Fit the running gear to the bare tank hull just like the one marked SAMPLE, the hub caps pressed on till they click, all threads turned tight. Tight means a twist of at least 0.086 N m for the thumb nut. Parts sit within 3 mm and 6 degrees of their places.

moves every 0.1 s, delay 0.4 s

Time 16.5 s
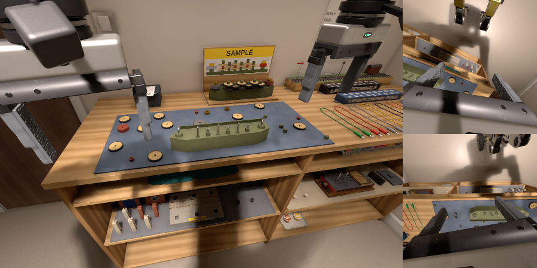C536 R566540337500600500407500463110e610506284 L466540296500600500407500463110e405497260 E478537

hold
B500500497
B500500489
B500500477
R501500500 L501500500 B500500465
B500500455
R501500499 B500500446
B500500439
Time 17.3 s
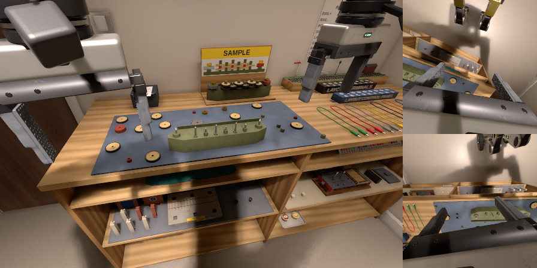C536 R566540337500600500407500463110e611506284 L466540296500600500407500463110e405497260 E478537

R501500500 B500500433
L501500500 B500500427
B500500424
B500500423
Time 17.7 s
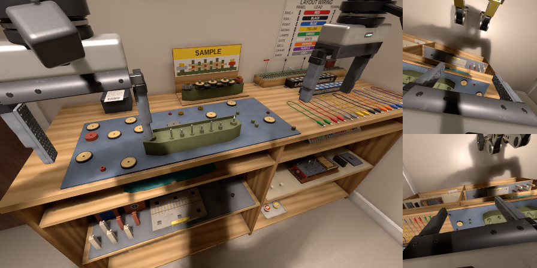C536 R566540337500600500407500463110e611506283 L466540296500600500407500463110e405497260 E478537

R500500499 B500500423
B500500425
B500500430
B500500435
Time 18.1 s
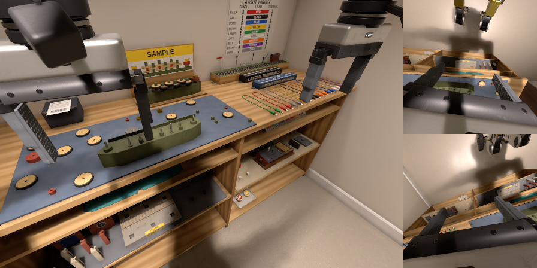C536 R567540337500600500407500463110e611506283 L466540296500600500407500463110e405497260 E478537

B500500442
B500500450
R499500501 L499500500 B500500460
B500500471
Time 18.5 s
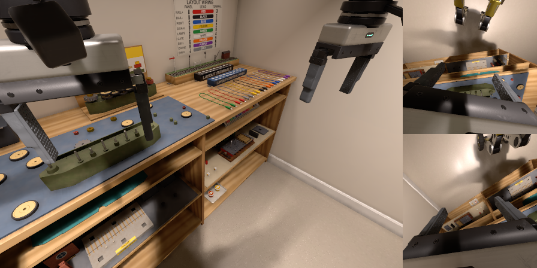C536 R567540336500600500407500463110e611506283 L466540296500600500407500463110e405497260 E478537

B500500482
B501500492
R499500500 L499500500 B507500499
B517500501
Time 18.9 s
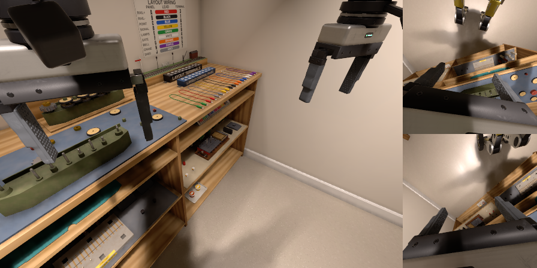C536 R566540337500600500407500463110e611506284 L466540296500600500407500463110e405497260 E478537

B530500500
B542500499
B551500499
B557500499
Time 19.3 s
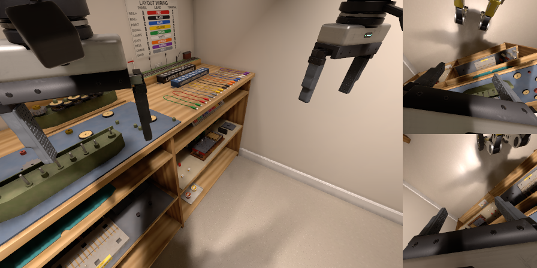C536 R566540337500600500407500463110e610506284 L466540296500600500407500463110e404497260 E478537

B561500499
B563500498
B562500498
B557500499
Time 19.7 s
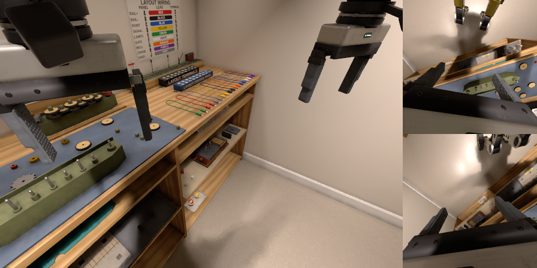C536 R566540337500600500407500463110e610506284 L466540296500600500407500463110e404497260 E478537

B550500500
R500499499 B542500500
B532500499
B520500499
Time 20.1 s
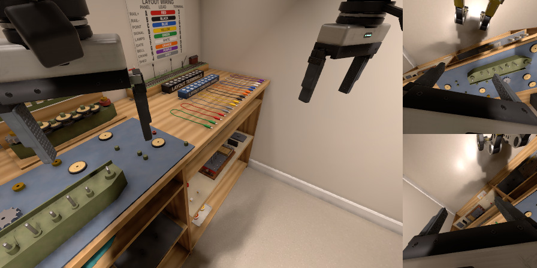C536 R566540337500600500407500463110e611506283 L466540296500600500407500463110e405497259 E478537

B508500501
B501500507
B499500519
B499500533
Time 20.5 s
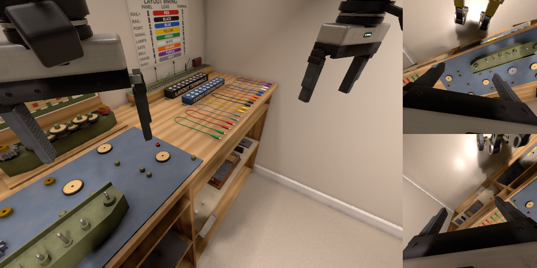C536 R566540337500600500407500463110e611506283 L466540296500600500407500463110e405497259 E478537

R499500501 B500500546
R499500500 L499500499 B501500556
B501500564
R499500501 B500500570
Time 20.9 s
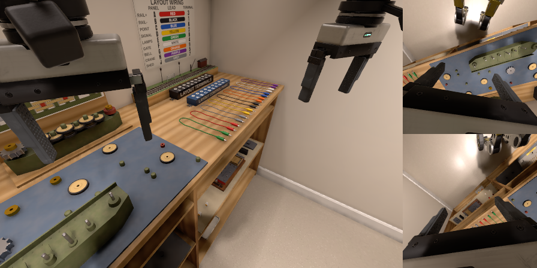C536 R566540337500600500407500463110e610506284 L466540296500600500407500463110e404497260 E478537

B500500573
B500500573
B500500571
B500500566
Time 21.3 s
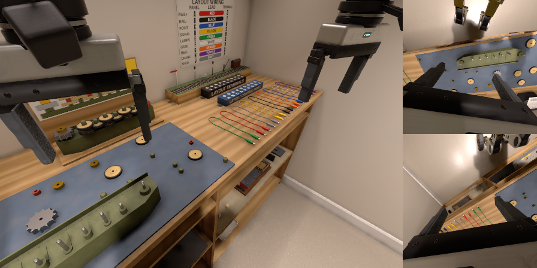C536 R566540337500600500407500463110e610505284 L466540296500600500407500463110e404497259 E478537

B500500559
L500500500 B500500549
B500500538
R501500499 B500500525
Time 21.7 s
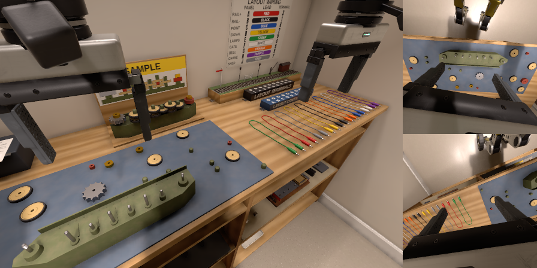C536 R566540337500600500407500463110e610505284 L466540296500600500407500463110e404497259 E478537

L501500500 B500500511
hold
R501500500
hold
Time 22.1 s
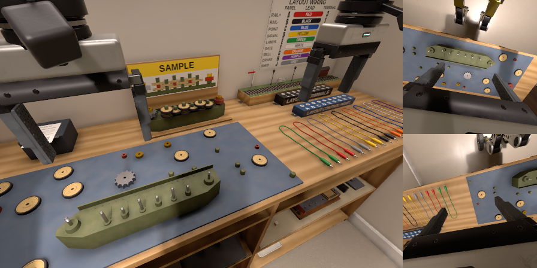C536 R566540337500600500407500463110e610505284 L466540296500600500407500463110e404497259 E478537

R500500500
hold
hold
E505500
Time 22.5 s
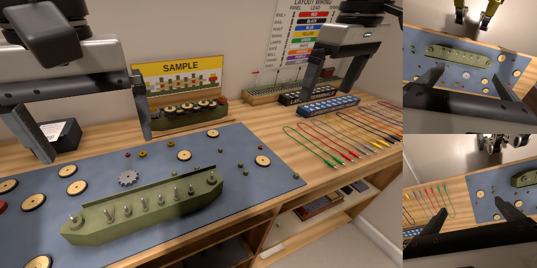C536 R566540337500600500407500463110e610506284 L466540296500600500407500463110e404497260 E478537

E526502
E554503
E576505
E578505
E558503
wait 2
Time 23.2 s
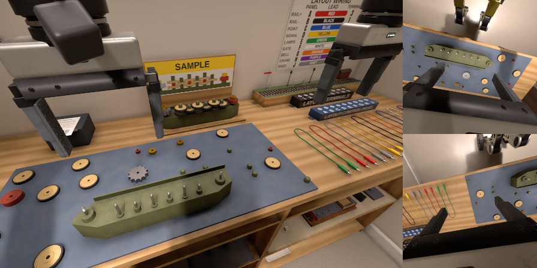C537 R580540327500600500403500476110e617506268 L475540300500600500403500476110e410497272 E486537

hold
hold
hold
hold
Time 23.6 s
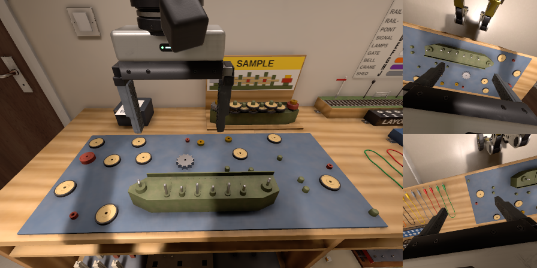C538 R601540305500600500400500500110e623505239 L493540303500600500400500500110e423497292 E500538

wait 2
R502501499
R504502499500501500500
R506504498500503501500e502503495
R508505497501503501500e502504493
R509506496501503502500e503506492
R511508496500504502500e504508492
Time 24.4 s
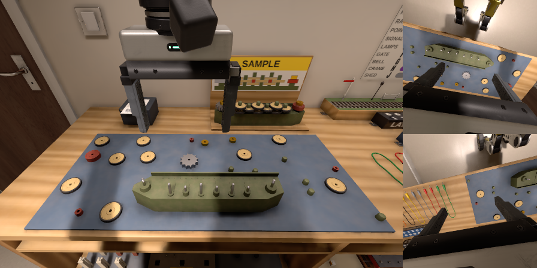C538 R603540304500600500400500501110e623506238 L494540303500600500400500501110e423497293 E500538

R512511496500505502500e504510492
R512513495501505502500e504512491
R511515495501504503500e505515490
R509517496500504504500e505516493
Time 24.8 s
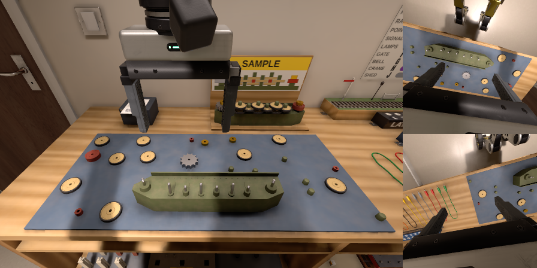C538 R606542302497600501400497506110e625509234 L494540303500600500400500501110e423497293 E500538

R508519498500504504500e504516495
R506521499500503504500e504518495
R503522500500502504500e504520497
R499523502500501504500e503519501
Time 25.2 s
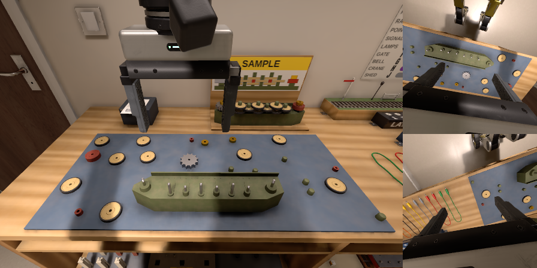C538 R611549300493600502401493513110e627515230 L494540303500600500400500501110e423497293 E500538

R496524505499500504500e503520504
R493523507499499503500e502519507
R490522508500498503500e502517509
R487521509500496503500e500516511
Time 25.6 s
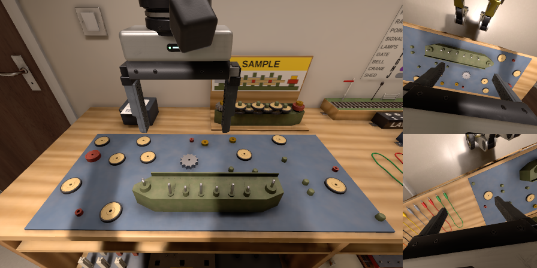C538 R613558300487599503402486517110e628524229 L494540303500600500400500501110e423497293 E500538

R485519512500495502500e500516515
R483518513500495500500e499512517 Le500498500
R482516513500494499500e499509518
R481513515500493499500e497506520 Le500499499
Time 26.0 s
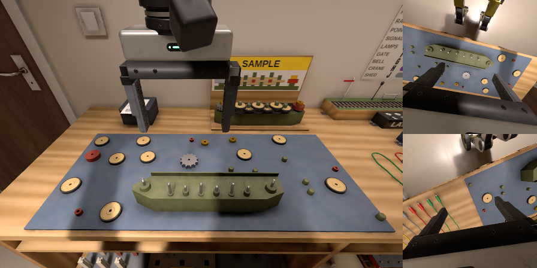C538 R610567303481598502403481515110e629531233 L494539303500600500400500501110e423496293 E500538

R482511514500493498500e498503520
R484508513501494497500e497502518
R485506511501494496500e497499518
R487504511500494495500e497496517
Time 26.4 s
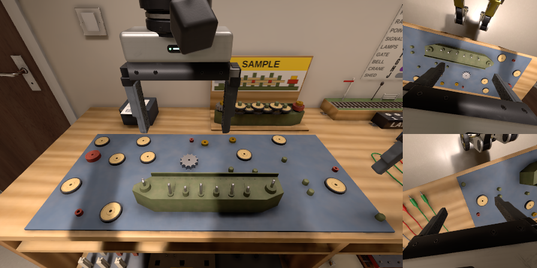C537 R602576309481598500402481506110e628536241 L494540303500600500400500501110e423497293 E500538

R489503510501494495500e496494516
R491502509501495495500e496493513 Le500499500
R493501508501495495500e496493511 Le500500499
R495499507501496496500e496494510
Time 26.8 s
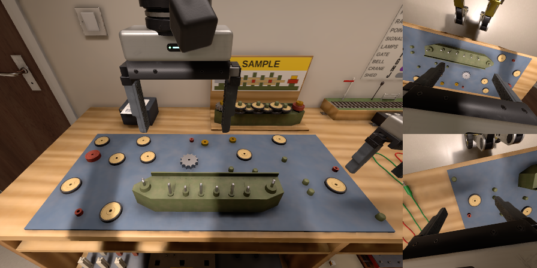C538 R595579314486599499401486497110e627536249 L494540303500600500400500501110e423496293 E500538

R496499506501497496500e497493508 Le500503502
R498500505501497496500e497494507
R498499504501498497500e498495504
R499499502500499498500e499495502
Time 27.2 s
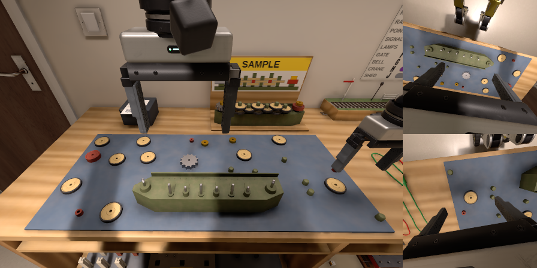C538 R592579318494600499401494488110e625533254 L494540303500600500400500501110e423496292 E500538

R499499501500499499500
hold
hold
R500509500 L499510508500503500500
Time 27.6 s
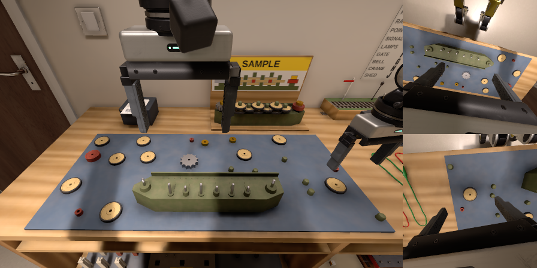C538 R591579320499600500401499485110e624530257 L494540303500600500400500501110e423497293 E500538

R500520500500500500460 L499522517500506500500
R500529500500500500460 L498532524500509500500
R500532500500500500460 L498537528500511500460
R500529500500500500485 L498539530500511500460e500522510
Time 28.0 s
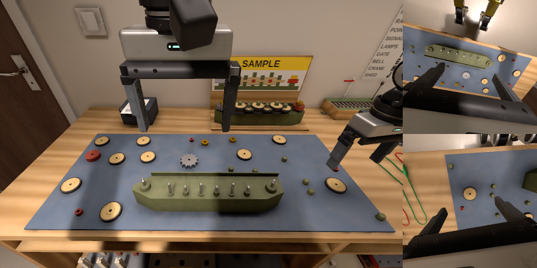C538 R590579321500600500401500484110e624530257 L494540304500600500400500502110e423498294 E500538

R500522500 L498540530500512500460e502521509
R500512500 L497540530501512500500
R500505500 L497539530501511500500
R500502500 L498539530500511500500
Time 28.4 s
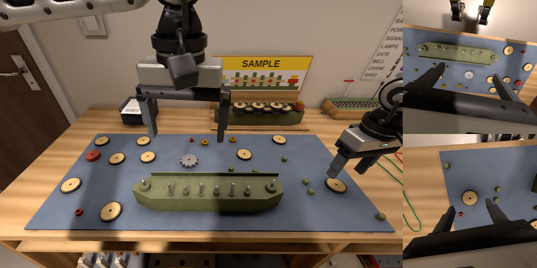C538 R590592321500600500401500484062e624533257 L493554315500600500401500516092e423508298 E500538

L498539530500512500500
L498539530501512500500
L498538528501510499500
L498533521500508500500
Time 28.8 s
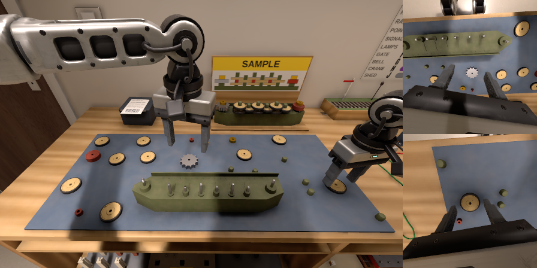C538 R591597321500600500401500484062e624534257 L492572328500600500406500533068e425518302 E500538

L499526514501505500500
L500515507501502500500
L500506502
hold
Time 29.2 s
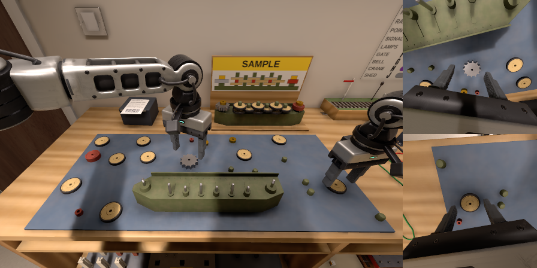C538 R591597321500600500401500484062e624534257 L491589340500600499412500548068e430528304 E500538

L500500500
L500500500
hold
R500501500 L500501500
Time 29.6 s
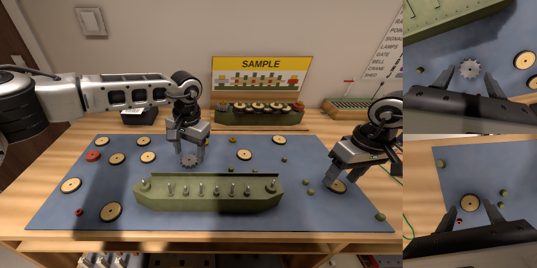C538 R591597321500600500401500484062e624534257 L491595343500600500414500551068e431531305 E500538

R500504500 L500504500
R500507500 L500508500
R500508500 L500510500
R500508500 L500509500
R500506500 L500506500
R500503500 L500503500
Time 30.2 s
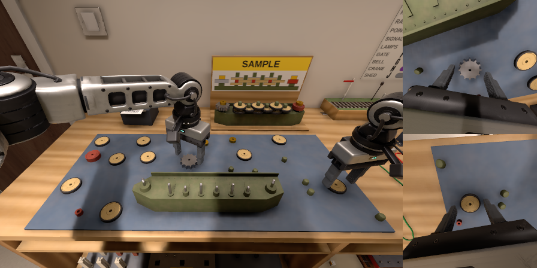C538 R591598321500600500401500484062e624535257 L491597343500600500414500551068e431531305 E500538

R500501500
L500501500
R500500500500500500480 L500501500500500500477
L500500500
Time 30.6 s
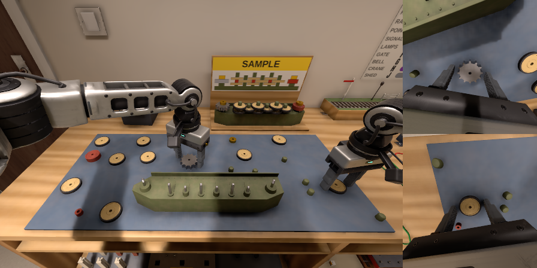C538 R591601321500600500401500484062e624535258 L491600343500600500414500551068e431533305 E500538

hold
hold
hold
R500500500500500500492
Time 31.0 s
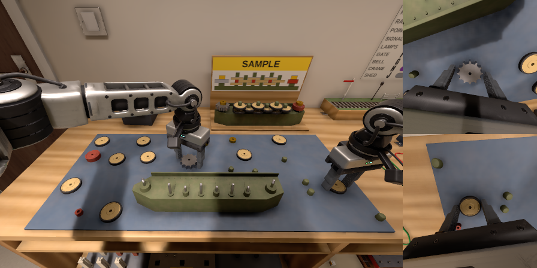C538 R590601321500600500401500484049e624535258 L491600343500600500414500551054e431533305 E500538

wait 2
L495488493500502500500
L489475486500503500500
L484467478500504500500
L480465472500506500500e470477489
L477465468499507500500e468478486
L475469465499507500500e466483483
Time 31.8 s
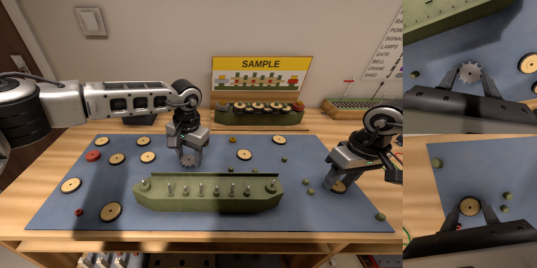C538 R590601320500600500401500484049e624535257 L489596341500600500415500553054e427530304 E500538

L473476462499508500500e464487480
L472482461499508500500
L476490466499507501500
L482498474499505501500
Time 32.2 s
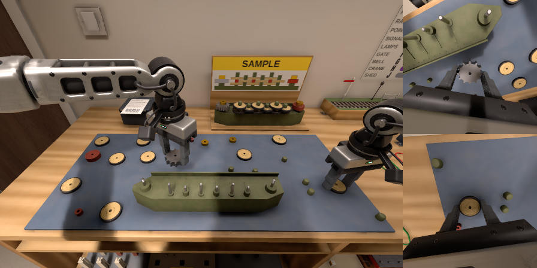C538 R591601321500600500401500484049e624535258 L480581329500600501420500560054e412521298 E500538

L490502485499503500500
L496503495
hold
hold
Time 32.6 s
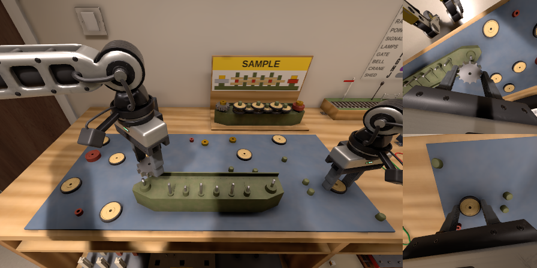C537 R591601321500600500401500484049e624535258 L469575314500600501427500568054e400519290 E500538

hold
hold
hold
L501502500
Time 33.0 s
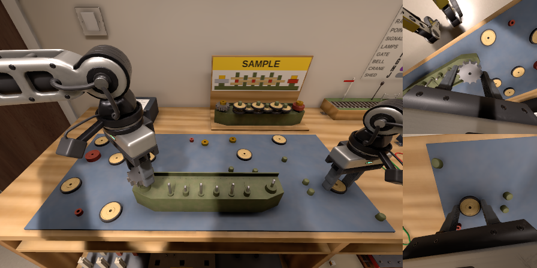C538 R591601321500600500401500484049e624535257 L467576311500600500428500570054e398520289 E500538

L501504500
L500505500
L500507500
L500512500
L500515500
L500512500
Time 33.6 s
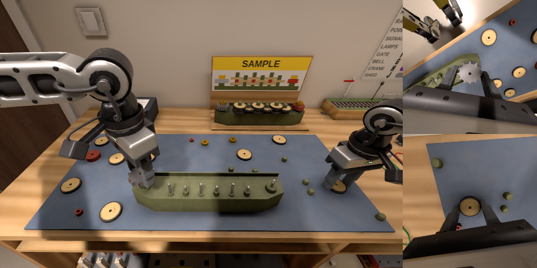C538 R591601321500600500401500484049e624535258 L468577311500600500428500570054e399520289 E500538

L500506500
hold
hold
hold
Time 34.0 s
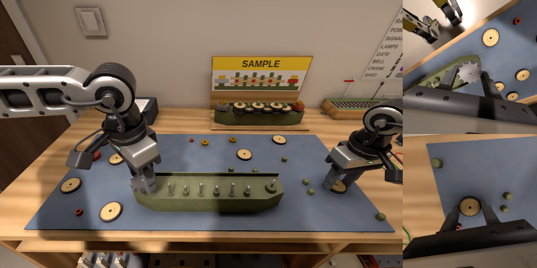C538 R591601321500600500401500484049e624535257 L468583311500600500428500570054e399523290 E500538

R490491498500498500500 L500500500500500500510
R478481496500494500500 L500499500
R467476493500491499500 L500497500
R460476491500489500500 L499493501500499500500
R456476491500488500500 L494486506500497500500
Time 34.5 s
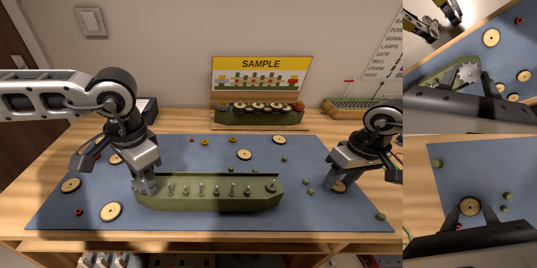C538 R589599320500600500401500483049e624535258 L468583311500600500428500570062e398523290 E500538

R455476491500488500500e487490523 L487481513500493500500
R454476491499488500500e485487525 L479487522500488500500
R455477491499488500500 L472498528500484500497e490499491
R454480491500487501500 L469506531500482500500
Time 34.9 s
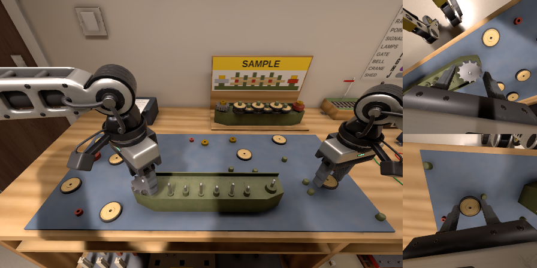C538 R575590317500600500405500470049e621533264 L467581312500600500427500569064e398522289 E500538

R452483490500487501500 L469510533501482500500
R451489490500487500500 L468513533500482501500
R450493490500486500500 L468512532500482501500
R450495490499486501500 L469511532501482500500
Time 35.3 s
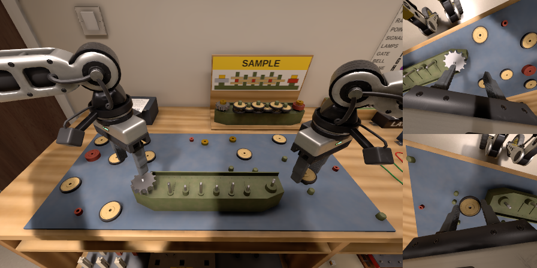C538 R555580314501600500412501453049e613527275 L457577322501600500415501553061e394521286 E500538

R452496490499487501500 L469512532501482500500
R460500491500489500500 L468512533500482500500
R470503494500492500500 L469512533500482500500
R484504497500496501500 L469511532501482501500
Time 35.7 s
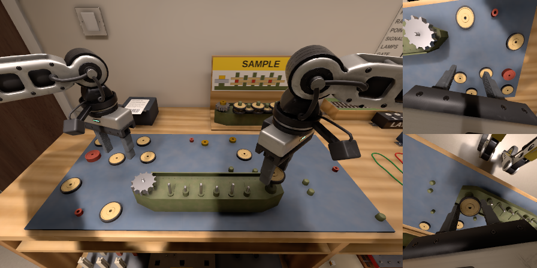C538 R533575309501600500424501435049e599524289 L443582336500600500404500528061e393525285 E500538

R495503499 L469511532501482501500
L469511533501482500500
L471512532500483500500
L476513526500486501500
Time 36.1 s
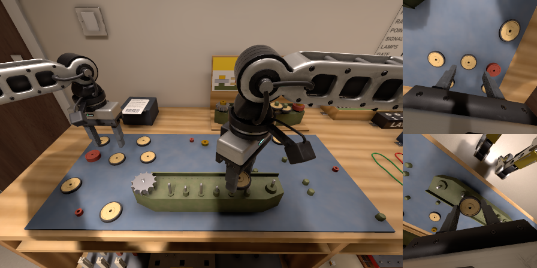C538 R517575306501600500434500425049e588524296 L430588351501600499400501500061e396528288 E500538

L483514519501490501500
L492510510
L498505504501499500500
L500502501
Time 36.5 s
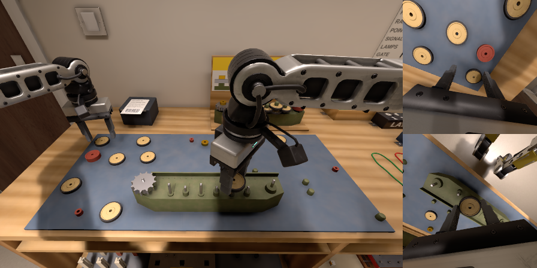C538 R517576306500600500434500425049e588524296 L416593365500600499404500474061e405532295 E500538

hold
hold
hold
R500502500 L501503500
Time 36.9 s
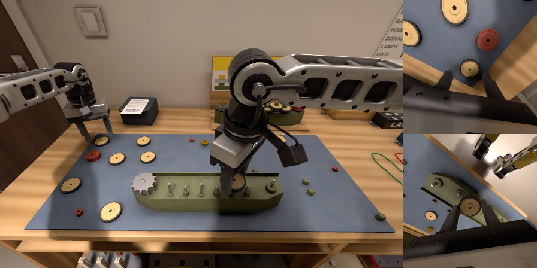C538 R517576306500600500434500425049e588524296 L413597368500600500406500467061e408534297 E500538

R500504501 L501507500
R500506501 L500509500
R500507500 L500508500
R500511499 L500505500
R500515500 L500503500500500500481
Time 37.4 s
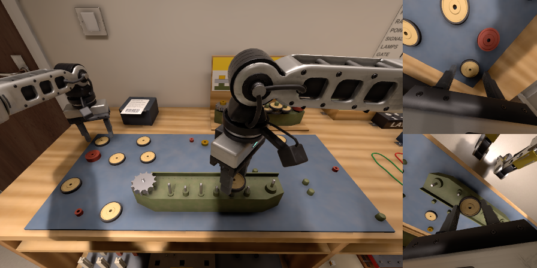C538 R517577306500600500434500425049e588525296 L413598368500600500405500467061e408535297 E500538

R500515501
R500514500e501503500
R500510500 L500501500
R500505500 L500501500500500500492
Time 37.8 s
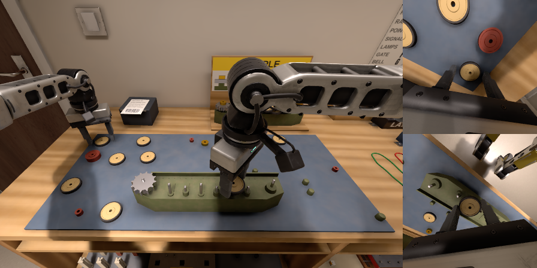C538 R517581306500600500434500425049e588527297 L413600368500600500405500467060e408536297 E500538

R500502500
hold
hold
R500500500500500500510 L508493493500505500500
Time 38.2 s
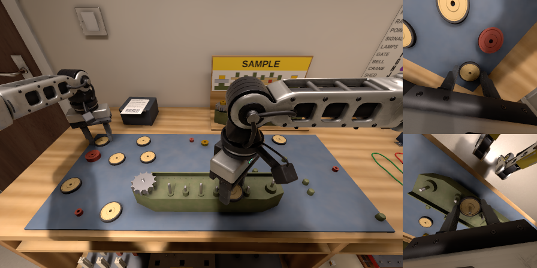C538 R517586306500600500434500425049e588528297 L413601368500600500405500467049e408536297 E500538

R500500500500500500509 L518486485500511500500
R500497500 L524483478500515500500
R501492500 L529485474499517500500e482487486
R505482502500501500500 L531487473499518499500e486488489
R512474504500503500500 L531487473499519499500e489488490
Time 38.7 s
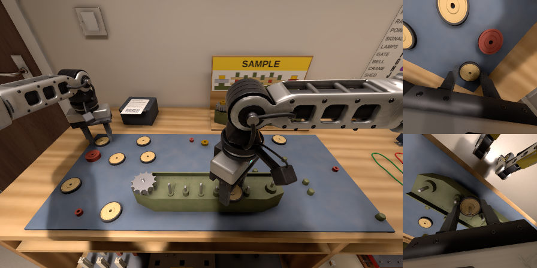C538 R517586306500600500434500425059e588528296 L416599366500600500404500473049e404534294 E500538

R524475509500508500500 L531487473500519500500e492491493
R536482513500511500469 L531487473500519500500
R545494516500513500500 L532487473499519500500
R549504517500515500500 L531487473499519500500
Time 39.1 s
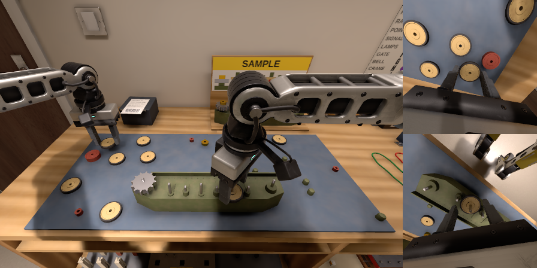C538 R518580307500600500433500426058e590525295 L428593355500600500400500499049e397529290 E500538

R550509518500516499500 L531488473499519500500
R550510518500515499500 L531488473500519499500
R549513517500515500500 L531488473500519499500
R549515517500515500500 L531487473499519500500
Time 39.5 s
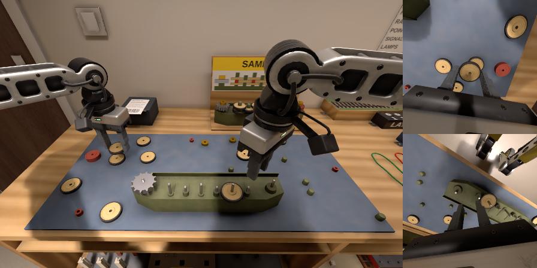C538 R535575313500600500421500438027e604525285 L442587343500600500404499528049e395526288 E500538

R549515518500515499500 L531487473499519500500
R548516518500515499500e513504482 L532488473500519500500e512490507
R548516517500515500500e510503484 L531490473500518500500e514489508
R549515517501515500500e508503487 L531491473499518500500
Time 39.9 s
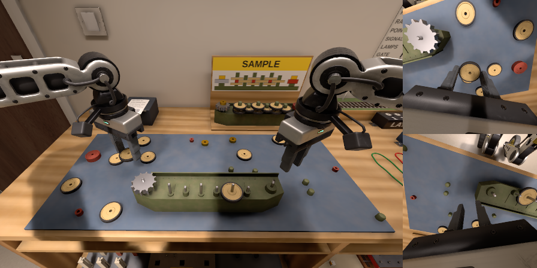C538 R557580320500600500409500459027e615529274 L455582331500600501416500554049e397523289 E500538

R548516517501514499500e506506491 L531493474499519500500
R546516517500514499500e503507495 L530494474500519500500
R538517514500512500500e501505498 L525497478500515500500
R526516509501508500500 L519501483500511499500
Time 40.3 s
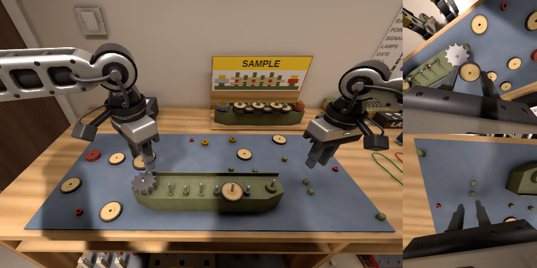C538 R579587328500600499402499481027e619531267 L469576319500600500435500576049e403519292 E500538

R513511505501504499500 L511503491499507499500
R504506502 L503503497
L500502501500500500500
hold
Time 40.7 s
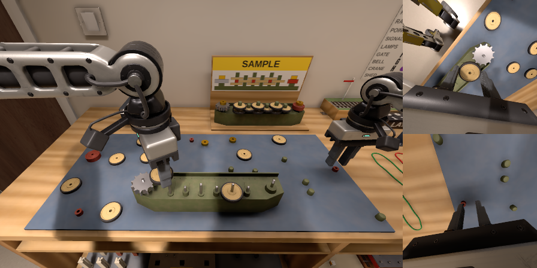C538 R597594334500600500400500500027e620534266 L481574308499600500456499590049e410518296 E500538

L500500500
hold
hold
R499503500 L500502500
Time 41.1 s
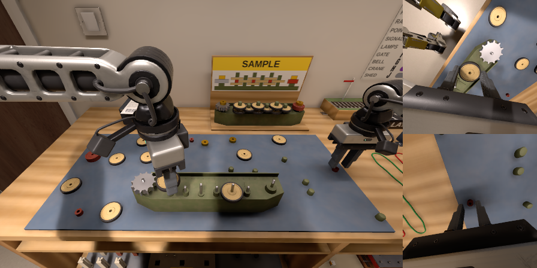C538 R599596335501600500400501502027e620534266 L483576307500600500460500591049e411518297 E500538

R499507500 L500504500
R500509499 L500506500
R501509500 L500507500
R500506500 L500510500
R500503500500500500482 L500514500
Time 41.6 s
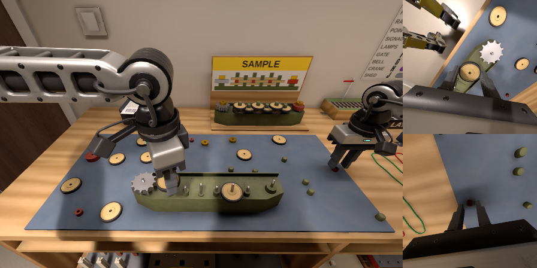C538 R599598335501600500400501502027e620535266 L483576307500600500460500591049e411518297 E500538

R500501500 L500515500
R500501500 L500514500
L500510500
R500500500500500500494 L500506500
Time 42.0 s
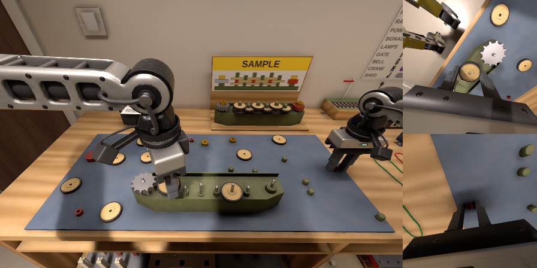C538 R599600335501600500400501502013e620536266 L483581307500600500459500591049e411521297 E500538

hold
hold
hold
R490492496500497500500 L500499500500500500510
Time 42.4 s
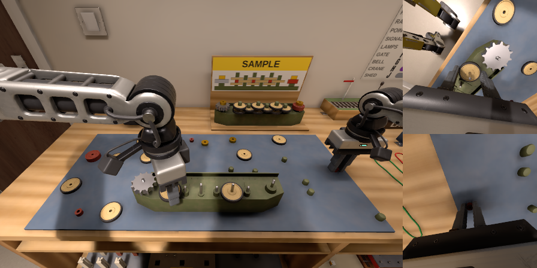C538 R599601335501600500400501502014e620536266 L483586307500600500460500591049e411523298 E500538

R478484492500493500500 L500499500500500500509
R467481488500490500500 L500497500
R459482486499488501500 L499493500500499500500
R455483485499486501500 L494484502500497500500
R454483484500486500500 L485478503500494500500
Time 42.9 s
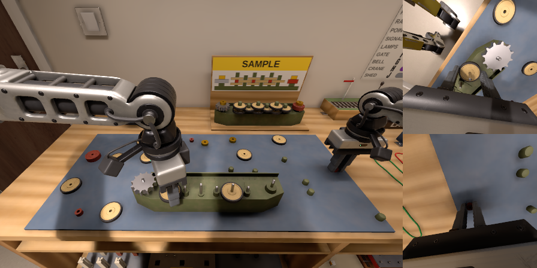C538 R596598333501600500400501498014e620535266 L483585307500600500460500591059e411523298 E500538

R454482484500486500500e492491512 L472483506500489500500
R455482484499486500500 L460493508500485500504
R455483484499486500500 L454500510500483500500e464501474
R455483484500486500500 L453504510500482500500
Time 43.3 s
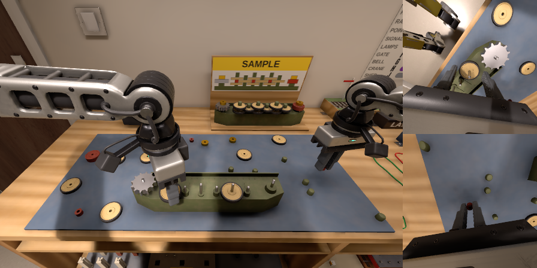C538 R578591327500600500402500479014e618533269 L481580307500600500457500590058e408521296 E500538

R455483484500487501500 L453506510500481500500
R454484483499487501500 L452508510500481501500
R453487484500486500500 L452512510500482501500
R453491484500485500500e470489525 L453516510500482500500
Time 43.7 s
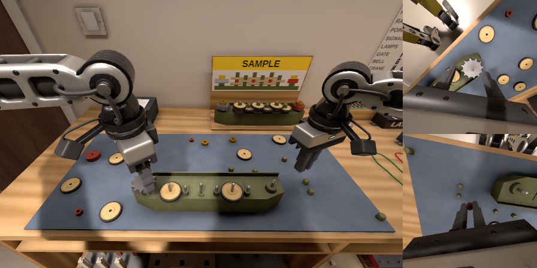C538 R558583320501600500409501459014e613529277 L463578311500600500437500578062e393521285 E500538

R453493483499485500500 L453517510500482500500
R454494484500486501500 L453518510500482500500
R462498486500489501500 L453519510500481501500
R472502490500492500500 L455518510500482501500e490505481
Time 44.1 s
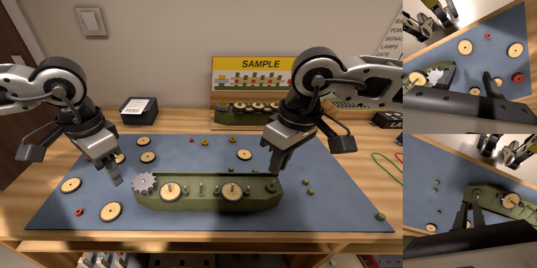C538 R537576313501600500420501441014e602525287 L442582316500600500418500557062e382526273 E500538

R485503495500495500500 L464518508500486500500e494502487
R495503499 L475517506500490500500
R500502500 L487512503
L496506501
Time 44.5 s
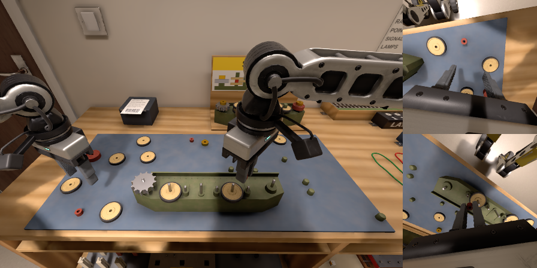C538 R519575307501600500432501426014e589523296 L422590320500600500405500531062e376530263 E500538

hold
hold
hold
L500500500500499500500
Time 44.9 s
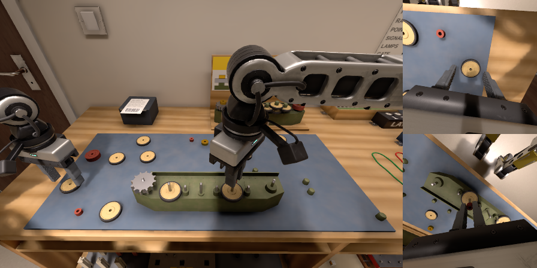C538 R516575306501600500435501424014e588523296 L412596322500600499402500519062e375531261 E500538

hold
R500502500 L500504500
R500503500 L500507500
R500505500 L500508499
R500507500 L500508499
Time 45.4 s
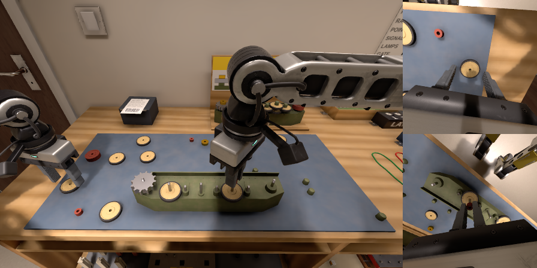C538 R516575306501600500434501424014e588523296 L412596323500600500402500519062e375531262 E500538

R500513500 L500506500
R500518500 L500503501500500500480
R500514500
R500507500
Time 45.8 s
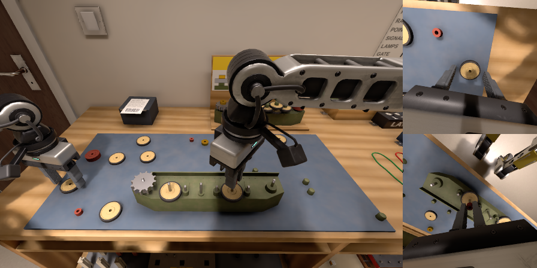C538 R516577306501600500434501424014e588524296 L412599322500600500402500519062e375531262 E500538

hold
hold
L500500500501500500492
hold
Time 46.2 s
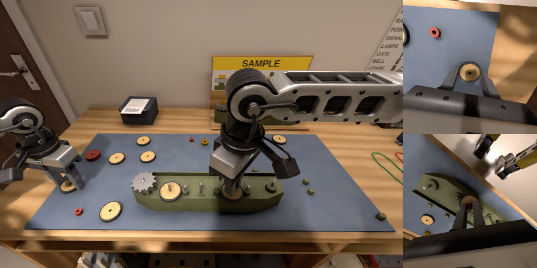C538 R516583306501600500434501424014e588527297 L412600323500600500402500519049e375532262 E500538

L500500500500500500500
hold
hold
R500500500500500500510 L511491498500503500500
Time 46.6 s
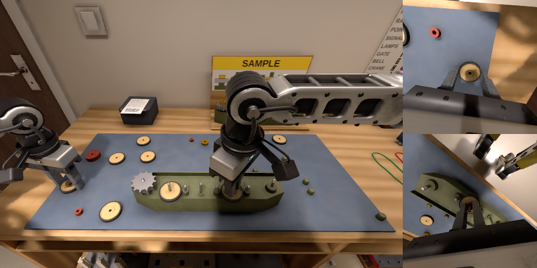C538 R516583306501600500434501424014e588527297 L412600323500600500402500519049e375532262 E500538

R500499500500500500509 L523482496500505500500
R501497500 L534477494500508500500
R501493501 L542476492500510500500
R502483502500501500500 L546476492500510500500
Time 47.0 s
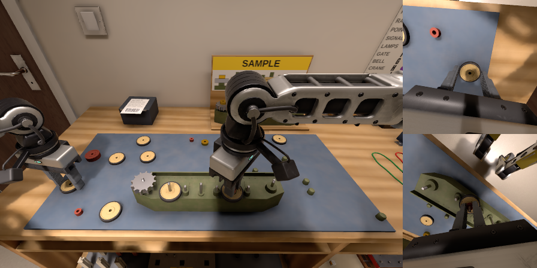C538 R516583306501600500434501424014e588527297 L413600322500600500402500519049e376531262 E500538

R505476506500503500500 L547476493500510500500
R514482517500508500500 L546477492499511500500e518486526
R523493527499513500539 L546477492499511500500e520485526
R529503534500516500500 L548480492500511499500e523486526
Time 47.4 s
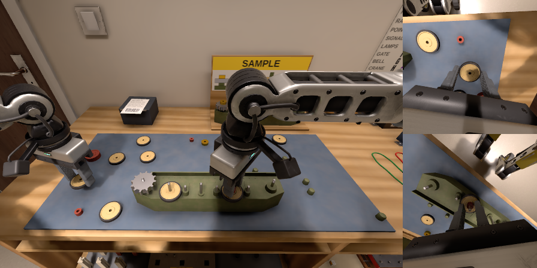C538 R517581306501600500434501425023e588526296 L429590319500600501405500532049e379528269 E500538

R531510537500518500500 L549484492500511499500
R531513539500518500500 L550488491500511500500
R532514539500518500500 L551492491500512500500
R532514538501518500500 L552495492500512500500
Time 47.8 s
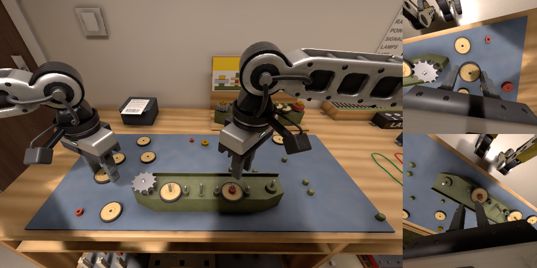C538 R524575315500600500424500435046e594525293 L449580316500600500412500547049e388522281 E500538

R532514538501518500500e503503498 L552497492500512499500e543493525
R532513539501518500500 L551497491500512499500e544492521
R531512539501519500500 L549496491500511499500e545495518
R531514538500519499500 L542499493500509499500e538498513
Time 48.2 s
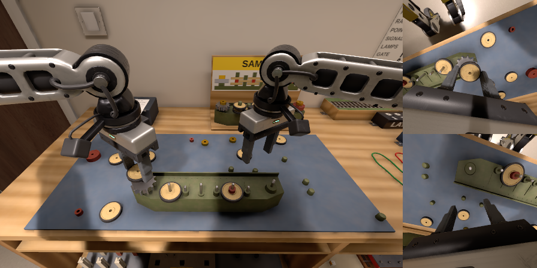C538 R538580332500600499409500459062e598528291 L471575312499600500421499562049e405519293 E500538

R531514538500518499500 L531503495500507500500
R531513538501518500500 L516504498500504500500
R530513537501517500500 L505504499
R523515530501514500500
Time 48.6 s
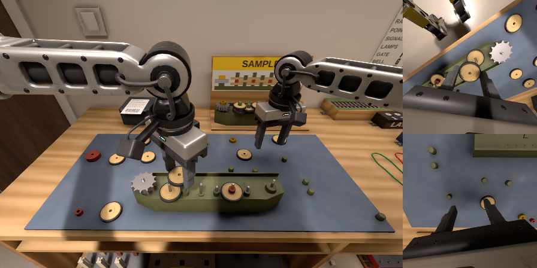C538 R553586349500600499401500486062e596530292 L493574308500600500433500574049e424516301 E500538

R515515522501510500500
R508511512501505499500
R502505504
hold
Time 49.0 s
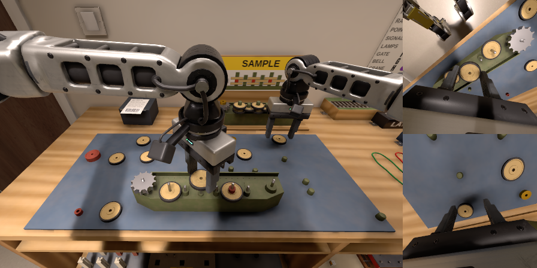C538 R567592365500600499401500512062e588534297 L500575306500600500437500578049e428517302 E500538

hold
R499504500 L500502500
R499508500 L500504500
R499510500 L500506500
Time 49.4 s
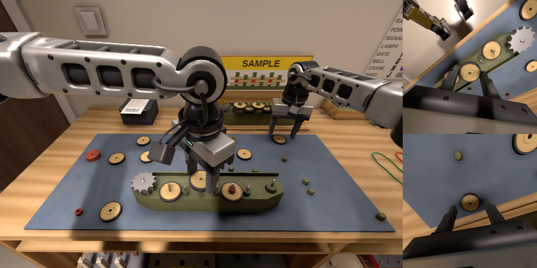C538 R570596369501600500402501519062e584536299 L500575306500600500437500578049e428517302 E500538

R499508500 L500507500
R499505500 L500511500
R500503500500500501480 L500514500
L500515500
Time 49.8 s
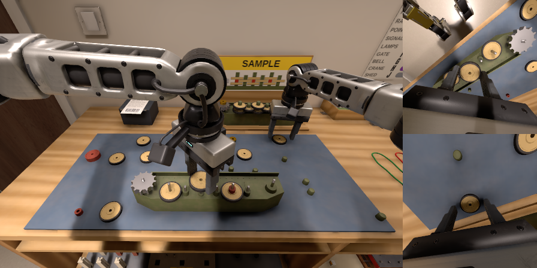C538 R570599369501600500402501519062e584537299 L500576306500600500437500578049e428517302 E500538

L500515500
L500510500
L500505500
R500500500500500500492 L500502500
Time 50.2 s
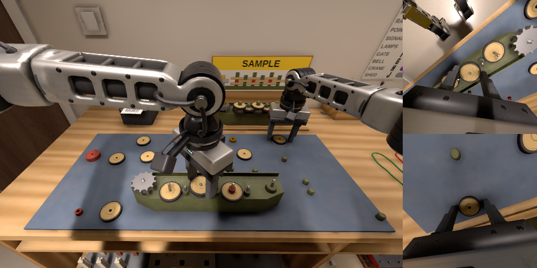C538 R570601369500600500402500519049e584538299 L500582307500600500437500578049e428520303 E500538

hold
hold
R493492490500495500500 L500500500500500500510
R485484479500490500500 L500499500500500500509
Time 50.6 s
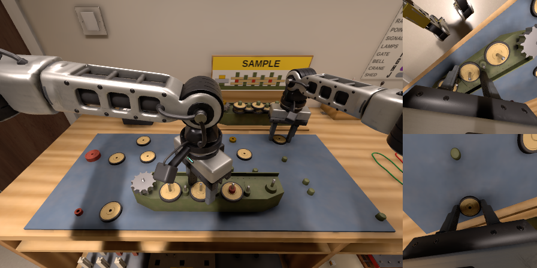C538 R570601369500600500402500519049e584538299 L500586307500600500437500578049e428522303 E500538

R479481469500486500500 L500497500
R474483462499483500500 L500492501
R472483460499481500500 L499481504500499500500
R472483459499481500500 L499472510501497499500
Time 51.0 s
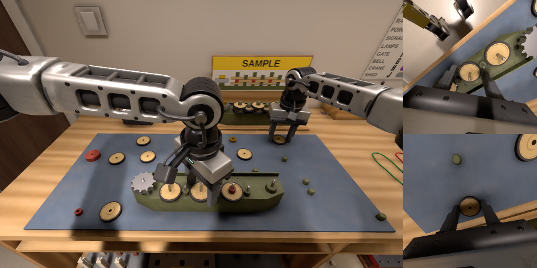C538 R565596363500600501400500509049e589536296 L500585307500600500437500578058e428522303 E500538

R473483459499481500500 L497475523501494499500
R473484460499480500500 L495484536501492499469
R472484460499480500500 L494500545502490499500e500500500
R471483459499481501500 L493514550503488498500
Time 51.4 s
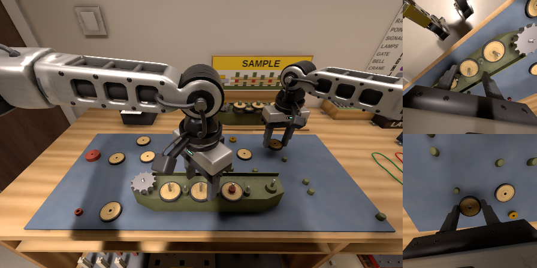C538 R555590348501600501401501484049e598532291 L499578309500600501435500576058e427519303 E500538

R472485459499481501500e499491500 L493519551503487498500
R472487460499481500500e496489502 L493520552503487498500
R472488460500481500500 L493521552503488499500
R473490461499481500500 L493521552503488499500
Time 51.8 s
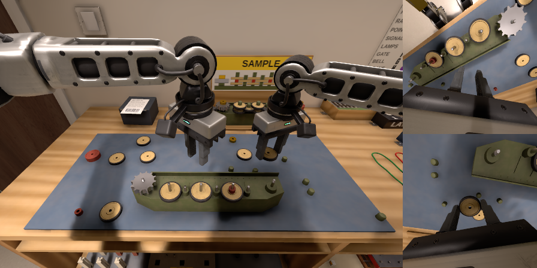C538 R542583330500600501410501456049e601529288 L497577327502600503425500566027e427519303 E500538

R477494467499484500500 L494520552503488498500
R482498475499488500500 L494521551503488498500
R490501486500493500500 L495521541503490499500
R497503495 L496519529503493499500
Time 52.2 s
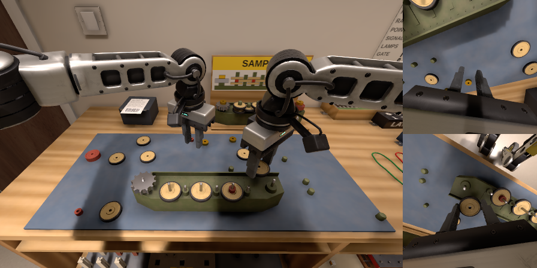C538 R530577313500600501426501433049e598525290 L494585350503600507413500550027e433526305 E500538

L498513515
L500507505501499500500
hold
hold
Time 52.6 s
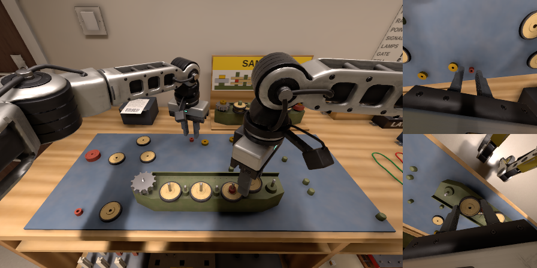C538 R525578306501600500435501424049e595525292 L492594368505599510407500537027e444533306 E500538

hold
hold
R500502501 L500504500
R500505501 L500509500
R500507500 L501511500
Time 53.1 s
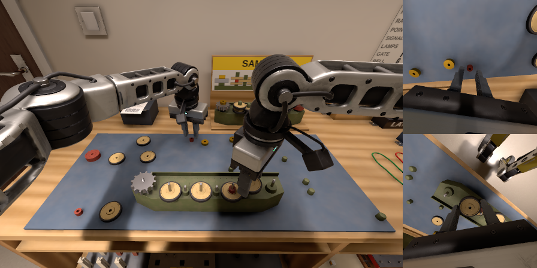C538 R525578306500600500435501424049e596525292 L492595369504599511407500536027e446534306 E500538

R500507500 L501509500
R500508500 L500505500
R500509500 L500503500500500500482
R500507500
R500505500
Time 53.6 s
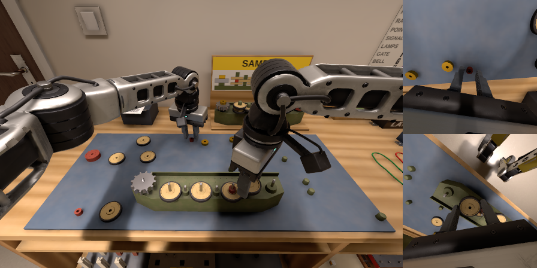C538 R525580306501600500435501424049e596526292 L492599369504599511407500536027e446536306 E500538

L500500500
hold
L500500500500500500494
hold
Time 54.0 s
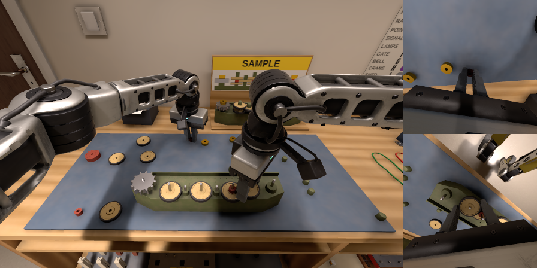C538 R525583306500600500435501424049e596528292 L492600369504599511407500536014e446536306 E500538

hold
hold
R500500500500500500510
R500500500500500500509
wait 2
R500498500
R500496500
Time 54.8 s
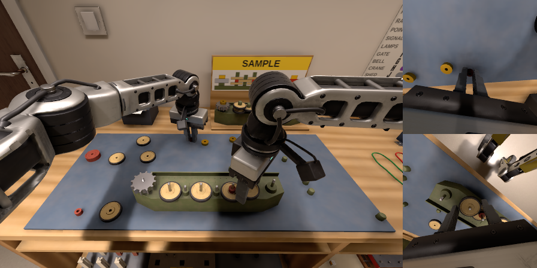C538 R525583306500600500435501424058e596528292 L492600369504599511407500536014e446536306 E500538

R500489503500501500500
R502481509500502500500
R504482519500504500500
R506491530500507500500
R508503539500509500504e495499503 L501496495500501500500
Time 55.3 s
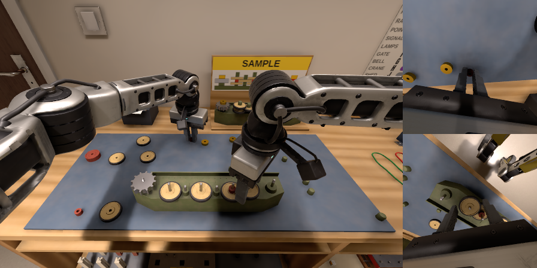C538 R525582306500600500434501424058e596527292 L492600369504599511407500536014e446536306 E500538

R509515543500509500500 L502488485500504500500
R509521543500509500500 L503482473500507500500
R509523543500510500500 L505481461500509500500
R509523544501510500500 L506481455499510500500
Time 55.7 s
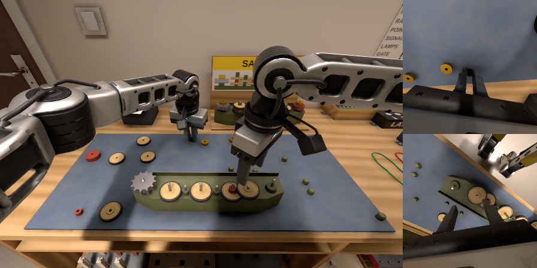C538 R527576316500600500428500430061e595525292 L492600369504599511407500536014e445536306 E500538

R509524543501510500500 L506480453499511500500
R507524537501508500500 L506480453499511500500
R505522527501506500500 L506481453499511500500e483483494
R503516516501504500500 L507481453499512500500
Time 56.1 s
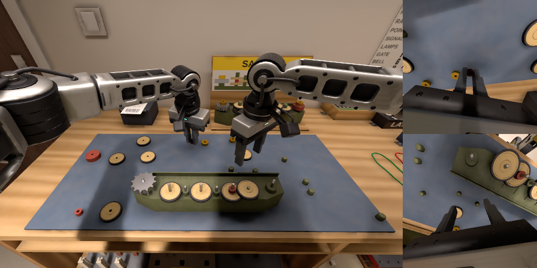C538 R532585336500600499419500442062e590530296 L494593355505599512411499546014e432529305 E500538

R502510507 L507480453499512500500
R500504502 L507480453499511500500
L506481453499511500500
L506485457499510500500
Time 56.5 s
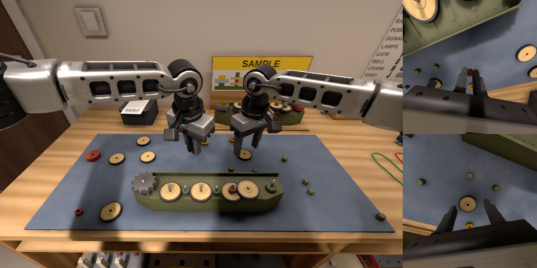C538 R535595350500600499413500451062e585535298 L496584335507599510420500561014e424522302 E500538

L505492466500508500500
L503498477500506500500
L501501490
L501502498
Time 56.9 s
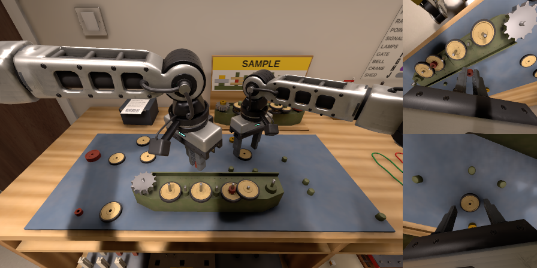C538 R535597351500600500413500452062e584535299 L498576314509599509432500573014e422517301 E500538

hold
hold
hold
R500504500 L500502500
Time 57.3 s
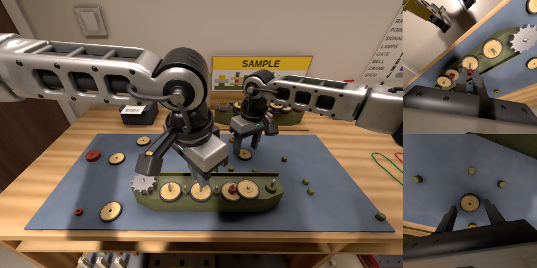C538 R535597351500600500413500452062e584535299 L499575306510599508437500578014e422517301 E500538

R500507500 L500505501
R500509500 L500506500
R500508500 L500508500
R500506500 L500514500
R500503500500500500480 L500518500
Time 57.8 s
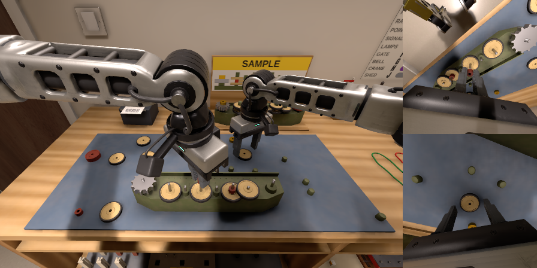C538 R535598351500600500412500452062e584536299 L500576306510599508437500578014e422518301 E500538

L500513500
L500506500
L500502500
R500500500500500500492
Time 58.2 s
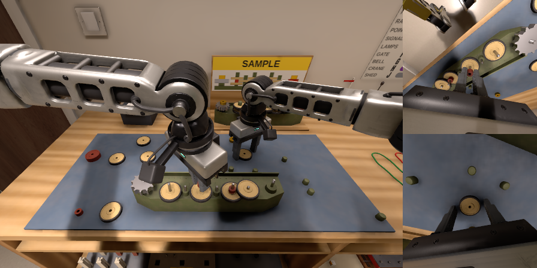C538 R535601351500600500412500452059e584537299 L500581306510599508437500578014e422520302 E500538

hold
hold
L500500500500500500510
L500500500500500500509e502497500
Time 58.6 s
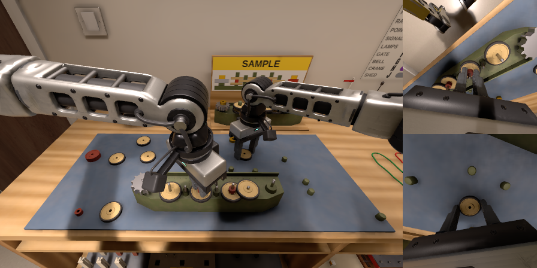C538 R535601351500600500412500452049e584537299 L500583306510599508437500578014e422521302 E500538

Le502497500
hold
R497495495500499500500 L500498500
R492485488500497500500 L500495500
R487476478500495500500 L498488500
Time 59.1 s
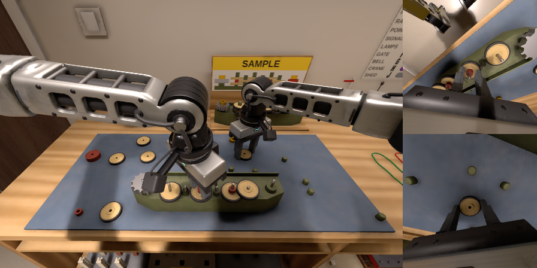C538 R535601351500600500412500452049e584537299 L500584306510599508437500578023e423521302 E500538

R482473469500493500500 L495479500
R479472464500492500500 L485477499499498501500
R478472462499491500500 L470485498498495501500
R477473461499491500500 L457495498498494501504
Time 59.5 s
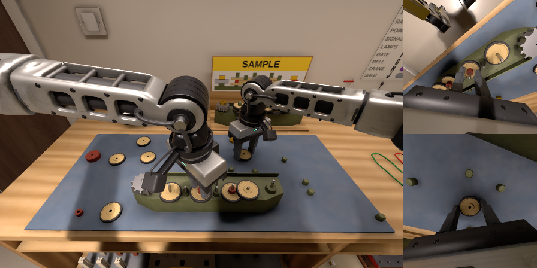C538 R532597347500600500414500449049e586535298 L499582306510599508437500578023e422520301 E500538

R476476460499491500500 L450503498498493502500e458502478
R475480459499491500500e491486502 L448507497498493502500e458504474
R475483458499491500500 L448508496498493502500
R477491461499491500500 L447510497498493502500
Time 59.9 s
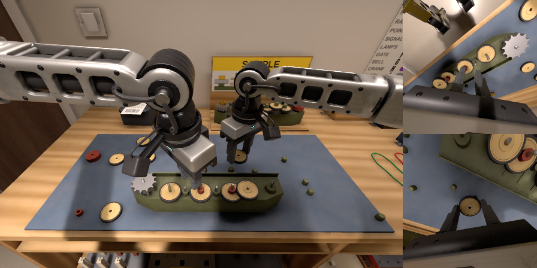C538 R523585331500600501421500438049e587529297 L490575306509599507433501575024e411518296 E500538

R482501469500493500500 L448513497498493502500
R489506481500496500500 L450517497498493502500
R495506492 L451520497498493503500
R499504499 L452522498498493503500
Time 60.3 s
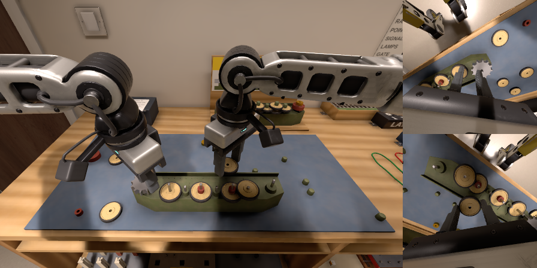C538 R512576313500600500430500428049e582524299 L467577305506600505426501567027e392521283 E500538

L453523498498493502500
R500500500 L458522498498494501500
L469521498499495501500
L481517499
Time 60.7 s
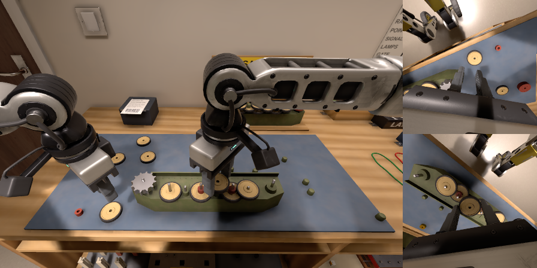C538 R508578306500600500434501425049e580524300 L445585304502600503419500559027e378528267 E500538

L492509500500499501500
L499503500
hold
hold
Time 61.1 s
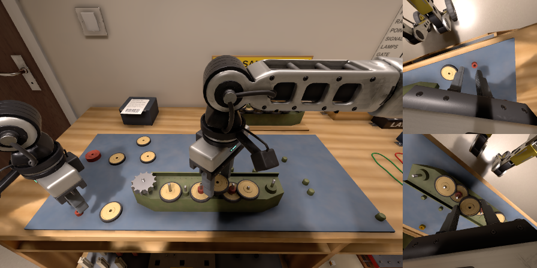C538 R508578306500600500434500425049e580524300 L429595303501600500414501552027e373532256 E500538

L500500500
hold
R500501500 L500502500
R500503500 L500506500e501498501
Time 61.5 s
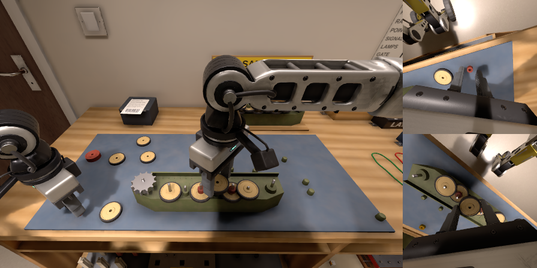C538 R508578306500600500434500425049e580524300 L428596303500600500414500551027e373532256 E500538

R500505500 L500509500
R500507500 L500509501
R500508500 L500507500
R500509501 L500504500
R500508500 L500502500500500500482
R500506500
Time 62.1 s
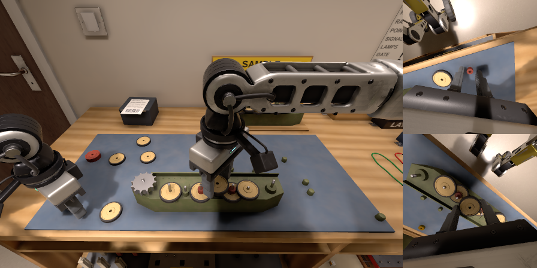C538 R508580306500600500434500425049e580526300 L428599303500600500414500551027e373532257 E500538

R500503500
hold
hold
L500500500500500500494
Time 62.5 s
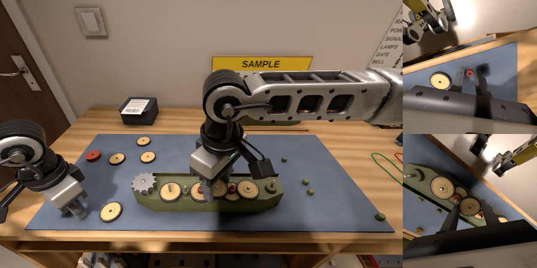C538 R508583306500600500434500425049e580527300 L428601303500600500414500551012e373533257 E500538

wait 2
R500500500500500500510 L511490501500502500500
R500500500500500500509 L522479502500504500500
R500497500 L534473502500506500500
R500493502 L542472503500508500500
R503487508500501500500 L545471503499509500500e524483539
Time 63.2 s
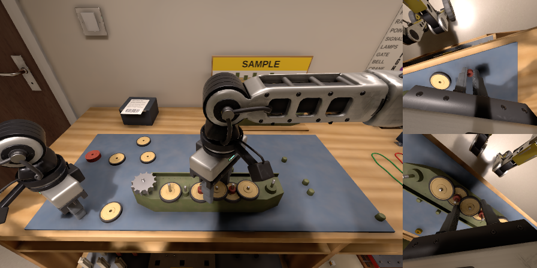C538 R508584306500600500434500425049e580528300 L428600303500600500414500552014e374532259 E500538

R508485516500503500500 L546471503499508500500e528479538
R514489527500505500500 L547474504500508500500e532481537
R517497536500506500469 L548478504500509499500e536484535
R519506539500507500500 L550483504500509499500e540485533
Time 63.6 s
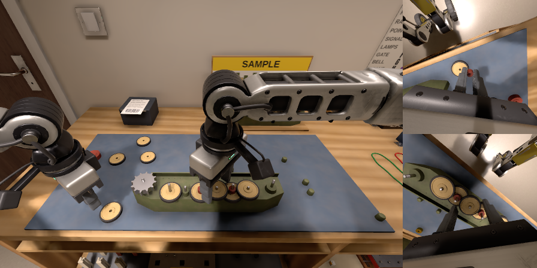C538 R508582307500600500434500425058e580526300 L444588304500600500420500560014e382527273 E500538

R519514538500507500500 L551487504500509499500
R516524533500506500500 L544493503500508500500
R512532525500504500500 L533498502500506500500
R507532517501503500500 L517502501500503499500
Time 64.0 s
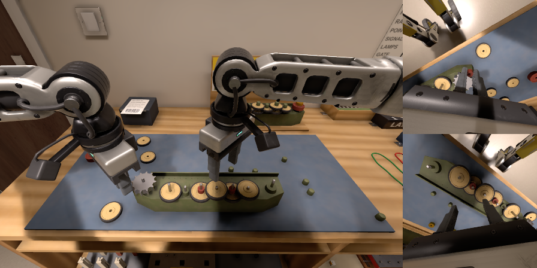C538 R514578320500600500428500430040e584526298 L465578306500600500429500570014e398519289 E500538

R504526510 L505503501
R502515504
R501506501
R500502500
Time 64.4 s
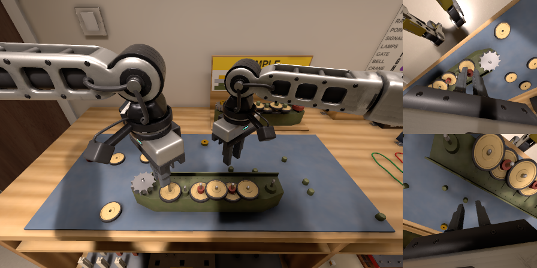C538 R521589333500600499423500436027e584532299 L482575306499600500437500577014e411517296 E500538

hold
hold
hold
R500504500 L500502500
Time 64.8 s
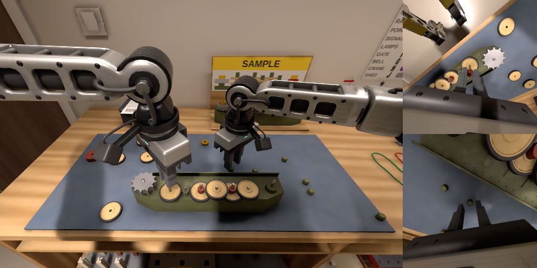C538 R522595335500600500422500437027e584534299 L483575307500600500437500577014e411517297 E500538

R500508500 L500505500
R500511500 L500506500
R500510500 L500508500
R500507500 L500513500
R500504500500500500481 L500518499
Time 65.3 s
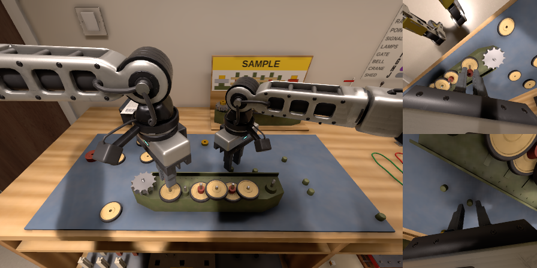C538 R522596335500600500422500437027e584535299 L482576307500600500437500577014e411518297 E500538

L500514500
L500507500
hold
hold
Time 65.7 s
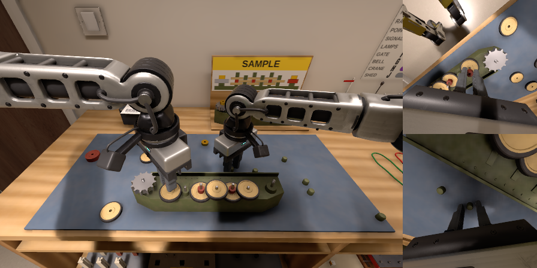C538 R522600335500600500422500437027e584537299 L482581307500600500437500577014e411521297 E500538

hold
hold
hold
L500500500500501500510
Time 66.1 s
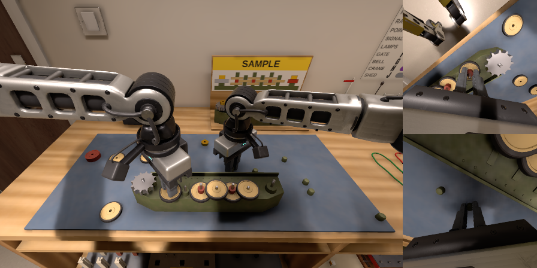C538 R522600335500600500422500437014e584537299 L482584307500600500437500577014e411522298 E500538

L500499500500501500509
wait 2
R499494498 L500499500
R497483494500499500500 L500496500
R494472488500498500500e501483500 L498489500e500498499
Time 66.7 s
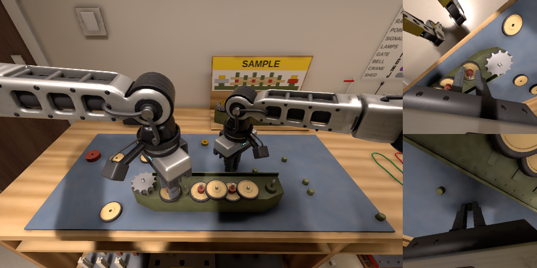C538 R522600335500600500422500437014e584537299 L483584307500600500437500578023e411522298 E500538

R491465481500497500500 L494480500e496488495
R488463476499496500500 L487478499
R486467471499495500500 L477482497
R484474466500494499500 L467493497500500500539
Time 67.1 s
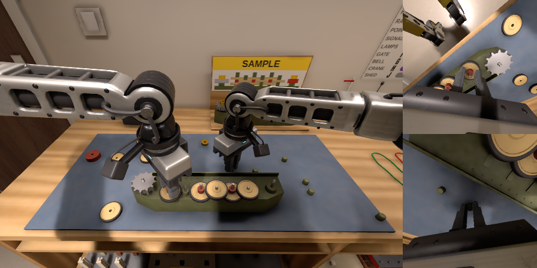C538 R521595333500600500423500436014e584533298 L482582306500600500437500578023e411521297 E500538

R482483462500493499500 L460506497
R483491464499493500500 L458516496
R487498470499495500500 L459523496
R491501481499497500500 L463529497e473515474
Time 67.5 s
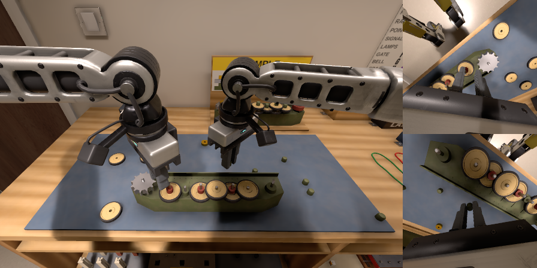C538 R515580322500600501427500431014e583526299 L475574306500600500437500578023e402518291 E500538

R496503492 L468533497e478513476
R499503498 L474532497
L482527498
L490519499
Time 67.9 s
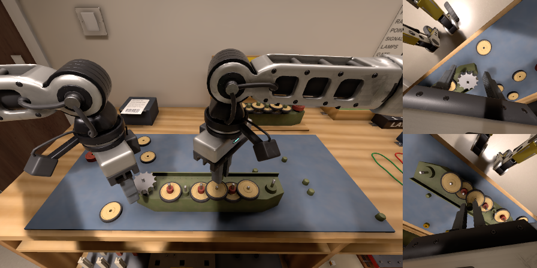C538 R509577307501600500434501425014e580524300 L457582305501600500437500578062e387525279 E500538

L496510500
L500504500
hold
L500500500
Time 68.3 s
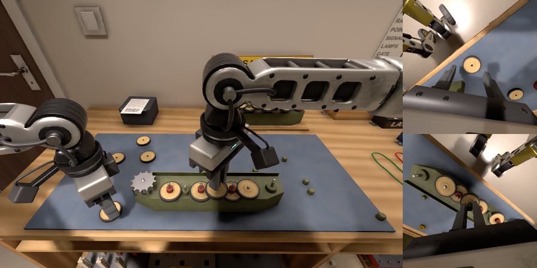C538 R508577306500600500434500425014e580524300 L446595304500600500437500578062e382529273 E500538

hold
hold
R500502500 L500503500
R500504500 L500507500
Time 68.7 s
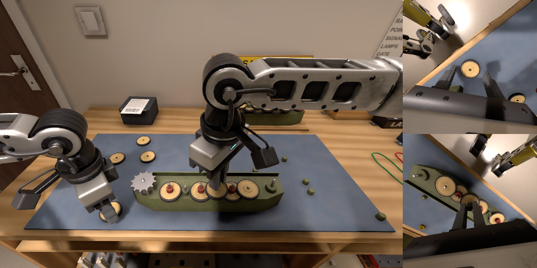C538 R508577306501600500434500425014e580524300 L446596304500600500437500578062e382530273 E500538

R500506500 L500509500
R500506500 L500508500
R500508500 L500505501
R500509500 L500503501500500500481
R500507500
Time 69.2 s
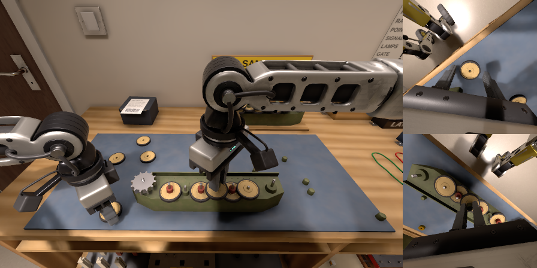C538 R508579306501600500434500425014e580525300 L446599304500600500437500578062e382531273 E500538

R500507500
hold
hold
R500504500 L500500500500500500491
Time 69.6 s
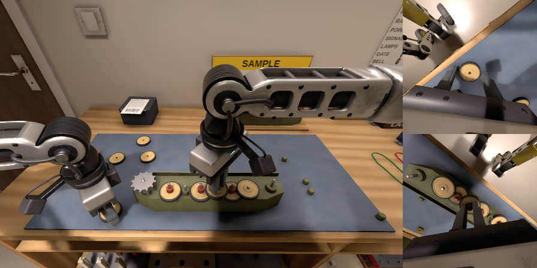C537 R508581307500600500434500425014e580527300 L446601304500600500437500578049e382532274 E500538

R500501500
R500500500
R500498500
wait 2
R500499500500500500510 L503489500
R500499500500500500509e501497500 L506475500
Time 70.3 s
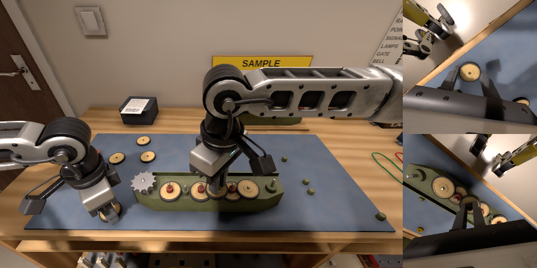C538 R508581306500600500434500425014e580526300 L446600304500600500437500578049e382531274 E500538

R500497500e502493499 L510464501
R501494500e501494499 L514459501
R503485501 L517460501
R507477501500501500500 L522465502
R519481503500503500500 L532478502
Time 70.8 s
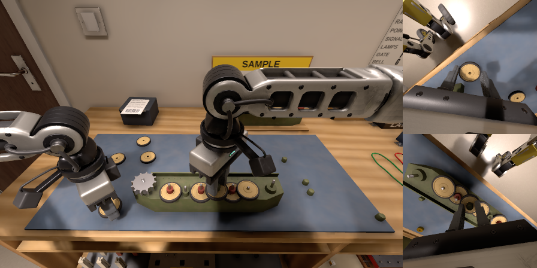C537 R508581306500600500434500425023e580525300 L449591304500600500437500578049e383528275 E500538

R533488505500505500504 L541489503
R542498507500507500500 L547494504e538488531
R546505507500507500500 L548496504e541490529
R548508507500507500500 L547497504e542491525
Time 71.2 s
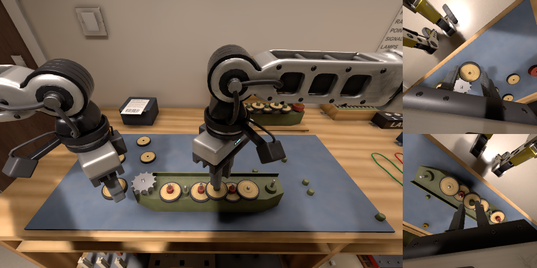C537 R512573307501600500433500426023e584522298 L459577304500600500437500578049e391521282 E500538

R548508507500508500500 L545499503
R548510507500508500500 L535505502
R546513507500508499500 L523511502
R543519507500507499500 L511510501
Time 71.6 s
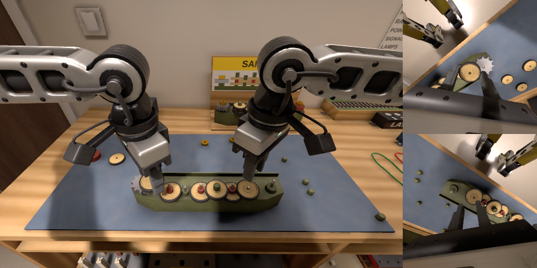C538 R532574310500600500425500434027e601524288 L480574306500600500437500578049e409516295 E500538

R541524507500506500500 L503505501
R540527506500506500500e518507474
R538527506500506499500e515507478 L500501500
R529524505500505499500e510508483 L500500500
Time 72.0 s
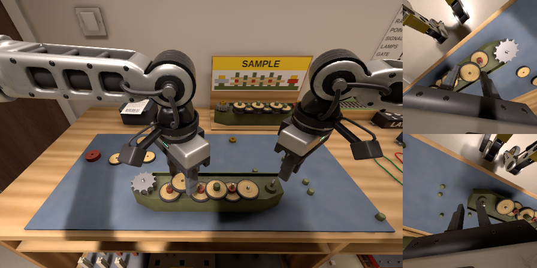C538 R552580313500600500418500443027e614529275 L491577306500600500437500578049e419517300 E500538

R519521503500503500500
R510513502500502500500
R503506500
hold
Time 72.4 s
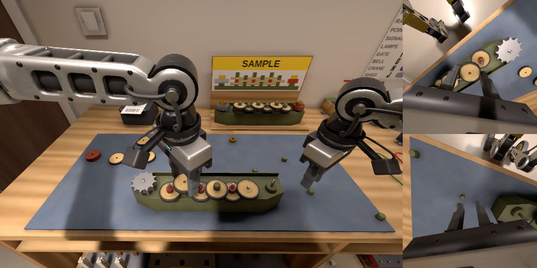C537 R568592315500600500413500450027e620533265 L491578307500600500437500578049e419518300 E500538

hold
hold
R500504501 L500502500
R500509501 L500503500
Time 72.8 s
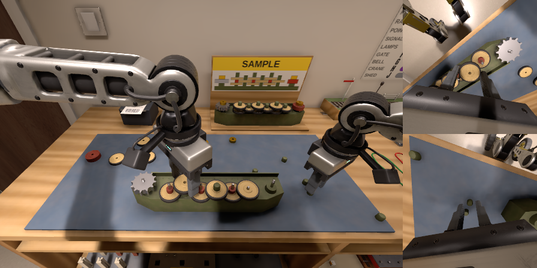C538 R571595315500600499412500452027e621534264 L491578307500600500437500578049e419518300 E500538

R500511500 L500505500
R500510500 L500507500
R500507500 L500509500
R500503500501500500481 L500509500
R500501500 L500507500
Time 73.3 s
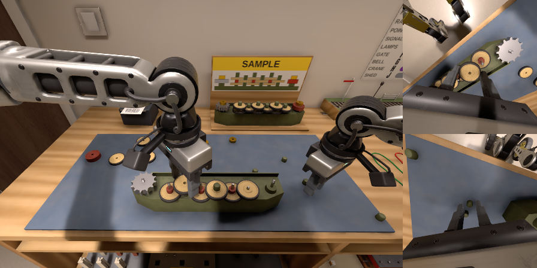C538 R571598315500600500413500451027e621535264 L491579307500600500437500578049e419518300 E500538

R500500500500500500500 L500504500
R500500500 L500502500
hold
hold
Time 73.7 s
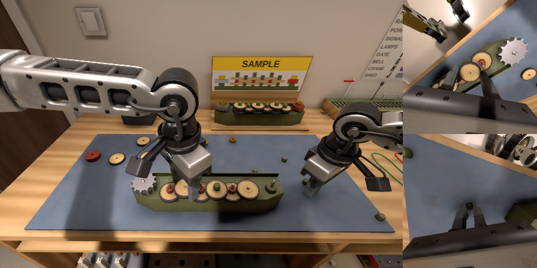C538 R571600315500600500413500452013e621536264 L491583307500600500437500578049e419520301 E500538

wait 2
R492490499500499500500 L500500500500500500510
R483479498500498500500 L500499500500500500509
R473472497500497500500 L500497500
R466469496500496500500 L498494501500499500500
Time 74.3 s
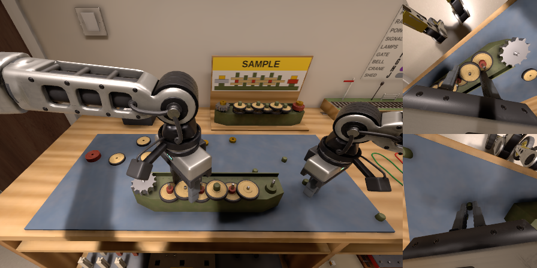C538 R571600315500600500413500451014e621536264 L491583307500600500437500578049e419520301 E500538

R463468495500495500500 L490489506500496500500
R461469495499495500500e480484526 L479485511500493500496
R459473495499495500500 L468485517500490500500
R457479495500494500500 L460488521500487500500
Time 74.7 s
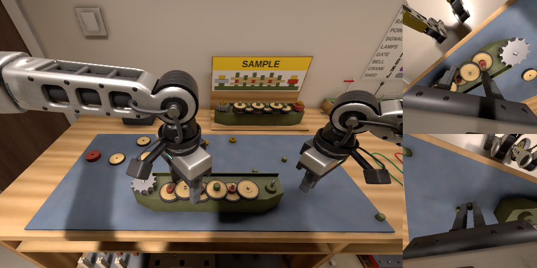C538 R562591315500600500414500449014e617533271 L491583307500600500437500578058e419520301 E500538

R454488495500494500500 L457497524500486500500
R452494495500494500500 L456504524500486500500
R450498494500494501500 L455509524500486500500
R450498494500494501500e460493524 L456511524500486501500e478505484
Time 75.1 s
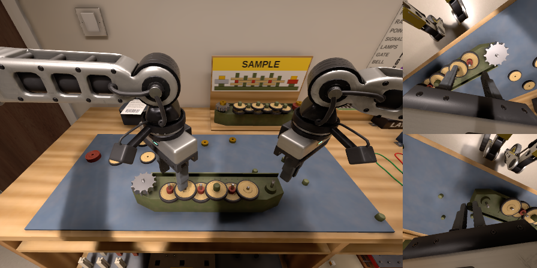C538 R544578312501600500419500442014e607527283 L480577313500600500428500569054e408518295 E500538

R451499494500494500500 L456512524500486501500
R451500494500494500500 L457511524500486500500
R451500494500494501500 L456513523500485500500
R453501495500494501500 L456513524501486501500
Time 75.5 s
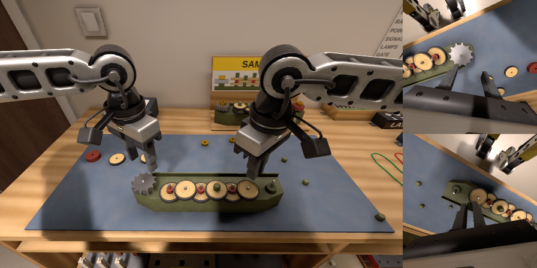C538 R523576310500600500424500435014e590524295 L461579323501600500415501552054e396522288 E500538

R461504495500495501500 L457513524501486501500
R472506496500496501500 L457513524500486500500
R486505499 L457513523500486500500
R496504500 L459513522501486500500
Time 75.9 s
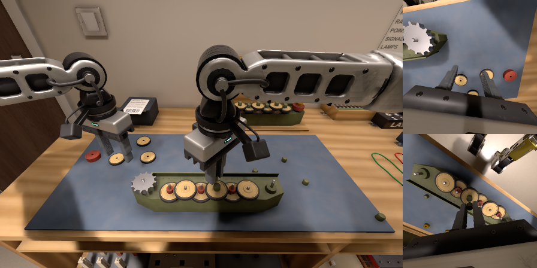C538 R501575308501600500431500428014e570523302 L442584334500600500405501532054e390525283 E500538

L467514518501489500500e501505502
L477514513500493501500e503503503
L489510507500496501500
L497506502
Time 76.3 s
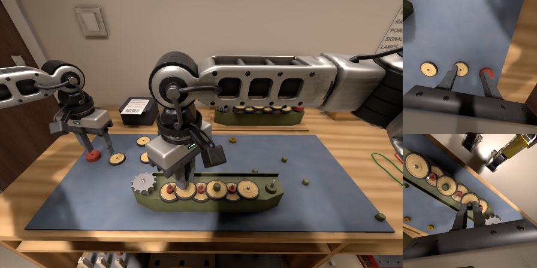C538 R491577307500600500434500425014e563525304 L423590345500600500401500511054e388529281 E500538

hold
hold
hold
R500502500 L501504500
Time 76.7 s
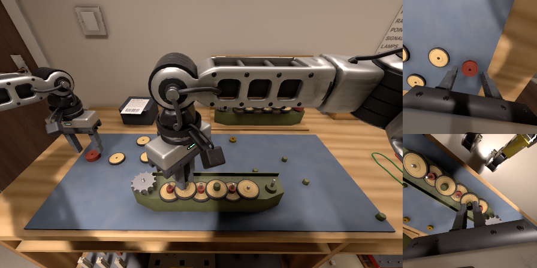C538 R491577307500600500434500425014e563524304 L414595349500600500400500501054e389530283 E500538

R499504501 L501508500
R499506501 L500509500
R500506500 L500508500
R500508499 L500506500
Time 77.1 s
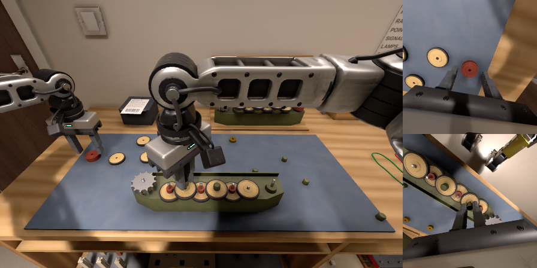C538 R491578307500600500434500425014e563525304 L414596349500600500400500501054e389530283 E500538

R500509500 L500504500500500500480
R500507500
R500507500
hold
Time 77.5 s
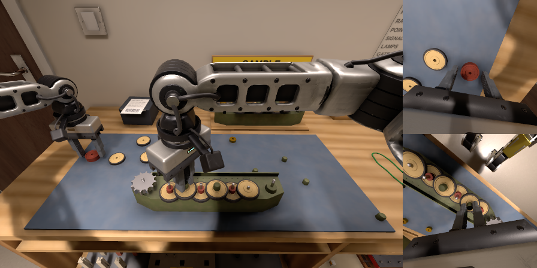C538 R491581307500600500434500425014e563526304 L414599349500600500400500501054e390531283 E500538

hold
R500504500 L500501501500500500492
R500501500
R500500500
R500498500
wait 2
R500499500500500500510 L512493497500503500500
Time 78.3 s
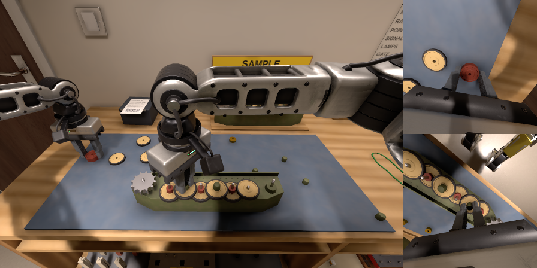C538 R491581307500600500434500425014e563526304 L414599349500600500400500501040e390532283 E500538

R500499500500500500509 L525486492500506500500
R500497500 L538484488500508500500
R501494500e501492499 L546486486500509499500
R505486500500501500500e505488498 L550487485500510499500
R513479500500503500500e512489497 L551487484500510500500
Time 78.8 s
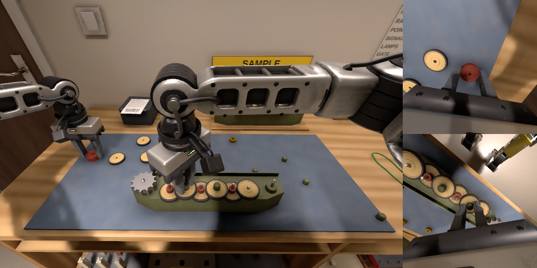C538 R491581307500600500434500425024e563526304 L418597348500600500400500504040e390530283 E500538

R529484498500506500500 L551487484500510500500
R544494497500509500504 L551488484500510500500
R551502497500511500500 L551488484499510500500e521490515
R552505497500512499500 L551488484499510500500e525488516
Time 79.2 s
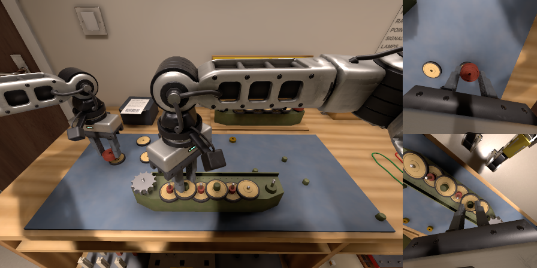C538 R493576307500600500433500426023e566522303 L438592342500600500402500518040e394527287 E500538

R553506496500512499500 L551488484500510499500
R553506496499512500500 L550487484500510499500
R553506497499512500500 L550488484500510500500
R552507497500512499500 L551489485500510500500
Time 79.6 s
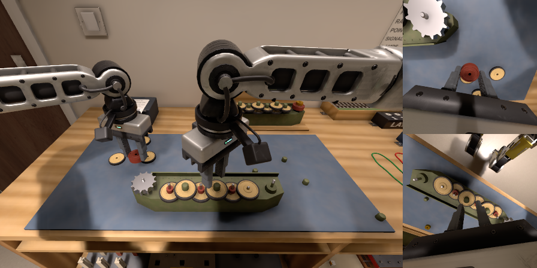C538 R512574305500600500423500436027e586523297 L460586335499600500406500533040e404523294 E500538

R552509496500512499500e539504461 L551491484500510500500
R552511496500511500500 L551493484500511499500
R552512497500511500500 L551494484500511499500
R552512497499512499500 L552494484500510500500e546495506
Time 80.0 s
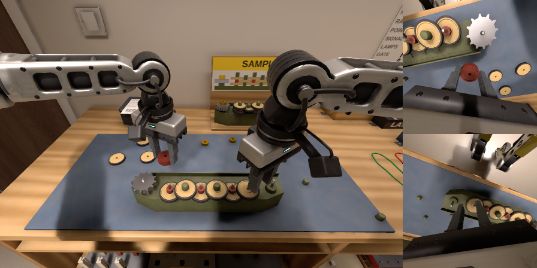C538 R535577304500600500413500451027e607527283 L483581327500600500412500547040e419520300 E500538

R551512497500512499500 L552494484500510500500e548495503
R551512497500511500500 L551494484500510500500e548498500
R552513497500511500500 L551494484500510499500e548497496
R552513497500512499500 L550495485500510499500e547499493
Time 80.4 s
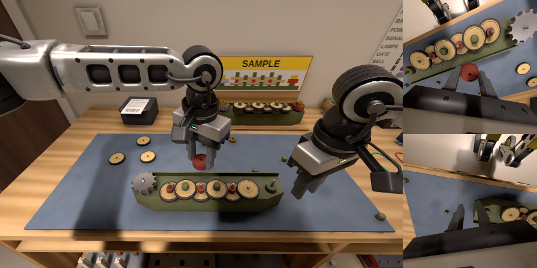C538 R558581302500600500405500467027e622530263 L505577320500600500421500561040e438519304 E500538

R551512497500512499500 L542498487500508499500
R549512497500511499500 L531502490500506500500
R540514497500509500500 L517503495501504500500
R528514498500506500500 L505503499
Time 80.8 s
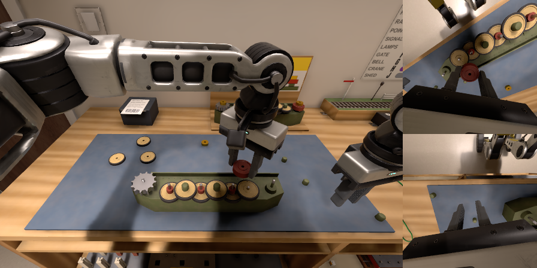C538 R581587300499600500401500485027e628533243 L528575313500600500431500572040e459518302 E500538

R514510499500503499500 L499502501500500499500
R504505500
L500500500
hold
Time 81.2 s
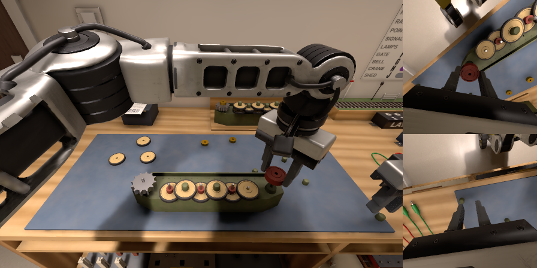C538 R600593299499600500400499500027e629534232 L539576309500600500437499578040e468519300 E500538

hold
hold
R500505500 L500502500
R500509500 L500504500
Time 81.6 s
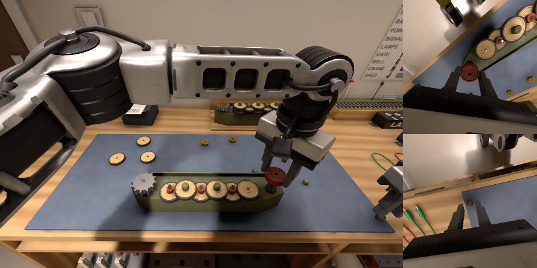C538 R603595298500600500400500501027e629534232 L539576309500600500437500578040e468519300 E500538

R500511500 L500506500
R500510500 L500507500
R500507500 L500512500
R500504500500500500481 L500516500
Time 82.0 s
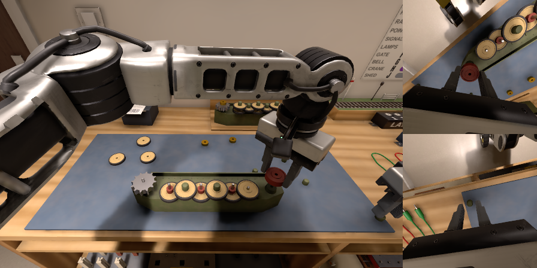C538 R603597299500600500400500501027e629534232 L539577309500600500437500578040e468520301 E500538

L500512500
L500506500
hold
hold
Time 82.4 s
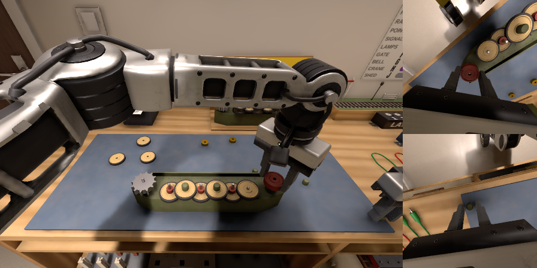C538 R602600299500600500400500501015e629534233 L539582309500600500437500578040e468522301 E500538

hold
L500500500
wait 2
R489492501500497500500 L500500500500500500510
R476484502500493500500 L500499500
R463482504500488500500 L500497500
R455483504500485500500 L499493501
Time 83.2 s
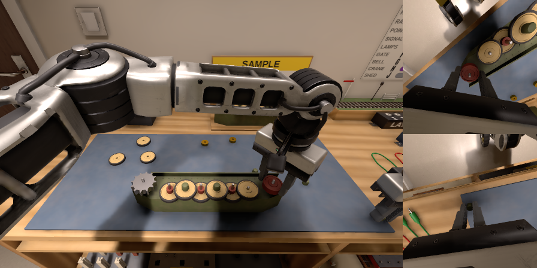C538 R602601299500600500400500501014e629534233 L539583309500600500437500578040e468523301 E500538

R452483504500484500500 L492486504500498500500
R451482504500484501500 L482480508500497500500
R450483504499484501500 L469486514500495500500
R451483505500485500500 L458497520500492500512
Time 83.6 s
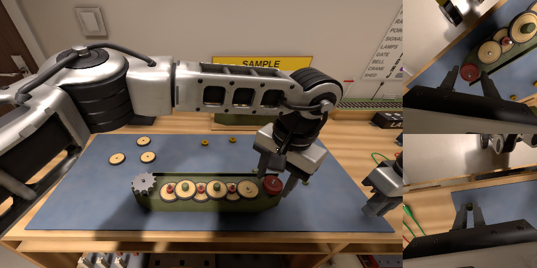C538 R588593300501600500401501485014e628534241 L539582309500600500437500578050e467522301 E500538

R451483505500485500500e480487544 L453505523500491500500
R451483504500484500500e476484544 L452508522500491500500
R451483504500484500500e472486543 L452509522499491500500
R451485504500484501500 L452510522499491501500
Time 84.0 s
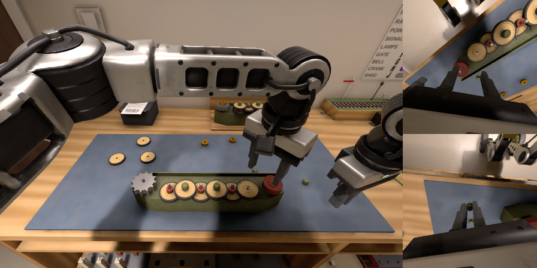C537 R569587302500600500407500464014e623533259 L529576314500600500432500574050e455519304 E500538

R450488505500484501500 L453510522500492501500
R451492504500484500500 L453510522500492500500
R459498503500487500500 L453512522500491500500e466504493
R470503503500490501500 L453514522500491500500e469504492
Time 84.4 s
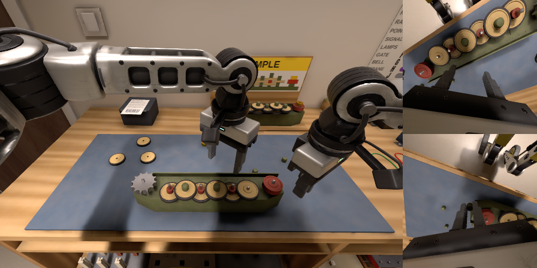C538 R547579304501600500418501443014e611526278 L508579324501600500423501563062e436521304 E500538

R484505502 L454514522500492501500
R495504500 L454514522500492501500
R500503500500500500500 L454513522500491500500
L455514520500491500500
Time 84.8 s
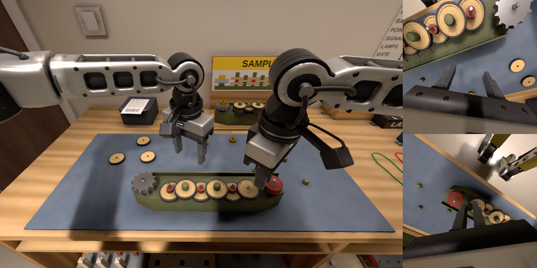C538 R528576306501600500432501427014e597525291 L488585334501600500415501553062e421523302 E500538

L463516517501493500500
L475515512501496500500
L488511506500498501500
L496505502
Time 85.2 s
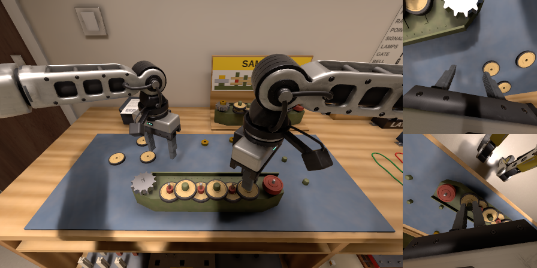C538 R525578306500600500434500425014e596526292 L467591344501600499409501541062e410527298 E500538

L500502500
hold
hold
hold
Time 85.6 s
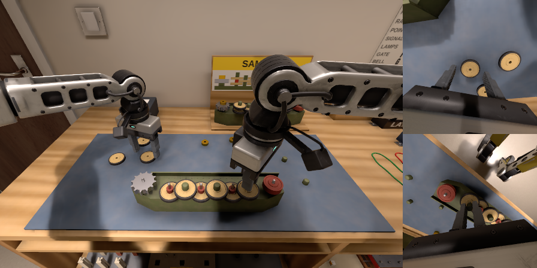C538 R525578306500600500434500425014e596526292 L458596348500600500407500536062e408530297 E500538

R500501500 L500503500
R500503500 L500507500
R500505500 L500509500
R500506500 L501508501
R500508500 L500505500
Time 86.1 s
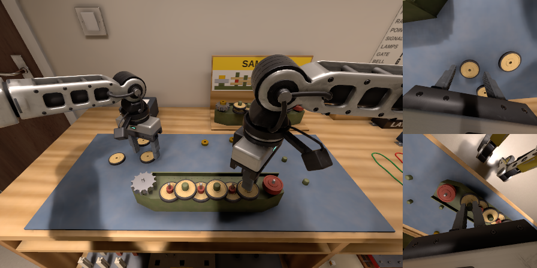C538 R525578306500600500434500425014e596526292 L458597348500600500407500536062e408530297 E500538

R500509500 L500503500500500500480
R500507500
R500507500
hold
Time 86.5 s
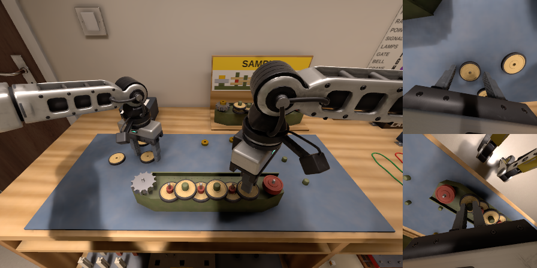C538 R525581306500600500434500425014e596527292 L458600348500600500407500536062e409532297 E500538

hold
R500504500 L500501500500500500492
R500501500
R500499500
R500498500
hold
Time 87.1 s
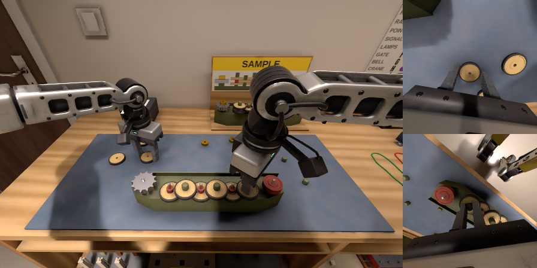C537 R525581306500600501434501425014e596528292 L458601348500600500407500536049e409532298 E500538

hold
R500499500500500500510 L506492494500502500500
R500499500500500500509 L513482487500505500500
R500497500 L521475480500508500500
R500494500 L527474474500509500500
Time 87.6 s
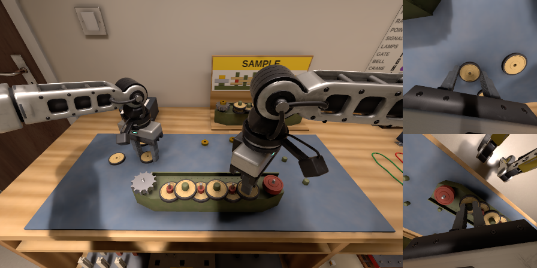C538 R525581306500600500434500425014e596527292 L458600348500600500407500536049e409532297 E500538

R502486502 L530474471500510500500e507483502
R506479506500502500500 L530475470499511500500e508483502
R516485515500506500500 L530476470499511500500
R525497524500509500504 L531478469499511500500
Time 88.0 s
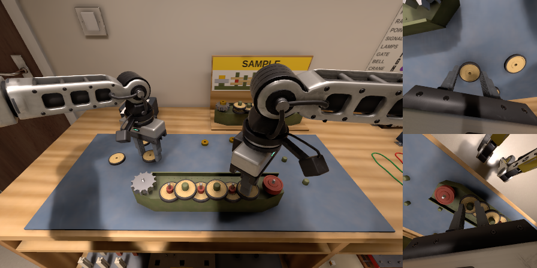C538 R525580306500600500434500425023e596527292 L465593341500600500410500544049e409527297 E500538

R530508530500512500500e515503489 L532481469500511500500
R531515531500513500500 L533484468500512499500
R532518532500512500500 L534487467500512499500
R533519532500512500500 L533491467499512500500
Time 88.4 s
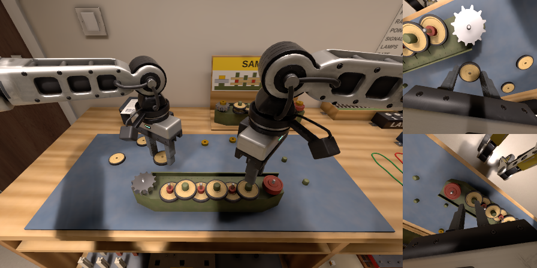C538 R530574311500600500430500429023e600525289 L478582328500600500419500558049e413521298 E500538

R533519532501513500500 L527496473499510500500
R532519532501512499500 L520500480500507500500
R532519532500512499500 L511503489
R531519530500512500500 L503503497
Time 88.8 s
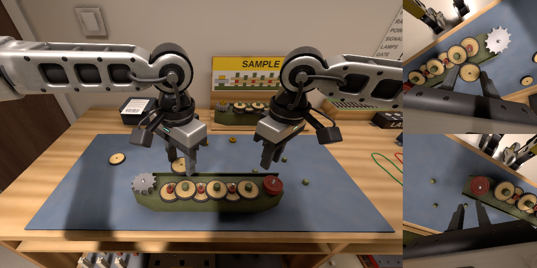C538 R544580324500600499418499443027e605529285 L492575313500600501430500572049e423517301 E500538

R524519524501509500500
R516517517501506500500 L500501501
R507511508
R501506502 L500500500
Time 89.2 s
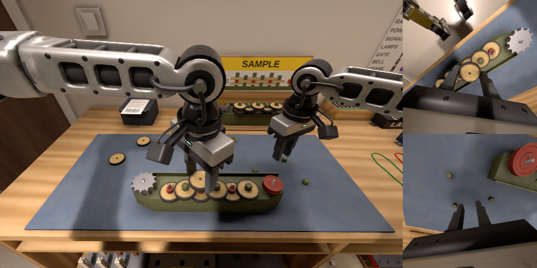C538 R559589338500600499408500460027e606533284 L499575306500600500437500577049e427517302 E500538

hold
R500500500
hold
R500500500500501500500
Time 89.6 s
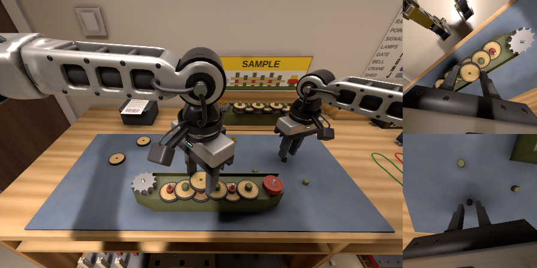C538 R565595344500600500406500467027e605535285 L499576306500600500437500577049e427517302 E500538

hold
hold
R500504500 L500502500
R500509500 L500504501
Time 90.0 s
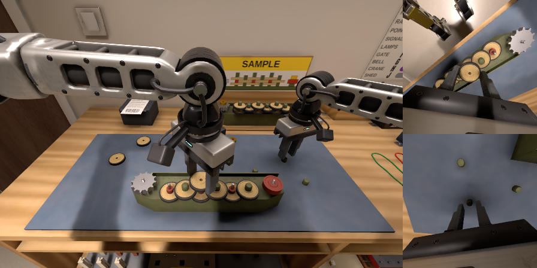C538 R565595344500600500405500467027e605535285 L499576306500600500437500577049e427517302 E500538

R500511500 L500506501
R500510500 L500507500
R501507500 L500509499
R500504500500500500481 L500510500e499501500
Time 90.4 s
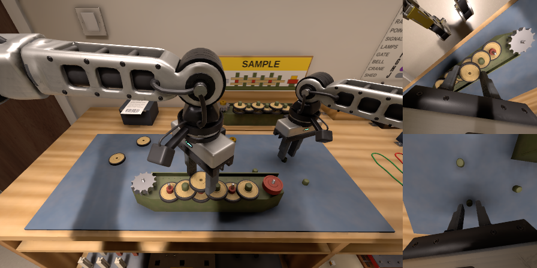C538 R565597344500600500405500468027e605536285 L499576306500600500437500577049e428517302 E500538

R500501500 L500507500
L500504500500501500500
hold
hold
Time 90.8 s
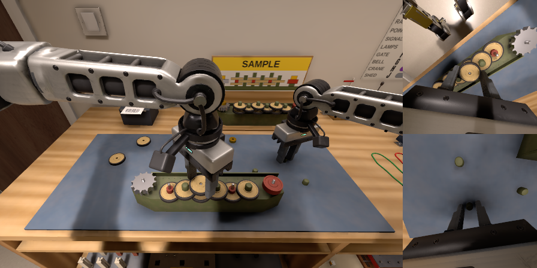C538 R565600344500600500405500468013e605537285 L499580306500600500437500577049e428518303 E500538

hold
R491492495500498500500e499493501 L500500500500500500510e499500500
R481484489500495500500 L500499500500500500509
R470480483500493499500 L500497500
R463480478500492500500 L499494501500499500500
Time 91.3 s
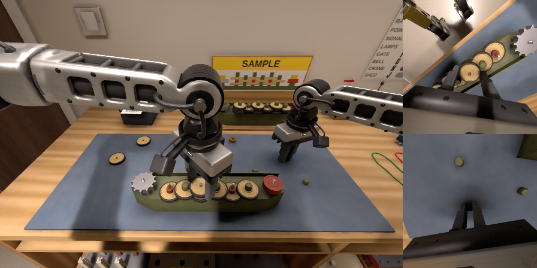C538 R565600344500600500405500467014e605537285 L499581306500600500437500578049e428518303 E500538

R460480476500491500500 L490489506500497500500
R460480475499490500500 L479486512500494500504
R459480476499490500500 L468491519500490500500
R459481476500491500500 L460498524500487500500
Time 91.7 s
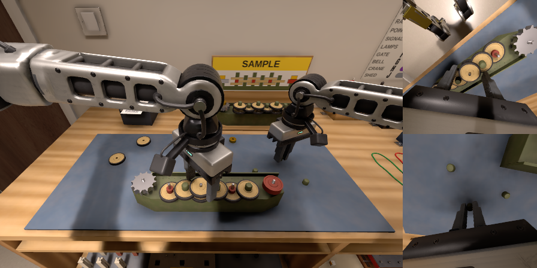C538 R555594339501600500408501460014e603533286 L499580306500600500437500578058e427518303 E500538

R459483476500491500500 L456505526500487500500
R458485476500490501500e475488514 L456509526500487500500
R457487475499490501500 L457511526500487500500
R458488474499490500500 L457513526500487500500
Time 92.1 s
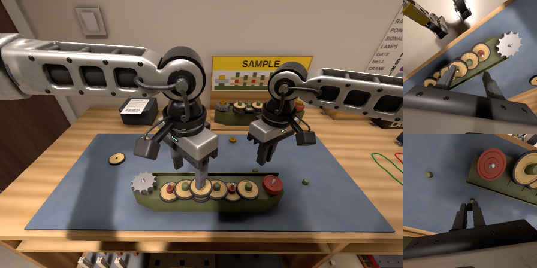C538 R537585328501600500415501447014e597529291 L489576313500600500428500570062e416518299 E500538

R458488475500490500500 L457514526500487501500e480507488
R459490476500491500500 L458515526500487501500e483507489
R466494480500492501500 L459516525500487500500e485509490
R474498485500494501500 L458517525500487500500e487509491
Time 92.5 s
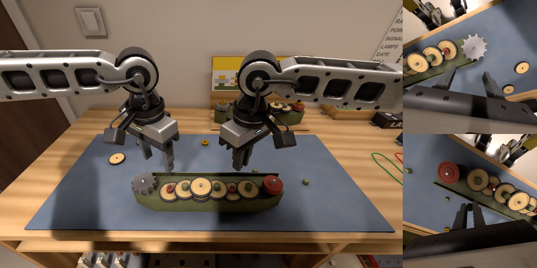C538 R518578317500600500424500435014e585525298 L470580325501600500416501554062e403522293 E500538

R486501492 L458517525501488500500e490509493
R496503497500499500500 L461517524501488500500e493508495
R500502500 L469517519500490501500
L478516513500493501500
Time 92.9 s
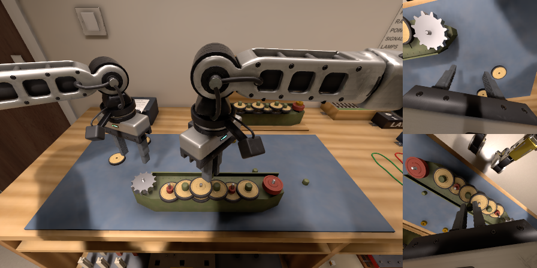C538 R502575308500600500433500426014e573523302 L451587336501600499407501536062e396526289 E500538

L489511507
L497506502
hold
hold
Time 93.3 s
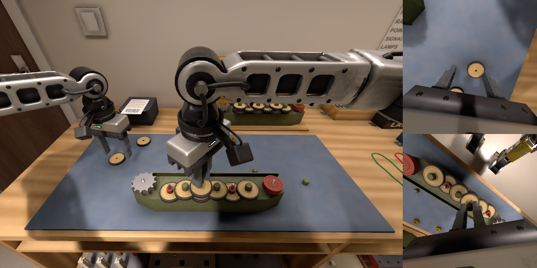C538 R499575306500600500434500425014e571523302 L436595346500600499402500521062e395529287 E500538

hold
R500502500 L500503501
R501503499 L500507501
R501505499 L500508500
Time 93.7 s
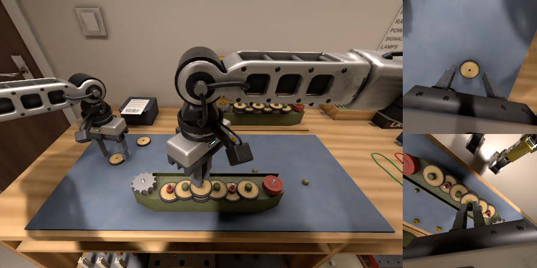C538 R499575306500600500434500424014e571523302 L434597347500600500402500519062e394530288 E500538

R500507500 L500507499
R500508500 L500506500
R500509500 L500504500500500500481
R500507500
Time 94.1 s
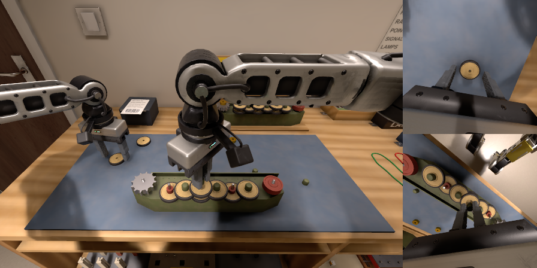C538 R500577306500600500434500425014e572524302 L434599347500600500402500519062e395531288 E500538

R500506500
hold
hold
R500503500 L500500501500500500492
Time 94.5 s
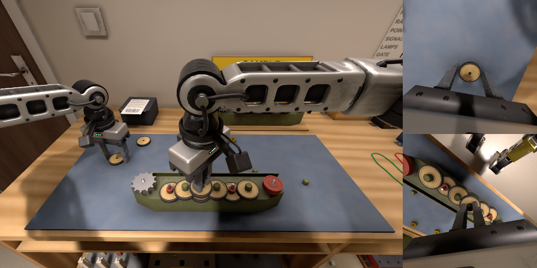C537 R500579306500600501434501425014e572525302 L434601347500600500402500519048e395532288 E500538

R500500500
R500498500
R500497500
hold
R500497500500500500500
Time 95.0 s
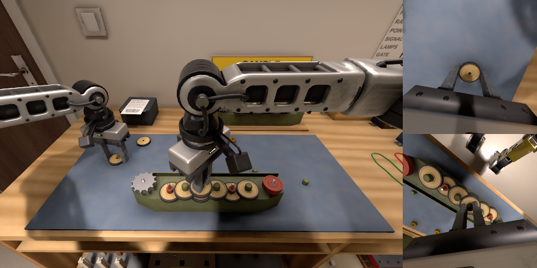C538 R500579306500600500434500425014e572525302 L434601347500600500402500519048e395532288 E500538

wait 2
R500498500500500500510 L507491493500504500500
R500499500500500500509 L515481487500508500500
R500498499 L523476481500513500500
R500494500 L529476477500516500500
R503484502 L531476475499517500500
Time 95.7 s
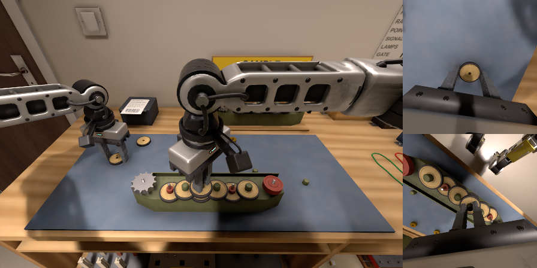C538 R500579306500600500434500425015e572525302 L434601346500600500402500520048e395531287 E500538

R508477505500501500500 L531476475499518500500
R520485514500503500500 L532477475500518500500
R531498522500504500504 L532478474500517500500e508485504
R539511526500505500500 L532481475499517500500
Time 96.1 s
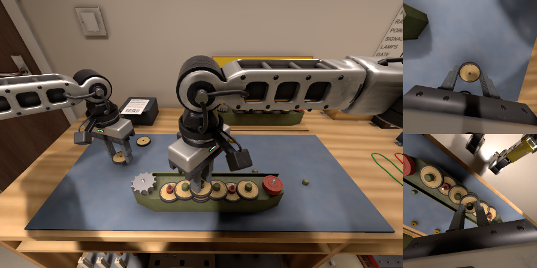C538 R500577306500600500434500424023e572523302 L445590338500600501408499540048e394526287 E500538

R541519528500505500500 L532485475499518500500
R541522528500505500500 L531489475499518499500
R541523528500505499500 L531492475500517499500
R539527527500505499500 L531494475500517500500
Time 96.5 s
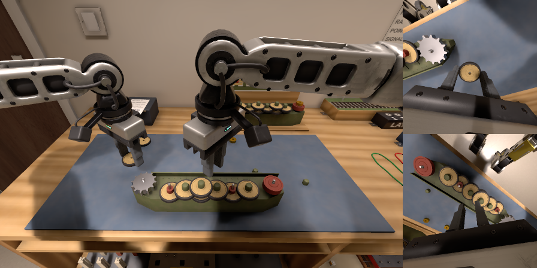C538 R510572313500600500431500428027e583523299 L459580326500600501422499563048e398520289 E500538

R535531524501505500500 L530495476500517500500
R527531518501504500500e513511492 L525498480499514500500
R517526512 L519502485499511500500
R508516506500501500500 L510504492500506499500
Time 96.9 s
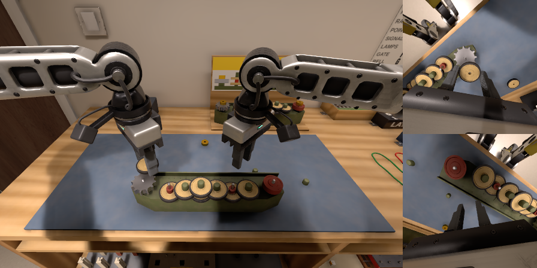C538 R528582326500600499426500433027e594530293 L473575315500600501442500581048e405518293 E500538

R502507502 L503503497
hold
R500500500
hold
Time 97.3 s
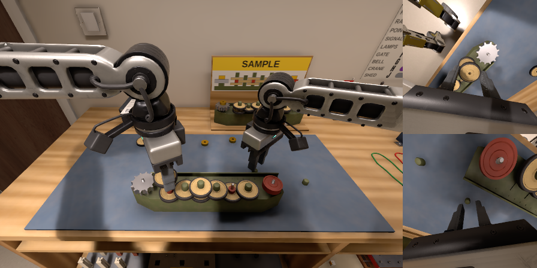C538 R539594332500600500423500437027e598534291 L482575307500600500459500591048e411518297 E500538

hold
R499504500 L500502501
R500509499 L499504501
R500511499 L499506500
R500510500 L500507499
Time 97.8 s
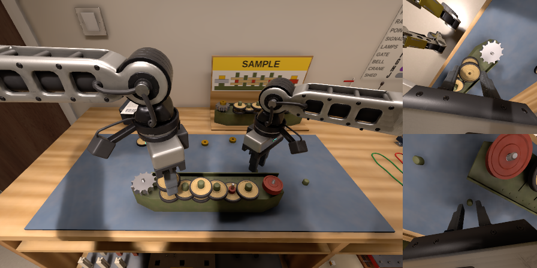C538 R539595333500600500422500437027e598535291 L483576307500600500459500591048e411518297 E500538

R500507500 L500509499
R500504500500500500481 L500510500
L500507500
L500504500
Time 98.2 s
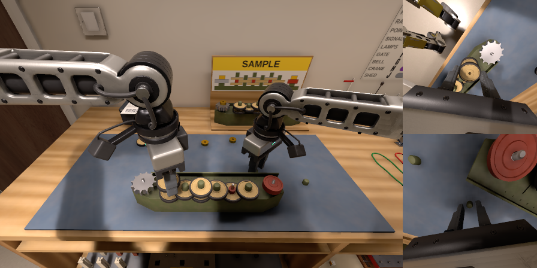C538 R539599333500600500422500437027e597537291 L482578307500600500459500591048e411519297 E500538

L500502500
hold
hold
hold
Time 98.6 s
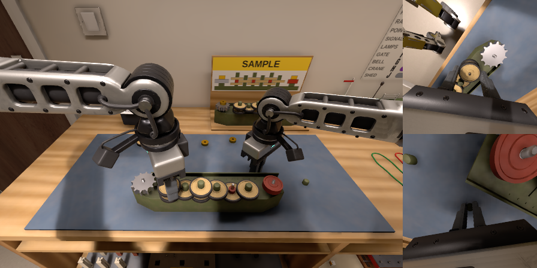C538 R539600333500600500422500437014e597537291 L482581307500600500459500591048e411521297 E500538

hold
L500500500500500500510
hold
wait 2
L500498500
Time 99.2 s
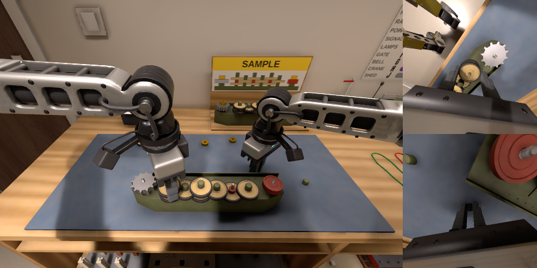C538 R539600333500600500422500437014e597537291 L482581307500600500459500591058e411521297 E500538

L500496500
R496494498 L498491505500498500500e500492498
R489483495500499500500 L493487514500493500500
R480473491500498500500 L487488523500488500504
R472468487500497500500 L483495529500484500500
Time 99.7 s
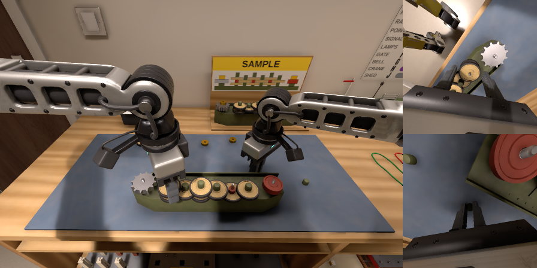C538 R539600333500600500422500437014e597537291 L482581307500600500459500591058e411521297 E500538

R466467484500497499500 L481503533500482500500
R462469482500497499500 L481509534500482500500
R459475481499496500500 L481511534500482500500
R457481480499496501500 L481512533500482500500
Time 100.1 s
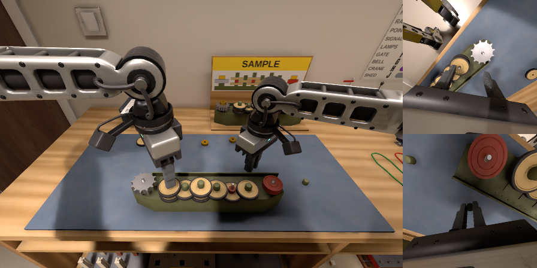C538 R531590329500600500424500435014e594533294 L478576316500600500445500583062e408518295 E500538

R456485479500496501500e466487511 L482512534500482500500
R455486478500496500500 L482512534500482501500e504505503
R454489479500496500500 L481512533501482501500e506502504
R454494479500496500500 L482512533501482500500e506505504
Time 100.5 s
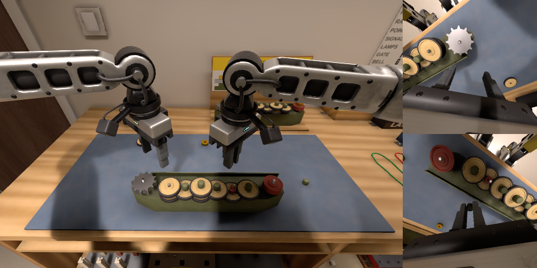C538 R513579321500600500428500431014e582527299 L469581331501600500424501565062e407522295 E500538

R459499480500496500500 L482512534501482500500
R467502484500497501500 L481512534501482500500
R478504490 L482512534501482500500
R491504496 L482512533500483500500
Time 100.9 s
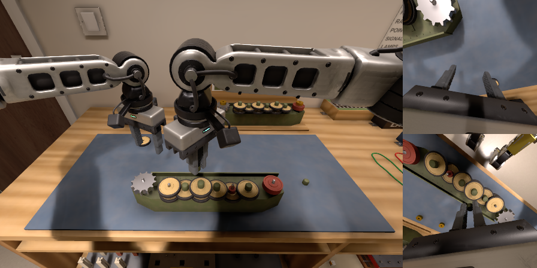C538 R493574311501600500432501427014e564522303 L461586346500600499409500541062e409524297 E500538

R499503499 L484513530500485500500
R501501500500499500500 L488515524501487500500
L492513515501492500500
L497507507
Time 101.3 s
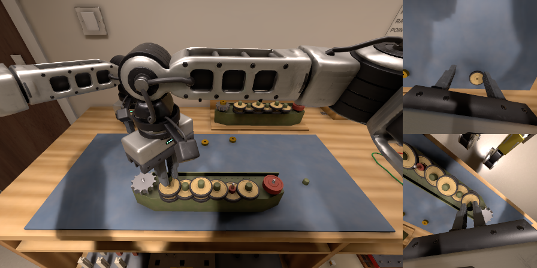C538 R483575307500600500434500425014e555523304 L453591361500600499401500515062e415529300 E500538

R500500500 L500503502
hold
hold
hold
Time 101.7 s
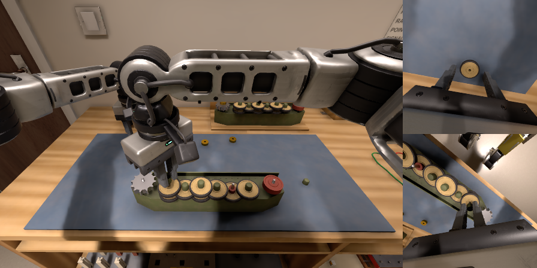C538 R483575307500600500435500424014e555523304 L449596368501600500400501502062e421532302 E500538

R500502500 L500503500
R500504500 L500507500500499500500
R500505500 L500509500
R500506499 L500508500
R500508499 L500505500
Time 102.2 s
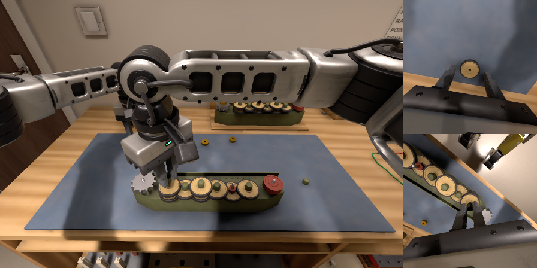C538 R483575307500600500435500424014e555523304 L449597368500600500400500502062e421533302 E500538

R500509500 L500503500500500500480
R500507500
R500506500 L500501500
R500507500
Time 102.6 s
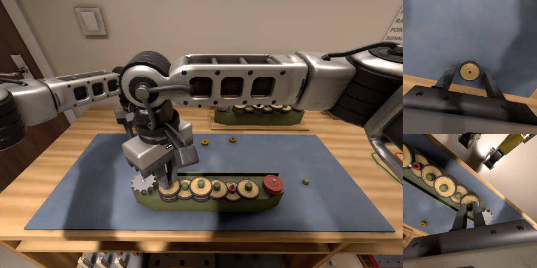C538 R483578306500600500435500424014e555524304 L449600368500600500400500501062e421534302 E500538

hold
R500504500 L500501500500500500492
R500501500
R500499500
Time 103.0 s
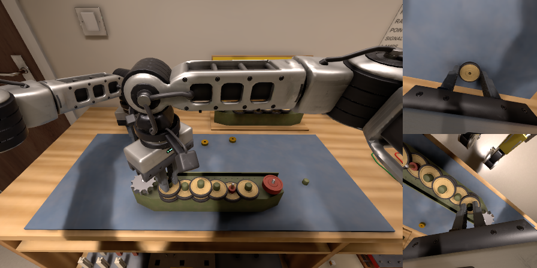C537 R483579307500600501435500424014e555525305 L449601368500600500400500501049e421535303 E500538

R500498500
hold
hold
R500499500500500500510
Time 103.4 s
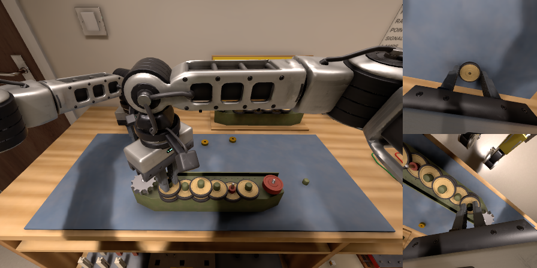C538 R483579307500600500435500424014e555525304 L450600368500600500400500501048e421534302 E500538

R500499500500500500509
R500497500
R500494500 L501499499500501500500
R503485501500501500500 L509493492500504500500
R509479502500502500500 L518486484500507500500
R523483504500504500500 L527483475500510500500
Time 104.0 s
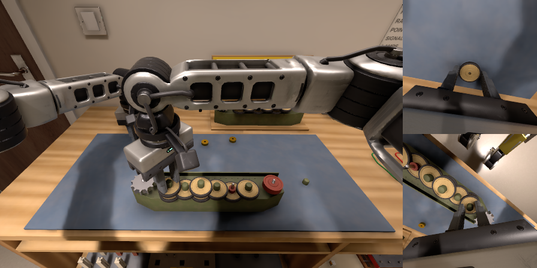C538 R483578307500600500435500424023e555524304 L449600368500600500400500501048e421535303 E500538

R537492507500506500504 L534483469500512500500
R546501509500507500500 L538484467499513500500
R548506510500508500500 L539484466499514500500
R549508510500509499500 L538484466500514500500
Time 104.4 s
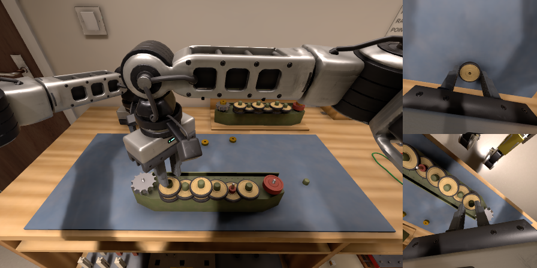C538 R486571307500600500433500426023e560521304 L455597363500600500400500509048e418531301 E500538

R549508509499509499500 L537484465500514500500e507486501
R549508509499508500500 L538484466499514500500
R549509510500508500500 L538485466499514500500
R549509510500508499500e539505477 L538485466499514500500
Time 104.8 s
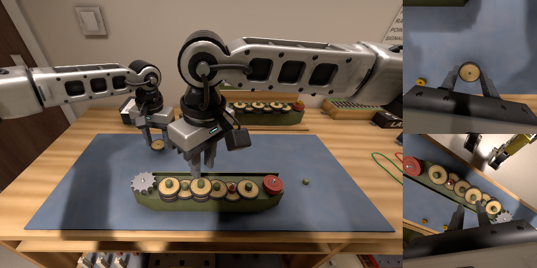C538 R506572311500600501425500434027e579523300 L471589348500600501404500529048e417526301 E500538

R548508509500508499500e536502475 L537484466499514499500
R548507509500508500500 L537485466500514499500
R548509510500508500500 L538486466500514500500
R548513510500508499500 L538488466500514500500
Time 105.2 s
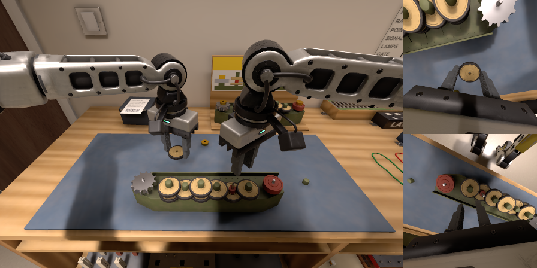C538 R527576315500600500417500444027e598526290 L487583333500600500413499549048e424521302 E500538

R546517509500508499500 L537491466500514500500
R544522509500508500500 L531496471499511500500
R540525508500507500500 L524500479499508500500
R531525506500505499500 L513503489500505500500
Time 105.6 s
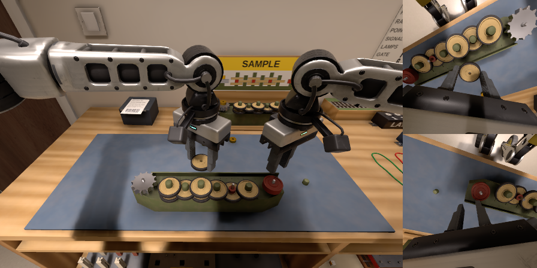C538 R549580319500600500411500455027e611529279 L504576318500600500426500567048e435517304 E500538

R520521504501504499500 L503503497
R510513502 L499502500500500499500
R503506501
hold
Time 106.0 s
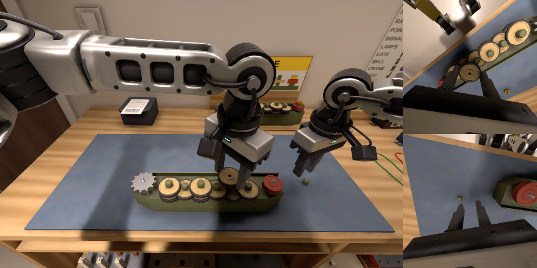C538 R567590322500600500406500465027e618534270 L516575306499600500437500577048e444517304 E500538

hold
hold
R500505500 L500502500
R500509500 L501504500
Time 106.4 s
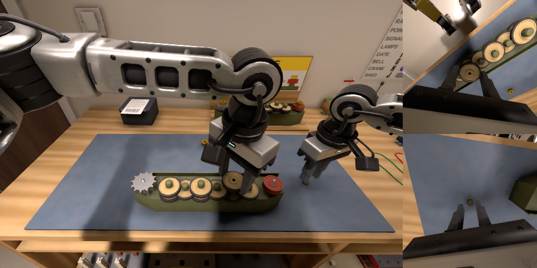C538 R571595323500600500405500467027e618535269 L516576306500600500437500578048e444517304 E500538

R500511500 L501505500
R499510500 L500506500
R500507500 L500509500
R500504500500500500481 L500510500
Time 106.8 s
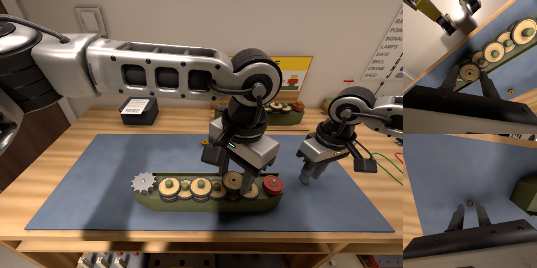C538 R571597323501600500405501467027e618536269 L516577306500600500437500578048e444517304 E500538

L500507500
L500504500
R500500500 L500502500
hold
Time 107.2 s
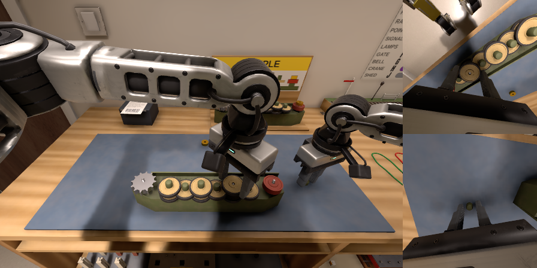C538 R571600323500600500405501467016e618537269 L517580306500600500437500578048e444519304 E500538

hold
hold
hold
L500500500500500500510
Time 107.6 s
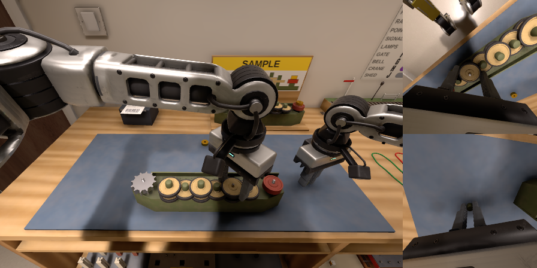C538 R571600323500600500405501467014e618537269 L517581306500600500437500578048e444520305 E500538

hold
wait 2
L500498500
L500495500
R496494499500499500500 L499490505500499500500
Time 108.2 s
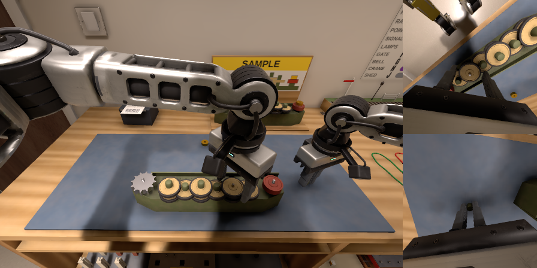C538 R571600323500600500405501467014e618537269 L517581306500600500437500578058e444520305 E500538

R490484497500497500500 L497484513500497500500e497490498
R481475494500495500500 L494486523501494499500e495491498
R472470491499493500500e493487511 L492496535502491499500e496496499
R467468489499491500500 L490506542502489498478e494505501
R465469489499490500500 L489512545502488498500e494511502
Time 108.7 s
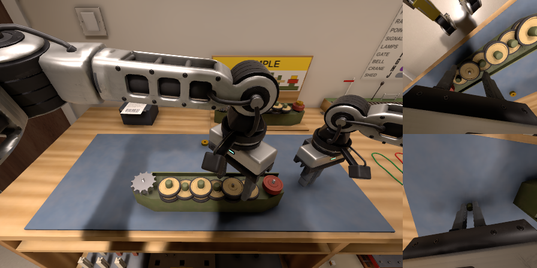C538 R570598323500600501406501466014e618536269 L516578308500600500436500577058e444517304 E500538

R462473488500489500500 L489517545503488499500
R459479487500488500500 L490517545503488499500
R456485486500488500500 L490517545503489498500
R454489485499488501500 L489517546503489498500
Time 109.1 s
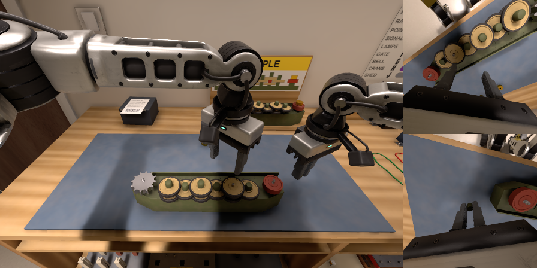C538 R558585319500600500410501456014e614530276 L513577323502600503426500567036e441519304 E500538

R454492485499488501500 L489517546503488498500
R455494485500487500500e468490523 L490517544503488498500
R459496487500488500500e468491520 L492517538503490499500
R467500490500491501500 L494517529502493499500
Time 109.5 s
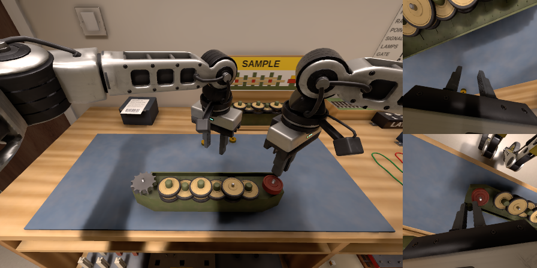C538 R536576312501600500421500438014e603527286 L508585346504600507414500551036e444525305 E500538

R480503494500495501500 L497515517501496500500
R492503497 L500509507501498500500
R498502499
hold
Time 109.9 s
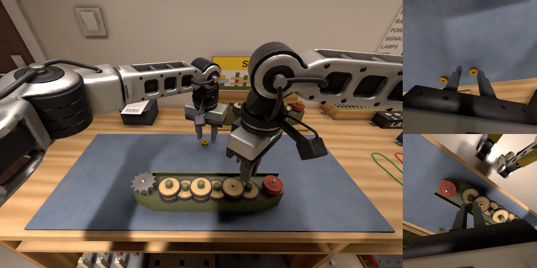C538 R520574307501600500432500427014e590524295 L504592361504599510408500538036e451532305 E500538

L500500500
hold
hold
R501502500 L500504500
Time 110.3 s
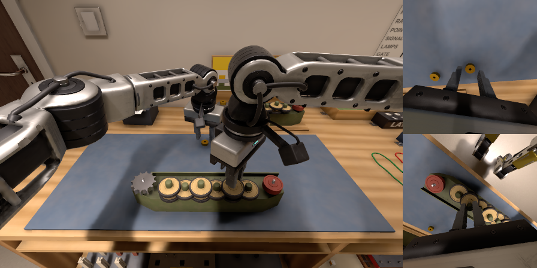C538 R516575306500600500434500425014e588524296 L504595364504599511407500536036e452533305 E500538

R501504500 L500509500
R500506500500499500500 L500511500
R500507500 L500510500
R500508500 L500506500
R500509500 L500503500500500500481
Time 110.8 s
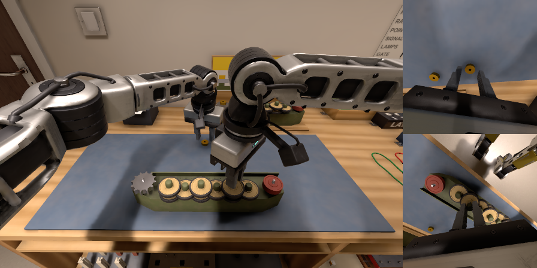C538 R517576306500600500434500425014e588525296 L503598364504599511407500536036e453534305 E500538

R500507500
R500507500
hold
hold
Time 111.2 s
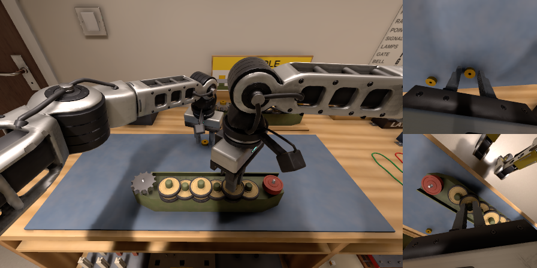C538 R517579306500600500435500424014e588526296 L503600364504599511407500536025e453536305 E500538

R500504500 L500501500500500500491
R500502500
R500500500
R500499500
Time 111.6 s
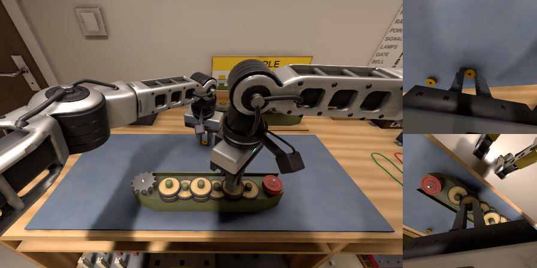C537 R517579306500600501435500424014e588526297 L503600364504599511407500536024e453536305 E500538

R500498500
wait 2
R500499500500500500510 L494493492500503500500
R500499500500500500509 L487485481500506500500
R500497500 L480480471500508500500
R500493500 L476481463500510500500
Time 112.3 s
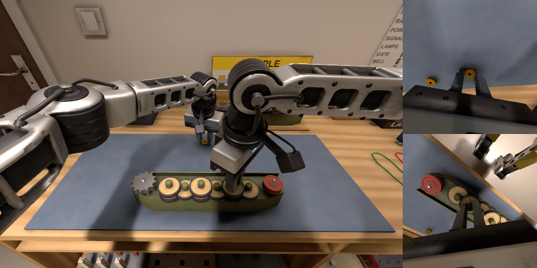C538 R517579306500600500435500424014e588526296 L503600364504599511407500536024e453536305 E500538

R501484502500501500500 L473481460499511500500
R501478506500502500500 L473481459499511500500
R503481517500506500500 L473481459499511500500
R505490529500509500514 L473481460499511500500
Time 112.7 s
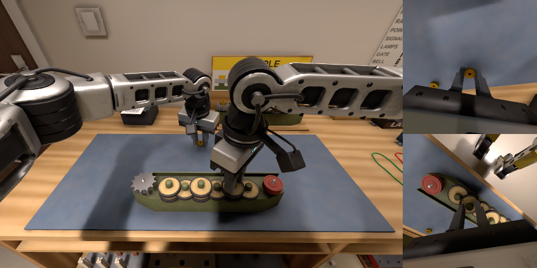C538 R517578306500600500435500424023e588526296 L497594355505599512411499545024e434529305 E500538

R506503538500512500500 L473481460499511500500e463486481
R507514543500514499500 L474481460499512500500
R508519545500515499500 L474482460499512500500
R508520545500514500500 L474483461499511500500
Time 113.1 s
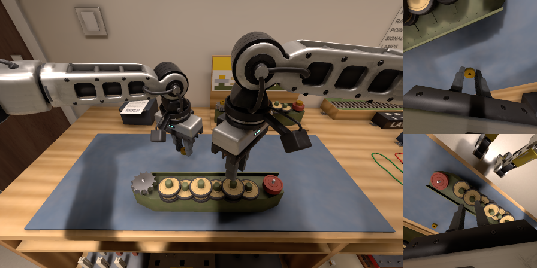C537 R518570312500600500430500429023e588523296 L485586337507599511419500559024e414523299 E500538

R508521544501514500500 L477488466499509501500
R508521544501515500500 L483494474500507501500
R508520545501515500500 L491500486500504500500
R507520545501514500500 L497502496
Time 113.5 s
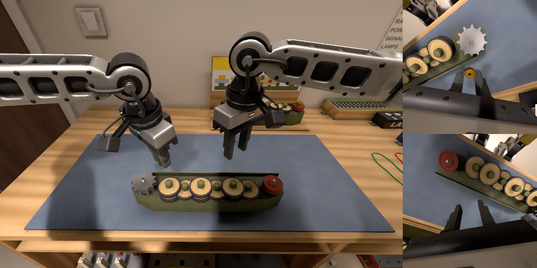C538 R521576330500600499416500445037e584527298 L473578320509599509431500572024e399519289 E500538

R507521545501514500500
R507521543501514500500
R505519534501511500500
R503518523501507500500
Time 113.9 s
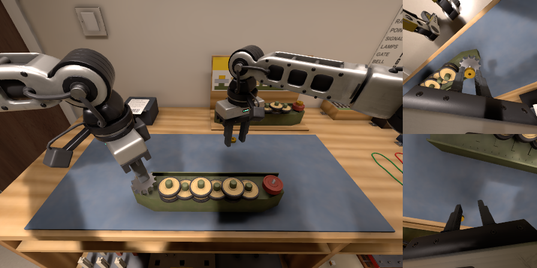C538 R525584350500600499406500465037e576531302 L467576311510599508437500578024e393520285 E500538

R501512512
R500506504501501499500
R500502501
hold
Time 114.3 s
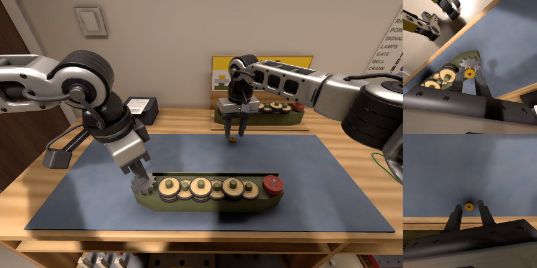C538 R528593366500600499402500482037e563536304 L467576311510599508437500578024e393520285 E500538

hold
R500505500 L500502500
R500509500 L500504500
R500510500 L501506500
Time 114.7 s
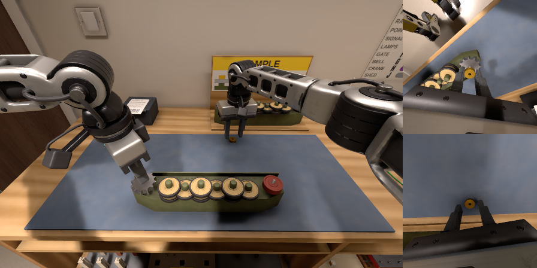C538 R528595368501600500401501484037e562536304 L467576311510599508437500578024e393520285 E500538

R500509500 L501507500
R500507500 L500506500
R500504500 L500504500
hold
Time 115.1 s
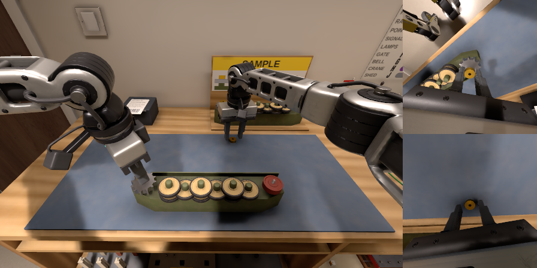C538 R528598368501600500401501484037e561538304 L467577311510599508437500578024e393520285 E500538

hold
R500500501500500500480
hold
R500500500
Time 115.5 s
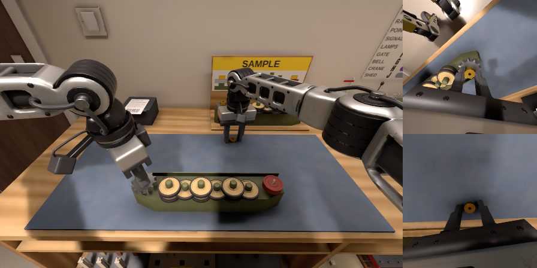C537 R528601368501600500401501484037e561539304 L467579311510599508437500578024e393521285 E500538

hold
hold
R500500500500500500492
hold
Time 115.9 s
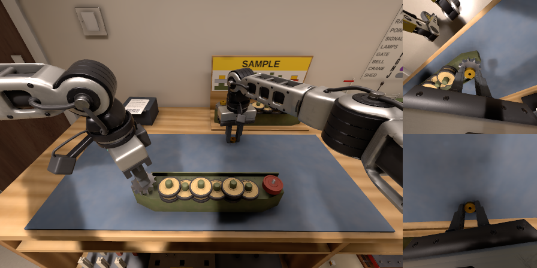C538 R528601368501600500401501484023e561539304 L467579311510599508437500578024e393521285 E500538

hold
R502492491500497500500 L500501500499500500510
R504485480500493500500 L500500500499500500509
R507481469500489501500 L500497500
R508481460499487501500 L500493501
R510481456499485500500 L500488505499500503500
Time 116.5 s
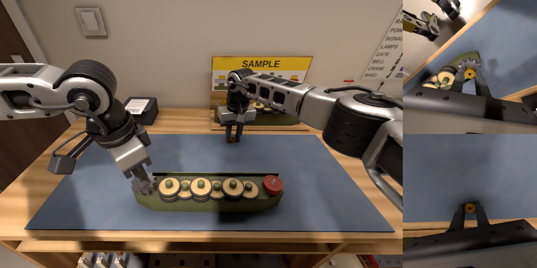C538 R528599366501600500402501482023e564538304 L467579311510599508437500578028e393521285 E500538

R510482455499485500500e537486485 L499485510496500505500e513487508
R509481455499485500500 L498487513495500506500
R509481455499485500500 L498492513495500506500
R509482455499484500500 L499496508
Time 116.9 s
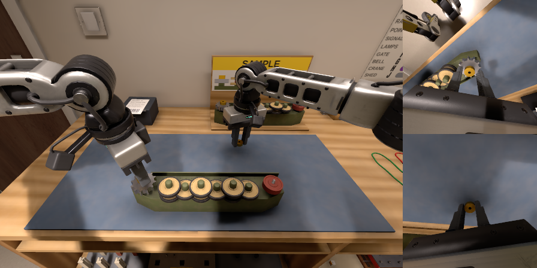C538 R532591351500600501407500464023e583534299 L467576312508599507437500578033e394520286 E500538

R510482456499484500500 L500499502499500501500
R509481455499485499500
R508482457499486499500 L500500500
R508489464499487500500
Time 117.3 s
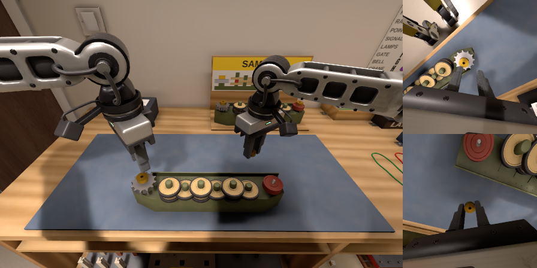C538 R535583331500600501417500444023e596529292 L467572317501600500437500578033e400516289 E500538

R506495473499490500500
R503500485499495500500
R501502495
hold
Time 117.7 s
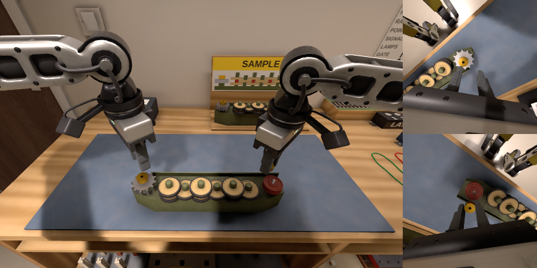C538 R539576313500600501431501427023e605527285 L467572317500600500437500578033e400516289 E500538

hold
hold
R500502500
R500504500
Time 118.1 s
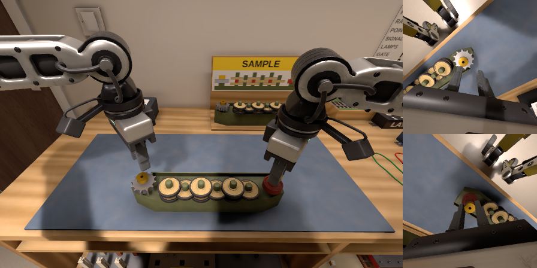C538 R540577309500600500434500425023e607527283 L467572317500600500437500578033e400516289 E500538

R500505500
R500506500
R500506500
R500505500
hold
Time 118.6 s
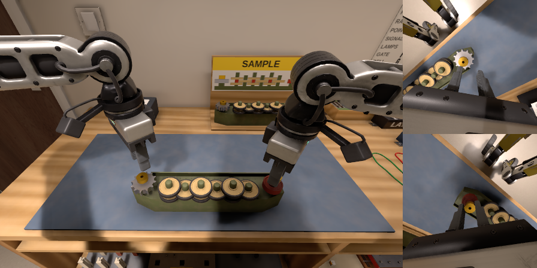C538 R540578309500600500434500425023e607528283 L467572317500600500437500578033e400516289 E500538

hold
L501501493500500500503
L502502486
L502505486
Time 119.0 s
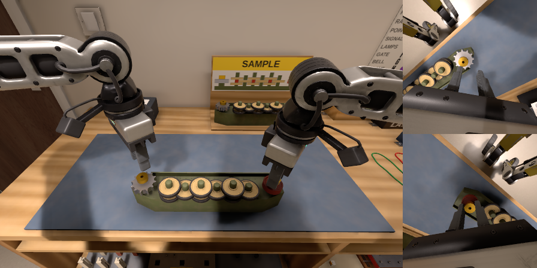C537 R540580309500600500434500425023e607528283 L467572317500600500437500578033e400516289 E500538

L501508490
L501507495
L501504498
L500502500
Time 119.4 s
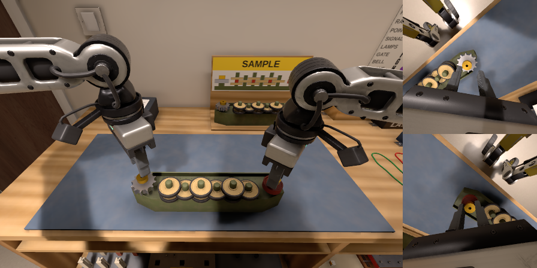C537 R540580309500600500434500425023e607528283 L467573312500600500437500578036e399516289 E500538

hold
hold
hold
L500504500
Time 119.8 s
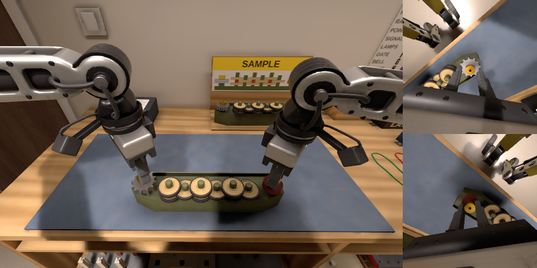C538 R540580309500600500434500425023e607528283 L467576311500600500437500578036e399517289 E500538

L500507500
L500508500
L500508500
L501506500
L500503500500500500481
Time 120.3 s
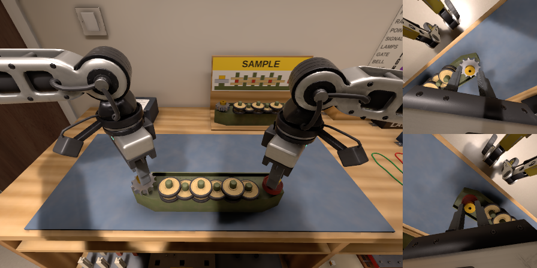C538 R540580309500600500434500425023e607528283 L467577311500600500437500578036e399518289 E500538

L500502500
L500502500
hold
hold
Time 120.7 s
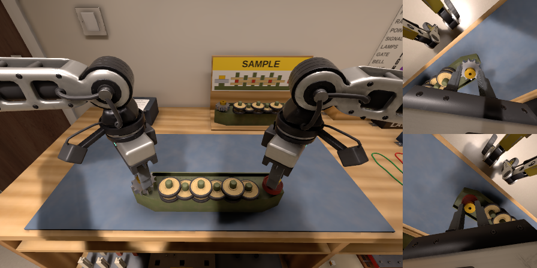C538 R540580309500600500434500425023e607528283 L467580311500600500437500578036e399519289 E500538

L501502500500500500492
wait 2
R500502500500522500500e499496500 L501501500500478500510
R500502500500544500500 L501501500500456500500e500494499
R500502500500552500500 L500501500500448500500
R500502500500553500500 L500499500500448500500
R500502500500554500500 L500499500500447500500e501494499
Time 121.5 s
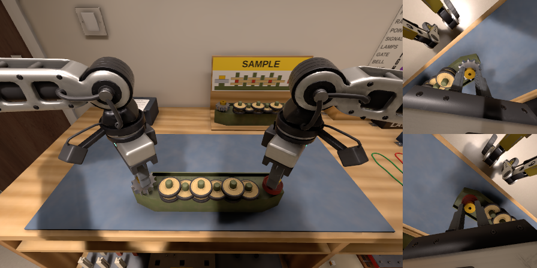C537 R540580309500600500431500427023e607528283 L467580311500600500434500575024e399519289 E500538

R500502500500554500500 L500499500500447500500
R500502500500554500500e499496500 L500499500500447500500
R500502500500553500500 L500500501500448500500
R500502500500553500500 L500500501500448500500e500492498
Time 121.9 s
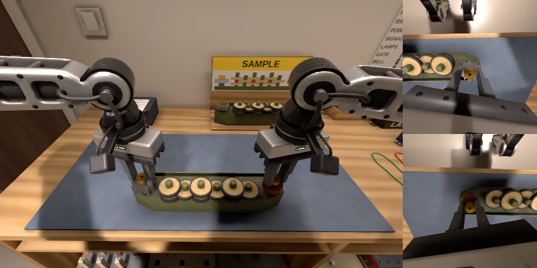C538 R540580309500600500400500497023e607527283 L467580311500600500400500507034e399517289 E500538

R500502500500554500500 L500500500500447499500
R500502500500554500500 L500499500500447500500
R500502500500553500500 L500500500500448500500
R500502500500553500500e499496500 L501500500500448500500e502493499
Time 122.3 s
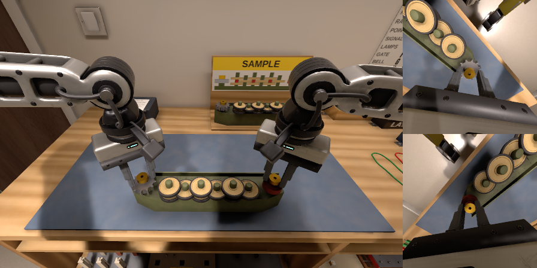C538 R540580309500600500435500576023e607525283 L467580311500600500433500426034e400514289 E500538

R500502500500554500500 L500500500500447500500
R500502500500554500500 L500500501500447500500
R500502500500553500500 L500500500500448500500e503493499
R500502500500553500500 L500500500500448500500
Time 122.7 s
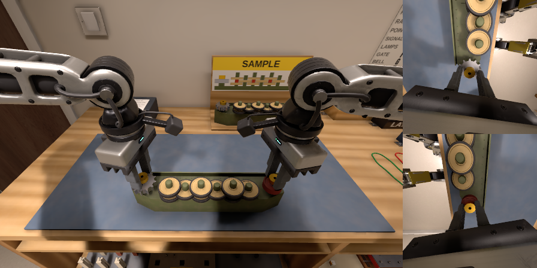C538 R539580309500600500500500600023e607525283 L467579311500600500496500400034e400512288 E500538

R500502500500554500500e501495499 L500500500500448500500
R500502500500554500500 L500500500500447500500
R500502500500553500500 L500500500500447500500e503491498
R500502499500553500500 L500500500500448500500
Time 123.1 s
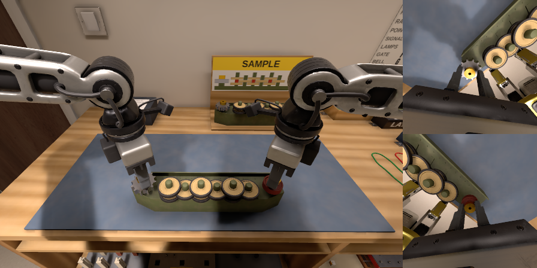C538 R540580309500600500572500569023e606524283 L467579311500600500569500428034e401509287 E500538

R500502499500554500500 L500500500500448500500
R500502499500554500500e500496499 L500500500500448500500
R500502499500553500500 L500500500500447500500e505490498
R500502499500553500500 L500500500500447500500
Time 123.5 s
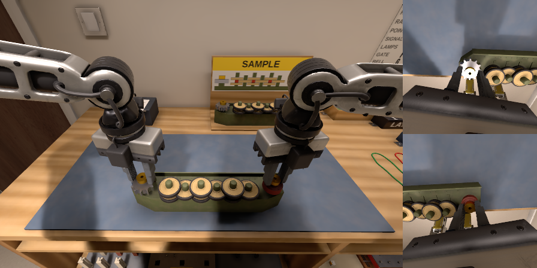C538 R540580310500600500600500496023e606522283 L467580311500600500600500499034e402506287 E500538

R500502499500554500500 L500500501500448500500
R500502499500554500500 L500500500500448500500
R500502500500546500510 L500500500500455500483e506490497
R500502500500508500500 L500500500500492500500
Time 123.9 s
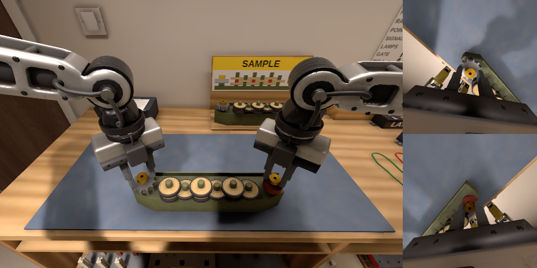C538 R540580309500600500559500419023e606520282 L467580311500600500563500578034e403502286 E500538

R500501500500467501500e499500500 L500500500500533500500
R499499500500449500500 L500500499499552500500
R499499500500446500500 L500500499500555500500
R500500499500445500500 L500500499500555500492
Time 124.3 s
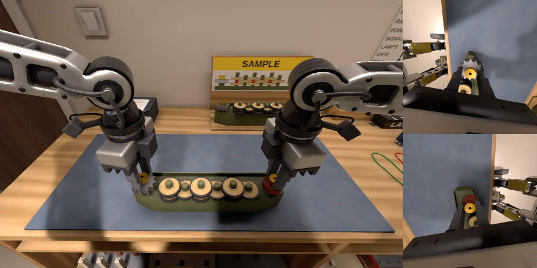C538 R540580309501600500505500400033e606520282 L467579311500600501512499599024e405499285 E500538

R500499499500445500500 L500500499500555500500e497508502
R500499500500445500500 L500500499500554500500
R500500500500445500500e500501500 L500500499500554500500
R500500500500445500500 L500500499500555500500
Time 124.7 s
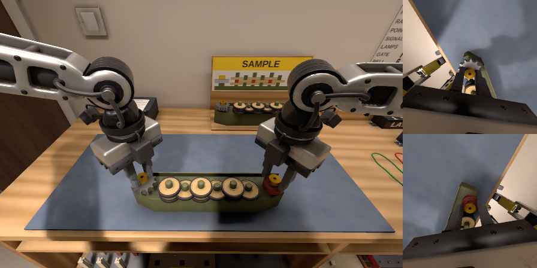C538 R540580309500600500572500431033e606522282 L467580311500600501576500565024e403504286 E500538

R500499499500445500500 L500500499500555501500
R500499499500445500500 L500500499500555501500e499506502
R500500500500445500500 L500500499500554500500
R500500500500446500500e500501500 L500500499500554500500
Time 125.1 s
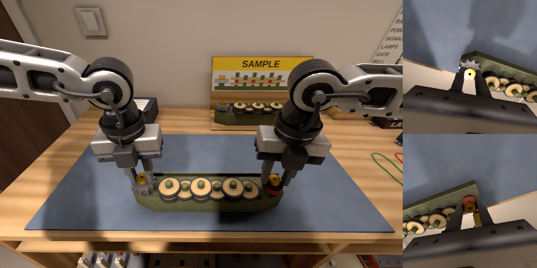C538 R540580309500600500598500518033e606522282 L467579311500600500597500478024e401507287 E500538

R500500500500453500484 L500500499500555500500
R500500500500491500500 L500500499500555500500e499505501
R500500500500533500500 L500500499500554500500
R500500499500552500500 L500500499500554500500
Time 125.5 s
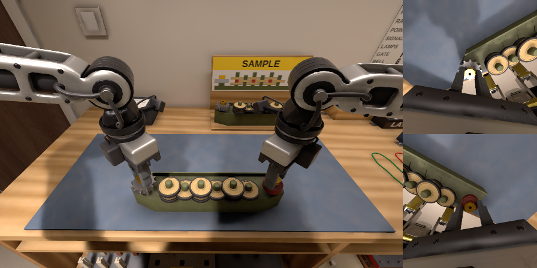C538 R540580309500600500562500579033e607524283 L467579311500600500558500419024e400510288 E500538

R500500499500555500500 L500500499500554501500
R500500499500555500492e500495499 L500500500500555500500e500504501
R500500499500555500500 L500500500500555500500
R500500499500554500500 L500500500500554500500
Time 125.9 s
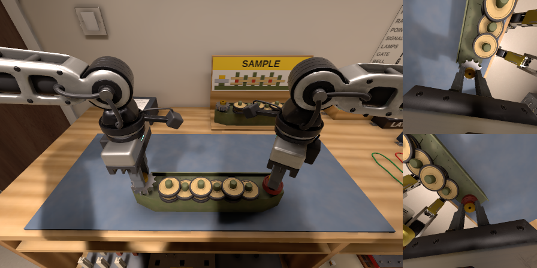C538 R540580309500600500566500575023e607524283 L467579311500600500480500402024e400513288 E500538

R500500499500554500500 L500500500500554500500e499504501
R500500499500555500500 L500500500500554500500
R500500499500555500500e500494499 L500500500500555500500
R500500499500555500500 L500500500500555500500
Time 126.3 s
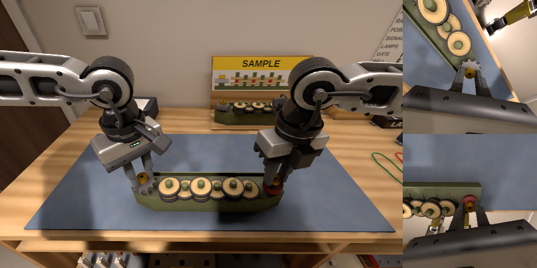C538 R540579309500600500600500501023e607522282 L467579311500600500414500449024e399516289 E500538

R500500499500555500500 L500500500500554500500
R500500499500555500500 L500500500500554500500e499502500
R500500499500551500500 L500500500500551500500
R500500499500532500500 L500500500500532500500
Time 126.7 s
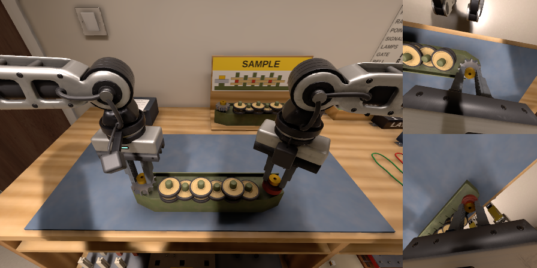C538 R540580309500600500568500427023e606520282 L467580311500600500404500529024e399518289 E500538

hold
hold
L500500500500500500500
hold
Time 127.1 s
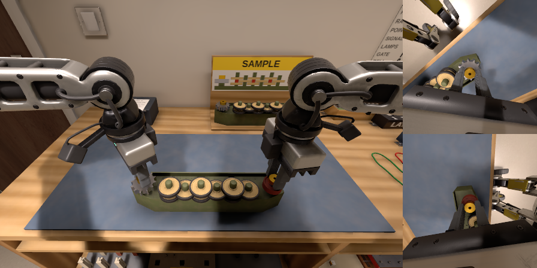C538 R540580309500600500498500400023e606520282 L467580311500600500451500587024e399519289 E500538

R500500500500496500510 L500500500500496500510
R500500500500477500500 L500500500500477500500
R500500500500456500500e500500500 L500500500500457500500
R500500500500447500500 L500500500500448500500
R500500500500446500500 L500500499500446500500e501493499
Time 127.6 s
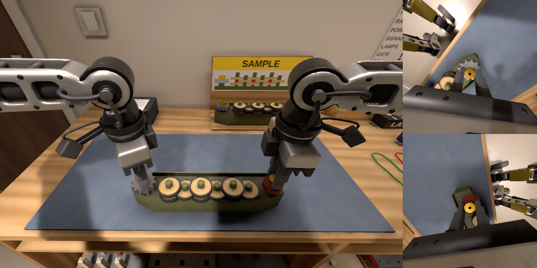C538 R540580309500600500495500400023e606520282 L467580311500600500453500588028e399520289 E500538

R500500500500446500500 L500500499500445500500
R500500500500445500500 L500500500500445500500
R500500500500445500500 L500500500500446500500e501494499
R500500500500446500500 L500500500500446500500
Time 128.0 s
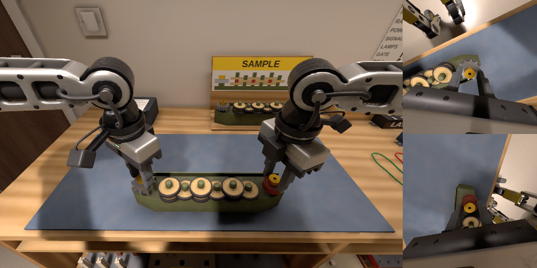C538 R540580309500600500556500417033e606521282 L467580311500600500410500543034e399518289 E500538

R500500500500446500500e500501500 L500500500500446500500
R500500500500446500500 L500500500500446500500
R500500500500446500500 L500500500500445500500e500493498
R500500500500446500500 L500500500500445500500
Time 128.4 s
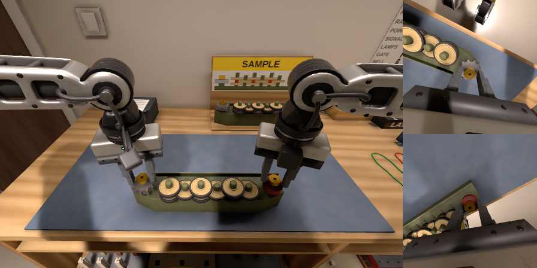C538 R540580309500600500599500485033e607523283 L467580311500600500407500463034e399516289 E500538

R500500500500446500500 L500500500500446500500
R500500500499446500500e500501500 L501500500500446500500e502493499
R500500500499446500500 L500500500500446500500
R500500500500445500500 L500500500500446500500
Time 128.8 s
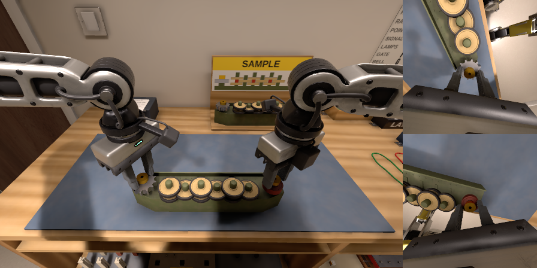C538 R540580309500600500578500562033e607524283 L467580311500600500465500406034e400513288 E500538

R500500500500445500500 L500500500500445500500e503492499
R500500500500446500500 L500500500500445500500
R500500500500446500500 L500499500501446500500
R500500500500446500500e500501500 L500500500500446500500
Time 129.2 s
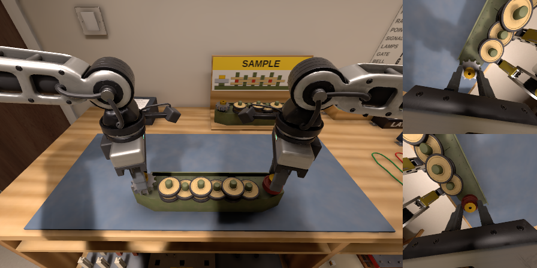C538 R540580309500600500507500600033e607525283 L467580311500600500545500411034e400510288 E500538

R500500500500446500500 L500500500500446500500
R500500500500446500500 L500500500500446500500e504490498
R500501500500446500500 L500500500500446500500
R500500500500445500500 L500500500500446500500
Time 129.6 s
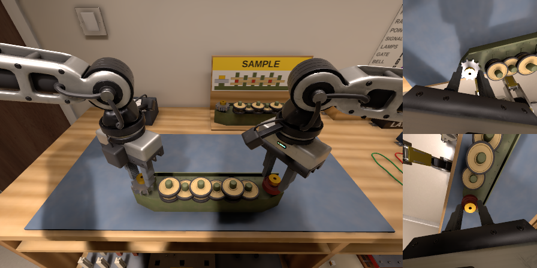C538 R540580309500600500432500573033e607526283 L467580311500600500596500473034e401507287 E500538

R500500500500445500500e500500500 L500500500500445500500e504489497
R500500500500446500500 L500500500500445500500
R501500500500446499500 L500500500500446500500
R501500501500453499484 L500500500499454500483
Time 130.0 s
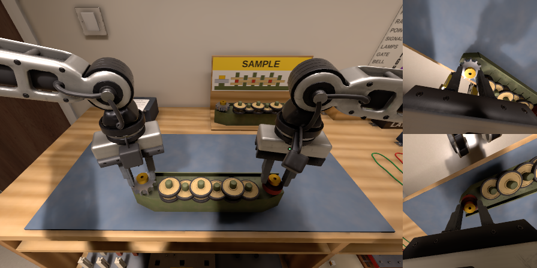C538 R539580309500600500400500499033e607528283 L467580311500600500585500552034e403504286 E500538

R499500500500492500500 L500500500500492500500
R499500500500533500500e500496500 L500500500500532500500
R500500500500551500500 L500500500500551500500
R500500500500554500500 L500500500500554500500e496508502
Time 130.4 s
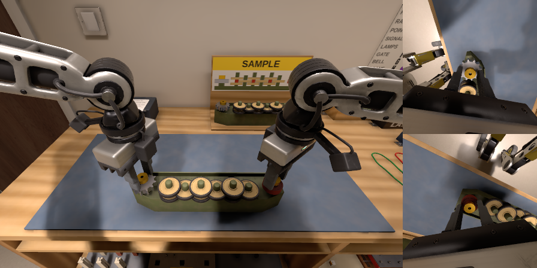C538 R540580309500600500432501427033e607528283 L467580311500600500521500598034e405500285 E500538

R500500500500554500492 L500500500500554500500
R500500500500555500500 L500500500500554500500
R500500500500555500500e500496499 L500500500500554500500e498507502
R500500500500554500500 L500500500500554500491
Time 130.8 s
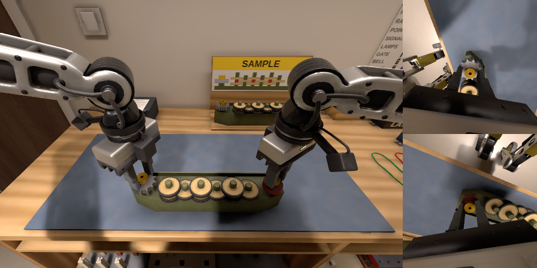C538 R540580309500600500407501464023e607527283 L467580311500600500562500578025e403503286 E500538

R500500500500554500500 L500500500500555500500
R500500500501555500500 L500500500500555500500
R500500500501555500500e500496499 L500500500500554500500e498506501
R500501500500554500500 L500500500500554500500
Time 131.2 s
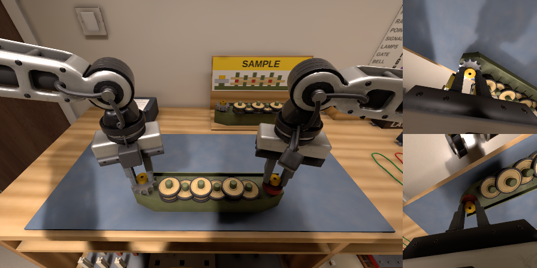C538 R540580309500600500411500545023e607526283 L467580311500600500600500508024e402507287 E500538

R500501500500554500500 L500500500500554500500
R500501500500554500500 L500500500500554500500e498505501
R500501499500554500500 L500500500500555500500
R501501499500555500500e499494499 L500500500500555500500
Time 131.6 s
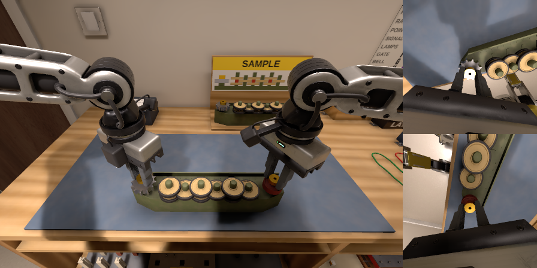C538 R540580309500600500473500596023e607525283 L467580311500600500573500432024e401510288 E500538

R500501499500555500500 L500500500500554500500
R500501499500554500500 L500500499500554500500e500504501
R500501499500554500500 L500500499500554500500
R500501499500554500500 L500500499500554500500
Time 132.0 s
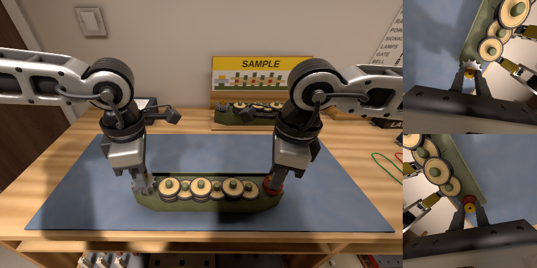C538 R540580309500600500552500585023e607524283 L467580311500600500499500400024e400513288 E500538

R500501499500554500500 L500500499500555500500
R500501499500555500500 L500500499500555500500e500505501
R500501499500555500500 L500500499500554500500
R500501499500554500500e499495500 L500500499500554500500e499503500
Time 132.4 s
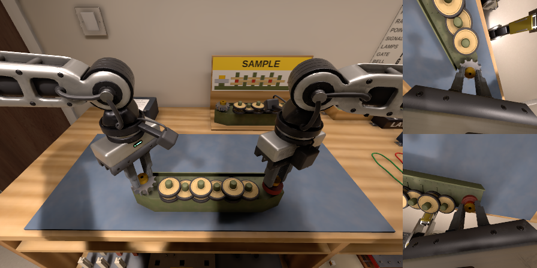C538 R540580309500600500598500519023e607523282 L467580311500600500426500432024e399515289 E500538

R500501499500554500500 L500500499500555500500
R500501499500554500500 L500501499500555500500
R500501499500554500500 L500501499500554500500e501504501
R500501499500551500500 L500501499500550500500
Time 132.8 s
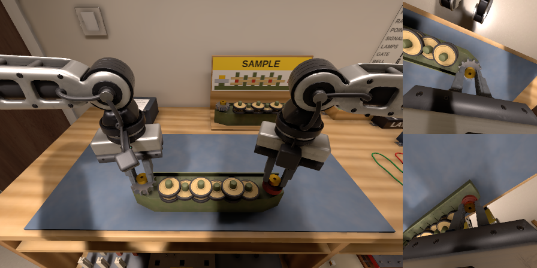C538 R540580309500600500581500441023e607521282 L467580311500600500400500508024e399517289 E500538

R500501499500532500500 L500501499500531500500
L499500499500511500500
hold
R500501500500500500500
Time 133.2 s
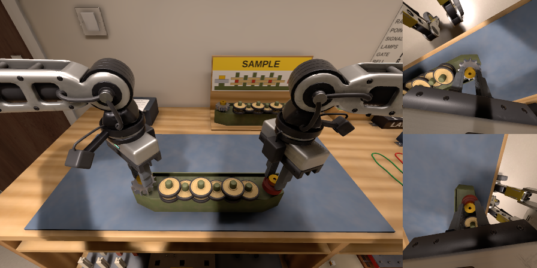C538 R540580309500600500512500401023e606520282 L467580311500600500438500579024e399520289 E500538

R500501500500496500510 L500500499499496501510
R500501500500477500500e499498500 L500500499499477501500
R500500500500457500500 L500500500500457500500
R499499500500448500500 L500500501501448500500e500495499
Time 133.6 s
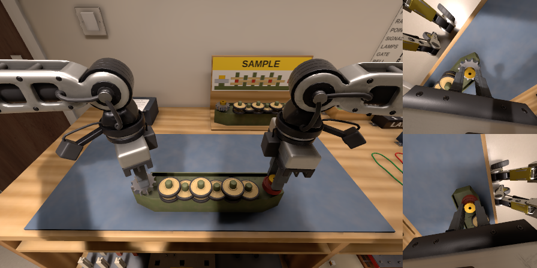C538 R540580309500600500493500400023e606520282 L467580311501600500454500589024e398520289 E500538

R500500500500447500500 L500500501500447500500
R500500500500447500500 L500500500500447500500e501494499
R500500500500447500500 L500500500500447500500
R500500500500446500500 L500500500500447500500
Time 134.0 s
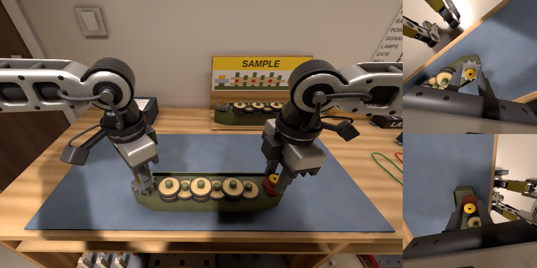C538 R540580309500600500536500407033e606520282 L467580311500600500421500561034e399519289 E500538

R500500500500446500500e500501500 L500500500500446500500e501494499
R500500500500447500500 L500500500500446500500
R500500500500447500500 L500500500500447500500
R500500500500447500500 L500500500500447500500e501494499
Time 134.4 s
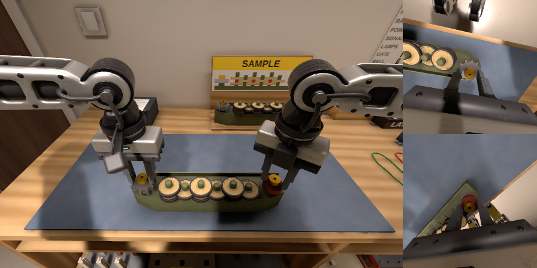C538 R540580309500600500592500462033e607523282 L467580311500600500401500485034e399517289 E500538

R500500501500447500500 L500500500500447500500
R500500500500446500500 L500500500500447500500
R500500500500446500500e500500500 L500500500500446500500e501493498
R500500500500447500500 L500500500501446500500
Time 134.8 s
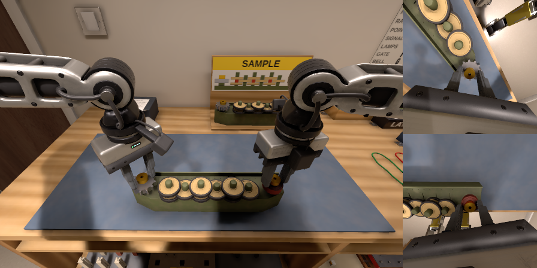C538 R540580309500600500591500541033e607523283 L467580311500600500443500418034e400514289 E500538

R500500500500447500500 L500500500501447500500
R500500500500447500500 L500500500500447500500e502493499
R500500500500447500500 L500500500500447500500
R500500500499447500500 L500500500500447500500
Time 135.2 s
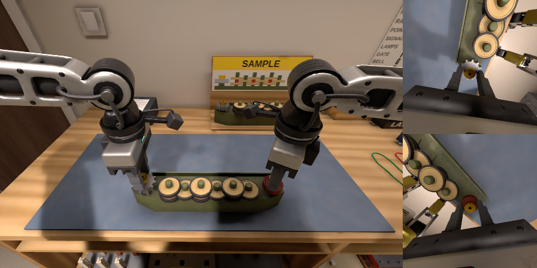C538 R540580309501600500533500594033e607524283 L467580311500600500521500402034e400511288 E500538

R500500500499446500500e500501500 L500500500500447500500e502492498
R500500500500446500500 L500500500500446500500
R500500500500447500500 L500499500500446500500
R500500500500447500500 L500500500500447500500
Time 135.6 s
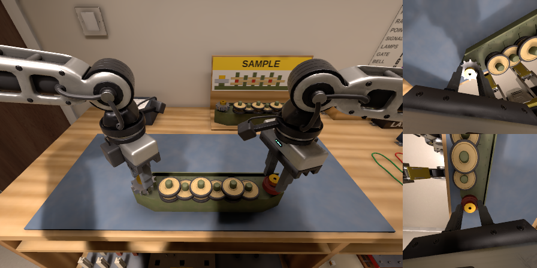C538 R540580309500600500455500589033e607526283 L467580311500600500585500447034e401509288 E500538

R500500500500447500500e500500500 L500500500500447500500e504490498
R500500500500447500500 L500500500500447500500
R500500500500446500500 L500500500500447500500
R500500500500446500500 L500500500500447500500
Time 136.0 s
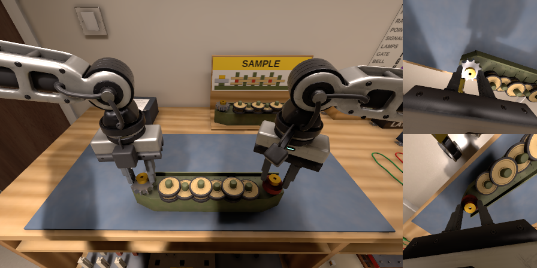C538 R540580309500600500404500528033e607527283 L467580311500600500597500526034e402506287 E500538

R500500500500454500484 L500500500500454500483e505490498
R500500500500492500500 L500500500500491500500
R500501500500532500500e499495500 L500500500500532500500
R500501500500550500500 L500500500500550500500
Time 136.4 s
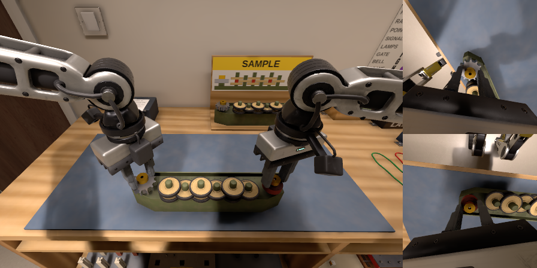C538 R540580309500600500414500450033e607528283 L467580311500600500548500588034e404502286 E500538

R500501500500554500491 L500500499500553500492
R500501500500554500500 L500500499500554500500
R500501500500553500500 L500500499500554500500e496507501
R500501500500553500500 L500500499500553500500
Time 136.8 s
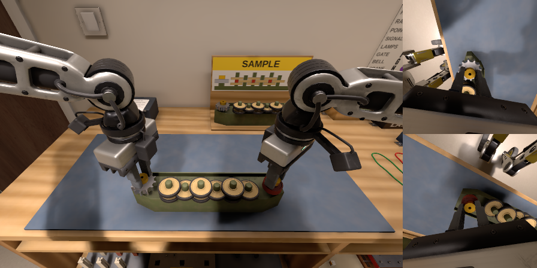C538 R540580309500600500411500455024e607527283 L467580311500600500553500585024e403503286 E500538

R500501500500553500500e501496499 L500500499500553500500
R500501500500553500500 L500500499500553500500
R500501500500554500500 L500500499500554500500e498506501
R500501500500554500500 L500500499499554500500
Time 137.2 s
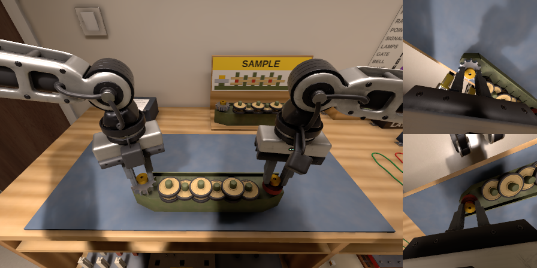C538 R540580309500600500406500534024e607527283 L467580311500600500598500520023e402507287 E500538

R500501500500553500500 L500500499500553500500
R500501500500553500500 L500500499500553500500
R500501500500554500500e500495499 L500500499500553500500e499504501
R500501500500554500500 L500500499500553501500
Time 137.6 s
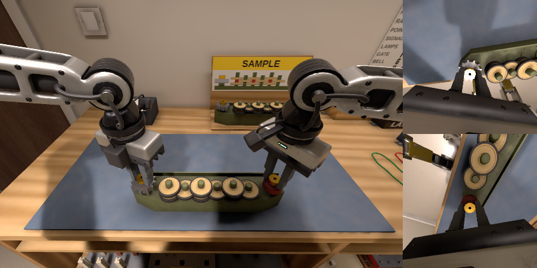C538 R540580309500600500460500592024e607525283 L467580311500600500582500443023e401510288 E500538

R500501500500553500500 L500500500500554501500
R500501500500553500500 L500500500500554500500
R500501500500553500500 L500500500500553500500e498504500
R500501500500553500500 L500500500500553500500
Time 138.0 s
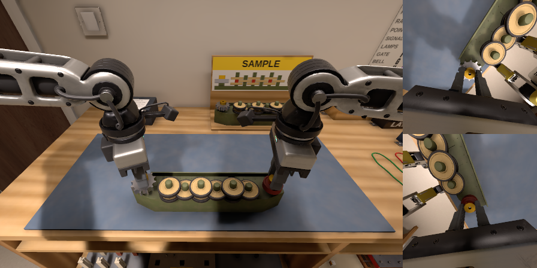C538 R540580309500600500539500592024e607524283 L467580311500600500516500401023e400513288 E500538

R500501500500554500500e498494500 L500500500500554500500
R500501500500554499500 L500500500500554500500
R500501500500553500500 L500500500500553500500e499502500
R500501500500553500500 L500500500500553500500
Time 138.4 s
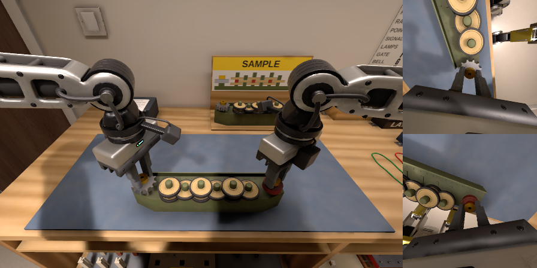C538 R540580309500600500593500536024e607524283 L467580311500600500439500421023e399515289 E500538

R500501500500553500500 L500500500500553500500
R500501500500553500500 L500500500500553500500
R500501500500554500500e499495500 L500500500500554500500e500504501
R500501500500554500500 L500500500500554500500
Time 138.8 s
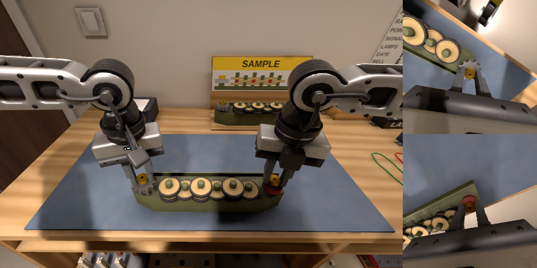C538 R540580309500600500590500457024e607522282 L467580311500600500400500490023e399517289 E500538

R500501500500550500500 L500501500500550500500
R500501500500531500500 L500500500500530500500
L500500500500510500500
L500500500500502500500
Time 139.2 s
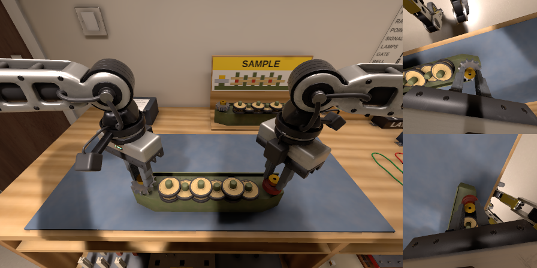C538 R540580309500600500530500405024e606521282 L467581311500600500425500566023e399520289 E500538

hold
R500501500500496500510 L500500500500496500510
R500501500500478500500 L500500500500478500500e501495499
R500500500500458500500 L500500500500459500500
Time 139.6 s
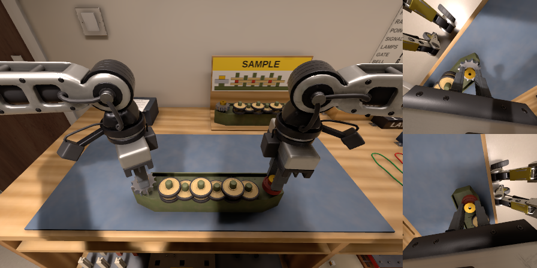C538 R540581309500600500493500400024e606520282 L467581311500600500454500589023e399521290 E500538

R500499500500449500500e500500500 L500500500500450500500
R500500500500448500500 L500500500500448500500
R500500500500448500500 L500500500500448500500
R500500500500447500500 L500500500500448500500e501494499
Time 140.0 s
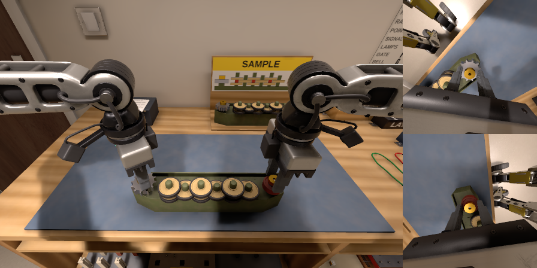C538 R540580309500600500516500401034e606521282 L467580311500600500435500576033e399519289 E500538

R500500500500447500500 L500500500500448500500
R500500500500448500500 L500500499500448500500
R500500500500448500500e500500500 L500500500500448500500
R500500500501448500500 L500500500500448500500e501493499
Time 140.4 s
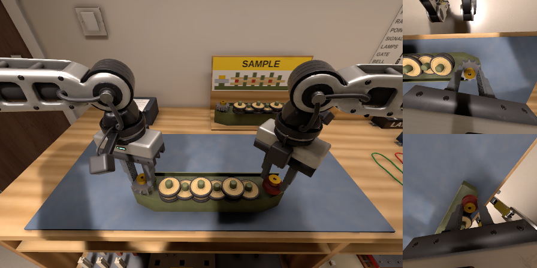C538 R540580309500600500581500442034e607522282 L467580311500600500400500508033e399517289 E500538

R500500500500448500500 L500500500500448500500
R500500500500448500500 L500500500500449500500
R500500500500448500500 L500500500500449500500e502494499
R500500500500448500500 L500500500500448500500
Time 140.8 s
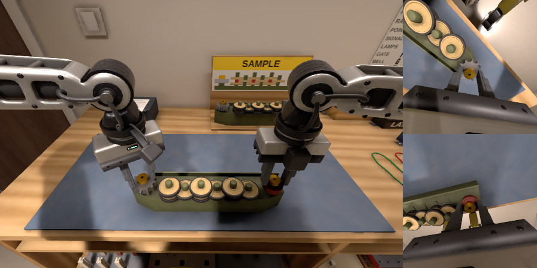C538 R540580309500600500598500518034e607523283 L467580311500600500424500434033e400515289 E500538

R500500500500447500500 L500500500500448500500
R500500500500447500500e500501500 L500500500500448500500
R500501500500448500500 L500500500500448500500
R500500500500448500500 L500500500500448500500e502492498
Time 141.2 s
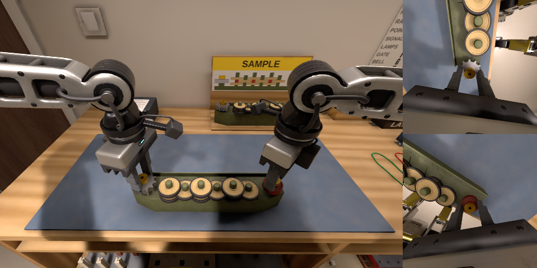C538 R540580309500600500557500582034e607525283 L467580311500600500493500400033e400513288 E500538

R500500500499448500500 L500500500500448500500
R500500500499448500500 L500500500500448500500
R500500500500448500500e500500500 L500500500500449500500
R500500500500448500500 L500500500500449500500
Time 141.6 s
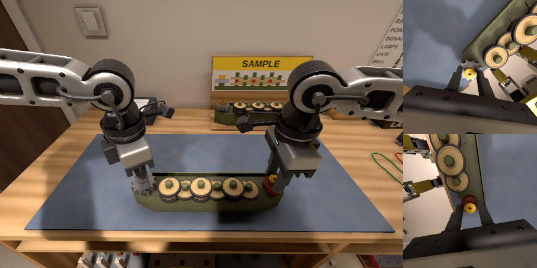C538 R540581309500600500480500598034e607526283 L467580311500600500566500425033e401510288 E500538

R500500500500448500500 L500500500500448500500e504490498
R500500500500448500500 L500500500500448500500
R500500500500447500500 L500500500500448501500
R500500500500455500483 L500500500500448500500
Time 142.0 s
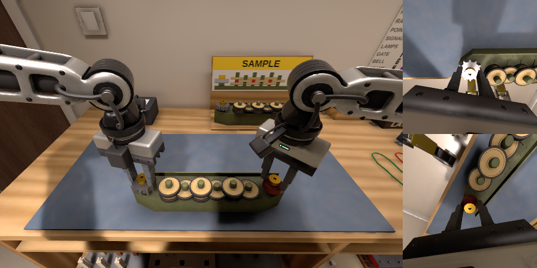C538 R540580309500600500416500555034e607526283 L467580311500600500600500493033e401508287 E500538

R500500500500492500500e499496500 L500500500500448500500
R500500500500531500500 L500500500500456500484
R500500500500549500500 L500500500500492500500e502496500
R500500500500552500500 L500500500500531500500
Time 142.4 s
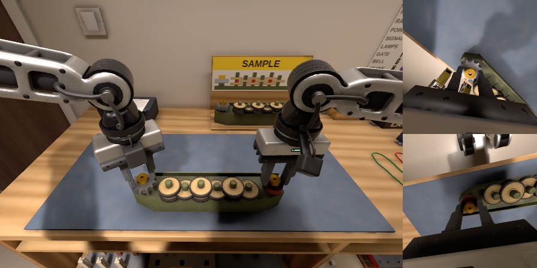C538 R540580309500600500402500480034e607528283 L467580311500600500575500566033e403504286 E500538

R500500500500552500492 L500500499500549500500
R500500500500553500500 L500500499500552500500
R500500500500553500500 L500500499500552500491
R500500500500552500500 L500500499500552500500e498506501
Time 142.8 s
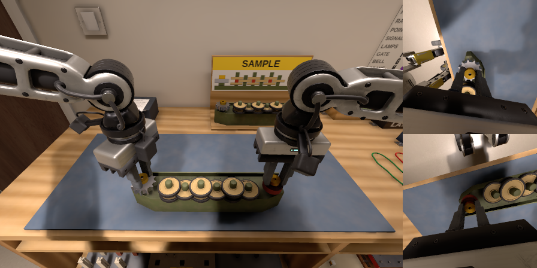C538 R540581309500600500403500523023e607527283 L467581311500600500549500587024e403503286 E500538

R500500500500552500500e500495499 L500500499500552500500
R500500500500552500500 L500500499500552500500
R500500500500552499500 L500500499500552500500
R500500500500553500500 L500500499500552500500e498505501
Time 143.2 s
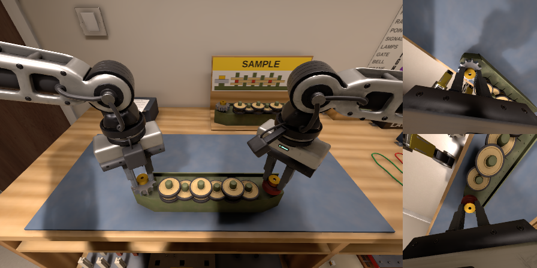C538 R540581309500600500449500586023e607527283 L467581311500600500596500527024e402507287 E500538

R500500500500553500500 L500500499500552500500
R500500500500552500500 L500500499500552500500
R500500500500552500500e500494499 L500500499500552500500
R500500500500552500500 L500500499500552500500
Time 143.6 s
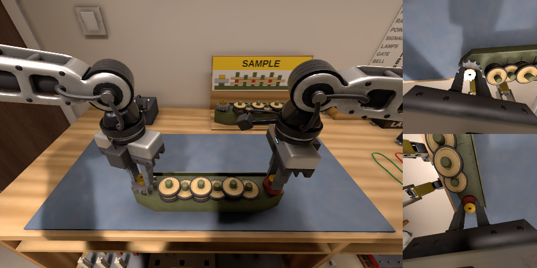C538 R540580309500600500525500597023e607525283 L467580311500600500587500451024e401510288 E500538

R500501500500552499500 L500500499500552500500e500503501
R500501500500553499500 L500500499500551500500
R500501500500553500500 L500500499500552500500
R500501500501552500500 L500500499500552500500
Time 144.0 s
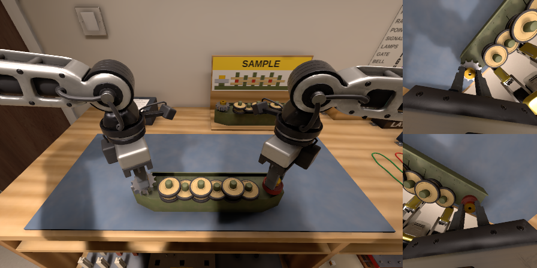C538 R540581309500600500587500550023e607523282 L467581311500600500526500404024e400513288 E500538

R500501500500552500500 L500500499500552500500e498504500
R500501500500552500500 L500500499500552500500
R500501500500552500500e498494500 L500500499500552500500
R500501500500552500500 L500500499500552500500
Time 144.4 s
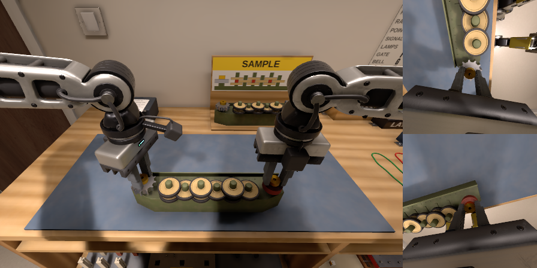C538 R540581309500600500596500472023e607523282 L467581311500600500450500413024e399515289 E500538

R500501500500552500500 L500500499500552500500
R500501500500549500500 L500500499500552500500e499503500
R500501500500531500500 L500500499500552500500
L500500499500552500500
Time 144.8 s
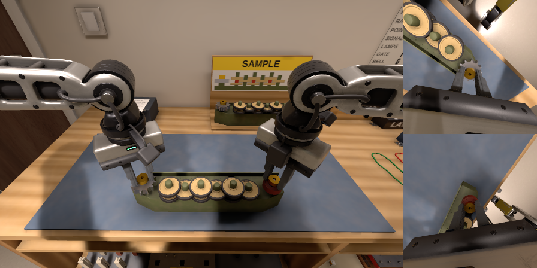C538 R540581309500600500548500412023e606521282 L467581311500600500403500474024e399517289 E500538

L500500499500552500500e499503500
L500500499500548500500
L500500499500530500500
hold
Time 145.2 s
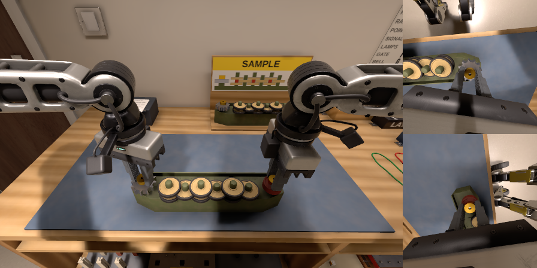C538 R540581309500600500493500400023e606520282 L467581311500600500414500551024e399520289 E500538

hold
hold
R500500500500479500510 L500500499500478500510
R500500500500458500500 L500500499500457500500e500495499
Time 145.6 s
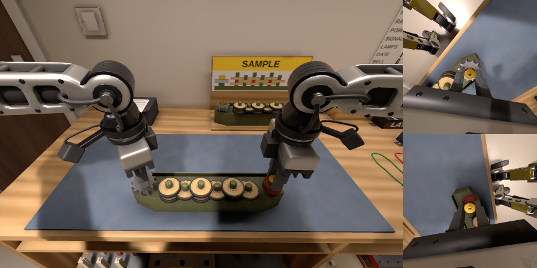C538 R540581309500600500493500400023e606520282 L467581311500600500454500589024e398520289 E500538

R500500500500450500500 L500500500500449500500
R500500500500450500500 L500499500500449500500
R500500500500450500500e500500500 L500500500499449500500e501494499
R500500500500450500500 L500500500500449500500
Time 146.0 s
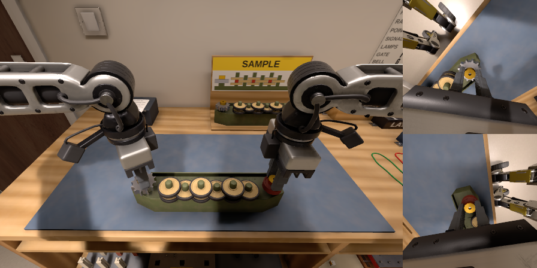C538 R540581309500600500514500401033e606521282 L467581311500600500436500577034e399520289 E500538

R500499500500450500500 L500499501500449500500
R500500500500450500500 L500500500500449500500
R500500500500450500500 L500500500500449500500e501494499
R500500499500450500500 L500500500500449500500
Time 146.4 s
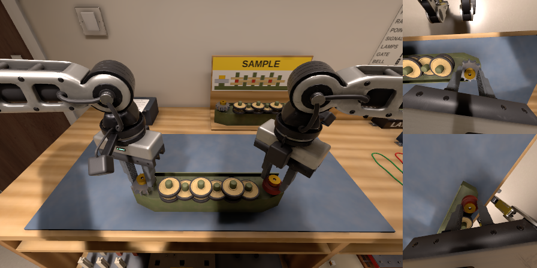C538 R540581309500600500579500438033e606522282 L467581311500600500400500510034e399517289 E500538

R500500500500451500500e501501500 L500499500500449500500
R500500500500451500500 L500500500500449500500
R500500500500450500500 L500500500500449500500
R500500500500450500500 L500500500500449500500e502494499
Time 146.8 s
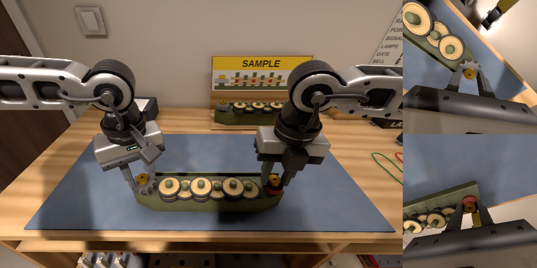C538 R540580309500600500598500519033e606524283 L467580311500600500429500430034e400515289 E500538

R500500500500450500500 L500500500501449500500
R500500500500457500484e502500499 L500500500501449500500
R500500500500493500500 L500500500500449500500
R500500499500531500500 L500500500500449500500e502493499
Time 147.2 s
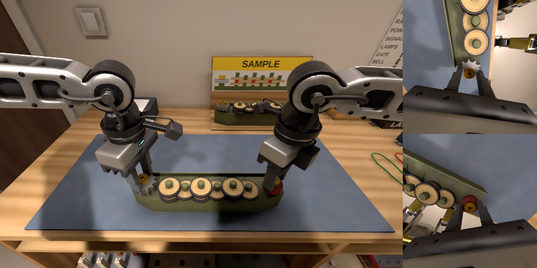C538 R540581309501600500566500575033e607525283 L467581311500600500489500401034e400513288 E500538

R500500500500548500500 L500500500500449500500
R500500500500551500491 L500500500500449500500
R500500500500552500500e500496499 L500500500500449500500e502492498
R500500500500552500500 L500500500500449500500
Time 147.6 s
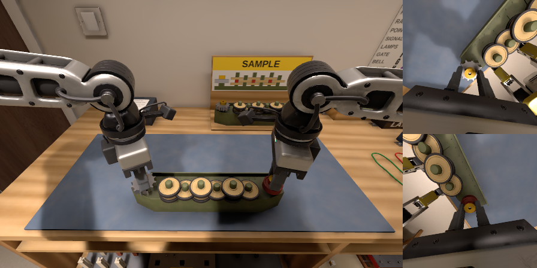C538 R540581309501600500539500592024e607525283 L467581311500600500562500421034e401511288 E500538

R500500500500552500500 L500499500500449500500
R500500500500552500500 L500500500500449500500
R500500500500552500500e500495499 L500500500500449500500e503491498
R500500500501549500500 L500500500500449500500
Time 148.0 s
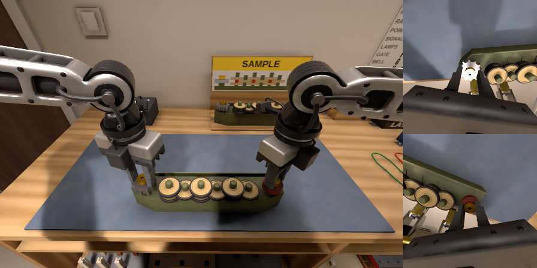C538 R540581309500600500592500538024e606523283 L467581311500600500599500487034e402508287 E500538

R500500500501530500500 L500500500500449500500
R500500500500511500500 L500500500500456500483
L500500500500493500500
L500500499500532500500e499503501
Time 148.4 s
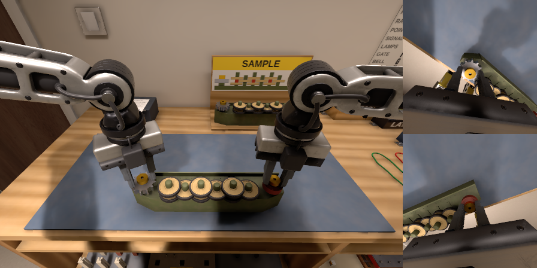C538 R540581309500600500593500463025e607522282 L467580311500600500580500560034e403504287 E500538

L500500499500549500500
L500500499500552500491
L500500499500553500500
L500500499500552500500e498506501
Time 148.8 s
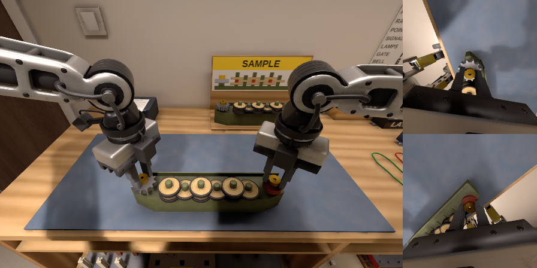C538 R540581309500600500585500447024e607522282 L467580311500600500557500582024e403504286 E500538

L500500499500552500500
L500500499500553500500
L500500499500553500500
L500500499500552500500e498505501
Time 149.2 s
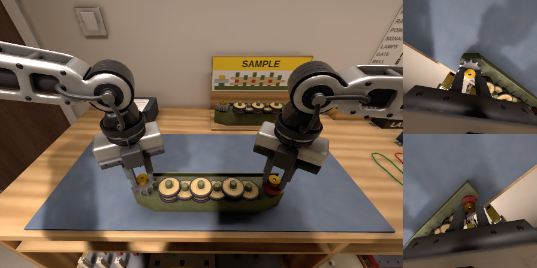C538 R540581309500600500585500447024e607522282 L467581311500600500598500518024e402507287 E500538

L500500499500552500500
L500500499500553500500
L500500499500553500500
L499500499500552500500e499504500
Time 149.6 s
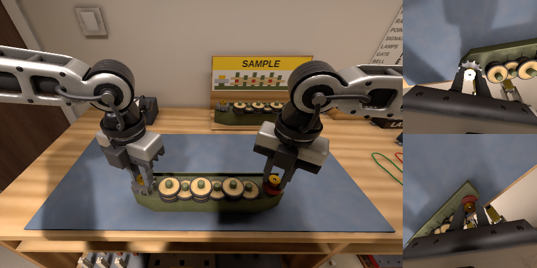C538 R540581309500600500585500447024e607522282 L467581311500600500582500443024e401510288 E500538

L499500499500552500500
L499500500500552500500
L499500500500552500500
L500500500500552500500e500503501
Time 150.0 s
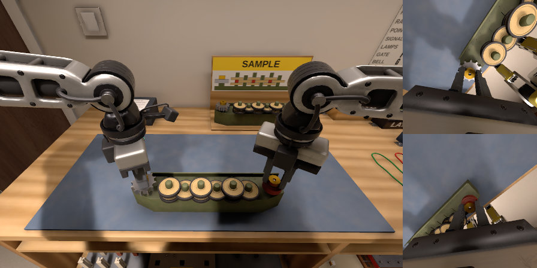C538 R540581309500600500585500447024e607522282 L467581311500600500517500401024e400513288 E500538

L500500500500552500500
L500501500500552500500
L500501500501552500500
L500501500500549500500e498503500
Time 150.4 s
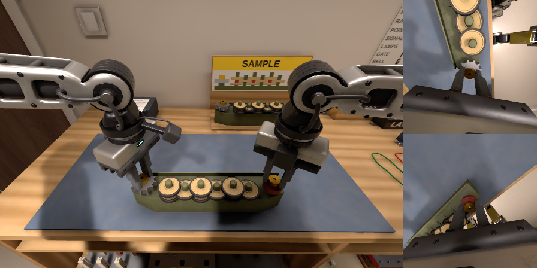C538 R539581309500600500585500447024e607522282 L467581311500600500442500419024e399515289 E500538

L500500500500531500500
hold
hold
hold
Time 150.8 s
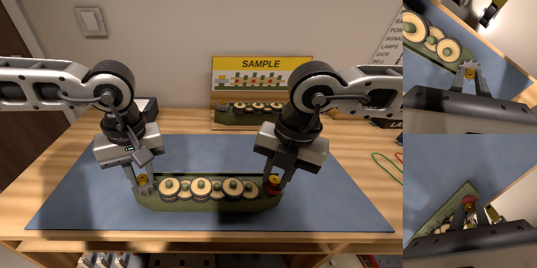C538 R540581309500600500585500447024e607522282 L467581311500600500401500483024e399518289 E500538

R500500500500515500500 L500500500500515500500
R500500500500527500500 L500500500500530500500
R500500500500520500500 L500500500500535500500
L500500500500533500500
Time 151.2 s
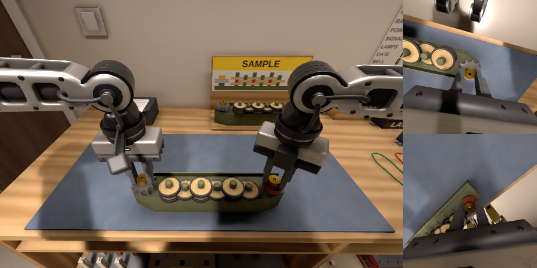C538 R540581309500600500585500447024e607522282 L467581311500600500400500500023e399518289 E500538

L500500500500521500500
hold
hold
R500500500500516500500
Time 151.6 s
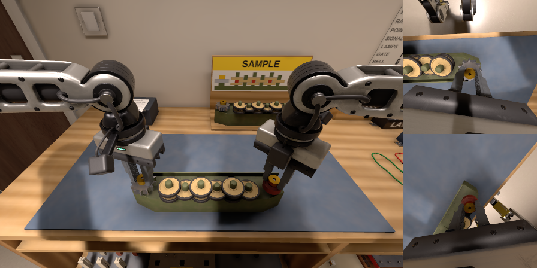C538 R540581309500600500569500428024e607522282 L467581311500600500408500540024e399519289 E500538

R500500500500530500500
R501500500500535500500
R501500500500533500500e498496500
R500500500500520500500
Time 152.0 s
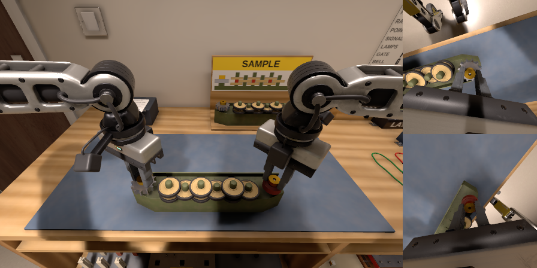C538 R539581309500600500567500426024e607522282 L467581311500600500414500551023e399520289 E500538

R500500499499507500500
hold
hold
R500501500500501500510 L500502500500500500510
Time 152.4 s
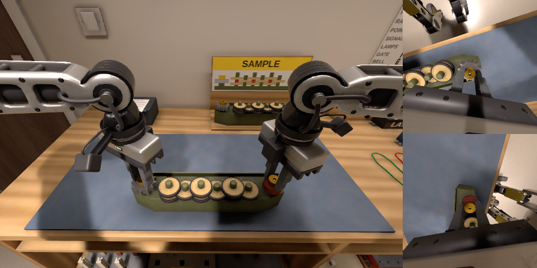C538 R540581309500600501525500403024e606521282 L467581311500600500414500551023e399520289 E500538

hold
R500499500 L500500500
R501493500 L500493500e499493498
R506483500 L497482500
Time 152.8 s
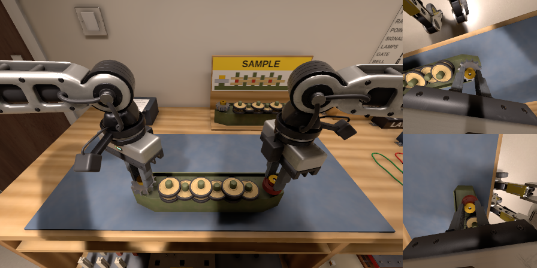C538 R540581309500600500523500403023e606521282 L467581311500600500414500551023e399520289 E500538

R513475500500500500536 L492472500500500500537
R521468500 L481466500
R527465500 L471466500
R524470499 L471472500
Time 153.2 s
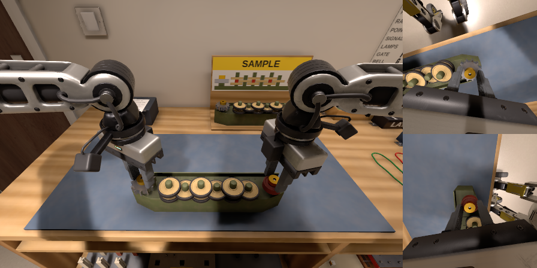C538 R540579309500600500522500403033e607520281 L467579311500600500414500551033e398517288 E500538

R518479500 L478480500
R510489501 L489490500
hold
hold
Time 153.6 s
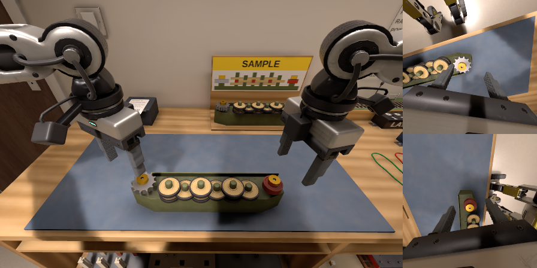C538 R550565309500600500522500402069e613517273 L458565311501600500414501551070e391514281 E500538

hold
hold
hold
hold
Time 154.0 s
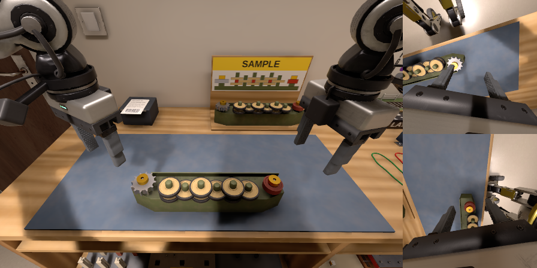C538 R553561309500600500522500403069e614516271 L454561311500600500414501551070e389514279 E500538

hold
hold
hold
hold
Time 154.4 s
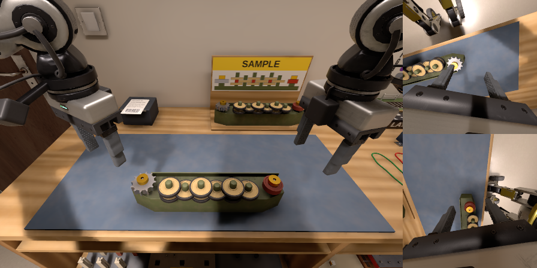C538 R553561309500600500522500403069e614516272 L454561311500600500414500551070e389514279 E500538

hold
hold
hold
hold
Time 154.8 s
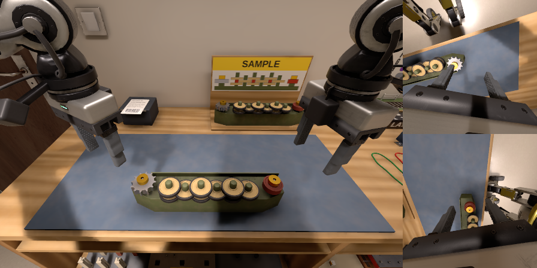C538 R553561309500600500522500403069e614516272 L454561311500600500414500551070e389514279 E500538

done
